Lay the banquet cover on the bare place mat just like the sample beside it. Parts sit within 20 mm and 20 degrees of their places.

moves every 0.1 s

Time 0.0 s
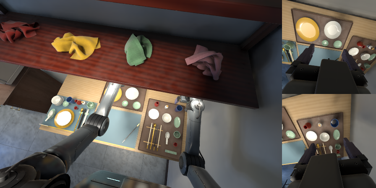C568 R580690303500600500598500478094e560644215 L472692349500600500598500478094e447634262 E512569

hold
B500503501
B501511503
B503522506
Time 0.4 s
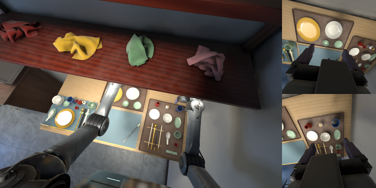C569 R580694307500600500598500480094e560648219 L471696351500600500598500480094e447638264 E512569

B504533509
B504543511
B505551513
B505557514
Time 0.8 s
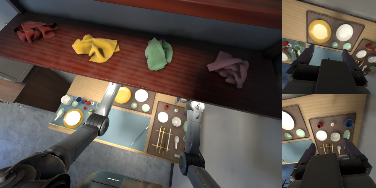C569 R574694308500600500598500481094e559648219 L465696352500600500598500481094e445638263 E512569

B506561516
B506564517
B506565517
B506563516
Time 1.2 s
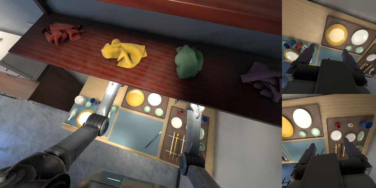C569 R574694308500600500598500478094e557648219 L466696354500600500598500478094e445638266 E512569

B506560516
B505554514
B505548512
B504539510
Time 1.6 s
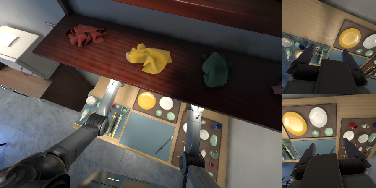C568 R577695309500600500598500480094e561649220 L469697353500600500598500480094e447639265 E512569

B503530508
B502520506
B501509503
hold
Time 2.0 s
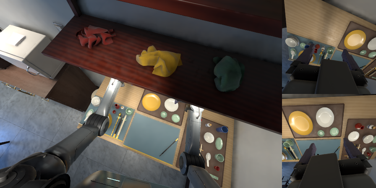C569 R579693305500600500598500479094e560647217 L470695350500600500598500479094e447637262 E512569

hold
hold
hold
hold
hold
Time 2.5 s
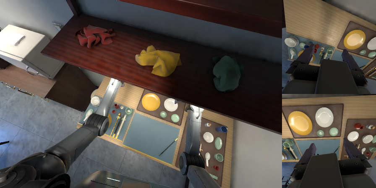C569 R579693305500600500598500479094e560647217 L471695350500600500598500479094e446637263 E512569

R500501500 L500501500
R500505500e500505500 L500505500e500505500
R500510500e500511500 L500510500e500511500
R500516499e500517500 L500516499e500517500
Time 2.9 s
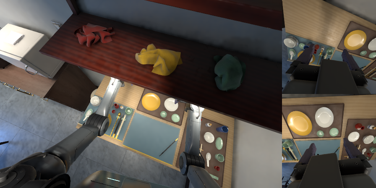C569 R582692308500600500598500479094e563645220 L473694352500600500598500479094e449636265 E512569

R500521500e500520500 L500521500e500520500
R500526500e500521500 L500526500e500521500
R500525500e500521500 L500525500e500520500
R500521500e500520500 L500521500e500520500
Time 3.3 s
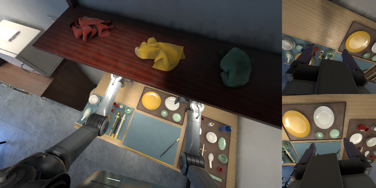C569 R579699305500600500598500480094e560650217 L470701349500600500598500480094e446640262 E512569

R500519500e500520500 L500519500e500520500
R500520500e500520500 L500520500e500520500
R500521500e500520500 L500521500e500520500
R500519500e500520500 L500519500e500520500
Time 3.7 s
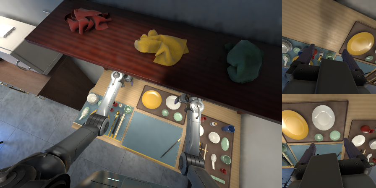C568 R581695305500600500598500479094e561647217 L473697350500600500598500479094e448637263 E512569

R500518500e500520500 L500518500e500520500
R500519501e500520500 L500519500e500520500
R500521500e500520500 L500521500e500520500
R500519500e500520500 L500519500e500520500
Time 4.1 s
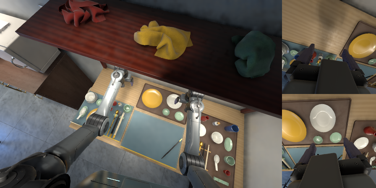C569 R576697307500600500598500480094e557648218 L468699351500600500598500480094e444639264 E512569

R500519500e500520500 L500519500e500520500
R500520500e500520500 L500520501e500520500
R500519500e500520500 L500519500e500520500
R500515500e500520500 L500515500e500520500
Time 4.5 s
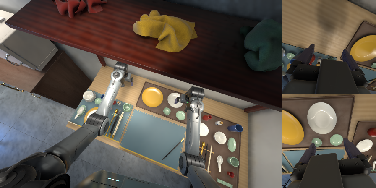C569 R577699302500600500598500479094e558651214 L468701347500600500598500479094e444641260 E512569

R500509500e500516501 L500510500e500516500
R500504500
hold
hold
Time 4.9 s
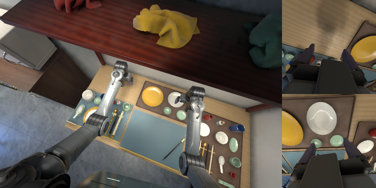C568 R579692307500600500598500479094e559646219 L470694353500600500598500479094e446637265 E512569

hold
hold
E497500
E480499
E453498
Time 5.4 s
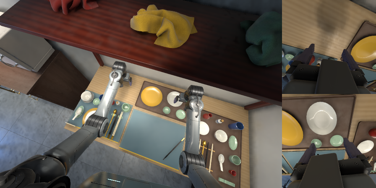C568 R577693309500600500598500481094e559646221 L468694352500600500598500481094e445637264 E510569

E430497
E426497
E444498
hold
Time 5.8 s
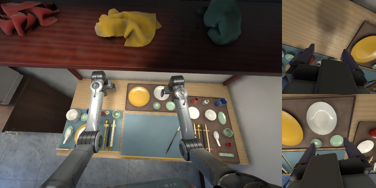C567 R555694328500600500599500511094e565648239 L438696336500600500599500511094e443638246 E493568

hold
hold
hold
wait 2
R494502503500498501497 L507502499501498500497
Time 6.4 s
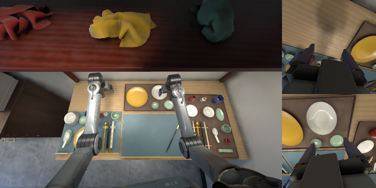C567 R551694331500600500599500516094e565648241 L434696333500600500599500516094e443638243 E491568

R485505506501496502490 L516505497502496499490
R473508510502493503500 L528508495503492498500
R463512513502489504480 L537511493504489498480
R455514516502487505500 L546513492505487498500
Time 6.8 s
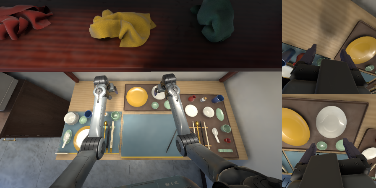C567 R540698335495600501596504527084e560646245 L445699331502600505596497527075e448641239 E491568

R451516518503486506481 L551514491506485497490
R450516519503486507500 L552515490507485497500
R453515517503487506500 L548514491506486498500
R471509511502492504500 L529508495503491498500e507503490
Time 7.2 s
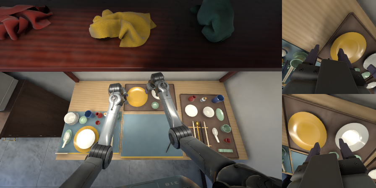C567 R519705342486599503588511546065e551641254 L468705328503599515588490547065e457644230 E491568

R491503504 L509503499e497502496
Le493502499
R500500499501500500494 L499500500500501500495
R491505503501497501500 L509504498501498500500e496501497
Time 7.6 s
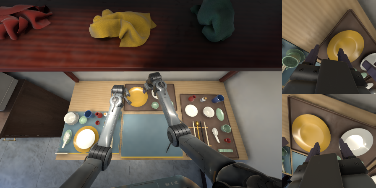C567 R516705343484599504586512549065e550640255 L470706327504599515586489549065e455645229 E491568

R479512508501494503493 L523511496503494499494e501501494
R478512509501494503500 L522513496503494499500e504501495
R488509505 L513509497502496499500
R496506502501499500500 L505505499
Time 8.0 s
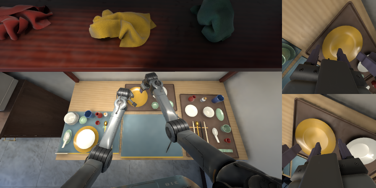C567 R508710346481598503582514555058e547636260 L478710326503598519582486555059e456645228 E491568

R498503500 L502503499
hold
hold
hold
hold
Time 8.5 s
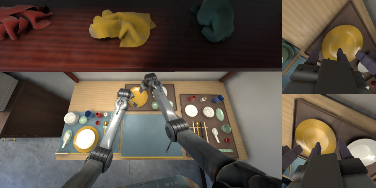C567 R508711346481598504582513555058e547636260 L478711326503598519582486555059e456645228 E491568

R501504500 L500504500
R501509500 L500509500
R501515500 L500514500
R500518499500499501500 L500518500
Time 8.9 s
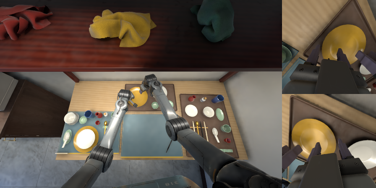C567 R508716346481598504582514556058e547635262 L478716326503598519582486555059e456645228 E491568

R500516499 L500517500
R501513499500500500500 L500513500
R500509500 L500509500
R500506501 L500505500
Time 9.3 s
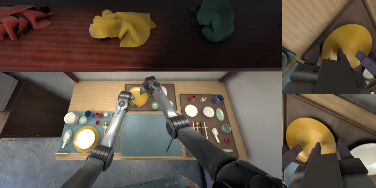C567 R508721346481598504582514556058e547634264 L479721326504598519582486555059e457644229 E491568

L500502500
hold
hold
R499500499500500500472 L500500500500500500472
hold
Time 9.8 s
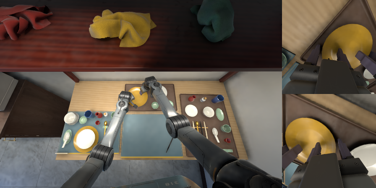C567 R508721346481598504582514556058e547634265 L479721326504598519582486555059e457644230 E491568

hold
hold
hold
hold
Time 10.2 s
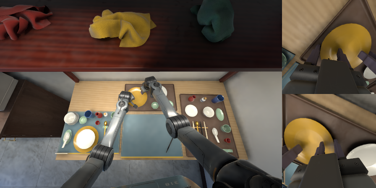C567 R509721346481598504582514556031e547634265 L478722325503598519582486556054e457644230 E491568

hold
R498500499
hold
hold
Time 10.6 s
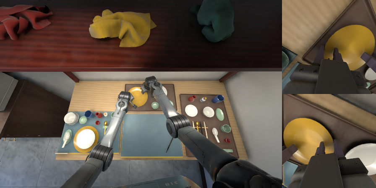C567 R510721346482598505582513556032e548634265 L477722325502598518582488556032e456644229 E491568

hold
hold
R495495498 L505492503
R495488497 L506486502
R496482493 L507480498
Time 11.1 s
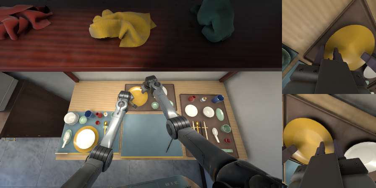C567 R510718346482598505582513556032e548635263 L477719325502598518582488556032e456645229 E491568

R497479486 L508477491
R500482473 L511480479
R503487462 L513485467
R506494452 L516491457
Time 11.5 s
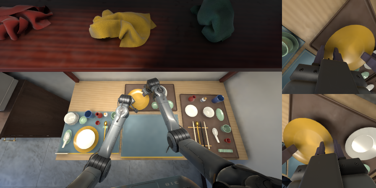C567 R512711337482598505582513556032e550643249 L480712315502598519582487556032e454648218 E491568

R507498448 L517496453
R507499446 L518498452
R507500445 L518498451
R508500445 L518497451
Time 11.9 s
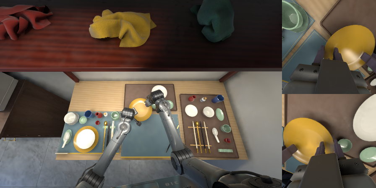C567 R518711312482598505582513556032e554649226 L486711290502598518582488556032e447651201 E491568

R508500446 L519497450
R507500447 L519497451
R507499446 L518497451
R507499445 L518497451
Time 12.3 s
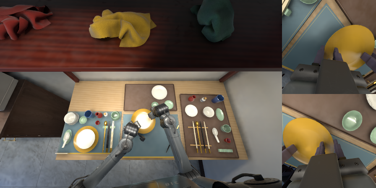C567 R524711289482598505582512556032e560649203 L492711268502598518582488556032e435650191 E491568

R507500446 L519498451
R508500446 L519497451
R507500446 L519497452
R506501448 L518499454
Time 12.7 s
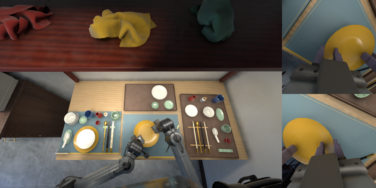C567 R530711267482598505582512556032e568643183 L497711246502598518582488556032e421647193 E491568

R506503453 L517501458e486496521
R503507463 L514506469e494498512
R500511474 L511509480e501501501
R497511485 L509509490
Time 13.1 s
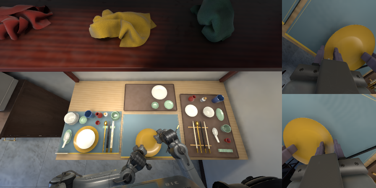C567 R533714255482598505582512556032e576637171 L500715233502598519582488556032e418646200 E491568

R496509493 L507506498
R494505497 L505502502501500498500
L505499503
hold
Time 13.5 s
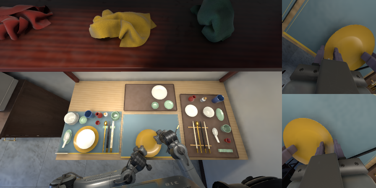C567 R533717254482598505582513556032e577637171 L501717232502598518582488556032e418646197 E491568

L506498503
hold
hold
R495502497 L506500503
R495506497 L506503503
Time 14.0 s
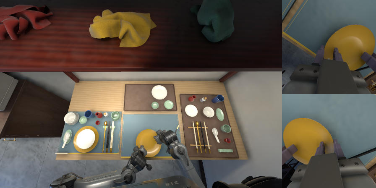C567 R533717254482598505582512556032e577637171 L501718232502598518582488556032e419646197 E491568

R495509497 L505506503
R494509497 L505508503
R494507497 L505506503
R495504498499500501526 L505502503501500498526
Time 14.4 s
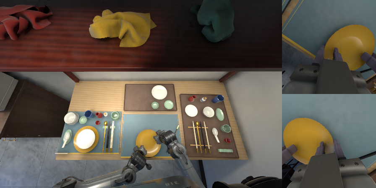C567 R533721253482598505582513556032e577637172 L501722232502598518582488556032e420646193 E491568

R496502499 L504500502
R497501499 L503498501
R499500499 L501499500
hold
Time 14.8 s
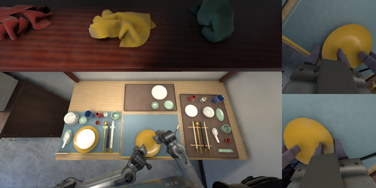C567 R533721253481598504582513556040e576638172 L501721232503598519582486556058e420646192 E491568

hold
hold
hold
hold
R500494501 L499494500
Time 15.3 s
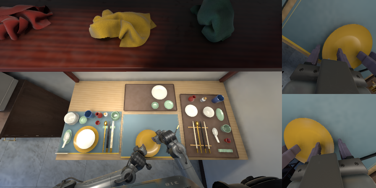C567 R533721253481598504582514556058e575638172 L501721232504598519582486556058e420646192 E491568

R501490502500500501500 L499490500
R500493501e500499499 L499493501
R499498500e513502505
Re519504509
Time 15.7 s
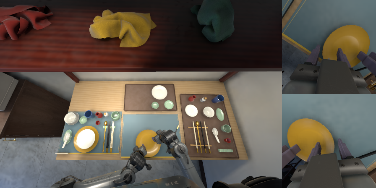C567 R533719253480598504582515555058e577638172 L501719232504598519582486556058e419646194 E491568

R501499501500500500497e516504509 L500499500500501500503
R502494508500503502500e488502502 L493491501
R504487517499506505500e456502498 L485482501499502500500
R502489513499504505500e467504503 L486485502
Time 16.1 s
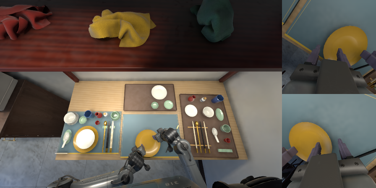C567 R534716257477597504584518552058e571639174 L498714232504598519583486555060e415644195 E491568

Re503505509 L494494501
Re524505511
Re527505513
Re529505515 L499500501500500501500
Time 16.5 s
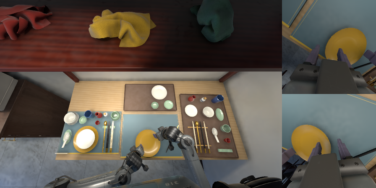C567 R534715259476597504584519551055e578641178 L497713232504598518583486554061e413644195 E491568

Re531504517
Re532502519
Re532500522
Re533499524
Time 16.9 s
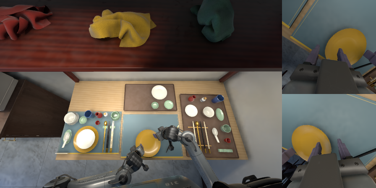C567 R534715258476597504584519551055e592642187 L497713233504598518583487554061e414644196 E491568

R500500502500501501497e532498526 L499500500500500500504
R506498516499506505500e521500527 L485493502499502500500
R512495534498512511500e506505524 L467484504497504501509
R514495544497515514494e497507521 L457481505497505501500
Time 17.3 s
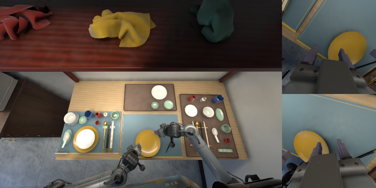C567 R537714266469595506587526543052e601642198 L490710233504599516585489552070e409641190 E491568

R515497545497516515500 L457482505497505501500
R517497546497516514495 L459484505497506501505
R518497547497516514500 L457484507498506501500
R517497549498516515495 L454483507498505502505e544489441
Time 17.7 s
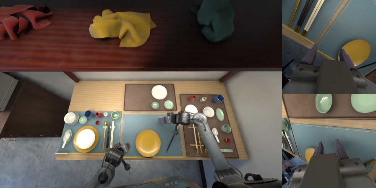C567 R544712287450586511586547519042e600644208 L471702236504599511589491545075e414634160 E491568

R518498550498517515500 L451483507497505502500e557493454
R519497552497517515496 L451482507497506502505
R520496554497518515500 L450482507497506502500
R520497554498518516495 L449482507497506502505
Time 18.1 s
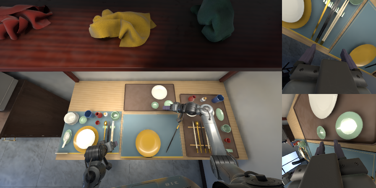C567 R552711310436573523574567495033e599645222 L449693238503600506593495537085e443632145 E491568

R519498552498518516500 L451482507497506502500
R516498544498515513500 L459484506497504502500
R508498523499508506500 L479491505499502501500e510508513
R503500505 L495498503e513503507
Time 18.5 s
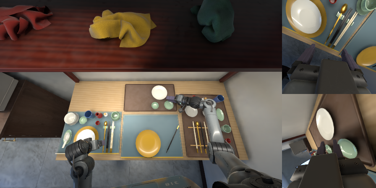C567 R558710327429561534558579479028e598644235 L433687239501600502595498530090e454637151 E491568

R502502500500501500497 L499501500500500500503e513502505
R505503513499504504500 L486498503499501501500e510506512
R508503525499508507500 L476495505498503501500
R507501520499506505500 L482496505e508507515
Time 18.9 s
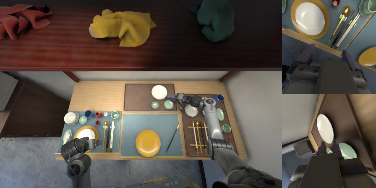C567 R560711331428559537553581476025e597643240 L428686240500600501596499529093e459639156 E491568

L494499501e513502509
Le514500506
R501502501500501500500 L498501500
R501504505500501501500 L494502501500501500500
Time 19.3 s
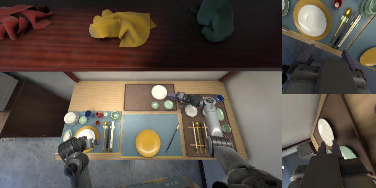C567 R561711335428557540550582473025e597643242 L425686240500600500596500527093e464640159 E491568

R501504504500501501500 L494502501
hold
hold
R500500500
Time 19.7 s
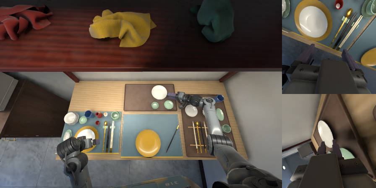C567 R562712336428556541549583472025e597642243 L423687241500600500596499527093e465640160 E491568

R500500501
hold
hold
hold
R500504500
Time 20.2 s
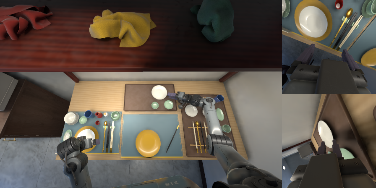C567 R562712336428556541549583472025e597642243 L423687241500600500596500527093e464640160 E491568

R499508500
R497512502
R495514503
R493510504
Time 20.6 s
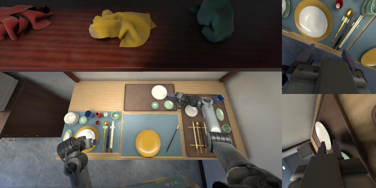C567 R560717336428556541549583472025e596641247 L423687241500600500596500527093e464640160 E491568

R491505505
R491503505
R491502505
R492501504
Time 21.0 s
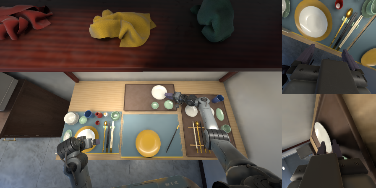C567 R557719339428556541549583473025e594641250 L423687241500600500596500527093e464640160 E491568

R495500503
R498500501
hold
hold
R500500500500500500475
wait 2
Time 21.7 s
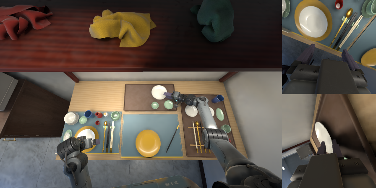C567 R555719339428556541549583472025e593641250 L423687241500600500596500527093e464640160 E491568

hold
hold
hold
hold
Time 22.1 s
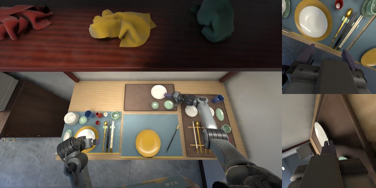C567 R555719339428556540549583472004e593641250 L423687241500600500596500527093e464640160 E491568

hold
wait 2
R500494501
R500488500
R499482495501498501500
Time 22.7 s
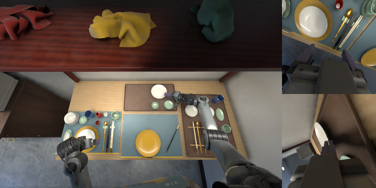C567 R555717339428557540549582472004e593641248 L423687241500600500596500527093e464640160 E491568

R496479488501495501500
R491481477500490501500
R487485467500486501500
R484492458500482501500e512499489
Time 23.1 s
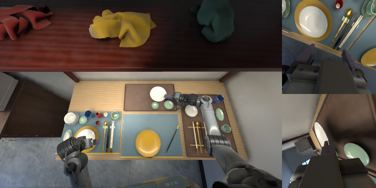C567 R552709330423556530552583480004e596643242 L423687241500600500596499527093e464640160 E491568

R481497451500478501500e520494492
R481498449500477501500e525491495
R482498448500477500500e525489496
R482498447500478500500e523488499
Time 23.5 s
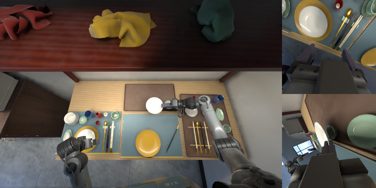C567 R544708308417556503556583498004e605640239 L423687241501600500596499527093e464640160 E491568

R482499447500478501500e521487503
R483499448500477501500e519487508
R483498449500477501500e516487512
R483498449500478501500e513487514
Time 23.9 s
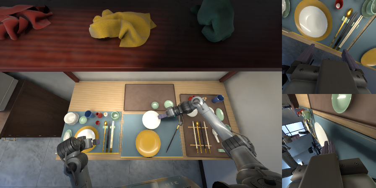C567 R536707284421556475553583517004e614634241 L423687241500600500596499527093e464640160 E491568

R484498449500478501500e509488516
R485498450500478500500e504490519
R486499453500479500500e500491521
R488502460500482501500e496493521
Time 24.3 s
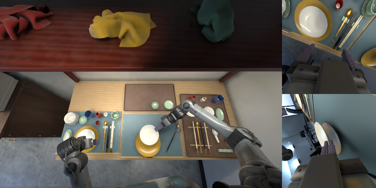C567 R529707262434556450545583534004e616629249 L423687241500600500596500527093e464640160 E491568

R491504469500486501500e491499515
R495505481500491500500e491502508
R497505492500496500500
R499503498
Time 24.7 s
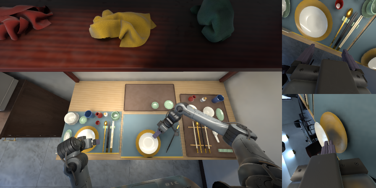C567 R527709252442556441539583540004e613629253 L423687241500600500596500527093e464640160 E491568

R500501499499500500500
hold
hold
hold
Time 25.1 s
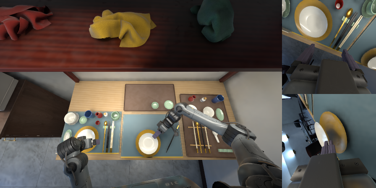C567 R527710252442556441539583540004e613630253 L423687241500600500596500527093e464640160 E491568

R500502501
R499505500
R499509500
R500513500
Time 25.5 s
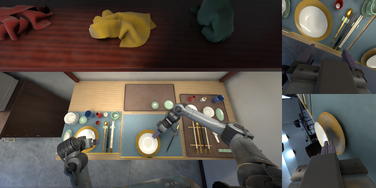C567 R526713252442556441539583540004e611631253 L423687241500600500596500527093e464640160 E491568

R500513501
R500511501
R500507500
R500504500500500500520
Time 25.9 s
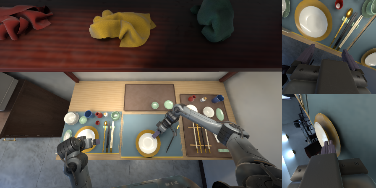C567 R526717252442556441539583540004e608632254 L423687241500600500596500527093e464640160 E491568

R500502500
hold
hold
hold
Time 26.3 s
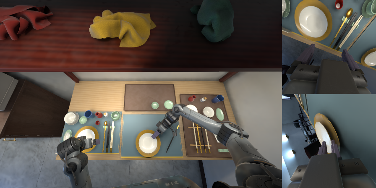C567 R526718252442556441539583540024e608632254 L423687241500600500596500527093e464640160 E491568

hold
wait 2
R501499501
R503498503
R505496506
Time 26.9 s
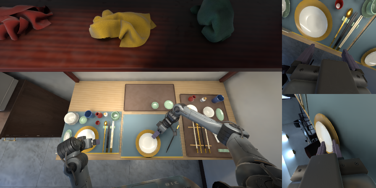C567 R527717253442556441539583540024e608632254 L423687241500600500596500527093e464640160 E491568

R507495507
R508492507
R508488507
R509484508500504500500
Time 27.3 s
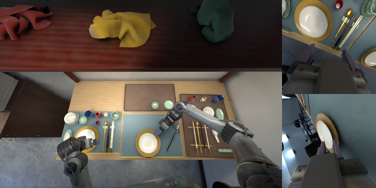C567 R530714256442556441539583540024e611630255 L423687241500600500596499527093e464640160 E491568

R510483508500509501500
R514487507500516501500
R518491510500522500500
R522496512500528501500
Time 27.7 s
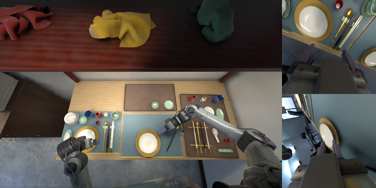C567 R537707261428556460549583528024e624625245 L423687241501600500596499527093e465640160 E491568

R525500515500531501500
R526501515500532501500
R527501516500533501500
R528502516501533501500
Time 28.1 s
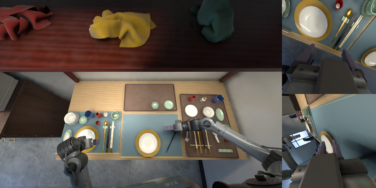C567 R549708268417555498555583502024e637616227 L423687241501600500596499527093e465640160 E491568

R529502516501532501500
R529501516501533501500
R530502516500533500500e504490462
R532502514500533500500
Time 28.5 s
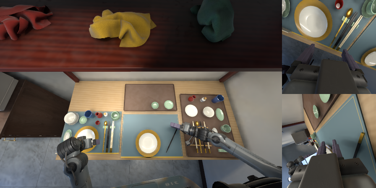C567 R562708275425555538549584476024e641610210 L423687241501600500596499527093e465640160 E491568

R532502515501533501500
R533503514501533501500
R534503513500533500500
R535502513500533500500
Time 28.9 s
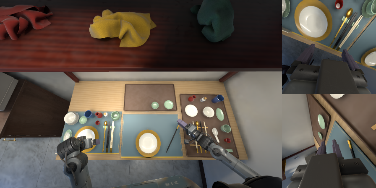C567 R575708280447554566534584458024e636612193 L423687241500600500596499527093e464640160 E491568

R535502512500533500500
R535503510500534500500e469517469
R535503510501534500500
R535503509501533500500
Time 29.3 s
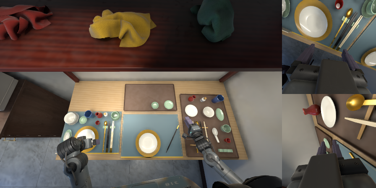C567 R590709286485553583510585448024e624618179 L423687241500600500596500527093e464640160 E491568

R533504508500531500500
R528506506500527501500
R521508504500521501500
R513508503500513500500
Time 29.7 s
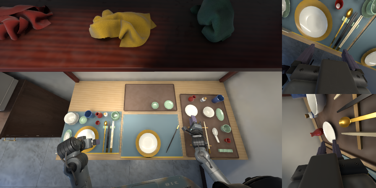C567 R603711289520553583487585449024e608627174 L423687241500600500596500527093e464640160 E491568

R506507501499506500500
hold
R500501500500501500500
hold
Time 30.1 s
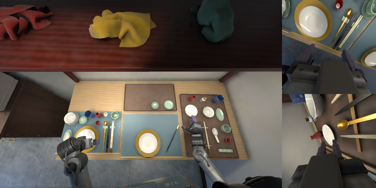C567 R604713289523553582485585449024e606630175 L423687241500600500596500527093e464640160 E491568

hold
hold
R500505501
R501511502
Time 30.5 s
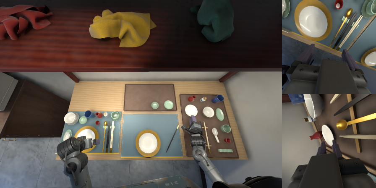C567 R605714289523553581485585449024e605630175 L423687241500600500596499527093e464640160 E491568

R501514505e499507510
R502514508
R504509512
R504504513
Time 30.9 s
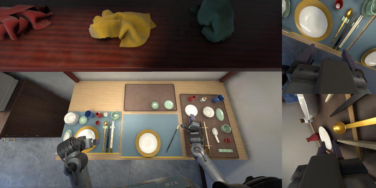C567 R606719293523553582485585449024e604633180 L423687241500600500596500527093e464640160 E491568

R503502510
R503501506
hold
R500500501
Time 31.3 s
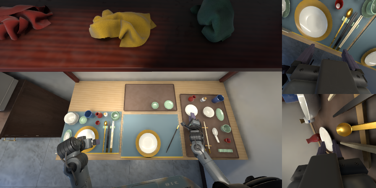C567 R607719296523553582485585449024e604635182 L423687241500600500596500527093e464640160 E491568

R500500500500500500476
R500500500
hold
hold
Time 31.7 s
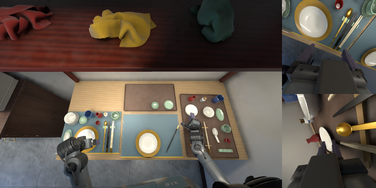C567 R607719296523553582485585449022e604635182 L423687241500600500596500527093e464640160 E491568

hold
hold
hold
hold
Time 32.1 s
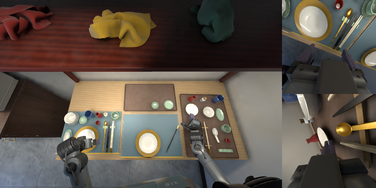C567 R606720296523553581485585449003e604635182 L423687241500600500596500527093e464640160 E491568

R499495500
R497489500
R491485499500498499500
R481484497500495499500
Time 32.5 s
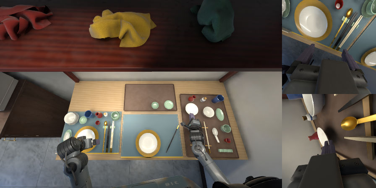C567 R605715296522553582486585449003e605633180 L423687241500600500596499527093e464640160 E491568

R468488495500491500500e506493493
R457493494501488500500e504495496
R451497492501487500500e500498497
R447499491500487501500e498500498
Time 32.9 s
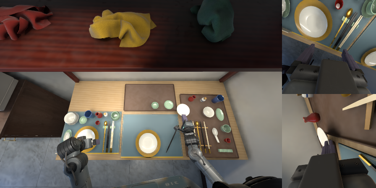C567 R584712292507553584496585447003e606631178 L423687241500600500596500527093e464640160 E491568

R446499491500486500500
R446499492501486500500
R446500492500486500500
R446500491500486500500
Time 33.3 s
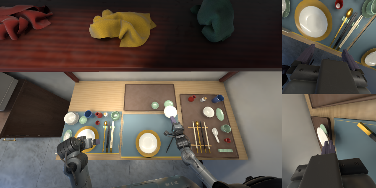C567 R560712288489553584508585447003e604632178 L423687241500600500596500527093e464640160 E491568

R447499490500486501500e498505506
R447499490500486501500e499505508
R448499491500486500500
R446500490500485500500
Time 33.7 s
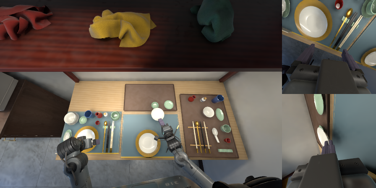C567 R536711283471553579518585450003e602635181 L423687241500600500596500527093e464640160 E491568

R446500490500485500500
R447500490500486500500
R447499490500486501500
R447499489500486501500e489510514
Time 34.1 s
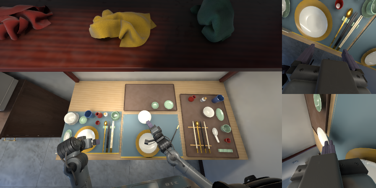C567 R513711279454553571528585455003e597639185 L423687241500600500596500527093e464640160 E491568

R448500489500486500500e488511515
R450500490500487500500e485511515
R458503491500489500500
R467505492500491500500
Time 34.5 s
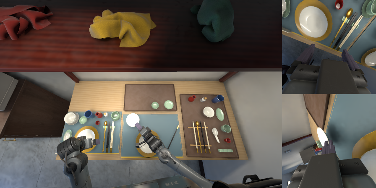C567 R494712275443553563536585461003e590644191 L423687241500600500596500527093e464640160 E491568

R481506495500494500500
R491505498
R497503500500499501500
hold
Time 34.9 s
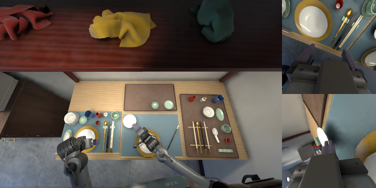C567 R488714273439553559538585463003e587645193 L423687241500600500596500527093e464640160 E491568

hold
hold
hold
R500503500
R500506500
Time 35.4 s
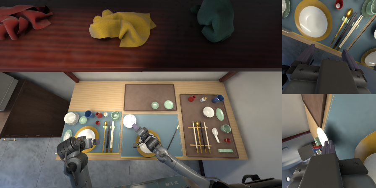C567 R489715273439553559538585463003e587645193 L423687241500600500596500527093e464640160 E491568

R500509500
R500510500
R500508500
R500505500500500500521
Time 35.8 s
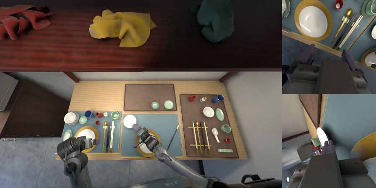C567 R489719273439553559538585463003e586646194 L423687241500600500596500527093e464640160 E491568

hold
hold
hold
hold
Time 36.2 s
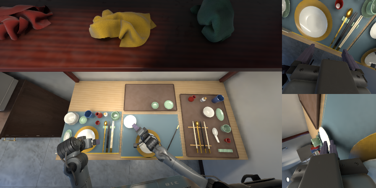C567 R488719273439553559538585463017e586646195 L423687241500600500596500527093e464640160 E491568

hold
hold
hold
R502500499
R503500497
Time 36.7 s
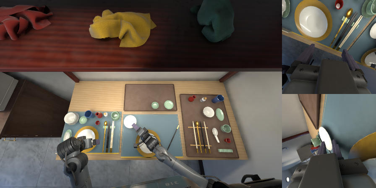C567 R489719273439553559538585463024e586646194 L423687241500600500596500527093e464640160 E491568

R506499494
R508497492
R509493492
R509489494500499498505
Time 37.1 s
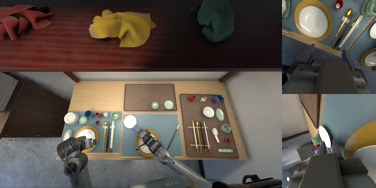C567 R492718270439553559538585463024e589644192 L423687241500600500596499527093e464640160 E491568

R512485502501496494500
R516483512501493489515
R523486523502489483500
R528491532503485478517e527500536
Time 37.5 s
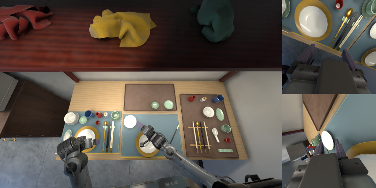C567 R499711275443562554555578469039e598643195 L423687241500600500596499527093e465640160 E491568

R532494537503482474500
R535496538503481472511
R536497538502481472500
R536497539502481472510
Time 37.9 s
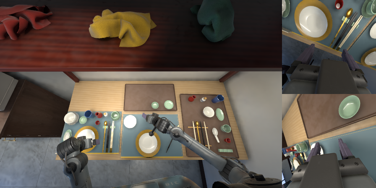C567 R516709293461582542590544496068e607642215 L423687241500600500596499527093e464640160 E491568

R536495540503482472500
R536496538503482473507
R531500532502485477500
R524502525501488482500e498495528
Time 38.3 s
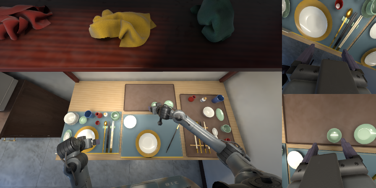C567 R531708309484590539597508521079e608640232 L423687241500600500596499527093e464640160 E491568

R514504515500493489500
R507505508500497495500
hold
R500502500
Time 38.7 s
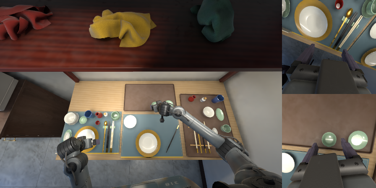C567 R534709312489591539596500527079e608639237 L423687241500600500596500527093e464640160 E491568

R500500500500500500500
hold
R499500500
hold
hold
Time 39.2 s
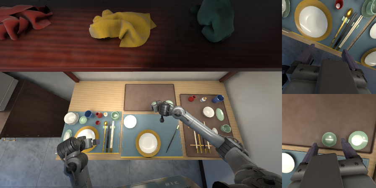C567 R533710312489591539596500527079e607639237 L423687241500600500596500527093e464640160 E491568

R499503502
R499508505
R498514507
R497518508
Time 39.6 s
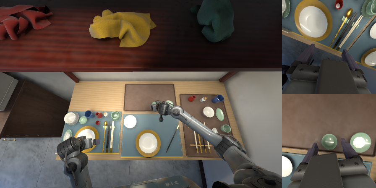C567 R533713314489591539596500527079e606639239 L423687241500600500596500527093e464640160 E491568

R498519506
R499517503501500500478
R500511501
R500506500500500500500
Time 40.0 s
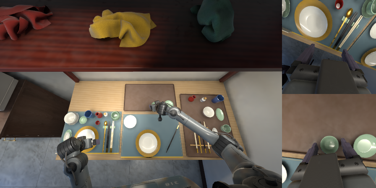C567 R532720316489591540596500527078e604640241 L423687241500600500596500527093e464640160 E491568

hold
R500501500
R500500500500500500490
hold
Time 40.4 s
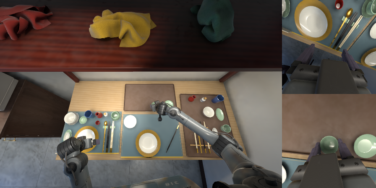C567 R532721316489591539596500527059e604640241 L423687241500600500596500527093e464640160 E491568

hold
hold
R500495499
R499489498500498500500
R494486492500493500500
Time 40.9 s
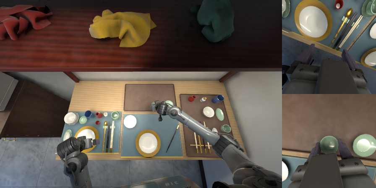C567 R532718315488591539596500529059e604640241 L423687241500600500596499527093e464640160 E491568

R487484485500487500500
R479488475500479500500
R473493466500473500500
R469497461500469500500e505496506
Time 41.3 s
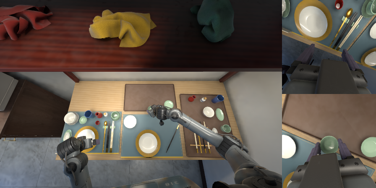C567 R522713302476591533580500560059e607638240 L423687241501600500596499527093e464640160 E491568

R467498459500467500500e502497509
R468499459499467500500e497499508
R469501459499468500500
R473503465500472500500
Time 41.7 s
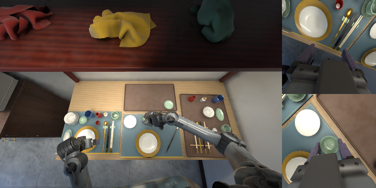C567 R508713284463591517542500591059e607638243 L423687241500600500596500527093e464640160 E491568

R480505473500478500500
R488505484499487500500
R494505492499494500500
R498503497500498501500
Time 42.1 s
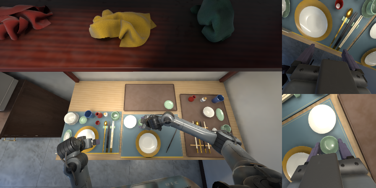C567 R503715278461591510525500597059e603639245 L423687241500600500596500527093e464640160 E491568

hold
R501501500500500500500
hold
hold
hold
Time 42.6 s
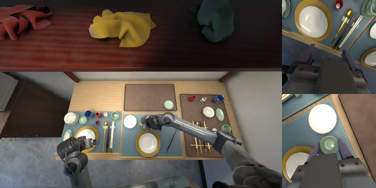C567 R503716278460591510525500597059e603639245 L423687241500600500596500527093e464640160 E491568

hold
hold
R500502500
R500506500
R500509500
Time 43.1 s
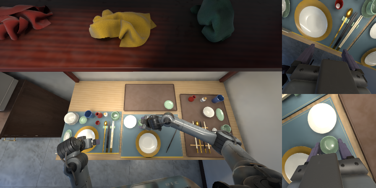C567 R503718278460591510525500597059e603639245 L423687241500600500596499527093e464640160 E491568

R500510500500500500508
R500508500
R500505500500500500513
hold
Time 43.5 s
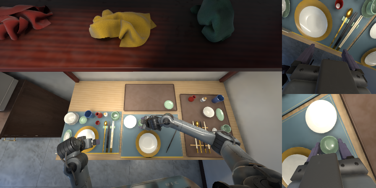C567 R503721278461591510525500597059e602639245 L423687241500600500596500527093e464640160 E491568

hold
R500500500
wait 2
R500495500
R501489500
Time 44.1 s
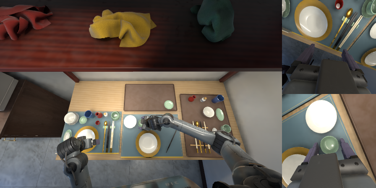C567 R503720278461591510525500597072e603639245 L423687241500600500596500527093e464640160 E491568

R504483503501498499500
R509480506501494498503
R518481513501489496500
R526487518502484495507
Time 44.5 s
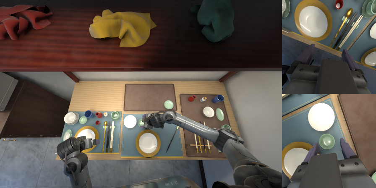C567 R508712281462592508516498599075e605636248 L423687241500600500596499527093e465640160 E491568

R535494524503479493500
R540498527503476492503
R542499529503475492500
R542500528503474491503
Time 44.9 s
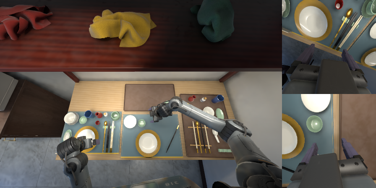C567 R524710292471596501481493598082e610628258 L423687241500600500596499527093e464640160 E491568

R542500528503475491500
R542500529503475492504
R542500529503475492500
R542500529503475491503
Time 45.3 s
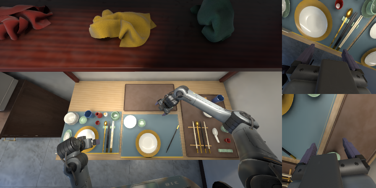C567 R541710304482598497448493585089e612621267 L423687241500600500596499527093e464640160 E491568

R541500529503475491500
R540500528504476492500
R534503523503480494500
R526505518502485495500
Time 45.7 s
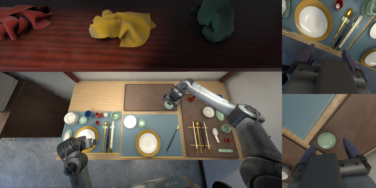C567 R558710316495600499420497560092e613615272 L423687241500600500596499527093e464640160 E491568

R515506511502490497500
R507505505501495498500
R503504501
hold
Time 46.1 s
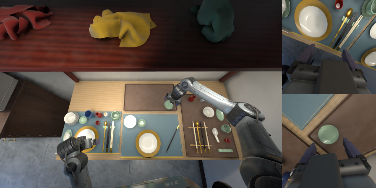C567 R565713320500600500413500549092e612614273 L423687241500600500596500527093e464640160 E491568

hold
hold
R499503498
R497508496
R496514494
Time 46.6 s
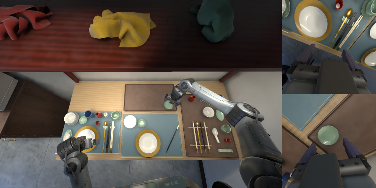C567 R564714320500600500413500549092e612615272 L423687241500600500596499527093e464640160 E491568

R496517492
R497517494
R498515497500500500494
R500510500
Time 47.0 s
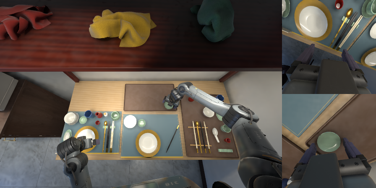C567 R563722317500600500413500549092e609618271 L423687241500600500596500527093e464640160 E491568

R500505500
R500502500
hold
hold
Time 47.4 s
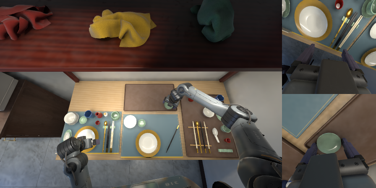C567 R563723317500600500413500550086e609618271 L423687241500600500596500527093e464640160 E491568

R500500500500500500481
hold
hold
hold
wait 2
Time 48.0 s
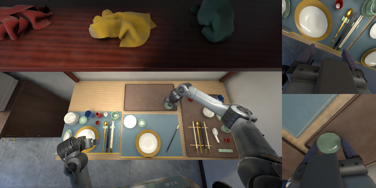C567 R563723317500600500413500550079e609618271 L423687241500600500596500527093e464640160 E491568

R500495500
R500490498
R502486493
R504484484
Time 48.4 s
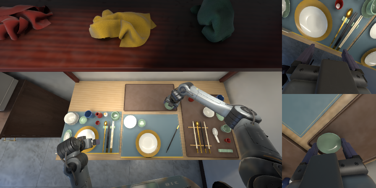C567 R563719316500600500413500550079e612617271 L423687241500600500596499527093e464640160 E491568

R506487472
R508492463
R509497457
R509500456
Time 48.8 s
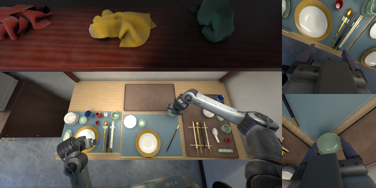C567 R567715298500600500413500549079e622614263 L423687241501600500596499527093e465640160 E491568

R508503462
R506505470
R503506483
R501505493
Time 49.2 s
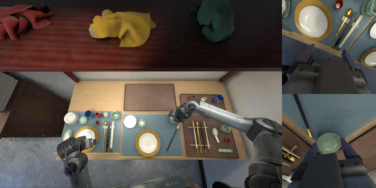C567 R569717287500600500413500550079e628613257 L423687241501600500596499527093e464640160 E491568

R501503498500499500500
hold
R500500500
R500500500
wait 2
R500503500
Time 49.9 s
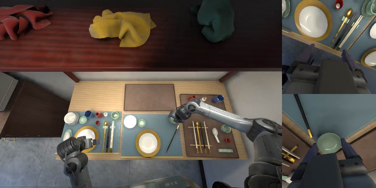C567 R569718287500600500413500549079e628613256 L423687241500600500596500527093e464640160 E491568

R500506500
R500509500
R500510500500500500506e497502502
R500508500
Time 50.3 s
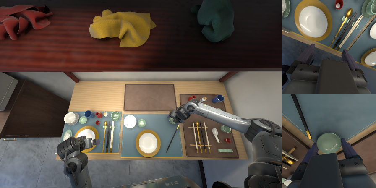C567 R569722287500600500413500549079e627614256 L423687241500600500596500527093e464640160 E491568

R500505500500500500511
hold
hold
hold
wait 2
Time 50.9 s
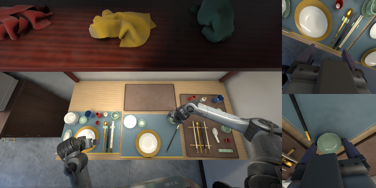C567 R569723287500600500413500549090e626615256 L423687241500600500596500527093e464640160 E491568

R500495500
R502489501500501500500
R508484502500505501500
R517482502499509503500
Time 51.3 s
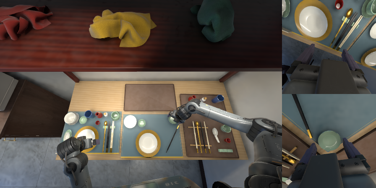C567 R571719287499600500414500552090e629612256 L423687241500600500596500527093e465640160 E491568

R529484504498514505500
R538486505497519507500
R543489506497523507500
R546491507497524507500
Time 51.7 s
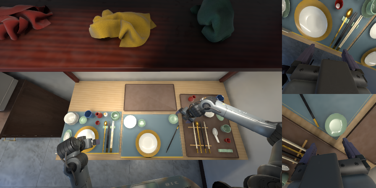C567 R586712289490599497432495573090e639602250 L424687241501600500596499527093e465640160 E491568

R547491508497524508500
R548491508497525508503
R548491508497525508500
R547491508497524508500
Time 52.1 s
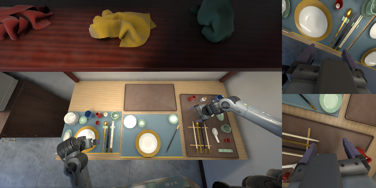C567 R607708293477597499465493593090e646591243 L423687241501600500596499527093e465640160 E491568

R547491508497524508500
R547491508497524508504
R547492508497524508500
R545493509497523507500
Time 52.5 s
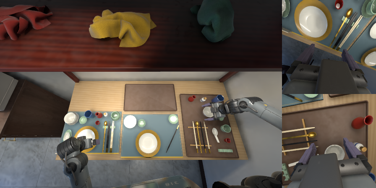C567 R628704297466594505503496600094e648585240 L423687241501600500596499527093e465640160 E491568

R538496507498520506500
R529500505498515505500
R518503503499509503500
R508504502500504501500
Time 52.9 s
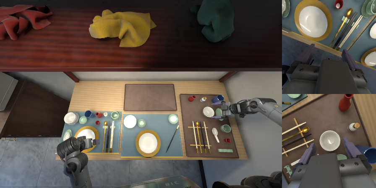C567 R641704299461591510525500597094e648587241 L423687241500600500596499527093e464640160 E491568

hold
R501502500500501500500
hold
R500500500
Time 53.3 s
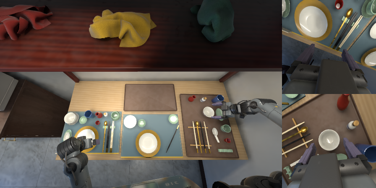C567 R642705300461591512528500596094e648588241 L423687241500600500596500527093e464640160 E491568

hold
hold
R497504501
R494509502
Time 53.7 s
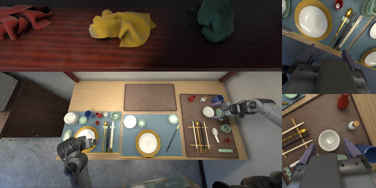C567 R641706300461591512528500596094e648588241 L424687241500600500596499527093e464640160 E491568

R492515502
R491520502
R493521502
R497519502500500500488
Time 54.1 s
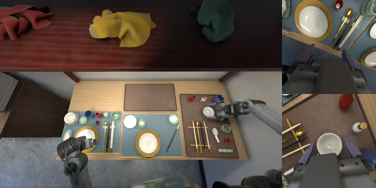C567 R638714301460591512528500596094e645595243 L423687241500600500596500527093e464640160 E491568

R500513500
R500507499
R500503500
hold
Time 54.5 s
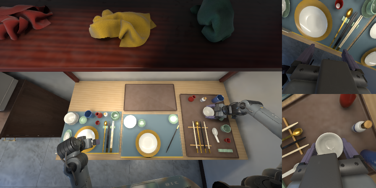C567 R638717301461591511528500596083e643598244 L423687241500600500596500527093e464640160 E491568

R500500501500500499490
hold
R500501501500500500500
hold
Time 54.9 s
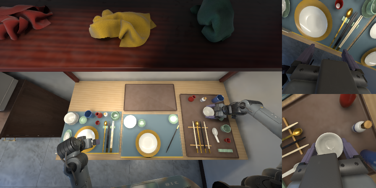C567 R638717301461591511528500596082e643598244 L423687241500600500596499527093e464640160 E491568

hold
R499495500
R497490500
R491485499
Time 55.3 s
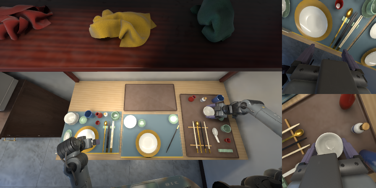C567 R637714301461591511528500596082e644596243 L423687241500600500596499527093e464640160 E491568

R481483498
R468486497
R457492494
R450496494500499501500
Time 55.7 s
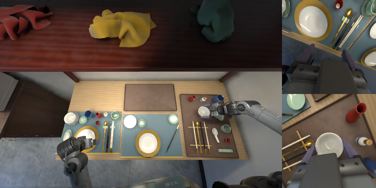C567 R622709299461591511528500596082e647590240 L423687241500600500596499527093e464640160 E491568

R448497494
R447498495e499501502
R447498494
R447498494
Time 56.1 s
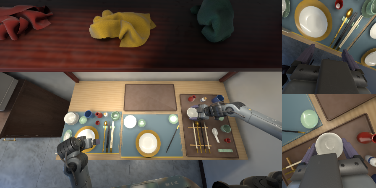C567 R598708296461591511527500596082e647590240 L423687241500600500596500527093e464640160 E491568

R447498494
R447498494
R447498494500499500500
R447498494
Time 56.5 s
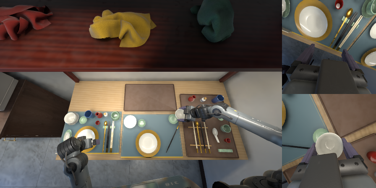C567 R575708293461591511526500597082e644598241 L423687241500600500596500527093e464640160 E491568

R448498494
R448499494
R447499494
R447498494
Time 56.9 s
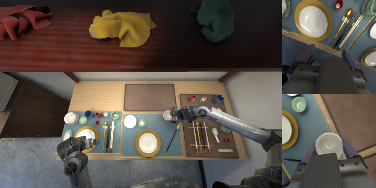C567 R551707290461591511526500597082e637609245 L423687241500600500596500527093e464640160 E491568

R447498494e476526513
R447498494
R448498494
R448498494500499500500
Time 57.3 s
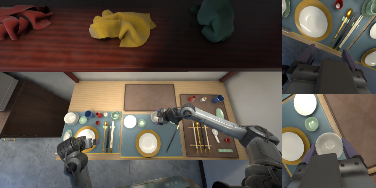C567 R528706287461591511526500597082e625621250 L423687241500600500596500527093e464640160 E491568

R448498494
R447497494
R447498493
R447498494
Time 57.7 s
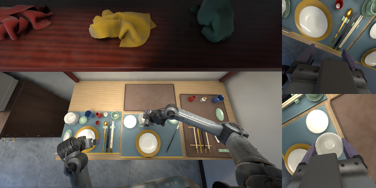C567 R505706284461591511525500597082e608632255 L423687241500600500596500527093e464640160 E491568

R448498495e456515512
R450500495
R455502495
R466507495
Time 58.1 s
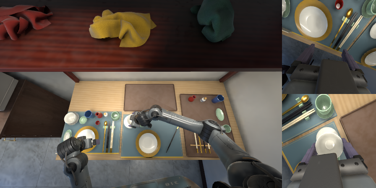C567 R483706282461591510525500597082e589638258 L423687241500600500596500527093e464640160 E491568

R477510497
R489510499
R497508500
R500505500
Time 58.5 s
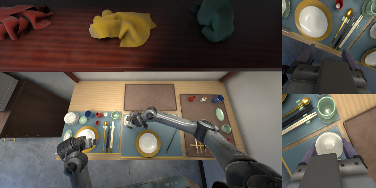C567 R479710281461591511525500597082e583639258 L423687241500600500596500527093e464640160 E491568

R500502499500499500500
hold
hold
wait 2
R500503500
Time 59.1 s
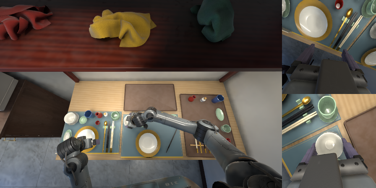C567 R479711281461591510525500597082e583639258 L423687241500600500596500527093e464640160 E491568

R500506500
R500509500
R500510500500500500509
R500507500
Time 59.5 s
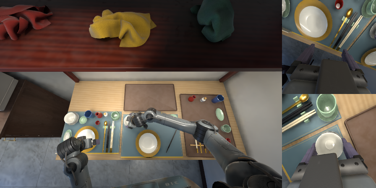C567 R479715281461591510525500597082e582640258 L423687241500600500596499527093e464640160 E491568

R500505500500500500512
hold
hold
hold
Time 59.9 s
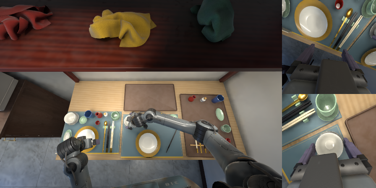C567 R479716281461591510525500597094e582640258 L423687241500600500596500527093e464640160 E491568

R500494500
R501487500
R504479500
R508474500500501500500
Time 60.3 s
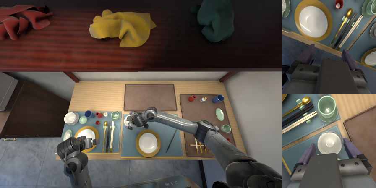C567 R480710281461591510525500597094e583639258 L423687241500600500596500527093e464640160 E491568

R519477499500502500500e519496500
R531482497500503500500e529494497
R544490497500504500500e540491492
R551497496499504500497
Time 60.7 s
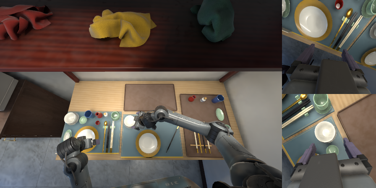C567 R496702280461591512530500595094e596637256 L423687241501600500596499527093e465640160 E491568

R555500495499504500500
R555500495500504500496
R555500495500505500500
R554500496500505500500
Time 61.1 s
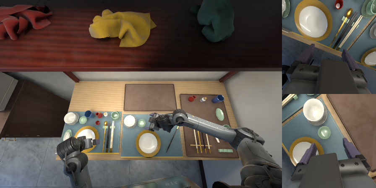C567 R520702278462591515537500593090e618628249 L423687241501600500596499527093e465640160 E491568

R554500496500504500500
R555500496500504500497
R555500496500505500500
R555500496500505500500
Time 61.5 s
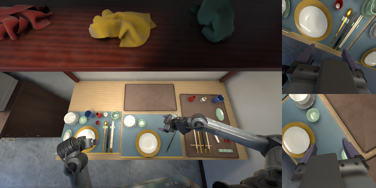C567 R544702277463591517543500590087e636613241 L423687241501600500596499527093e465640160 E491568

R555500496500505500500
R555500495500504500500
R555500495500504500500
R555500496500505500497
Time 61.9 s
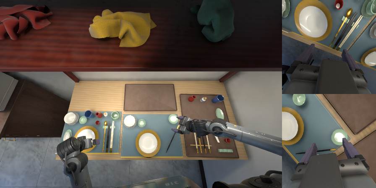C567 R569702275465591519549500587087e647593235 L423687241501600500596499527093e465640160 E491568

R555500496500505500500
R555500495501505500500
R555500495501505500500
R555500495500504500500
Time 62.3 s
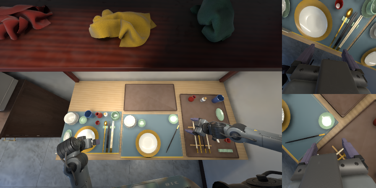C567 R593701273466591523555500583084e652576234 L423687241501600500596499527093e465640160 E491568

R555500496500504500500
R555500496500505500496
R555500495500505500500
R555501495500505500500
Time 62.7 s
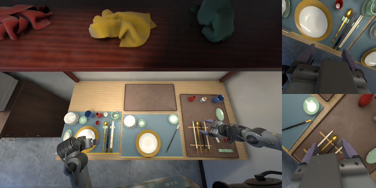C567 R615701271467591525560500580080e652566235 L423687241501600500596499527093e464640160 E491568

R555500496500505500500
R555500495500505500500
R555500495500504500500
R555500496500504500497
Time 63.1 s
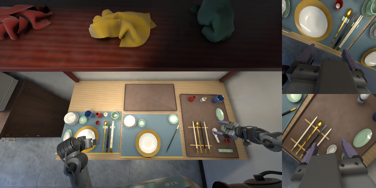C567 R643701269469591527566500575080e652563235 L423687241501600500596499527093e464640160 E491568

R554500496500505499500
R552501495500505499496
R545504496500504500500
R535506497500503500500
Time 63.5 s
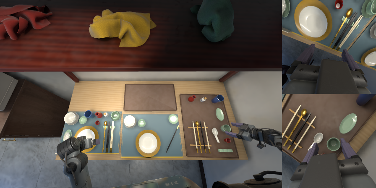C567 R664702268471591529571501571076e652567233 L424687241501600500596499527093e464640160 E491568

R521506498
R510505499
R504504500
R501502501500501500500
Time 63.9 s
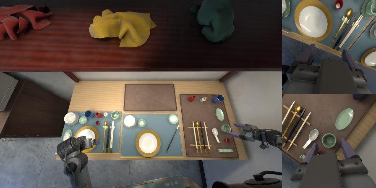C567 R668704267471591529572500570076e652572232 L423687241500600500596499527093e464640160 E491568

hold
hold
hold
R498504502
R495509504
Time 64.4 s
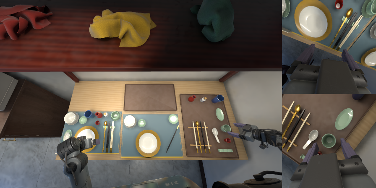C567 R668705268472591529572500569076e652573232 L424687241500600500596499527093e464640160 E491568

R493517505
R494523505
R496523503
R498520502500500500477
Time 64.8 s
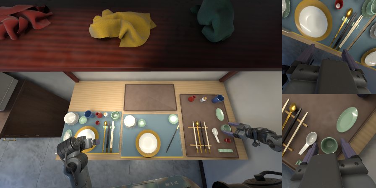C567 R666714270471591529572500569076e651581231 L423687241500600500596500527093e464640160 E491568

R500514500
R500507500500500499500
hold
R500501500
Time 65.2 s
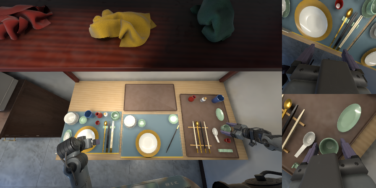C567 R666717270472591529572500569068e651585231 L423687241500600500596500527093e464640160 E491568

hold
R500500500500500500489
hold
hold
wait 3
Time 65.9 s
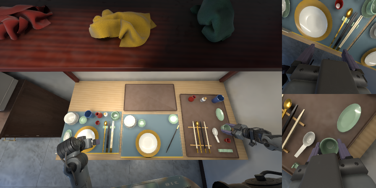C567 R666717270472591529572500569055e651585231 L423687241500600500596499527093e464640160 E491568

R500495500
R499489500
R496482501
R489478502
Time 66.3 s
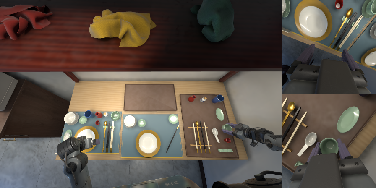C567 R665713270472591529572500569055e652580231 L423687241500600500596499527093e464640160 E491568

R477482504
R465488507
R456495509
R451499510500499501500
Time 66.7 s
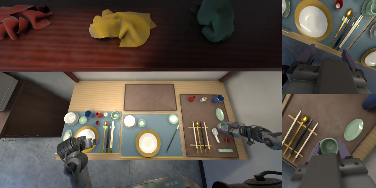C567 R651707273472592529572500569055e652571233 L423687241500600500596500527093e464640160 E491568

R449500510
R449500510
R449500511500499500500
R449501510
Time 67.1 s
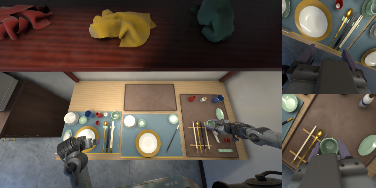C567 R628707277471591529571500570055e652571234 L423687241500600500596500527093e464640160 E491568

R449501510
R450501510
R449500510
R449500510500499500500
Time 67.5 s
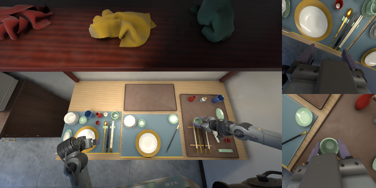C567 R605708281471591529571500570055e651578234 L423687241500600500596500527093e464640160 E491568

R449500510
R449501510e492528506
R449501511
R451501510
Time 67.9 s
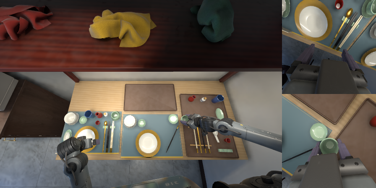C567 R583708286471591529570500571055e648591236 L423687241500600500596500527093e464640160 E491568

R459504507
R469506506
R482506504
R492505502
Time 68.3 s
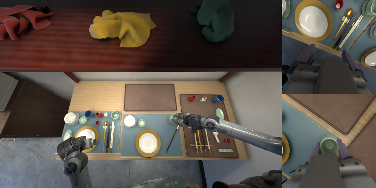C567 R568711288471591529570500571055e643602238 L423687241500600500596500527093e464640160 E491568

R497503501500499500500
hold
R500500500
hold
hold
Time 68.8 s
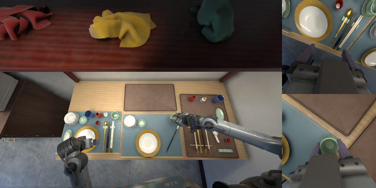C567 R568712289471591528570500572055e643603238 L423687241500600500596500527093e464640160 E491568

hold
R500503500
R500506500
R500509500
R500510500500500500508
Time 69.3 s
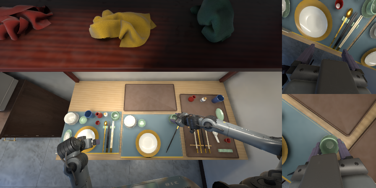C567 R568714289471591528570500572055e642605238 L423687241500600500596500527093e464640160 E491568

R500508500
R500505500500500500513
R500502500
hold
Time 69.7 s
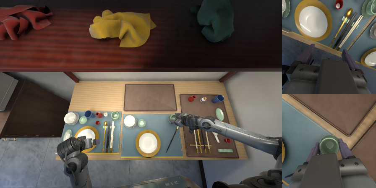C567 R568717289471591528570500572063e641606238 L423687241500600500596500527093e464640160 E491568

hold
hold
hold
R500495500
R500487500
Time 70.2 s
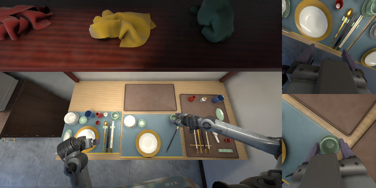C567 R568715288471591528570500572068e641606238 L423687241500600500596500527093e464640160 E491568

R501477500500501500500
R504471501
R513472501500503500500
R523478501500505500503
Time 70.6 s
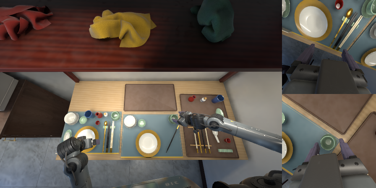C567 R572703289472591529572500569068e645597238 L423687241500600500596499527093e465640160 E491568

R536489501499508500500
R547497503499511500504
R553502503499512500500
R555505503499513499505
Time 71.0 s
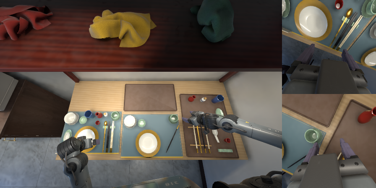C567 R593702290477592532583501556073e650584236 L423687241501600500596499527093e465640160 E491568

R555506502499513499500
R555505502499513500500
R556504502499513500500
R556505502499513499503
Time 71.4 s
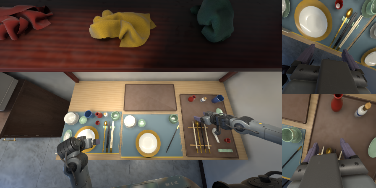C567 R617704291485593534592501538076e651576235 L423687241501600500596499527093e465640160 E491568

R555505503499513499500
R555505502499513500500
R555504502499513500500
R555505502499512499503
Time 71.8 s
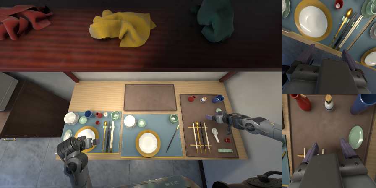C567 R642706293492593535598501519079e652573235 L423687241501600500596499527093e465640160 E491568

R555506502499512499500
R553506501499513499500
R545507501499511499500
R534508501499508499500
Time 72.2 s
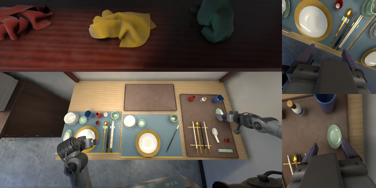C567 R663710293499594534600500502079e651577234 L424687241501600500596499527093e464640160 E491568

R521508501499505500500
R510507501500503500500
R504504500
hold
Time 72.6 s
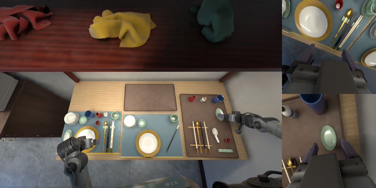C567 R668712294500594534600500498079e651581234 L423687241500600500596500527093e464640160 E491568

hold
hold
R500504503
R500508505500499500500
R499512508
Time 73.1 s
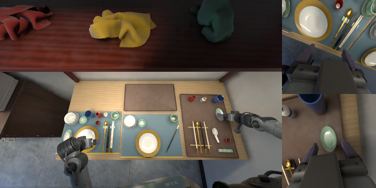C567 R668714295500594534600500499079e650583234 L423687241500600500596500527093e464640160 E491568

R499516509500499500500
R500517507500499500500
R500514504500499500489
R501510501
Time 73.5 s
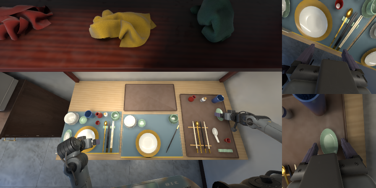C567 R668721298499594534600500501079e648592235 L423687241500600500596500527093e464640160 E491568

R500506500
hold
hold
R501500500500500500481
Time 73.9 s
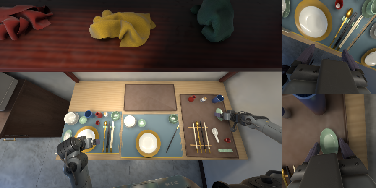C567 R667722298499594534600500501062e647594235 L423687241500600500596500527093e464640160 E491568

hold
hold
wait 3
R500494500
R499487499
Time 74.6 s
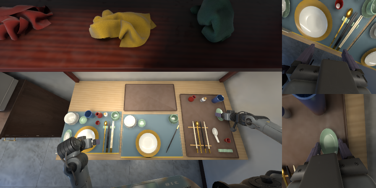C567 R667721297499594534600500501061e647593235 L423687241500600500596500527093e464640160 E491568

R498479499
R493473497
R483476492500500500500
R472482487
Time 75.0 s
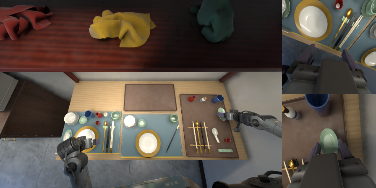C567 R665712296500594534600500501061e651581234 L423687241500600500596499527093e464640160 E491568

R460491482
R453498479
R450501478
R450501478
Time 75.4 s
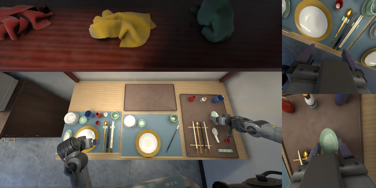C567 R644709287500594534600500500061e652573234 L423687241500600500596500527093e464640160 E491568

R450501478
R449501478
R448501480
R448501480
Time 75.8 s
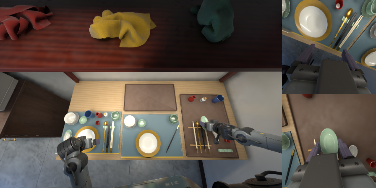C567 R622709277500594534600500500061e652576233 L423687241500600500596500527093e464640160 E491568

R449501480
R449501481
R448500482e495526497
R447500483e493530497
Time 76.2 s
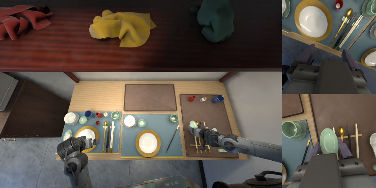C567 R599709268500594534600500500061e650585231 L423687241500600500596500527093e464640160 E491568

R447501485
R447501484
R447501485
R447501486
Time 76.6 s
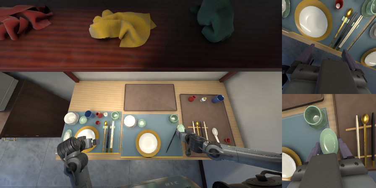C567 R578710262500594534600500500061e645602228 L423687241500600500596500527093e464640160 E491568

R447501487
R446500488e467549498
R446501490e460550507
R446501492e451549515
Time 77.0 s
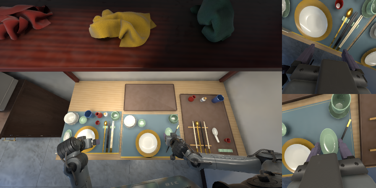C567 R552710255499594534600500501061e631623227 L423687241500600500596500527093e464640160 E491568

R446501492
R446500492
R447500493e427528550
R448501494e426512563
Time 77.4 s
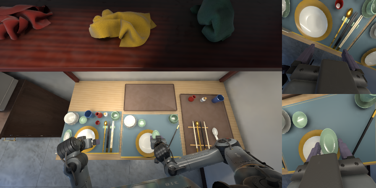C567 R527710251499594534600501501061e602640241 L423687240500600500596500527093e464640160 E491568

R448501497e435503550
R447500496e450503522
R446500494e460508500
R446500494e462511487
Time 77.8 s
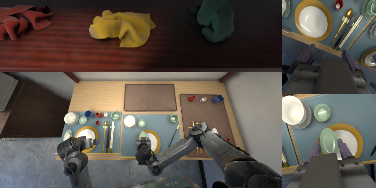C567 R504711249500594535600500501061e577643254 L423687241500600500596500527093e464640160 E491568

R448502495
R451503496
R462507497
R474511498
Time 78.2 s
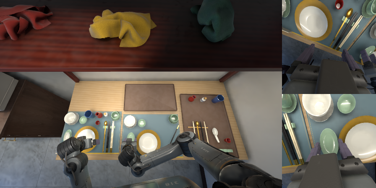C567 R484712247500594534600500500061e562647243 L423687241500600500596500527093e464640160 E491568

R487512499
R496510500
R500506501
R501502500500499500500
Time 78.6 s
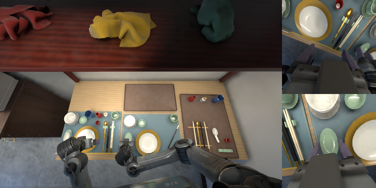C567 R479717247500594534600500500061e560648236 L423687241500600500596500527093e464640160 E491568

hold
hold
R500503500
R500506500
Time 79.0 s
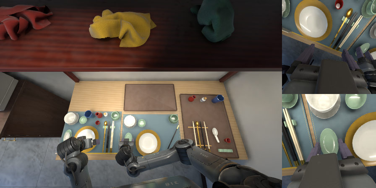C567 R479717247500594534600500501061e560649236 L423687241500600500596500527093e464640160 E491568

R500509500
R500510500500500500506
R500508500
R500504500500500500511
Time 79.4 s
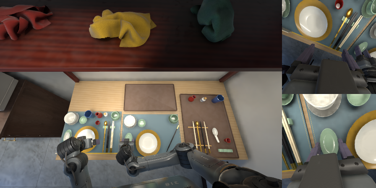C567 R479721246500594534600500501061e560649232 L423687241500600500596500527093e464640160 E491568

R500502500
hold
hold
hold
hold
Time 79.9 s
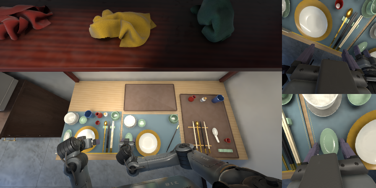C567 R479722246500594534600500501072e560650231 L423687241500600500596500527093e464640160 E491568

R500494500
R501487500
R506481501
R514479501500500500497
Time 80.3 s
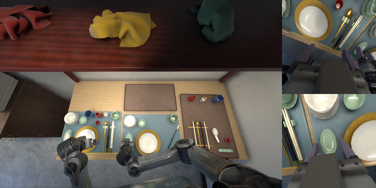C567 R480717246500594534600500501072e561648237 L423687241500600500596500527093e465640160 E491568

R527482500
R540488500499501500495
R549493500
R554497499499501499496
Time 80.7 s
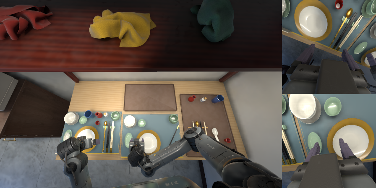C567 R499710246499594533600501501064e573644250 L423687241501600500596499527093e465640160 E491568

R555499499498501499500
R555499500e554487505
R555499499499500500500e558483500
R555498500499501500495e558482491
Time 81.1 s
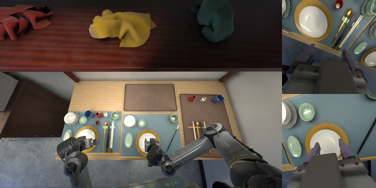C567 R521710247500595531600500500064e596638254 L423687241501600500596499527093e465640160 E491568

R554498499e560483478
R554499499499500500500e564478462
R556499499499500500500e566469454
R556498500499501500495e561458459
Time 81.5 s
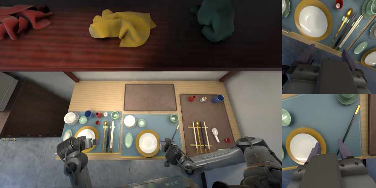C567 R545709246500596529600500499059e624627239 L423687241501600500596499527093e465640161 E491568

R555498501499501500500e552451473
R555498500499500500497
R555498499498500500500
R555498499
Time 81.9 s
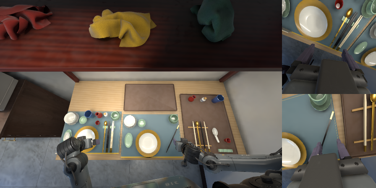C567 R573708247501596527600500498051e643605232 L423687241501600500596499527093e465640160 E491568

R555498500499501500500
R555499499498501500495
R555499499
R555498499499500500500
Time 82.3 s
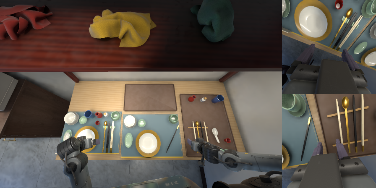C567 R597707247501597525600500497046e651584231 L423687241501600500596499527093e465640160 E491568

R555498499498500500500
R555498500498501500495
R555498500
R555498499499501500497
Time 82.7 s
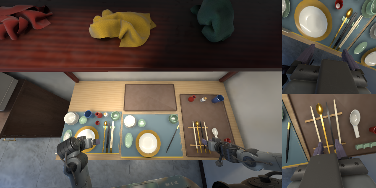C567 R622706246501597523600500496038e653569232 L423687241501600500596499527093e464640160 E491568

R554498499
R553499500499500500500
R545502500498500500500
R535504500
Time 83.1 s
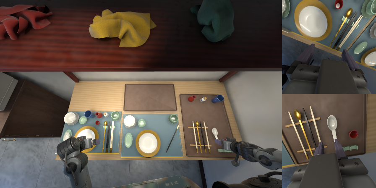C567 R643706247501598521600500496038e653563232 L424687241501600500596499527093e464640160 E491568

R520506500
R509506499
R503504499
hold
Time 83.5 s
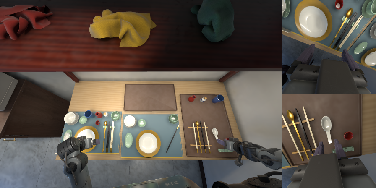C567 R647708246501598521600500496038e653564232 L423687241500600500596500527093e464640160 E491568

hold
hold
R500504503
R501509505500499500500
R501516507500497500500
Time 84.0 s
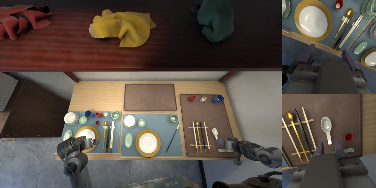C567 R648710247501598521600500496038e653566232 L423687241500600500596500527093e464640160 E491568

R501521507500497500500
R500521505
R500518502500499500483
R500512500
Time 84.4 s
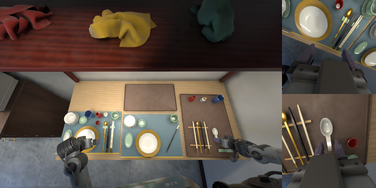C567 R648719250500598521600500499038e652575231 L423687241500600500596500527093e464640160 E491568

R500506500
hold
R500501500
R500501500500500500479
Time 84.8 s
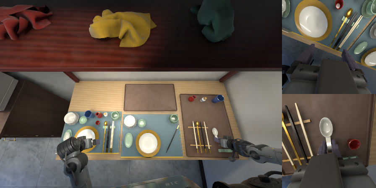C567 R648721250500598521600500500021e652577231 L423687241500600500596500527093e464640160 E491568

hold
hold
hold
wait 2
R500494500
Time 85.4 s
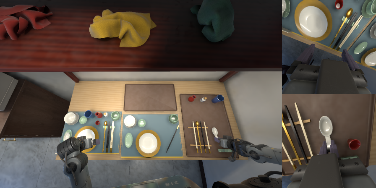C567 R648721250500598521600500500013e652577231 L423687241500600500596500527093e464640160 E491568

R500487500
R498479500
R493474499
R482476498
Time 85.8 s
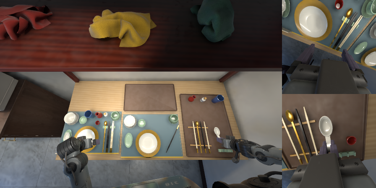C567 R645711249500598521600500500013e653569232 L424687241500600500596499527093e464640160 E491568

R470482498
R458491497
R450497496
R446500495
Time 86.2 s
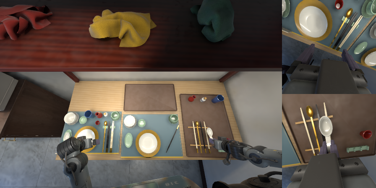C567 R626707247500598521600500500013e653566232 L423687241500600500596500527093e464640160 E491568

R445501495
R446501496
R446500496
R446500495
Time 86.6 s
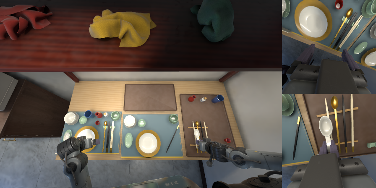C567 R602707245500598521600500500013e652576232 L423687241500600500596500527093e464640160 E491568

R446501495
R446501496e490539502
R445500496e487542503
R446500496e484544502
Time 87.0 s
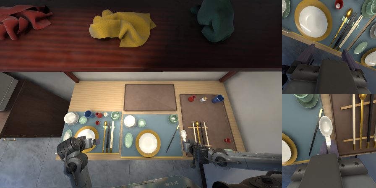C567 R578708243500598521600500500013e648593232 L423687241500600500596500527093e464640160 E491568

R446501494500499500500
R446501495
R446500496
R446500496e463546514
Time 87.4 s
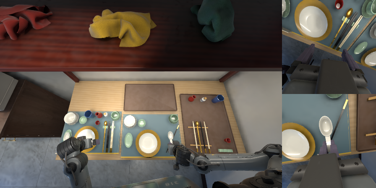C567 R554708241500598521600500500013e637614232 L423687241500600500596500527093e464640160 E491568

R446501496e456543526
R446501497
R446500496
R446500495
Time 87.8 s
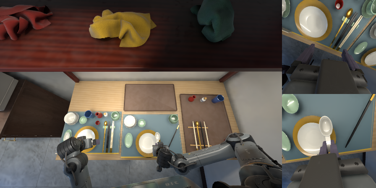C567 R533708239500598521600500500013e616632244 L423687241500600500596500527093e464640160 E491568

R446500494
R446500495
R446500495
R446500495
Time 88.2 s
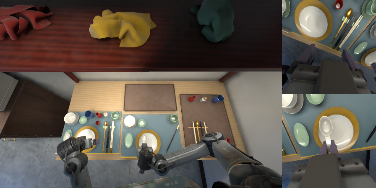C567 R506708236500598521600500500013e594643244 L423687241500600500596500527093e464640160 E491568

R447501495500499500500
R449502496
R453504496
R464508497
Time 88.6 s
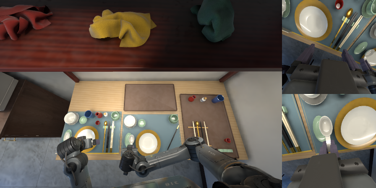C567 R484710234500598521600499501013e573648239 L423687241500600500596500527093e464640160 E491568

R476511498
R489511499
R497509500
R500506500
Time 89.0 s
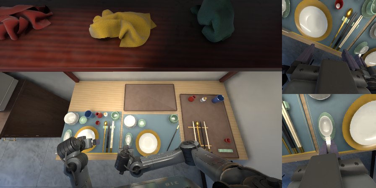C567 R480714234500598521600500501013e566649235 L423687241500600500596500527093e464640160 E491568

hold
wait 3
R500500500
hold
R500503500
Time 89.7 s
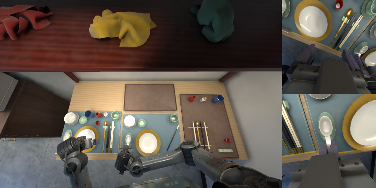C567 R480715234500598521600500501013e566649234 L423687241500600500596500527093e464640160 E491568

R500506500
R500509500
R500510500
R500508499
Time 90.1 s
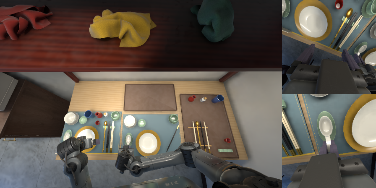C567 R480718234500598521600500501013e566650232 L423687241500600500596499527093e464640160 E491568

R499505499500500500512
hold
hold
hold
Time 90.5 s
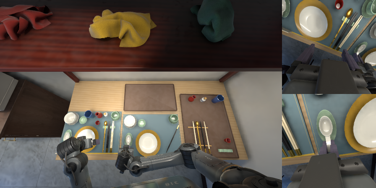C567 R479720234500598521600500501016e566650232 L423687241500600500596500527093e464640160 E491568

hold
hold
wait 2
R501495500
R501488500
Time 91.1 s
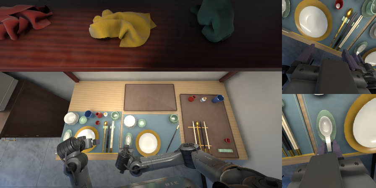C567 R480719233500598521600500501025e566650232 L423687241500600500596500527093e464640160 E491568

R503482502500497500500
R508479502500493500500
R516483504500486500500
R524489506499479499500
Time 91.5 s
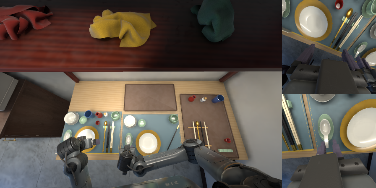C567 R482711234498598521600500509025e572649237 L423687241500600500596500527093e465640160 E491568

R531495508499473499500
R535499508500470499500
R536501508500469499500
R536501508500468499500
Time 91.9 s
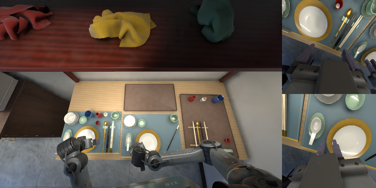C567 R498709238491598517584499554025e592646234 L424687241501600500596499527093e465640160 E491568

R536501508500468499500
R536501508500469499500
R536502508500469499500
R536501508500468499497
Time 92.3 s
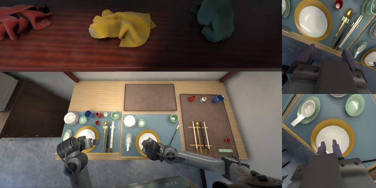C567 R512710241485598512554498584025e609641216 L423687241501600500596499527093e465640160 E491568

R536501509500468498500e508491457
R537501509500469498500e501494468
R537501509500469498497
R539502508500468498500
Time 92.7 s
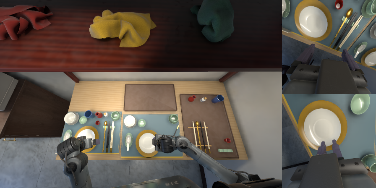C567 R528710245483598504508497600024e612638201 L423687241501600500596499527093e465640160 E491568

R539502508499468498500
R538501508499469498500
R537501508499469499500e524489529
R538502508499468499500e532481537
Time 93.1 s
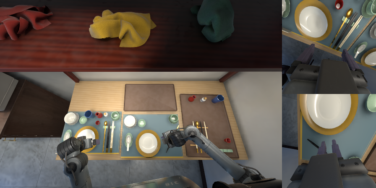C567 R547711249485599495455498589022e619634209 L423687241500600500596500527093e465640160 E491568

R538502509500469498500e533475540
R537502509500470498500e529474533
R531504506499475499500e519481520
R524506504499481500500
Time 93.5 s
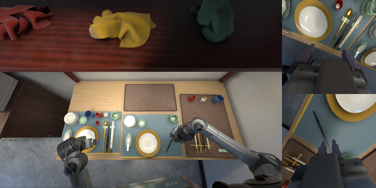C567 R561711252491599490423499564022e630624223 L423687241500600500596499527093e464640160 E491568

R514506503500488500500
R507505502500494499500
R502504500
R500502500500500500500
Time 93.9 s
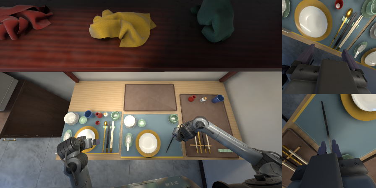C567 R567714254493599488414500551022e632623224 L423687241500600500596500527093e464640160 E491568

hold
hold
hold
R499503498
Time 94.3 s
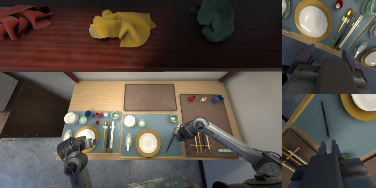C567 R567714254493599488414500551022e632623224 L423687241500600500596500527093e464640160 E491568

R497507495
R495512492
R494515491
R495515493
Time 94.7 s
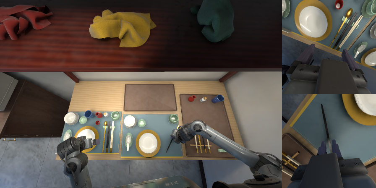C567 R565720250493599488414500551022e630625222 L423687241500600500596500527093e464640160 E491568

R498513497500500500491
R499510499
R499506500
hold
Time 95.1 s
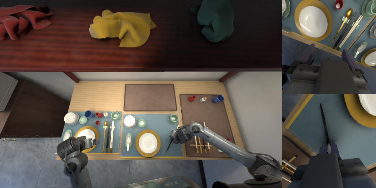C567 R564724250493599488414500551013e629626221 L423687241500600500596500527093e464640160 E491568

hold
R501500500500500500487
hold
R500500500
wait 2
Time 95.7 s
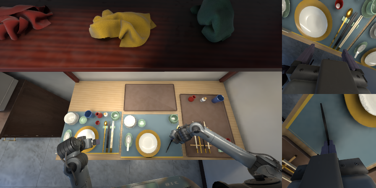C567 R564724250493599488414500551006e629626221 L423687241500600500596500527093e464640160 E491568

hold
R500495500
R501489500500502500500
R504485500500506500500
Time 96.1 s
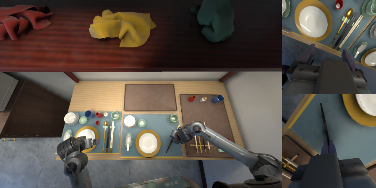C567 R565720250493599488415500553006e630625221 L423687241500600500596499527093e464640160 E491568

R505483500500512500500
R509485502500520500500
R512489502500527500500
R514493502500531500500e512485484
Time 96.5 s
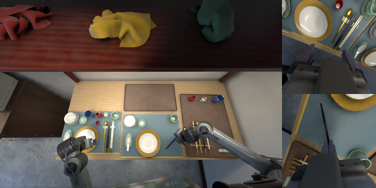C567 R569714250489599491438500578006e635620218 L423687241501600500596499527093e465640160 E491568

R514495502500532500500
R515496502500532500500
R515495503501533500500
R516495503501533500500
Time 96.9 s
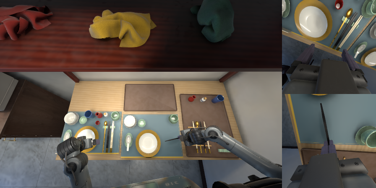C567 R575713251487599497478500597006e640613211 L423687241501600500596499527093e465640160 E491568

R516496502500533500500
R516496502500533500500
R516496503500533500500e503490482
R516495503500532500500e501492480
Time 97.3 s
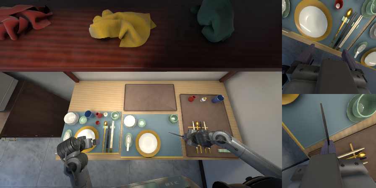C567 R583710253487599505534500594006e642607204 L423687241501600500596499527093e465640160 E491568

R515495502500532500500e500493481
R516496502500533500500
R516496502500533500500
R516495502500533500500
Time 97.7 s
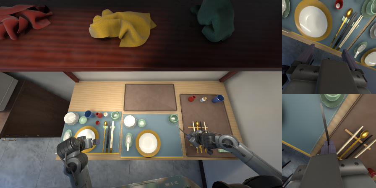C567 R589708254490599510571500570006e642604196 L423687241501600500596499527093e464640160 E491568

R517495502500533499500
R517496502500532499500
R516497502500532500500
R514501501500529500500
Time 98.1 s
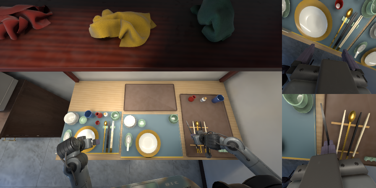C567 R597707255497599513598500522006e638604187 L423687241500600500596499527093e464640160 E491568

R511506501500523500500
R507512501500515500500
R505516501500509500500
R502515500
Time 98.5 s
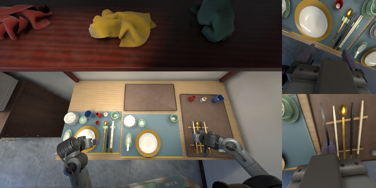C567 R600711255500599514600500502006e634609184 L423687241500600500596500527093e464640160 E491568

R500510500
R500505500
R500502500
hold
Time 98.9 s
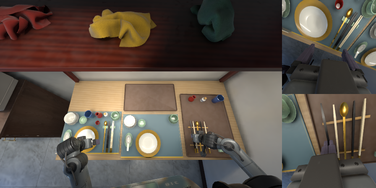C567 R600714255500599514600500501006e633610184 L423687241500600500596500527093e464640160 E491568

hold
R500504500
R500508500
R500512500
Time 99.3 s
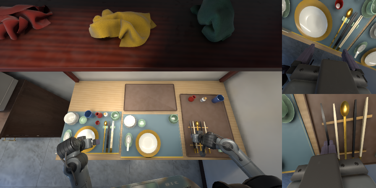C567 R600717255500599513600500501006e632611184 L423687241500600500596500527093e464640160 E491568

R500513500
R500511500
R500506500501500500510
R500503500500500500507
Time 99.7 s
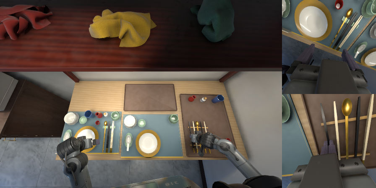C567 R600721255500599514600500501006e631613184 L423687241500600500596500527093e464640160 E491568

hold
hold
hold
hold
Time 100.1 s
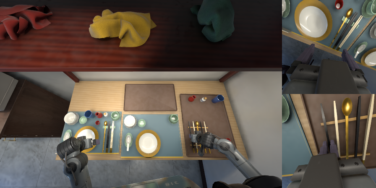C567 R600721255500599514600500501013e631613184 L423687241500600500596500527093e464640160 E491568

hold
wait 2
R500494499
R502489499500499500503
R509485496500494499500
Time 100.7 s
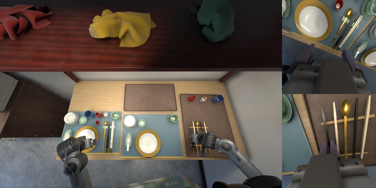C567 R601718254500599514600500503013e632612184 L423687241500600500596499527093e464640160 E491568

R518484493499488499506
R530487488498479499500
R539490485498473498505
R544494482498469498500e516466501
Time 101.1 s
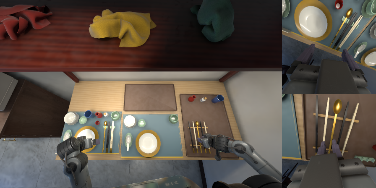C567 R613713250498599511595498531024e641598186 L423687241501600500596499527093e464640160 E491568

R546496481498467498504e500484486
R547497480498467497500e487500475
R547497479498467497505e484506476
R547497480497467497500e489505485
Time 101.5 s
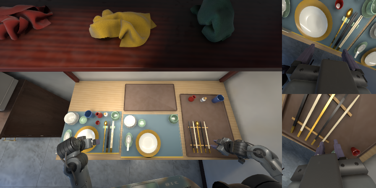C567 R636711240497600506563497577033e638595178 L423687241500600500596499527093e465640160 E491568

R548497481497467497504e494503493
R547497482498467498500e498500497
R545498482498468498503e500500500
R539501484498473497500e499504501
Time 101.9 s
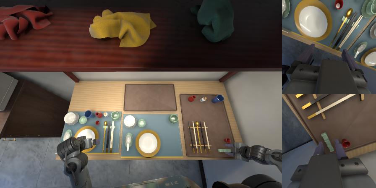C567 R657710232498600502520499598040e636596176 L424687241501600500596499527093e465640160 E491568

R531503488498479498500e498508502
R518505493499486499500e497510502
R509505497500493499500e496508500
Re496507500
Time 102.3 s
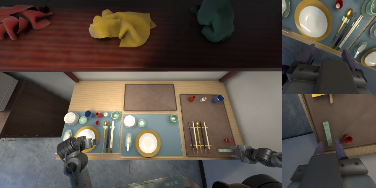C567 R664711230500600501502499600040e635599176 L423687241500600500596499527093e464640160 E491568

Re496507499
hold
hold
R500500500
hold
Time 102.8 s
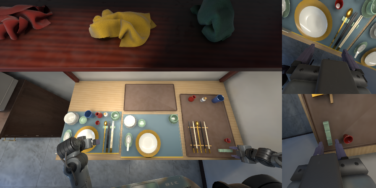C567 R664712230500600500502500600040e634601176 L423687241500600500596500527093e464640160 E491568

R500501500
R498504500e497506501
R496508501e493512500
R493515501e490518501
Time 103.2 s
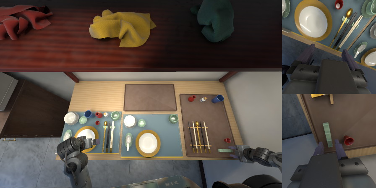C567 R663715230500600501502499600040e633603176 L423687241500600500596500527093e464640160 E491568

R492520501e491518503
R494520501
R498517501500500500486
R499511500
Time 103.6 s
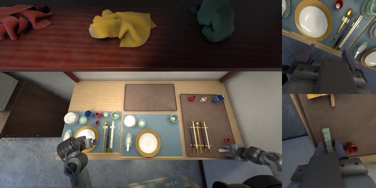C567 R661723230500600500502500600040e630609178 L423687241500600500596500527093e464640160 E491568

R500506500
hold
hold
R500500500500500500473
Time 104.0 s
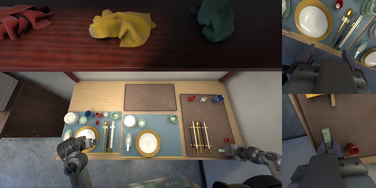C567 R661724230500600500502500600026e630610178 L423687241500600500596500527093e464640160 E491568

hold
hold
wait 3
R500495500
R499489500
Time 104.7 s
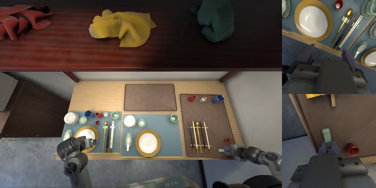C567 R660723230500600500502500600019e630610178 L423687241500600500596500527093e464640160 E491568

R496482502
R490479504e493498489
R479482507e486507488
R467489511e487509491
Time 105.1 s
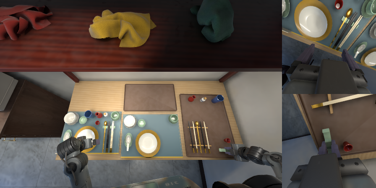C567 R656715232500600500502500600019e627609173 L424687241500600500596499527093e464640160 E491568

R459495515e489509495
R455499516
R452501517500499500500
R451502517
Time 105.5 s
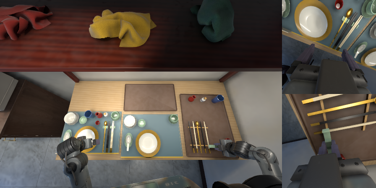C567 R636714238500600500502500600019e622613172 L423687241500600500596500527093e464640160 E491568

R452501516
R453501516
R452501517e488519509
R452501517500499500500e489519512
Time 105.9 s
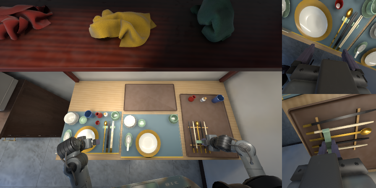C567 R615714245500600500501500600019e618620174 L423687241500600500596500527093e464640160 E491568

R452501517e494516515
R453501516
R453501517
R451501517500499501500
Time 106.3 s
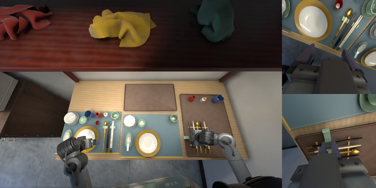C567 R593715253500600500501500600019e613628181 L423687241500600500596500527093e464640160 E491568

R452501517
R453501516e472525520
R453502516e466525518
R454503515e463522516
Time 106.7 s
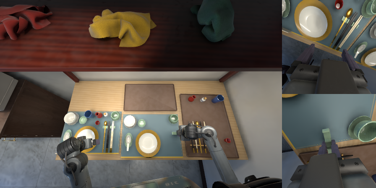C567 R572715260500600500500500600019e601639189 L423687241500600500596500527093e464640160 E491568

R461504513500499500500e474514514
R470506510e489507513
R483506506e501502510
R493505503e506500507
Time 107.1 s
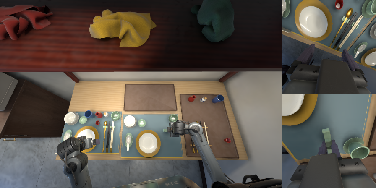C567 R559718264500600500499500600019e595644195 L423687241500600500596500527093e464640160 E491568

R498503501e506499504
hold
hold
R500503500
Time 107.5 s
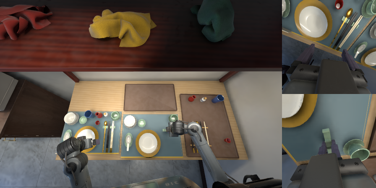C567 R558718265500600500499500600019e596643196 L423687241500600500596500527093e464640160 E491568

R500506500
R500509500
R500510500
R500508500
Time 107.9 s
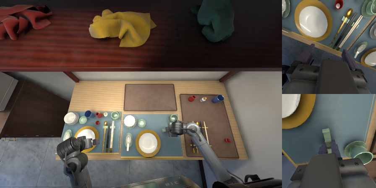C567 R558722265500600500499500600019e601642198 L423687241500600500596499527093e464640160 E491568

R500505500500500500511
hold
hold
hold
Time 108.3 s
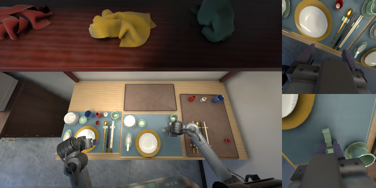C567 R558723265500600500499500600030e603642199 L423687241500600500596500527093e464640160 E491568

hold
hold
R500495500
R502489500500498500500
R508485499500493500500
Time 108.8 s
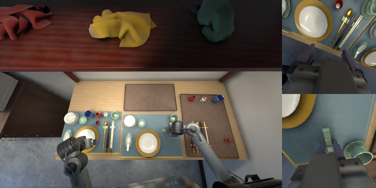C567 R558721265500600500498500600030e601642198 L423687241500600500596500527093e464640160 E491568

R517483499501488499500
R528486499501480498500
R537490499502473498497
R541493499502469498500
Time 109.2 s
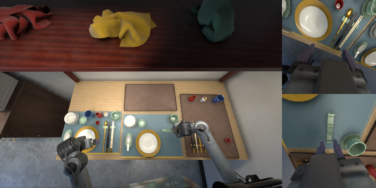C567 R567715264501600502475498597030e609638197 L423687241500600500596500527093e465640160 E491568

R543494498502468497500e552466503
R543495499502468498500e548461501
R543496499502467498500e546456502
R543495499503467498500e542454503
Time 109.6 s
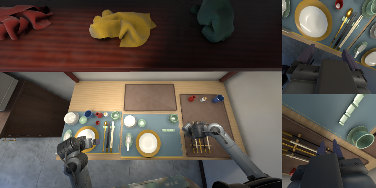C567 R586713264503600506432497573027e630622199 L423687241500600500596499527093e465640160 E491568

R543495499503467498496e537453504
R543495499503467498500e531453506
R541496499502468497500e525457507
R534499499502473498500
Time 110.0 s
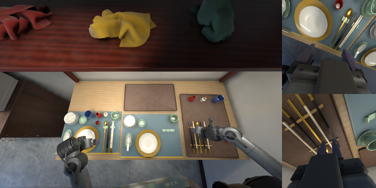C567 R607711263502599512403499525023e644601202 L424687241501600500596499527093e465640160 E491568

R526503499502479499500
R517505499501487499500
R508504500501494499500
R502503500
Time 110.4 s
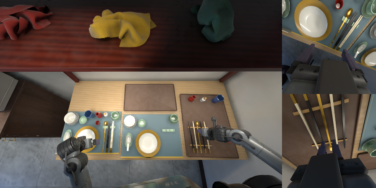C567 R616712264500599514400500503023e648595204 L423687241501600500596499527093e464640160 E491568

R501502499500499500500
hold
R500500500
hold
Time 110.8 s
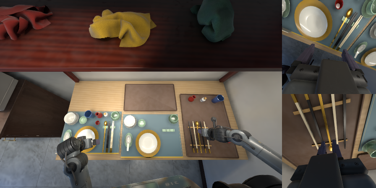C567 R616713263500599514400500502023e647595204 L423687241500600500596499527093e464640160 E491568

hold
R500503498
R499507495
R499512492
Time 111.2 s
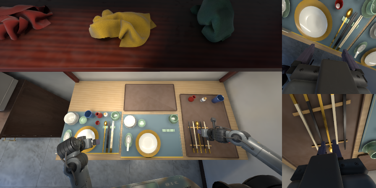C567 R615714262500599514400500502023e647596203 L423687241500600500596499527093e464640160 E491568

R499515492
R499515494
R499514497500500500490
R500509499
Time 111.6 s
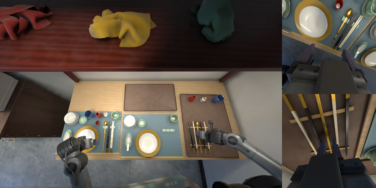C567 R615721260500599514400500502023e645600201 L423687241500600500596500527093e464640160 E491568

R500505500
R500502500
R500501500
hold
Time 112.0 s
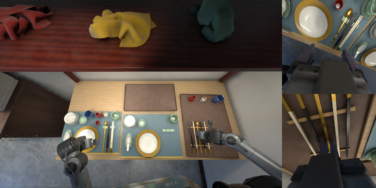C567 R615722260500599514400500502013e644601201 L423687241500600500596500527093e464640160 E491568

R500500500500500500487
hold
hold
hold
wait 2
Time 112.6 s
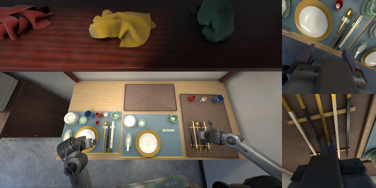C567 R615722260500599514400500502007e644601201 L423687241500600500596500527093e464640160 E491568

R500494500
R500487500
R498479500
R493474499
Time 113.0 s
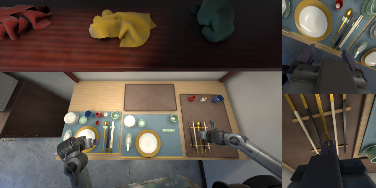C567 R614715259500599514400500502007e647597202 L423687241501600500596499527093e464640160 E491568

R483476499e504489499
R471481498
R459489496501499500500
R451495496502499500500
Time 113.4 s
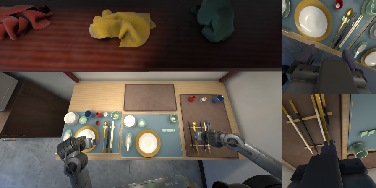C567 R603708258500599515400500501007e647596201 L423687241500600500596499527093e464640160 E491568

R447498496
R446499495501499500500e480535491
R447499495e477536489
R447499495501499501500e476534492
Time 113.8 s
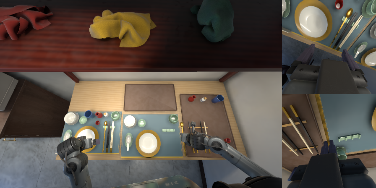C567 R579708256500599516400500500007e638611198 L423687241500600500596500527093e464640160 E491568

R447499496502499501500e478530498
R448499496
R454503496501500500500
R463508497
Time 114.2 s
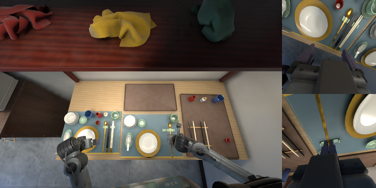C567 R555708254500598518400500500007e630623201 L423687241500600500596500527093e464640160 E491568

R477513497501499500500
R487517497
R495515499
R498510499
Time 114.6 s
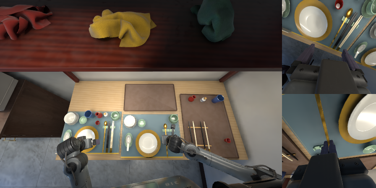C567 R550715253500598519400500499007e628627210 L423687241500600500596500527093e464640160 E491568

R500506499
hold
hold
hold
R500504500
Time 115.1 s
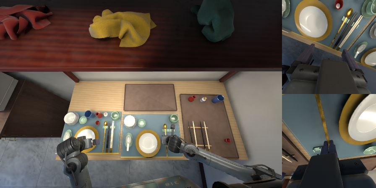C567 R550716253500598519400500499007e627627211 L423687241500600500596500527093e464640160 E491568

R500508500
R500511500
R500513500e495504499
R500511500
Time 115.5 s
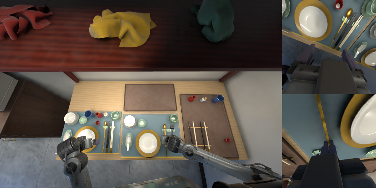C567 R550720253500598519400500499007e626629211 L423687241500600500596499527093e464640160 E491568

R500506500500500500510
R501502501500500500506
hold
hold
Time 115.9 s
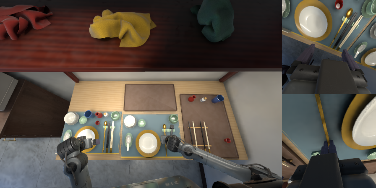C567 R550722253500598519400500499007e625629211 L423687241500600500596500527093e464640160 E491568

hold
hold
hold
hold
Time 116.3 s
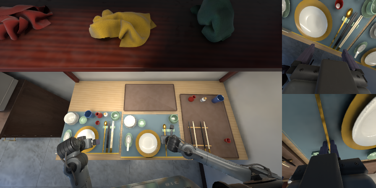C567 R550722253500598519400500499013e625629211 L423687241500600500596500527093e464640160 E491568

R500496500
R501490500
R507485500499500500500
R514483502497500500503
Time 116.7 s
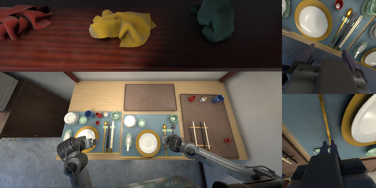C567 R552717253500598518400500499013e627627209 L423687241500600500596499527093e464640160 E491568

R524486503495500500500
R531490503494500500504e488500459
R538493503493500500500
R542495504492500499500
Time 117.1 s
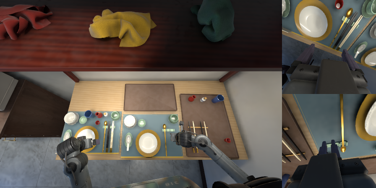C567 R564713255499599510400499499017e623627194 L423687241501600500596499527093e465640160 E491568

R545495505491500499500
R546495505491500500500e504502515
R547495504491500500504e530485533
R548495505491500499500e542472542
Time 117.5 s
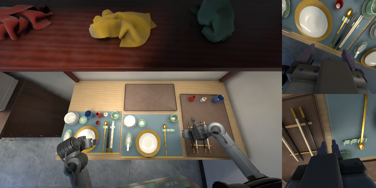C567 R584711256499600497400499499021e626626198 L423687241500600500596500527093e465640160 E491568

R543497506492500499500e537470538
R533500505493500500500e526475529
R522503502495500500500e516483519
R512505501e509489512
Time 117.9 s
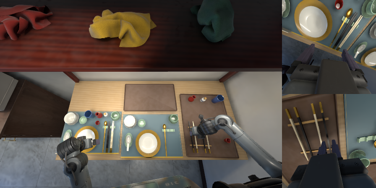C567 R599711258500599487400500499021e638615211 L423687241500600500596499527093e464640160 E491568

R504504500499500500500e505494507
R501502500e504495506
Re503496504
hold
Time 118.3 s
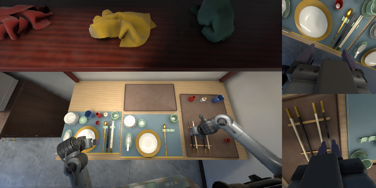C567 R600712258500599486400500499021e640613214 L423687241500600500596499527093e464640160 E491568

R500500500
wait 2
R500503498
R500507495
R500512492
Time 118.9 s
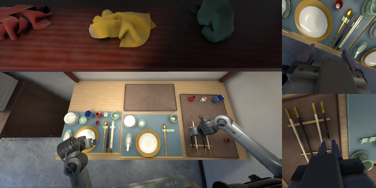C567 R600713257500599486400500499021e639613213 L423687241500600500596500527093e464640160 E491568

R500516491
R499516494
R499513497500500500492
R500509499
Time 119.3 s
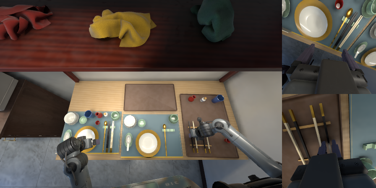C567 R600720255500599486400500499021e638615211 L423687241500600500596500527093e464640160 E491568

R501505500
R500502501
hold
R500500500
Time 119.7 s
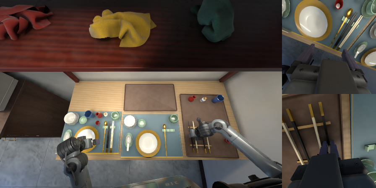C567 R600721255500599486400500499013e637616211 L423687241500600500596500527093e464640160 E491568

R500500500500500500487
hold
R500500500
hold
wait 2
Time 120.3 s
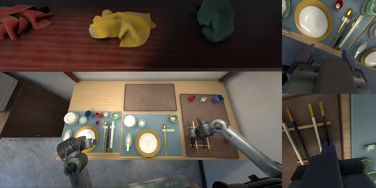C567 R600721255500599486400500499006e637616211 L423687241500600500596500527093e464640160 E491568

R500494500
R500487500
R497479500
R492474499
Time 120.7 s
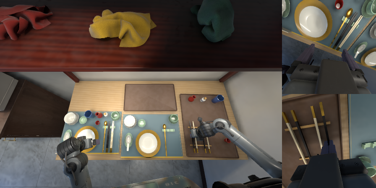C567 R600716255500599486400500499006e639613211 L423687241500600500596499527093e464640160 E491568

R481475497501500500500e506491509
R469481495e504495516
R458489494501500500500e497506523
R449495493501500500500e490517525
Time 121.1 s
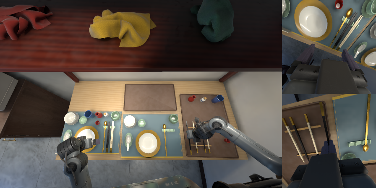C567 R590708253501599488400500499006e640612218 L424687241500600500596499527093e464640160 E491568

R445498492502500500500e483523526
R446499492e478526527
R453503493501500501500e476524526
R461508495501500500500e478521522
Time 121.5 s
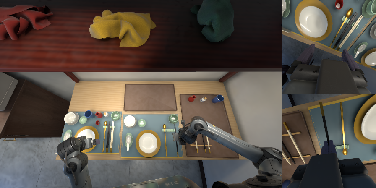C567 R564707249500600490400500499006e631623229 L423687241500600500596500527093e464640160 E491568

R474514495e484514516
R485517497e492506509
R494515499e497503503
R499510500
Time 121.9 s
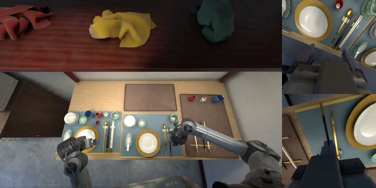C567 R556713248501600491400501499006e626627234 L423687241500600500596500527093e464640160 E491568

R500505500
R500502500
hold
hold
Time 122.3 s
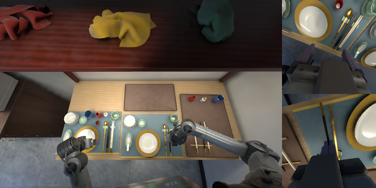C567 R556715248500600491400500499006e626627234 L423687241500600500596500527093e464640160 E491568

hold
R500503500
R500508500
R500512500
R500514500
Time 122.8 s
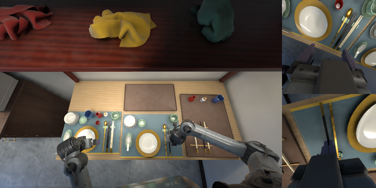C567 R556719248500600491400500499006e625627233 L423687241500600500596500527093e464640160 E491568

R500511499501500501500
R500506499501500501510
R501502500500500500507
hold
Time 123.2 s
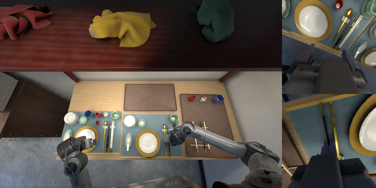C567 R556722248500600491400500499006e626627232 L423687241500600500596499527093e464640160 E491568

hold
hold
hold
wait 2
R500495500
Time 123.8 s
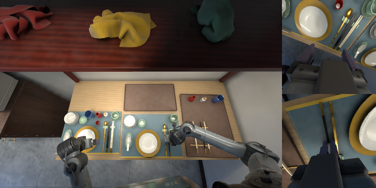C567 R556722248500600491400500499013e625628232 L423687241500600500596500527093e464640160 E491568

R502490501
R508485502
R516483503501500500503
R528486505502500500500
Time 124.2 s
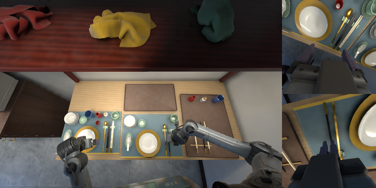C567 R560716249500600492400500499013e629624233 L423687241500600500596500527093e465640160 E491568

R539490507502501500504
R545493508502501500500
R547494509502501500506
R547495509502501500500
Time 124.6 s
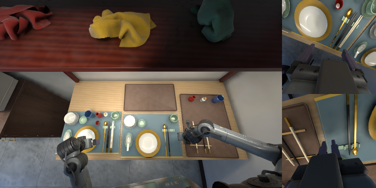C567 R578712252500600495400500501019e642607232 L423687241501600500596499527093e465640160 E491568

R547496509502500500500
R547496509503500500500
R546496508503501500503
R539500507
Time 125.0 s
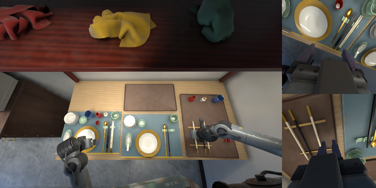C567 R599710256500600499400500501022e649589232 L423687241501600500596499527093e465640160 E491568

R529503506501501500500
R517504503
R508505501
R503504500
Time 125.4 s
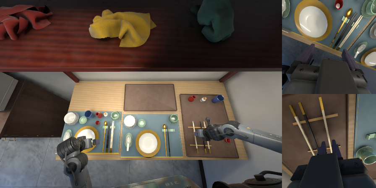C567 R608712258500600500400500502022e650584233 L423687241500600500596499527093e464640160 E491568

hold
hold
R500503498
R500507496
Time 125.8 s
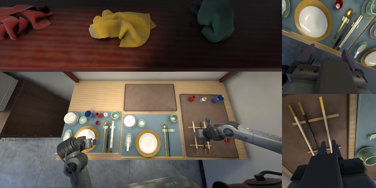C567 R608713258500600500400500502022e650585232 L423687241500600500596499527093e464640160 E491568

R500512493
R499516492
R499515494
R500513496501500500491
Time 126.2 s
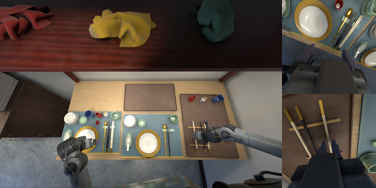C567 R608720255500600500400500502022e649590231 L423687241500600500596500527093e464640160 E491568

R500509499
R500505500500500500500
R500502501
hold
hold
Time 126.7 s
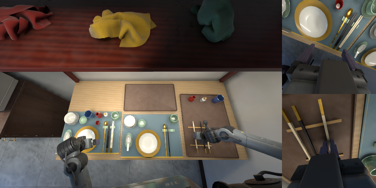C567 R608722255500600500400500502013e649592230 L423687241500600500596500527093e464640160 E491568

R500500500500500500487
hold
hold
hold
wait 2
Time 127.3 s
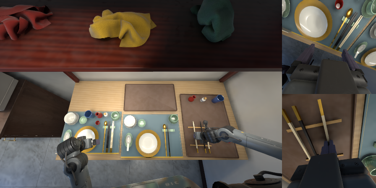C567 R608722255500600500400500502006e649592230 L423687241500600500596500527093e464640160 E491568

R500495500
R498490500
R492485499
R484482497
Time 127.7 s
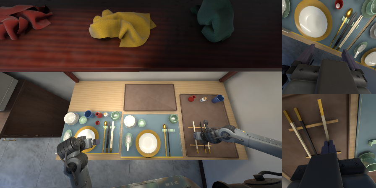C567 R606718254500600500400500502006e650589231 L423687241500600500596499527093e464640160 E491568

R473483496501499500500
R463486495
R456489493501499500500
R453491493502499500500
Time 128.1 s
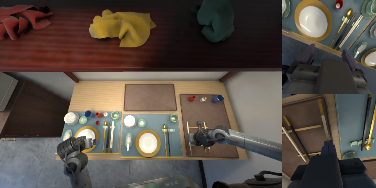C567 R589711252500600502400500501006e648593231 L423687241500600500596500527093e464640160 E491568

R453493493502499500500
R454494493502499500500
R460498494
R469504495501499500500
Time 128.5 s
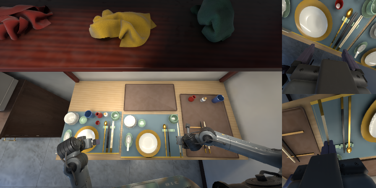C567 R570709249500600505400500500006e642607229 L423687241500600500596500527093e464640160 E491568

R481512498
R490516498
R497514499
R500509500
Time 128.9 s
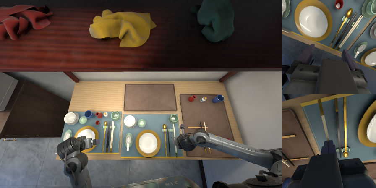C567 R566715248500600505400500499006e638614227 L423687241500600500596500527093e464640160 E491568

R500505500
hold
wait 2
R501500500
hold
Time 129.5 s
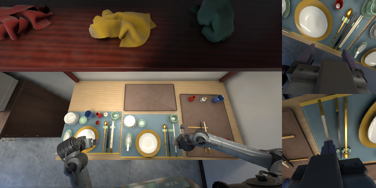C567 R566716248500600505400500499006e638615227 L423687241500600500596500527093e464640160 E491568

R500502500
R500505500
R500510500
R500514500
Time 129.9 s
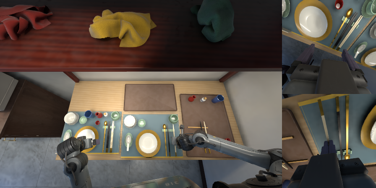C567 R566719248500600505400500499006e637615227 L423687241500600500596499527093e464640160 E491568

R500512500
R500508500
R500504500500500500510
R500502500500500500507
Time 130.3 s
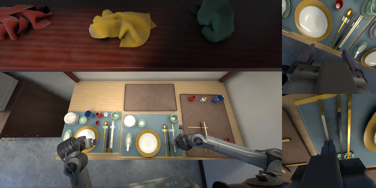C567 R566722248500600505400500499006e636617227 L423687241500600500596500527093e464640160 E491568

hold
hold
hold
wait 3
R500495500
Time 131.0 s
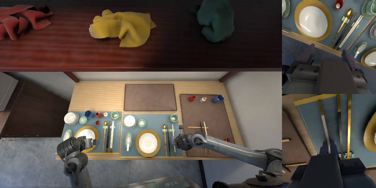C567 R566722248500600505400500499013e636617227 L423687241500600500596500527093e464640160 E491568

R502489500
R510485500
R519483500
R532485500499501500500
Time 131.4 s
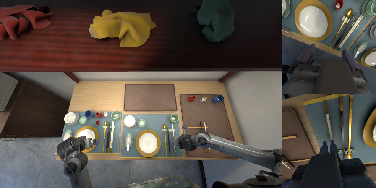C567 R570716248500600505400500499013e640611227 L423687241500600500596499527093e465640160 E491568

R542489501
R548493501498501500500
R550495500
R551495501499501500500
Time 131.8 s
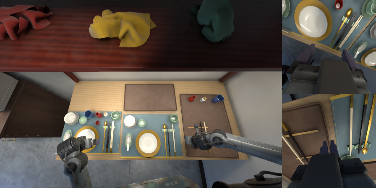C567 R588713248500600503400500500013e649593230 L423687241501600500596499527093e464640160 E491568

R552495500499501500503
R551495500498501500500
R549497501
R542500501499500500500
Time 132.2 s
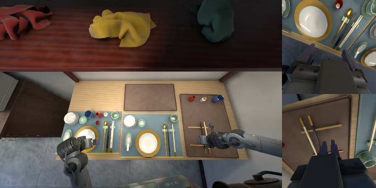C567 R613711249500600501400500502016e652576233 L423687241501600500596499527093e464640160 E491568

R532502500
R519504500
R509505500
R503504499
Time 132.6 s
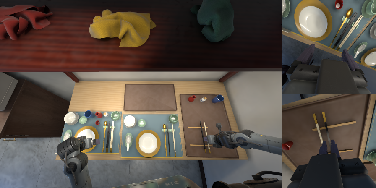C567 R623712249500600500400500502016e652573233 L423687241500600500596499527093e464640160 E491568

hold
hold
hold
R500503498
R500507496
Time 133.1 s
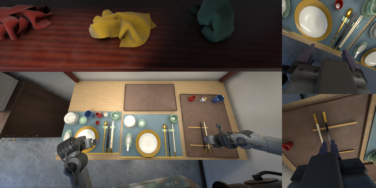C567 R623713249500600500400500502016e652574233 L423687241500600500596499527093e464640160 E491568

R500512493
R500515493
R499514494
R500512497500500500497
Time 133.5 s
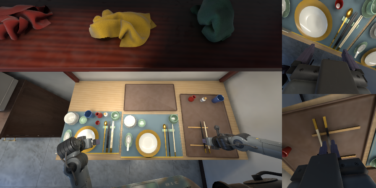C567 R623718246500600500400500502016e652580231 L423687241500600500596500527093e464640160 E491568

R500509499
R500505500
hold
hold
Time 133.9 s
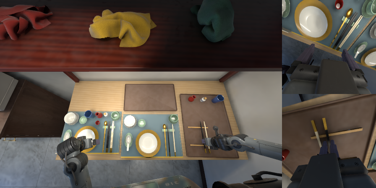C567 R623721245500600500400500502013e651582230 L423687241500600500596500527093e464640160 E491568

R500500500500500500487
hold
hold
hold
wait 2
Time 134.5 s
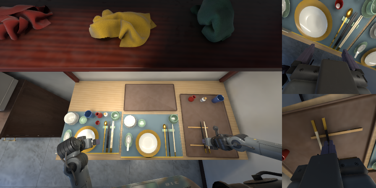C567 R623721245500600500400500502006e651582230 L423687241500600500596499527093e464640160 E491568

R500495500
R499490500
R492485500
R483483499
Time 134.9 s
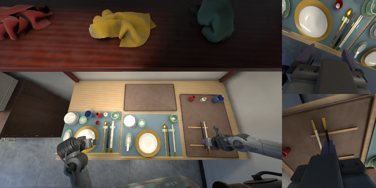C567 R620716245500600500400500502006e652579232 L423687241500600500596499527093e464640160 E491568

R472485498
R462488497501500500500
R455491496
R452494495501499500500
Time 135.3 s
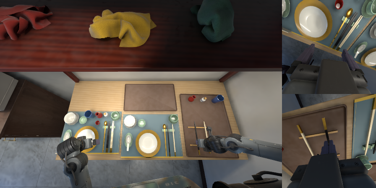C567 R603711244500600502400500501006e651580231 L423687241500600500596500527093e464640160 E491568

R451495495501499500500
R452494495501499500500
R452494496
R452494496501500500500
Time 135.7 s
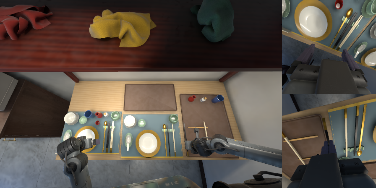C567 R585709242500600503400500500006e648594228 L423687241500600500596500527093e464640160 E491568

R452495496501499500500
R453496496501499500500
R459500497
R468506497501500500500
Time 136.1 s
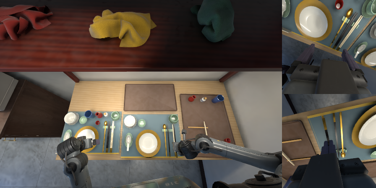C567 R563708240500600505400500499006e640612226 L423687241500600500596500527093e464640160 E491568

R481513498
R491516498
R497514500
R499509500
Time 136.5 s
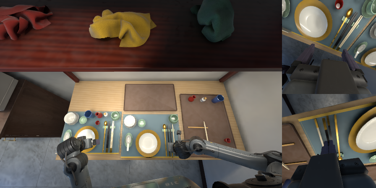C567 R559714239500600505400500499006e636618225 L423687241500600500596500527093e464640160 E491568

R500505500
hold
hold
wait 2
R500504500
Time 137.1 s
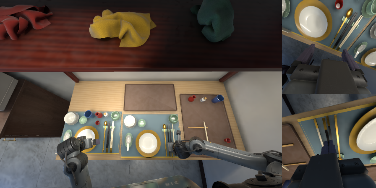C567 R559715239500600505400500499006e635618225 L423687241500600500596500527093e464640160 E491568

R500508500
R500512500
R500514500
R500510500
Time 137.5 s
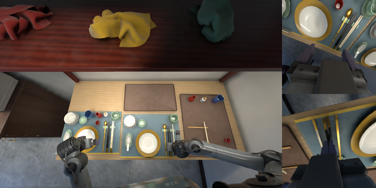C567 R559719239500600505400500499006e634620225 L423687241500600500596500527093e464640160 E491568

R500506500500500500510
R500503500500500500507
hold
hold
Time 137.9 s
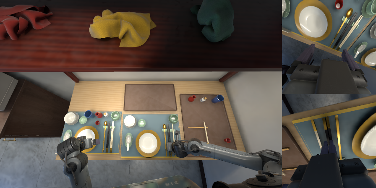C567 R559722239500600505400500499014e634620225 L423687241500600500596500527093e464640160 E491568

hold
hold
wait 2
R500495500
R502489500
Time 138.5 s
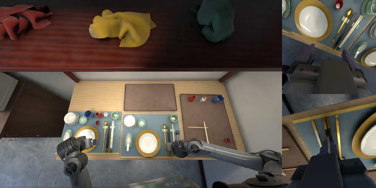C567 R559721239500600505400500499013e634620225 L423687241500600500596500527093e464640160 E491568

R511485502
R521483504500500500503
R534486507499500500500
R544491509
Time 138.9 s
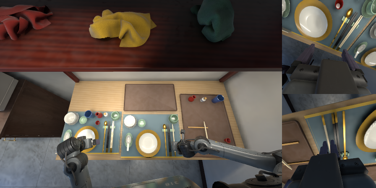C567 R568714241500600505400500499013e641611227 L423687241500600500596499527093e465640160 E491568

R550494510499501500500
R552496510499501500505
R554497510499500500500
R554497511499500500500
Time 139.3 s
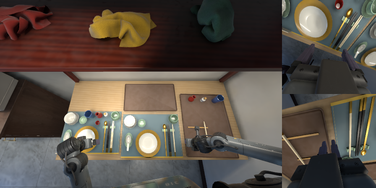C567 R590712246500600503400500500018e649591230 L423687241501600500596499527093e465640160 E491568

R554496511499501500500
R553496510499501500503
R553497510499501500500
R551498510499500500500
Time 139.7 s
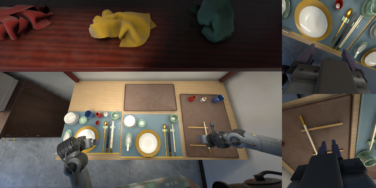C567 R611710250500600502400500501021e652576233 L423687241501600500596499527093e465640160 E491568

R543500509499500500500
R534503506
R521505503499501500500
R510505502
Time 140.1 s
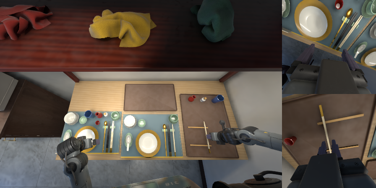C567 R629711254500600500400500502021e652572234 L423687241500600500596499527093e464640160 E491568

R503504501
R501502500
hold
hold
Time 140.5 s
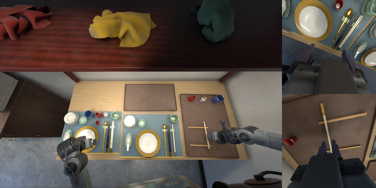C567 R630712254500600500400500502021e652573234 L423687241500600500596500527093e464640160 E491568

R500503498
R500507496
R499512493
R499515492
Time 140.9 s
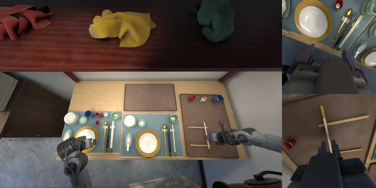C567 R630716252500600500400500502021e652575233 L423687241500600500596500527093e464640160 E491568

R500515494
R500512497500500500492
R500508499
R500505500
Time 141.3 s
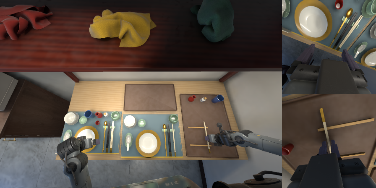C567 R630721250500600500400500502017e651580232 L423687241500600500596500527093e464640160 E491568

hold
hold
R500500500500500500487
hold
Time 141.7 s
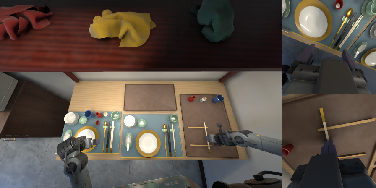C567 R630721250500600500400500502006e651581232 L423687241500600500596500527093e464640160 E491568

hold
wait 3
R499495500
R497490500
R492485500
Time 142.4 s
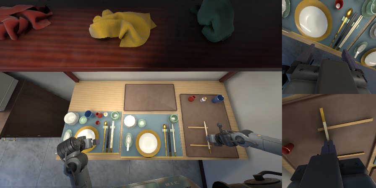C567 R630719250500600500400500502006e652579232 L423687241500600500596500527093e464640160 E491568

R483482499501499500500
R471484498
R460489496
R453492496501500500500
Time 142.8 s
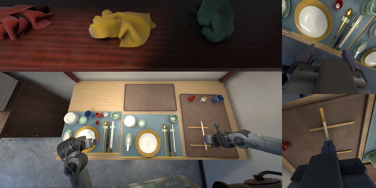C567 R618712249500600501400500501006e652576233 L423687241500600500596499527093e464640160 E491568

R451493496
R451494496501499500500
R451495496
R450494496501499500500
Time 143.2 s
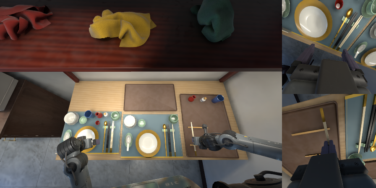C567 R596710247500600502400500500006e650586231 L423687241500600500596500527093e464640160 E491568

R450494496
R451494496501500500500
R452495496501500500500
R458500496501499500500
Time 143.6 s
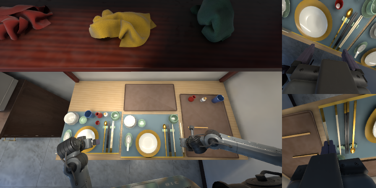C567 R574707245500600504400500500006e645603230 L423687241500600500596500527093e464640160 E491568

R466506497
R479512498
R490517499
R496514499501500501500
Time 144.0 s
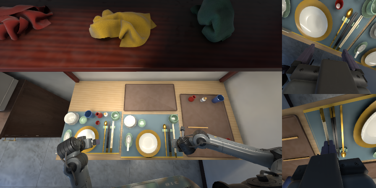C567 R564711244500600505400500499006e638614229 L423687241500600500596500527093e464640160 E491568

R499509500
R501505500500500500500
R500502500
hold
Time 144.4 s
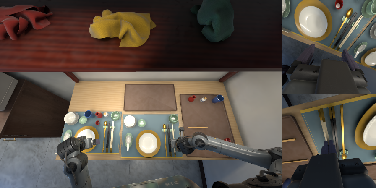C567 R564715244500600505400500499006e638615228 L423687241500600500596500527093e464640160 E491568

hold
R500504500
R500508500
R500512500
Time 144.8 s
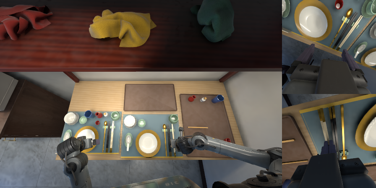C567 R564716244500600505400500499006e637615228 L423687241500600500596500527093e464640160 E491568

R500514500
R500511500
R500506500500500500510
R501502500500500500507
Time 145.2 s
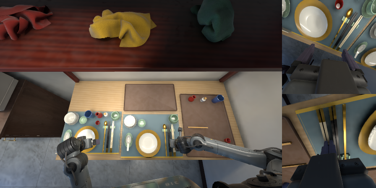C567 R564721244500600505400500499006e636617228 L423687241500600500596500527093e464640160 E491568

hold
R500500500
hold
hold
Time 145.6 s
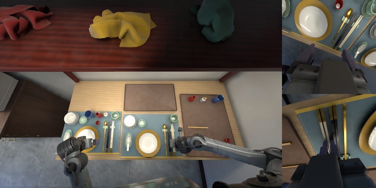C567 R564721244500600505400500499013e636617228 L423687241500600500596500527093e464640160 E491568

hold
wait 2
R500495500
R502489500
R510485500500499500500
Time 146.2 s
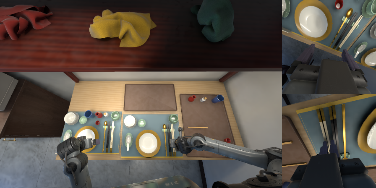C567 R564720244500600505400500499013e637616228 L423687241500600500596500527093e464640160 E491568

R519483501499497500506
R530486502497495499500
R540490503497494499510
R547493502497494499500
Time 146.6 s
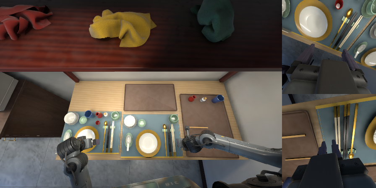C567 R576713245500600502400501492023e644604230 L423687241500600500596499527093e465640160 E491568

R551495502496493499504
R551496503496493499500
R550496503496493499505
R551496502496493499500
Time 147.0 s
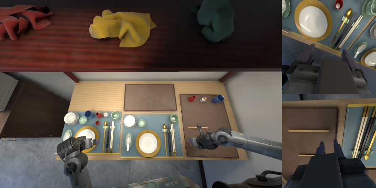C567 R596711246502600497401502483032e650587232 L423687241501600500596499527093e465640160 E491568

R551496502496493499504
R551496502496493499500
R550496503497493499505
R550496503497493499500
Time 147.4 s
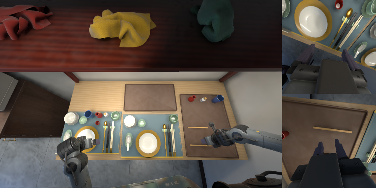C567 R621709248504600491404502471041e652574234 L423687241501600500596499527093e464640160 E491568

R551496502496493499504
R551495503496493499500
R551495503496493499504
R551496502496493499500
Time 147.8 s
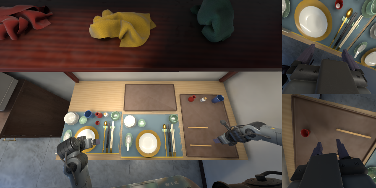C567 R641707249506599487408501462049e652568235 L423687241500600500596499527093e464640160 E491568

R548497502497493499503
R541500502497494499500
R531503502498496499500
R518505501499497499500
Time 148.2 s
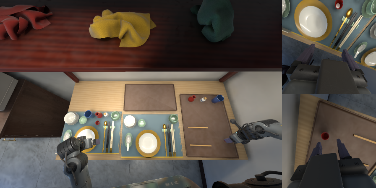C567 R662707250509598482412500453052e652569235 L423687241500600500596499527093e464640160 E491568

R508505500
R503503500
R501501500
hold
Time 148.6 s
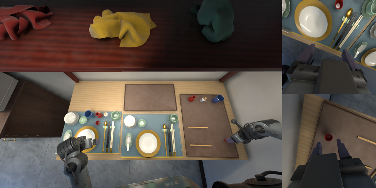C567 R665708250510598482413500451052e652570235 L423687241500600500596499527093e464640160 E491568

hold
R501504498
R503508495
R505515492
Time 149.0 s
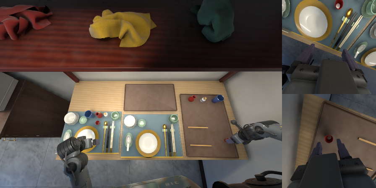C567 R665710249510598482413500451052e652572234 L423687241500600500596500527093e464640160 E491568

R505519492
R503520494
R502518498500500500478
R501512500
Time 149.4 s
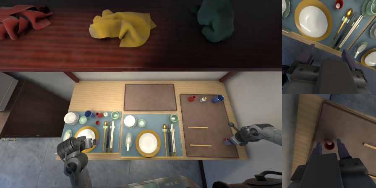C567 R667719247510598482413500451052e651580233 L423687241500600500596500527093e464640160 E491568

R500506500
R500503500
hold
hold
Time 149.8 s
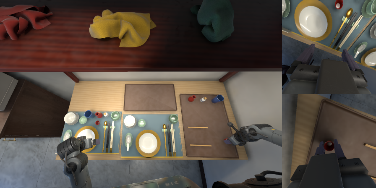C567 R667720247510598482413500451033e651582233 L423687241500600500596500527093e464640160 E491568

R500501500500500500490
R500501500500500500490
R500501500500500500490
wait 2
R500496500
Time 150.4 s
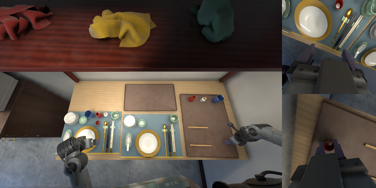C567 R667720247510598482413500451032e651582233 L423687241500600500596499527093e464640160 E491568

R498490501
R491485502
R481484504500499500500
R469487506500498500500
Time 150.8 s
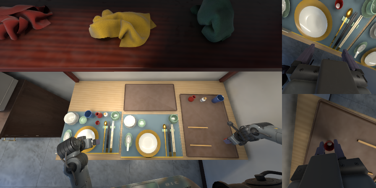C567 R661714248511598482413500450032e652576234 L423687241500600500596499527093e464640160 E491568

R459492508500497500500
R452496509500497500500
R449498510499497500500
R449499511499497500500
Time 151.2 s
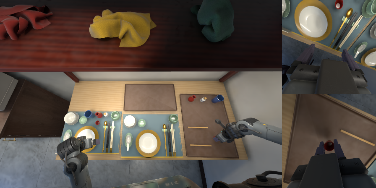C567 R640712252512598482416500446032e652577234 L423687241500600500596500527093e464640160 E491568

R449499510500497501500
R449499510500496501500
R449499510500496500500
R449499511500497500500
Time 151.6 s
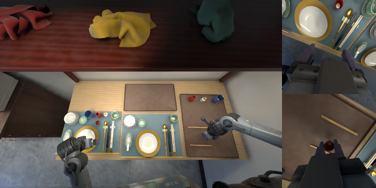C567 R617711256512598483419500442032e649587235 L423687241500600500596500527093e464640160 E491568

R449499510500497500500
R449499510500497500500
R449499511500497500500
R449499511500497500500
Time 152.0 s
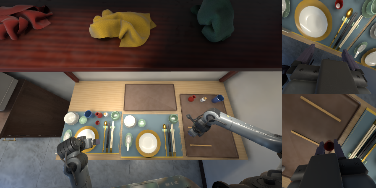C567 R594710261512598484421500438032e642603238 L423687241500600500596500527093e464640160 E491568

R449499510500497500500e471535523
R449499510499497500500e469527533
R450498511499497500500e466520540
R450498510500497500500e463515542
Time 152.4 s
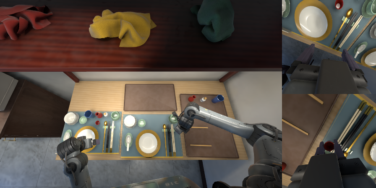C567 R572710265513598484424500434032e629616252 L423687241500600500596500527093e464640160 E491568

R449499510500497500500e460508545
R449499510500497500500e457502547
R450498510500497500500e454499544
R452500509500497500500e453496539
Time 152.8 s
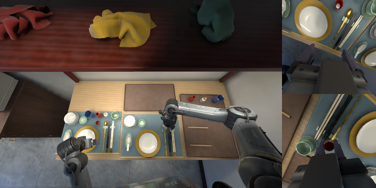C567 R552709269514598485427500431032e610618271 L423687241500600500596500527093e464640160 E491568

R456503508500497500500e454493534
R467507507500498500500e463494525
R478510505e474496515
R489511502500499501500e485498508
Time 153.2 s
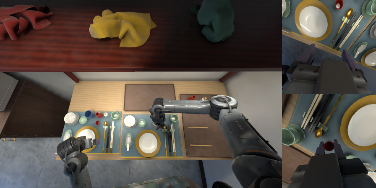C567 R536713272515598485430500429032e593615282 L423687241500600500596500527093e464640160 E491568

R496509500e494498504
R500505500500500500500e497497503
Re498496503
hold
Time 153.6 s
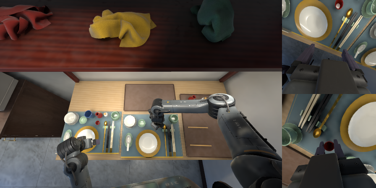C567 R536715272515598486430500429032e591614284 L423687241500600500596500527093e464640160 E491568

R500500500
hold
hold
R500503500e498498502
R500506500e497497503
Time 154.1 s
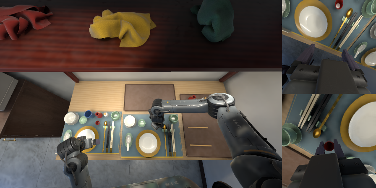C567 R536716272515598485430500429032e590614285 L423687241500600500596500527093e464640160 E491568

R500509500e496498503
R500510500500500500506e495499502
R500508500
R500505500500500500512
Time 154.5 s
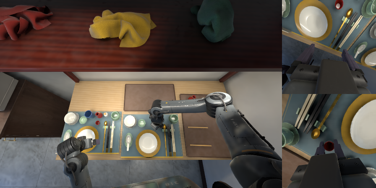C567 R536720272515598485430500429032e588614285 L423687241500600500596500527093e464640160 E491568

hold
hold
hold
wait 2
R500494500
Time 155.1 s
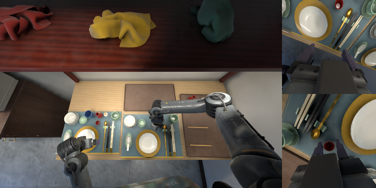C567 R536720272515598485430500429044e588614285 L423687241500600500596500527093e464640160 E491568

R501487500
R503479502e507487507
R507474504e509477512
R516475510501500501500e518475509
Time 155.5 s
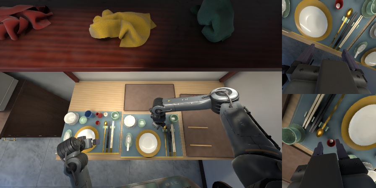C567 R538710273514598486430500428044e591608288 L423687241500600500596499527093e465640160 E491568

R526479516
R538486521501500501500
R544492526502500502500
R547496527502501502500
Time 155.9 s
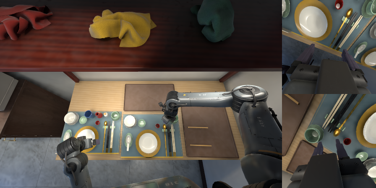C567 R553705282513598488430500429044e607598287 L423687241501600500596499527093e465640160 E491568

R547496527502501502503
R547496528502500502500
R547495528502500502500
R547495528502500502500
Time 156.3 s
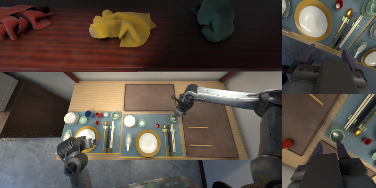C567 R576702296509599491429500429047e623591279 L423687241501600500596499527093e465640160 E491568

R547496527502500502500e523483484
R547496527502501502500
R547495528502501502500
R547495528503500502500
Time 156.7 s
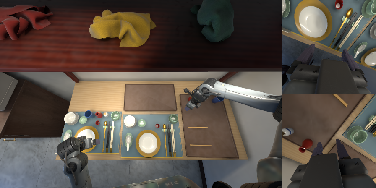C567 R597701308505600494429500430047e631585272 L423687241501600500596499527093e465640160 E491568

R547495528503500502500
R548496527502501502500
R547496527502501502503
R546496527502500502500
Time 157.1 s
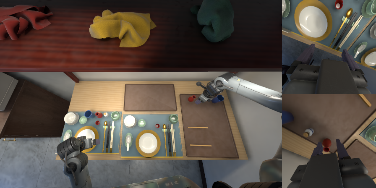C567 R615699319503600497428500430047e635582268 L423687241500600500596499527093e465640160 E491568

R544496527502500502500
R538499523502500501500
R530502518502500501500
R518505510
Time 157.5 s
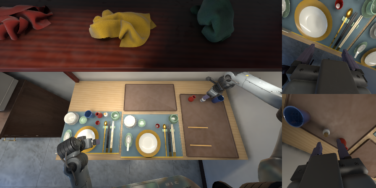C567 R633699330500600500428499430050e633583271 L423687241500600500596500527093e464640160 E491568

R508505505
R503504502
hold
hold
hold
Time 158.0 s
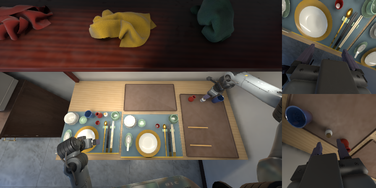C567 R634700331500600500428500430050e632585272 L423687241500600500596500527093e464640160 E491568

R502504498
R504509496
R505517494
R505524494
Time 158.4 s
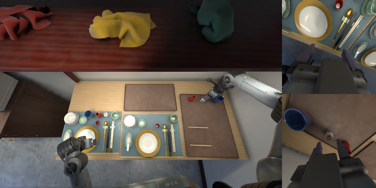C567 R636704329500600500428500430050e631587272 L424687241500600500596499527093e464640160 E491568

R503528495
R502529498
R500526500
R500521500501500500477
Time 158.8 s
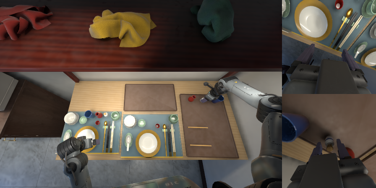C567 R637716328500600500428499430050e625595274 L423687241500600500596500527093e464640160 E491568

R500514500
R500507500
R500502501
hold
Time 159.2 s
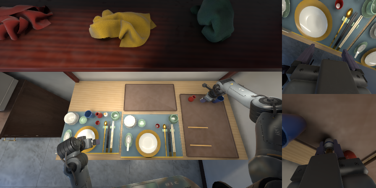C567 R637720328500600500428500430031e623598275 L423687241500600500596500527093e464640160 E491568

hold
R500500500500500500490
R500500500500500500490
R500500500500500500490
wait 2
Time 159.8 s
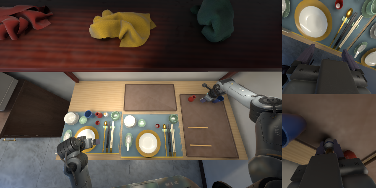C567 R637720328500600500428500430030e623598275 L423687241500600500596500527093e464640160 E491568

R500495500
R500488500
R499479498
R497473493
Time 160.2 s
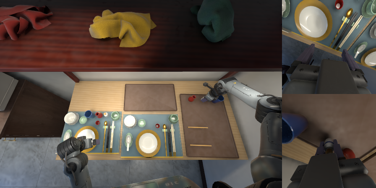C567 R637715328500600500428500430030e627594273 L423687241500600500596499527093e465640160 E491568

R491474484e525473484
R484480474
R477488465
R472494459
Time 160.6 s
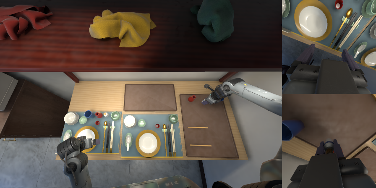C567 R632706319500600501428501430030e638584264 L423687241501600500596499527093e464640160 E491568

R467497456
R465497458
R462497462499499500500
R459497465
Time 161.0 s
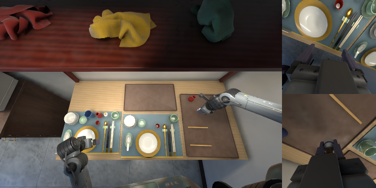C567 R615704299500600500429500430030e643581255 L424687241501600500596499527093e464640160 E491568

R456496470
R453496475
R450497482
R448497488500499500500e485510523
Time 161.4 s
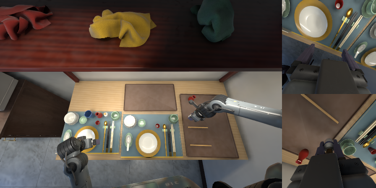C567 R595703287500600500429500430030e642583258 L423687241500600500596500527093e464640160 E491568

R447497493e480511529
R447496498
R446497502
R446497505
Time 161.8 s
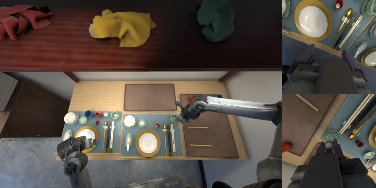C567 R571701285500600500429500429030e631590271 L423687241500600500596500527093e464640160 E491568

R451500507500499500500
R458504507
R470512505
R481520503
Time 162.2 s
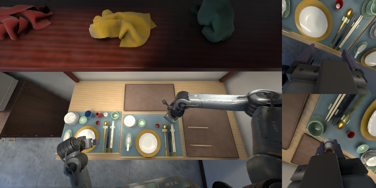C567 R552703288500600500430500429030e616597281 L423687241500600500596500527093e464640160 E491568

R492525501
R498524501
R501518500
R501511500e497502501
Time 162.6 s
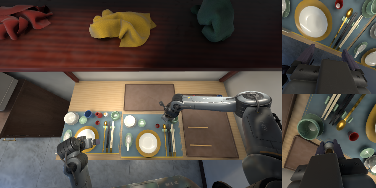C567 R550713288500600500430500429030e612602282 L423687241500600500596500527093e464640160 E491568

R500506500
hold
hold
hold
R500500500
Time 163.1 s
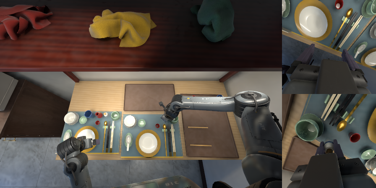C567 R550715288500600500430500429030e611602282 L423687241500600500596500527093e464640160 E491568

hold
R500503500
R500506500
R500509500
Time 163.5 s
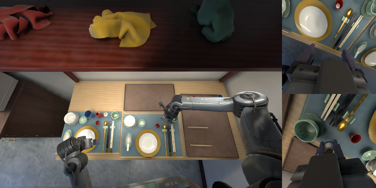C567 R550717288500600500430500428030e611603282 L423687241500600500596499527093e464640160 E491568

R500510500500500500506
R500508500
R500505500500500500512
hold
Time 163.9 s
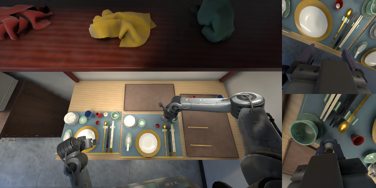C567 R550720288500600500430500429030e609605282 L423687241500600500596500527093e464640160 E491568

hold
R500500500
hold
hold
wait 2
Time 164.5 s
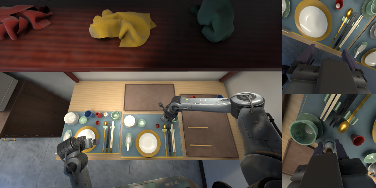C567 R550720288500600500430500429042e609605282 L423687241500600500596500527093e464640160 E491568

R500495500
R500488500
R500477501
R501469501
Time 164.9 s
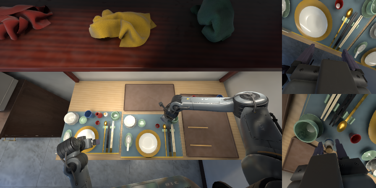C567 R550714288500600500430500429042e611602282 L423687241500600500596499527093e464640160 E491568

R505467504500503500500
R511469507500507500500
R521476514500512500500
R531484521500518500500
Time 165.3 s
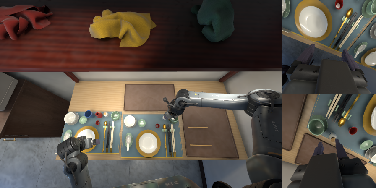C567 R555701292500600500423500436042e619595280 L423687241500600500596499527093e465640160 E491568

R538491526500523500500
R541494529500525500500
R542496529500525500500
R543496530500525500503
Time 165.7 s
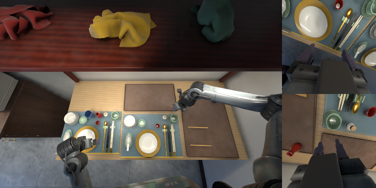C567 R570698303500600500407500464042e628589274 L423687241501600500596499527093e465640160 E491568

R544496529500526500500e512489491
R543495529500526500500
R543495530500525500500
R543495530500525500500
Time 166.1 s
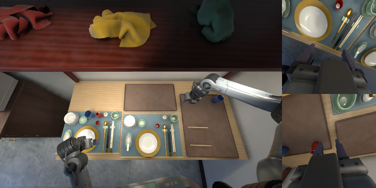C567 R592696318500600500400500508042e632586271 L423687241500600500596499527093e465640160 E491568

R543496529500525500500
R541497528500525500500
R534500523500521499500
R526502518500516499500
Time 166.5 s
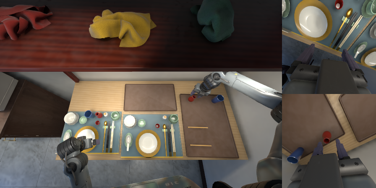C567 R610695330500600500410500543045e631586272 L424687241500600500596499527093e464640160 E491568

R516504511501510500500
R508504506501504500500
R503503502500501499500
R500502501
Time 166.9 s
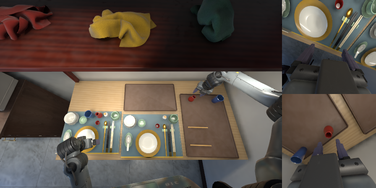C567 R614696333500600500414500551045e630587273 L423687241500600500596499527093e464640160 E491568

R500501500500500500500
hold
R500500500
hold
R499501500
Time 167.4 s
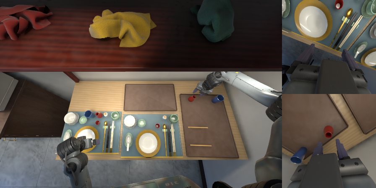C567 R614697333500600500414500551045e630587273 L423687241500600500596500527093e464640160 E491568

R498504498
R497508496
R496515493
R496520492
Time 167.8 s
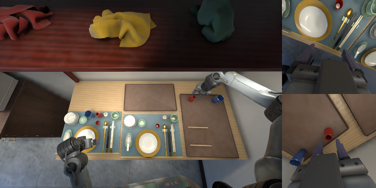C567 R613700331500600500414500551045e629589273 L423687241500600500596499527093e464640160 E491568

R497520495
R499517498500500500477
R499512500
R500507500
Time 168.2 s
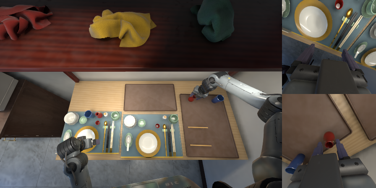C567 R612708330500600500414500551045e627593274 L423687241500600500596500527093e464640160 E491568

R500503500
hold
hold
hold
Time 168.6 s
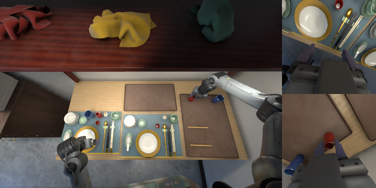C567 R612709330500600500414500551039e627594274 L423687241500600500596500527093e464640160 E491568

R500500500500500500483
hold
hold
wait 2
R500495500
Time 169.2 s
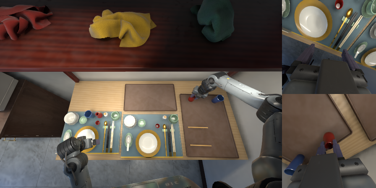C567 R612709330500600500414500551027e627594274 L423687241500600500596499527093e464640160 E491568

R499489499
R495483498
R487481495
R474485491e505491498
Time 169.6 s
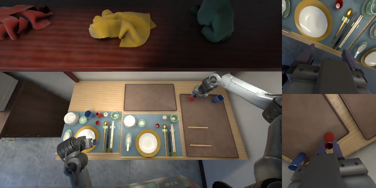C567 R609702329500600500414500551027e630590272 L423687241500600500596499527093e464640160 E491568

R464491488e501495501
R456496488e495501505
R451499489e490506508
R449500492500499500500e484509513
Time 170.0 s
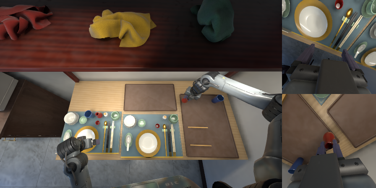C567 R591700324500600500414500551027e628590274 L423687241500600500596500527093e464640160 E491568

R449501495e480509516
R449500497e477509517
R449500498e474509518
R449501497
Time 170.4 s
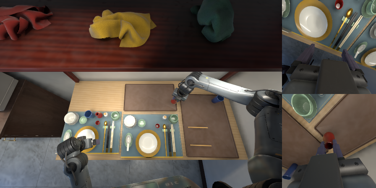C567 R568700322500600500414500550027e618594281 L423687241500600500596500527093e464640160 E491568

R451500493500499500500
R453500486
R457501479
R464501470
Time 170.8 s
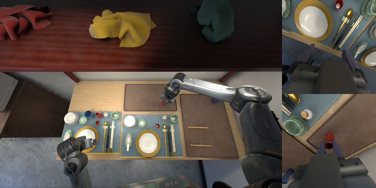C567 R547700315500600500413500550027e607599286 L423687241500600500596500527093e464640160 E491568

R472500462
R481500456
R487501455499499500500
R491504460
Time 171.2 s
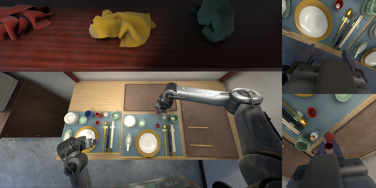C567 R539700300500600501413500550027e605603285 L423687241500600500596500527093e464640160 E491568

R494506469e500506497
R497506481
R499505491
R500503497
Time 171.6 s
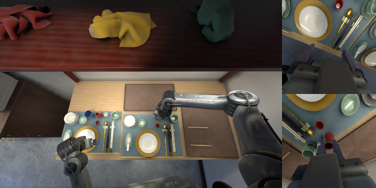C567 R536703288500600500413500549027e604606284 L423687241500600500596500527093e464640160 E491568

hold
hold
R500500500
hold
R500502500
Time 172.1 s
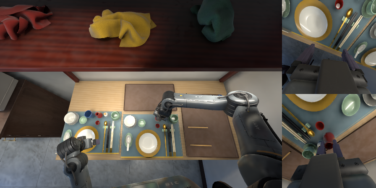C567 R536704287500600500413500549027e604606284 L423687241500600500596500527093e464640160 E491568

R500504500
R500507500
R500510500
R500510500501500500505
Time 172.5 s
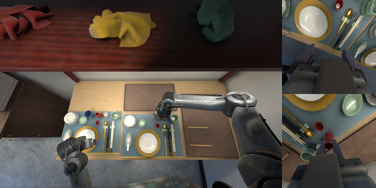C567 R536707287500600500413500549027e604607283 L423687241500600500596500527093e464640160 E491568

R500507500
R500503500500500500510
hold
hold
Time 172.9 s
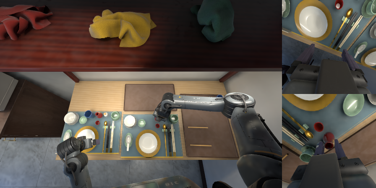C567 R536709287500600500413500549037e603608283 L423687241500600500596500527093e464640160 E491568

hold
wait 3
R500495500
R501488500
R504481501500502501500
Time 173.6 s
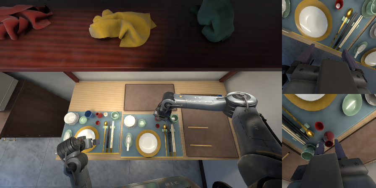C567 R537705287500600500413500549037e604607283 L423687241500600500596500527093e464640160 E491568

R509477502500505501503
R519478505500510502500
R529483509500516504506
R540491512501521505500
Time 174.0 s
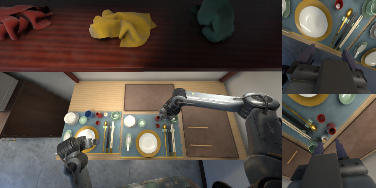C567 R547696291496600501424496565043e615601280 L423687241501600500596499527093e465640160 E491568

R547497513501524506503
R549498514501526506500
R550498514501526506504
R549498515501526506500
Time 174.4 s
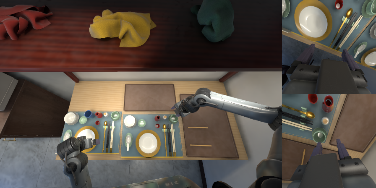C567 R569695297488599506456489589050e634593265 L423687241501600500596499527093e465640160 E491568

R550498515501526506503
R550499515501526506500
R550499515501526506503
R549498515501526506500
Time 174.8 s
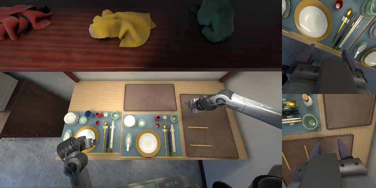C567 R591695304483598513496486599056e644585252 L423687241501600500596499527093e465640160 E491568

R550498515501526506503
R551498515501527506500
R550498515501526506503
R550498515501526506500
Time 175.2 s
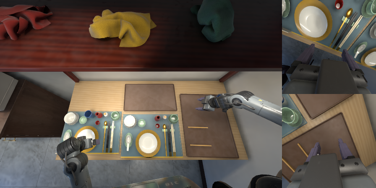C567 R613694311481596522536487592062e649579244 L423687241501600500596499527093e465640160 E491568

R550498516501526506504
R551498515501526506500
R551498515501526506503
R551498515501526506500
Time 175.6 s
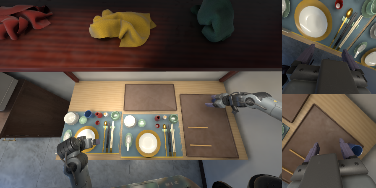C567 R636693318482594530571491570069e650576241 L423687241500600500596499527093e464640160 E491568

R551498516501527506503
R551499515501526505500
R549500514501525505500
R541502512501521505500e496506509
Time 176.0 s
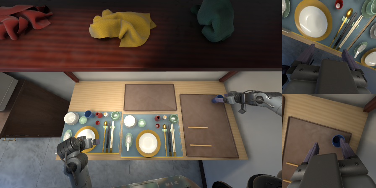C567 R658693324487592537593498537072e649579243 L423687241500600500596499527093e464640160 E491568

R532504509501516503500
R520505507501510502500
R509506501500505501503
R503503500
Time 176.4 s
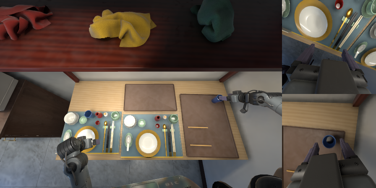C567 R665695327489591540597500525072e647581246 L423687241500600500596500527093e464640160 E491568

R502501501
hold
hold
hold
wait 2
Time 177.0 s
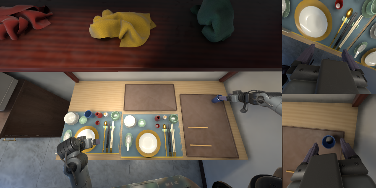C567 R665695327490591540597500525075e647582246 L423687241500600500596500527093e464640160 E491568

R499505502
R498510505500501500500
R497518507
R498524508
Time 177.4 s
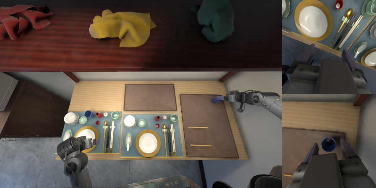C567 R665701329490591540597500524075e645586249 L423687241500600500596500527093e464640160 E491568

R498526505
R499523502500500500476
R500515500
R501508500
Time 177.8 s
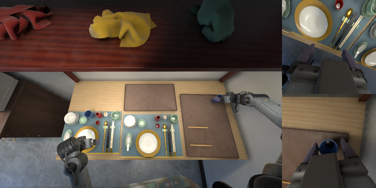C567 R664709330490591539597501524075e641594254 L423687241500600500596500527093e464640160 E491568

hold
R500501500
R500500500500500500484
hold
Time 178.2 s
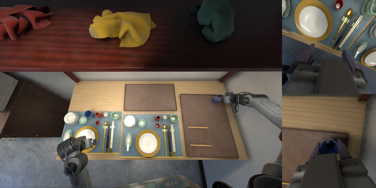C567 R664710330490591540597500524054e640595254 L423687241500600500596500527093e464640160 E491568

hold
hold
R499495500500499500500
R495490499500498500500
R487486498500495500500
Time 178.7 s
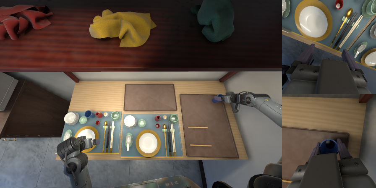C567 R663708330489591539597500525054e642593253 L423687241500600500596500527093e464640160 E491568

R475485495500491500500
R462488492500487500500
R451492491500483500500
R445494492500481500500
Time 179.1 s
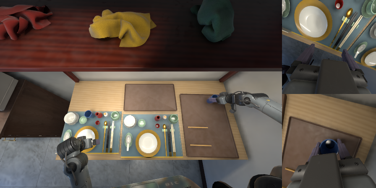C567 R644702326481591536588499547054e646585248 L423687241500600500596499527093e464640160 E491568

R444495493500481500500
R444496494500481501500
R444496495500481501500
R444495497500481500500
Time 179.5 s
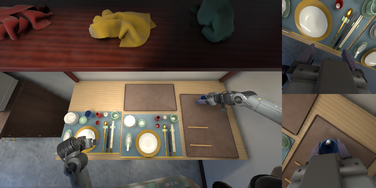C567 R620701323472591529571500570054e646584248 L423687241500600500596500527093e464640160 E491568

R443495499500481500500e494502514
R443496500499481500500
R444496501500481500500
R445496500500481500500
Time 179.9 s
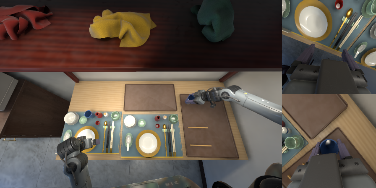C567 R594699323465591520548499588054e643586255 L423687241500600500596500527093e464640160 E491568

R445496499500482501500
R444495500500482501500
R444496498499481500500
R445496495500481500500
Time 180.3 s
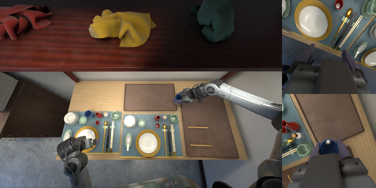C567 R570697322460591508521500598054e635591264 L423687241500600500596500527093e464640160 E491568

R446496492500481500500e478506525
R447495487500481500500
R448495484500481500500
R451496477500481500500
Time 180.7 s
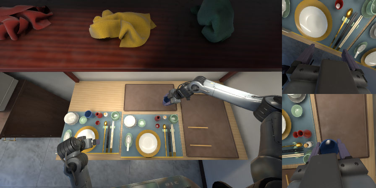C567 R546695315459591497491500600054e625595274 L423687241500600500596500527093e464640160 E491568

R453496472500481500500
R457496467500482500500
R460496462499483500500e480505514
R464498460499484500500e481504513
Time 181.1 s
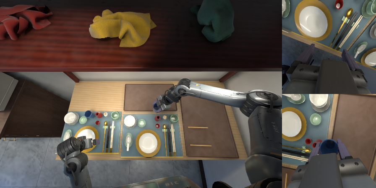C567 R528694300462591485465500594054e616597281 L423687241500600500596500527093e464640160 E491568

R467499461500485500500
R475505467500488500500
R483513475500492500500
R490519486500496501500
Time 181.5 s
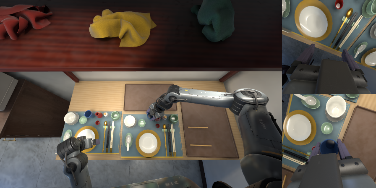C567 R518697287465591480450500587054e608601284 L423687241500600500596500527093e464640160 E491568

R496522494500498501500
R500518498
R500511500
R500505501
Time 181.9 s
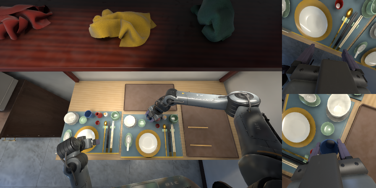C567 R517704286464591479449500586054e605606283 L423687241500600500596500527093e464640160 E491568

hold
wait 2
R500500500500500499500
R500501501
R500504501
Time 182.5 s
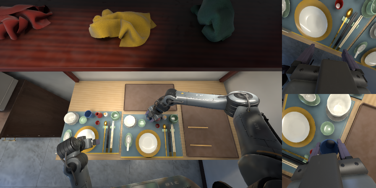C567 R517705286465591479449500586054e605606283 L423687241500600500596499527093e464640160 E491568

R500507500
R500510499
R500510500500500500507
R500506500
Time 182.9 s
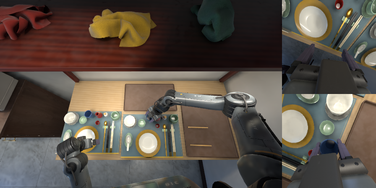C567 R517709286465591479449500586054e604608283 L423687241500600500596500527093e464640160 E491568

R500503500500500500512
hold
hold
hold
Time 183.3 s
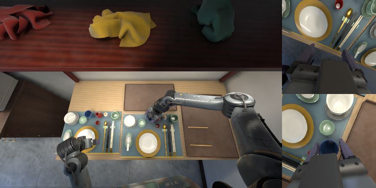C567 R517709286465591479449500586066e603608283 L423687241500600500596500527093e464640160 E491568

hold
hold
R500495500
R501488500
R504480502
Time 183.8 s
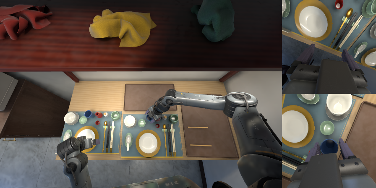C567 R518706286465591479449500586066e604607283 L423687241500600500596499527093e464640160 E491568

R508475502500500500504
R518475505e519481499
R529479507500500500508
R540484510
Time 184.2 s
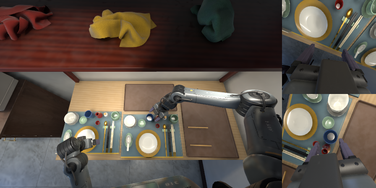C567 R527696289465592480449500586067e613600282 L423687241501600500596499527093e465640160 E491568

R546488512499500500512
R549490513
R549490513500500500504
R549491513
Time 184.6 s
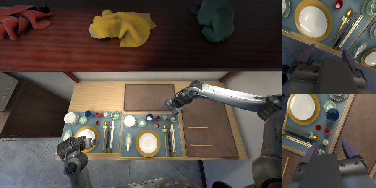C567 R546692294465591480450500586082e626592275 L423687241501600500596499527093e465640160 E491568

R549491513500500500505e521481485
R549490513
R549490513500500500504
R549491513
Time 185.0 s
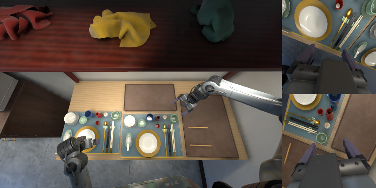C567 R571687300465591480449500586091e635584267 L423687241501600500596499527093e465640160 E491568

R547491513500500500503
R542495512
R535499509
R522502505
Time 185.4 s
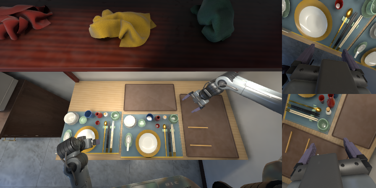C567 R588685305465591480450500586094e639581263 L423687241500600500596499527093e464640160 E491568

R512504503
hold
hold
R500501500
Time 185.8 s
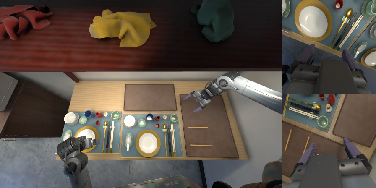C567 R590686306465591480449500586094e639581263 L423687241500600500596499527093e464640160 E491568

hold
hold
hold
hold
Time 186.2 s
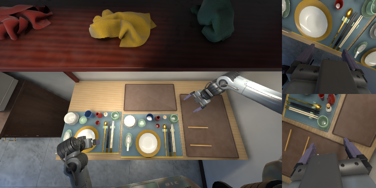C567 R590686306465591480449500586094e639581263 L423687241500600500596500527093e464640160 E491568

hold
hold
hold
hold
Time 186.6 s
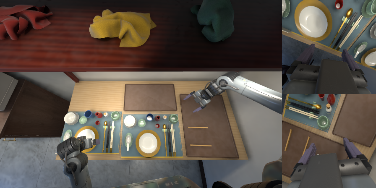C567 R590686306465591480449500586094e639581263 L423687241500600500596500527093e464640160 E491568

done
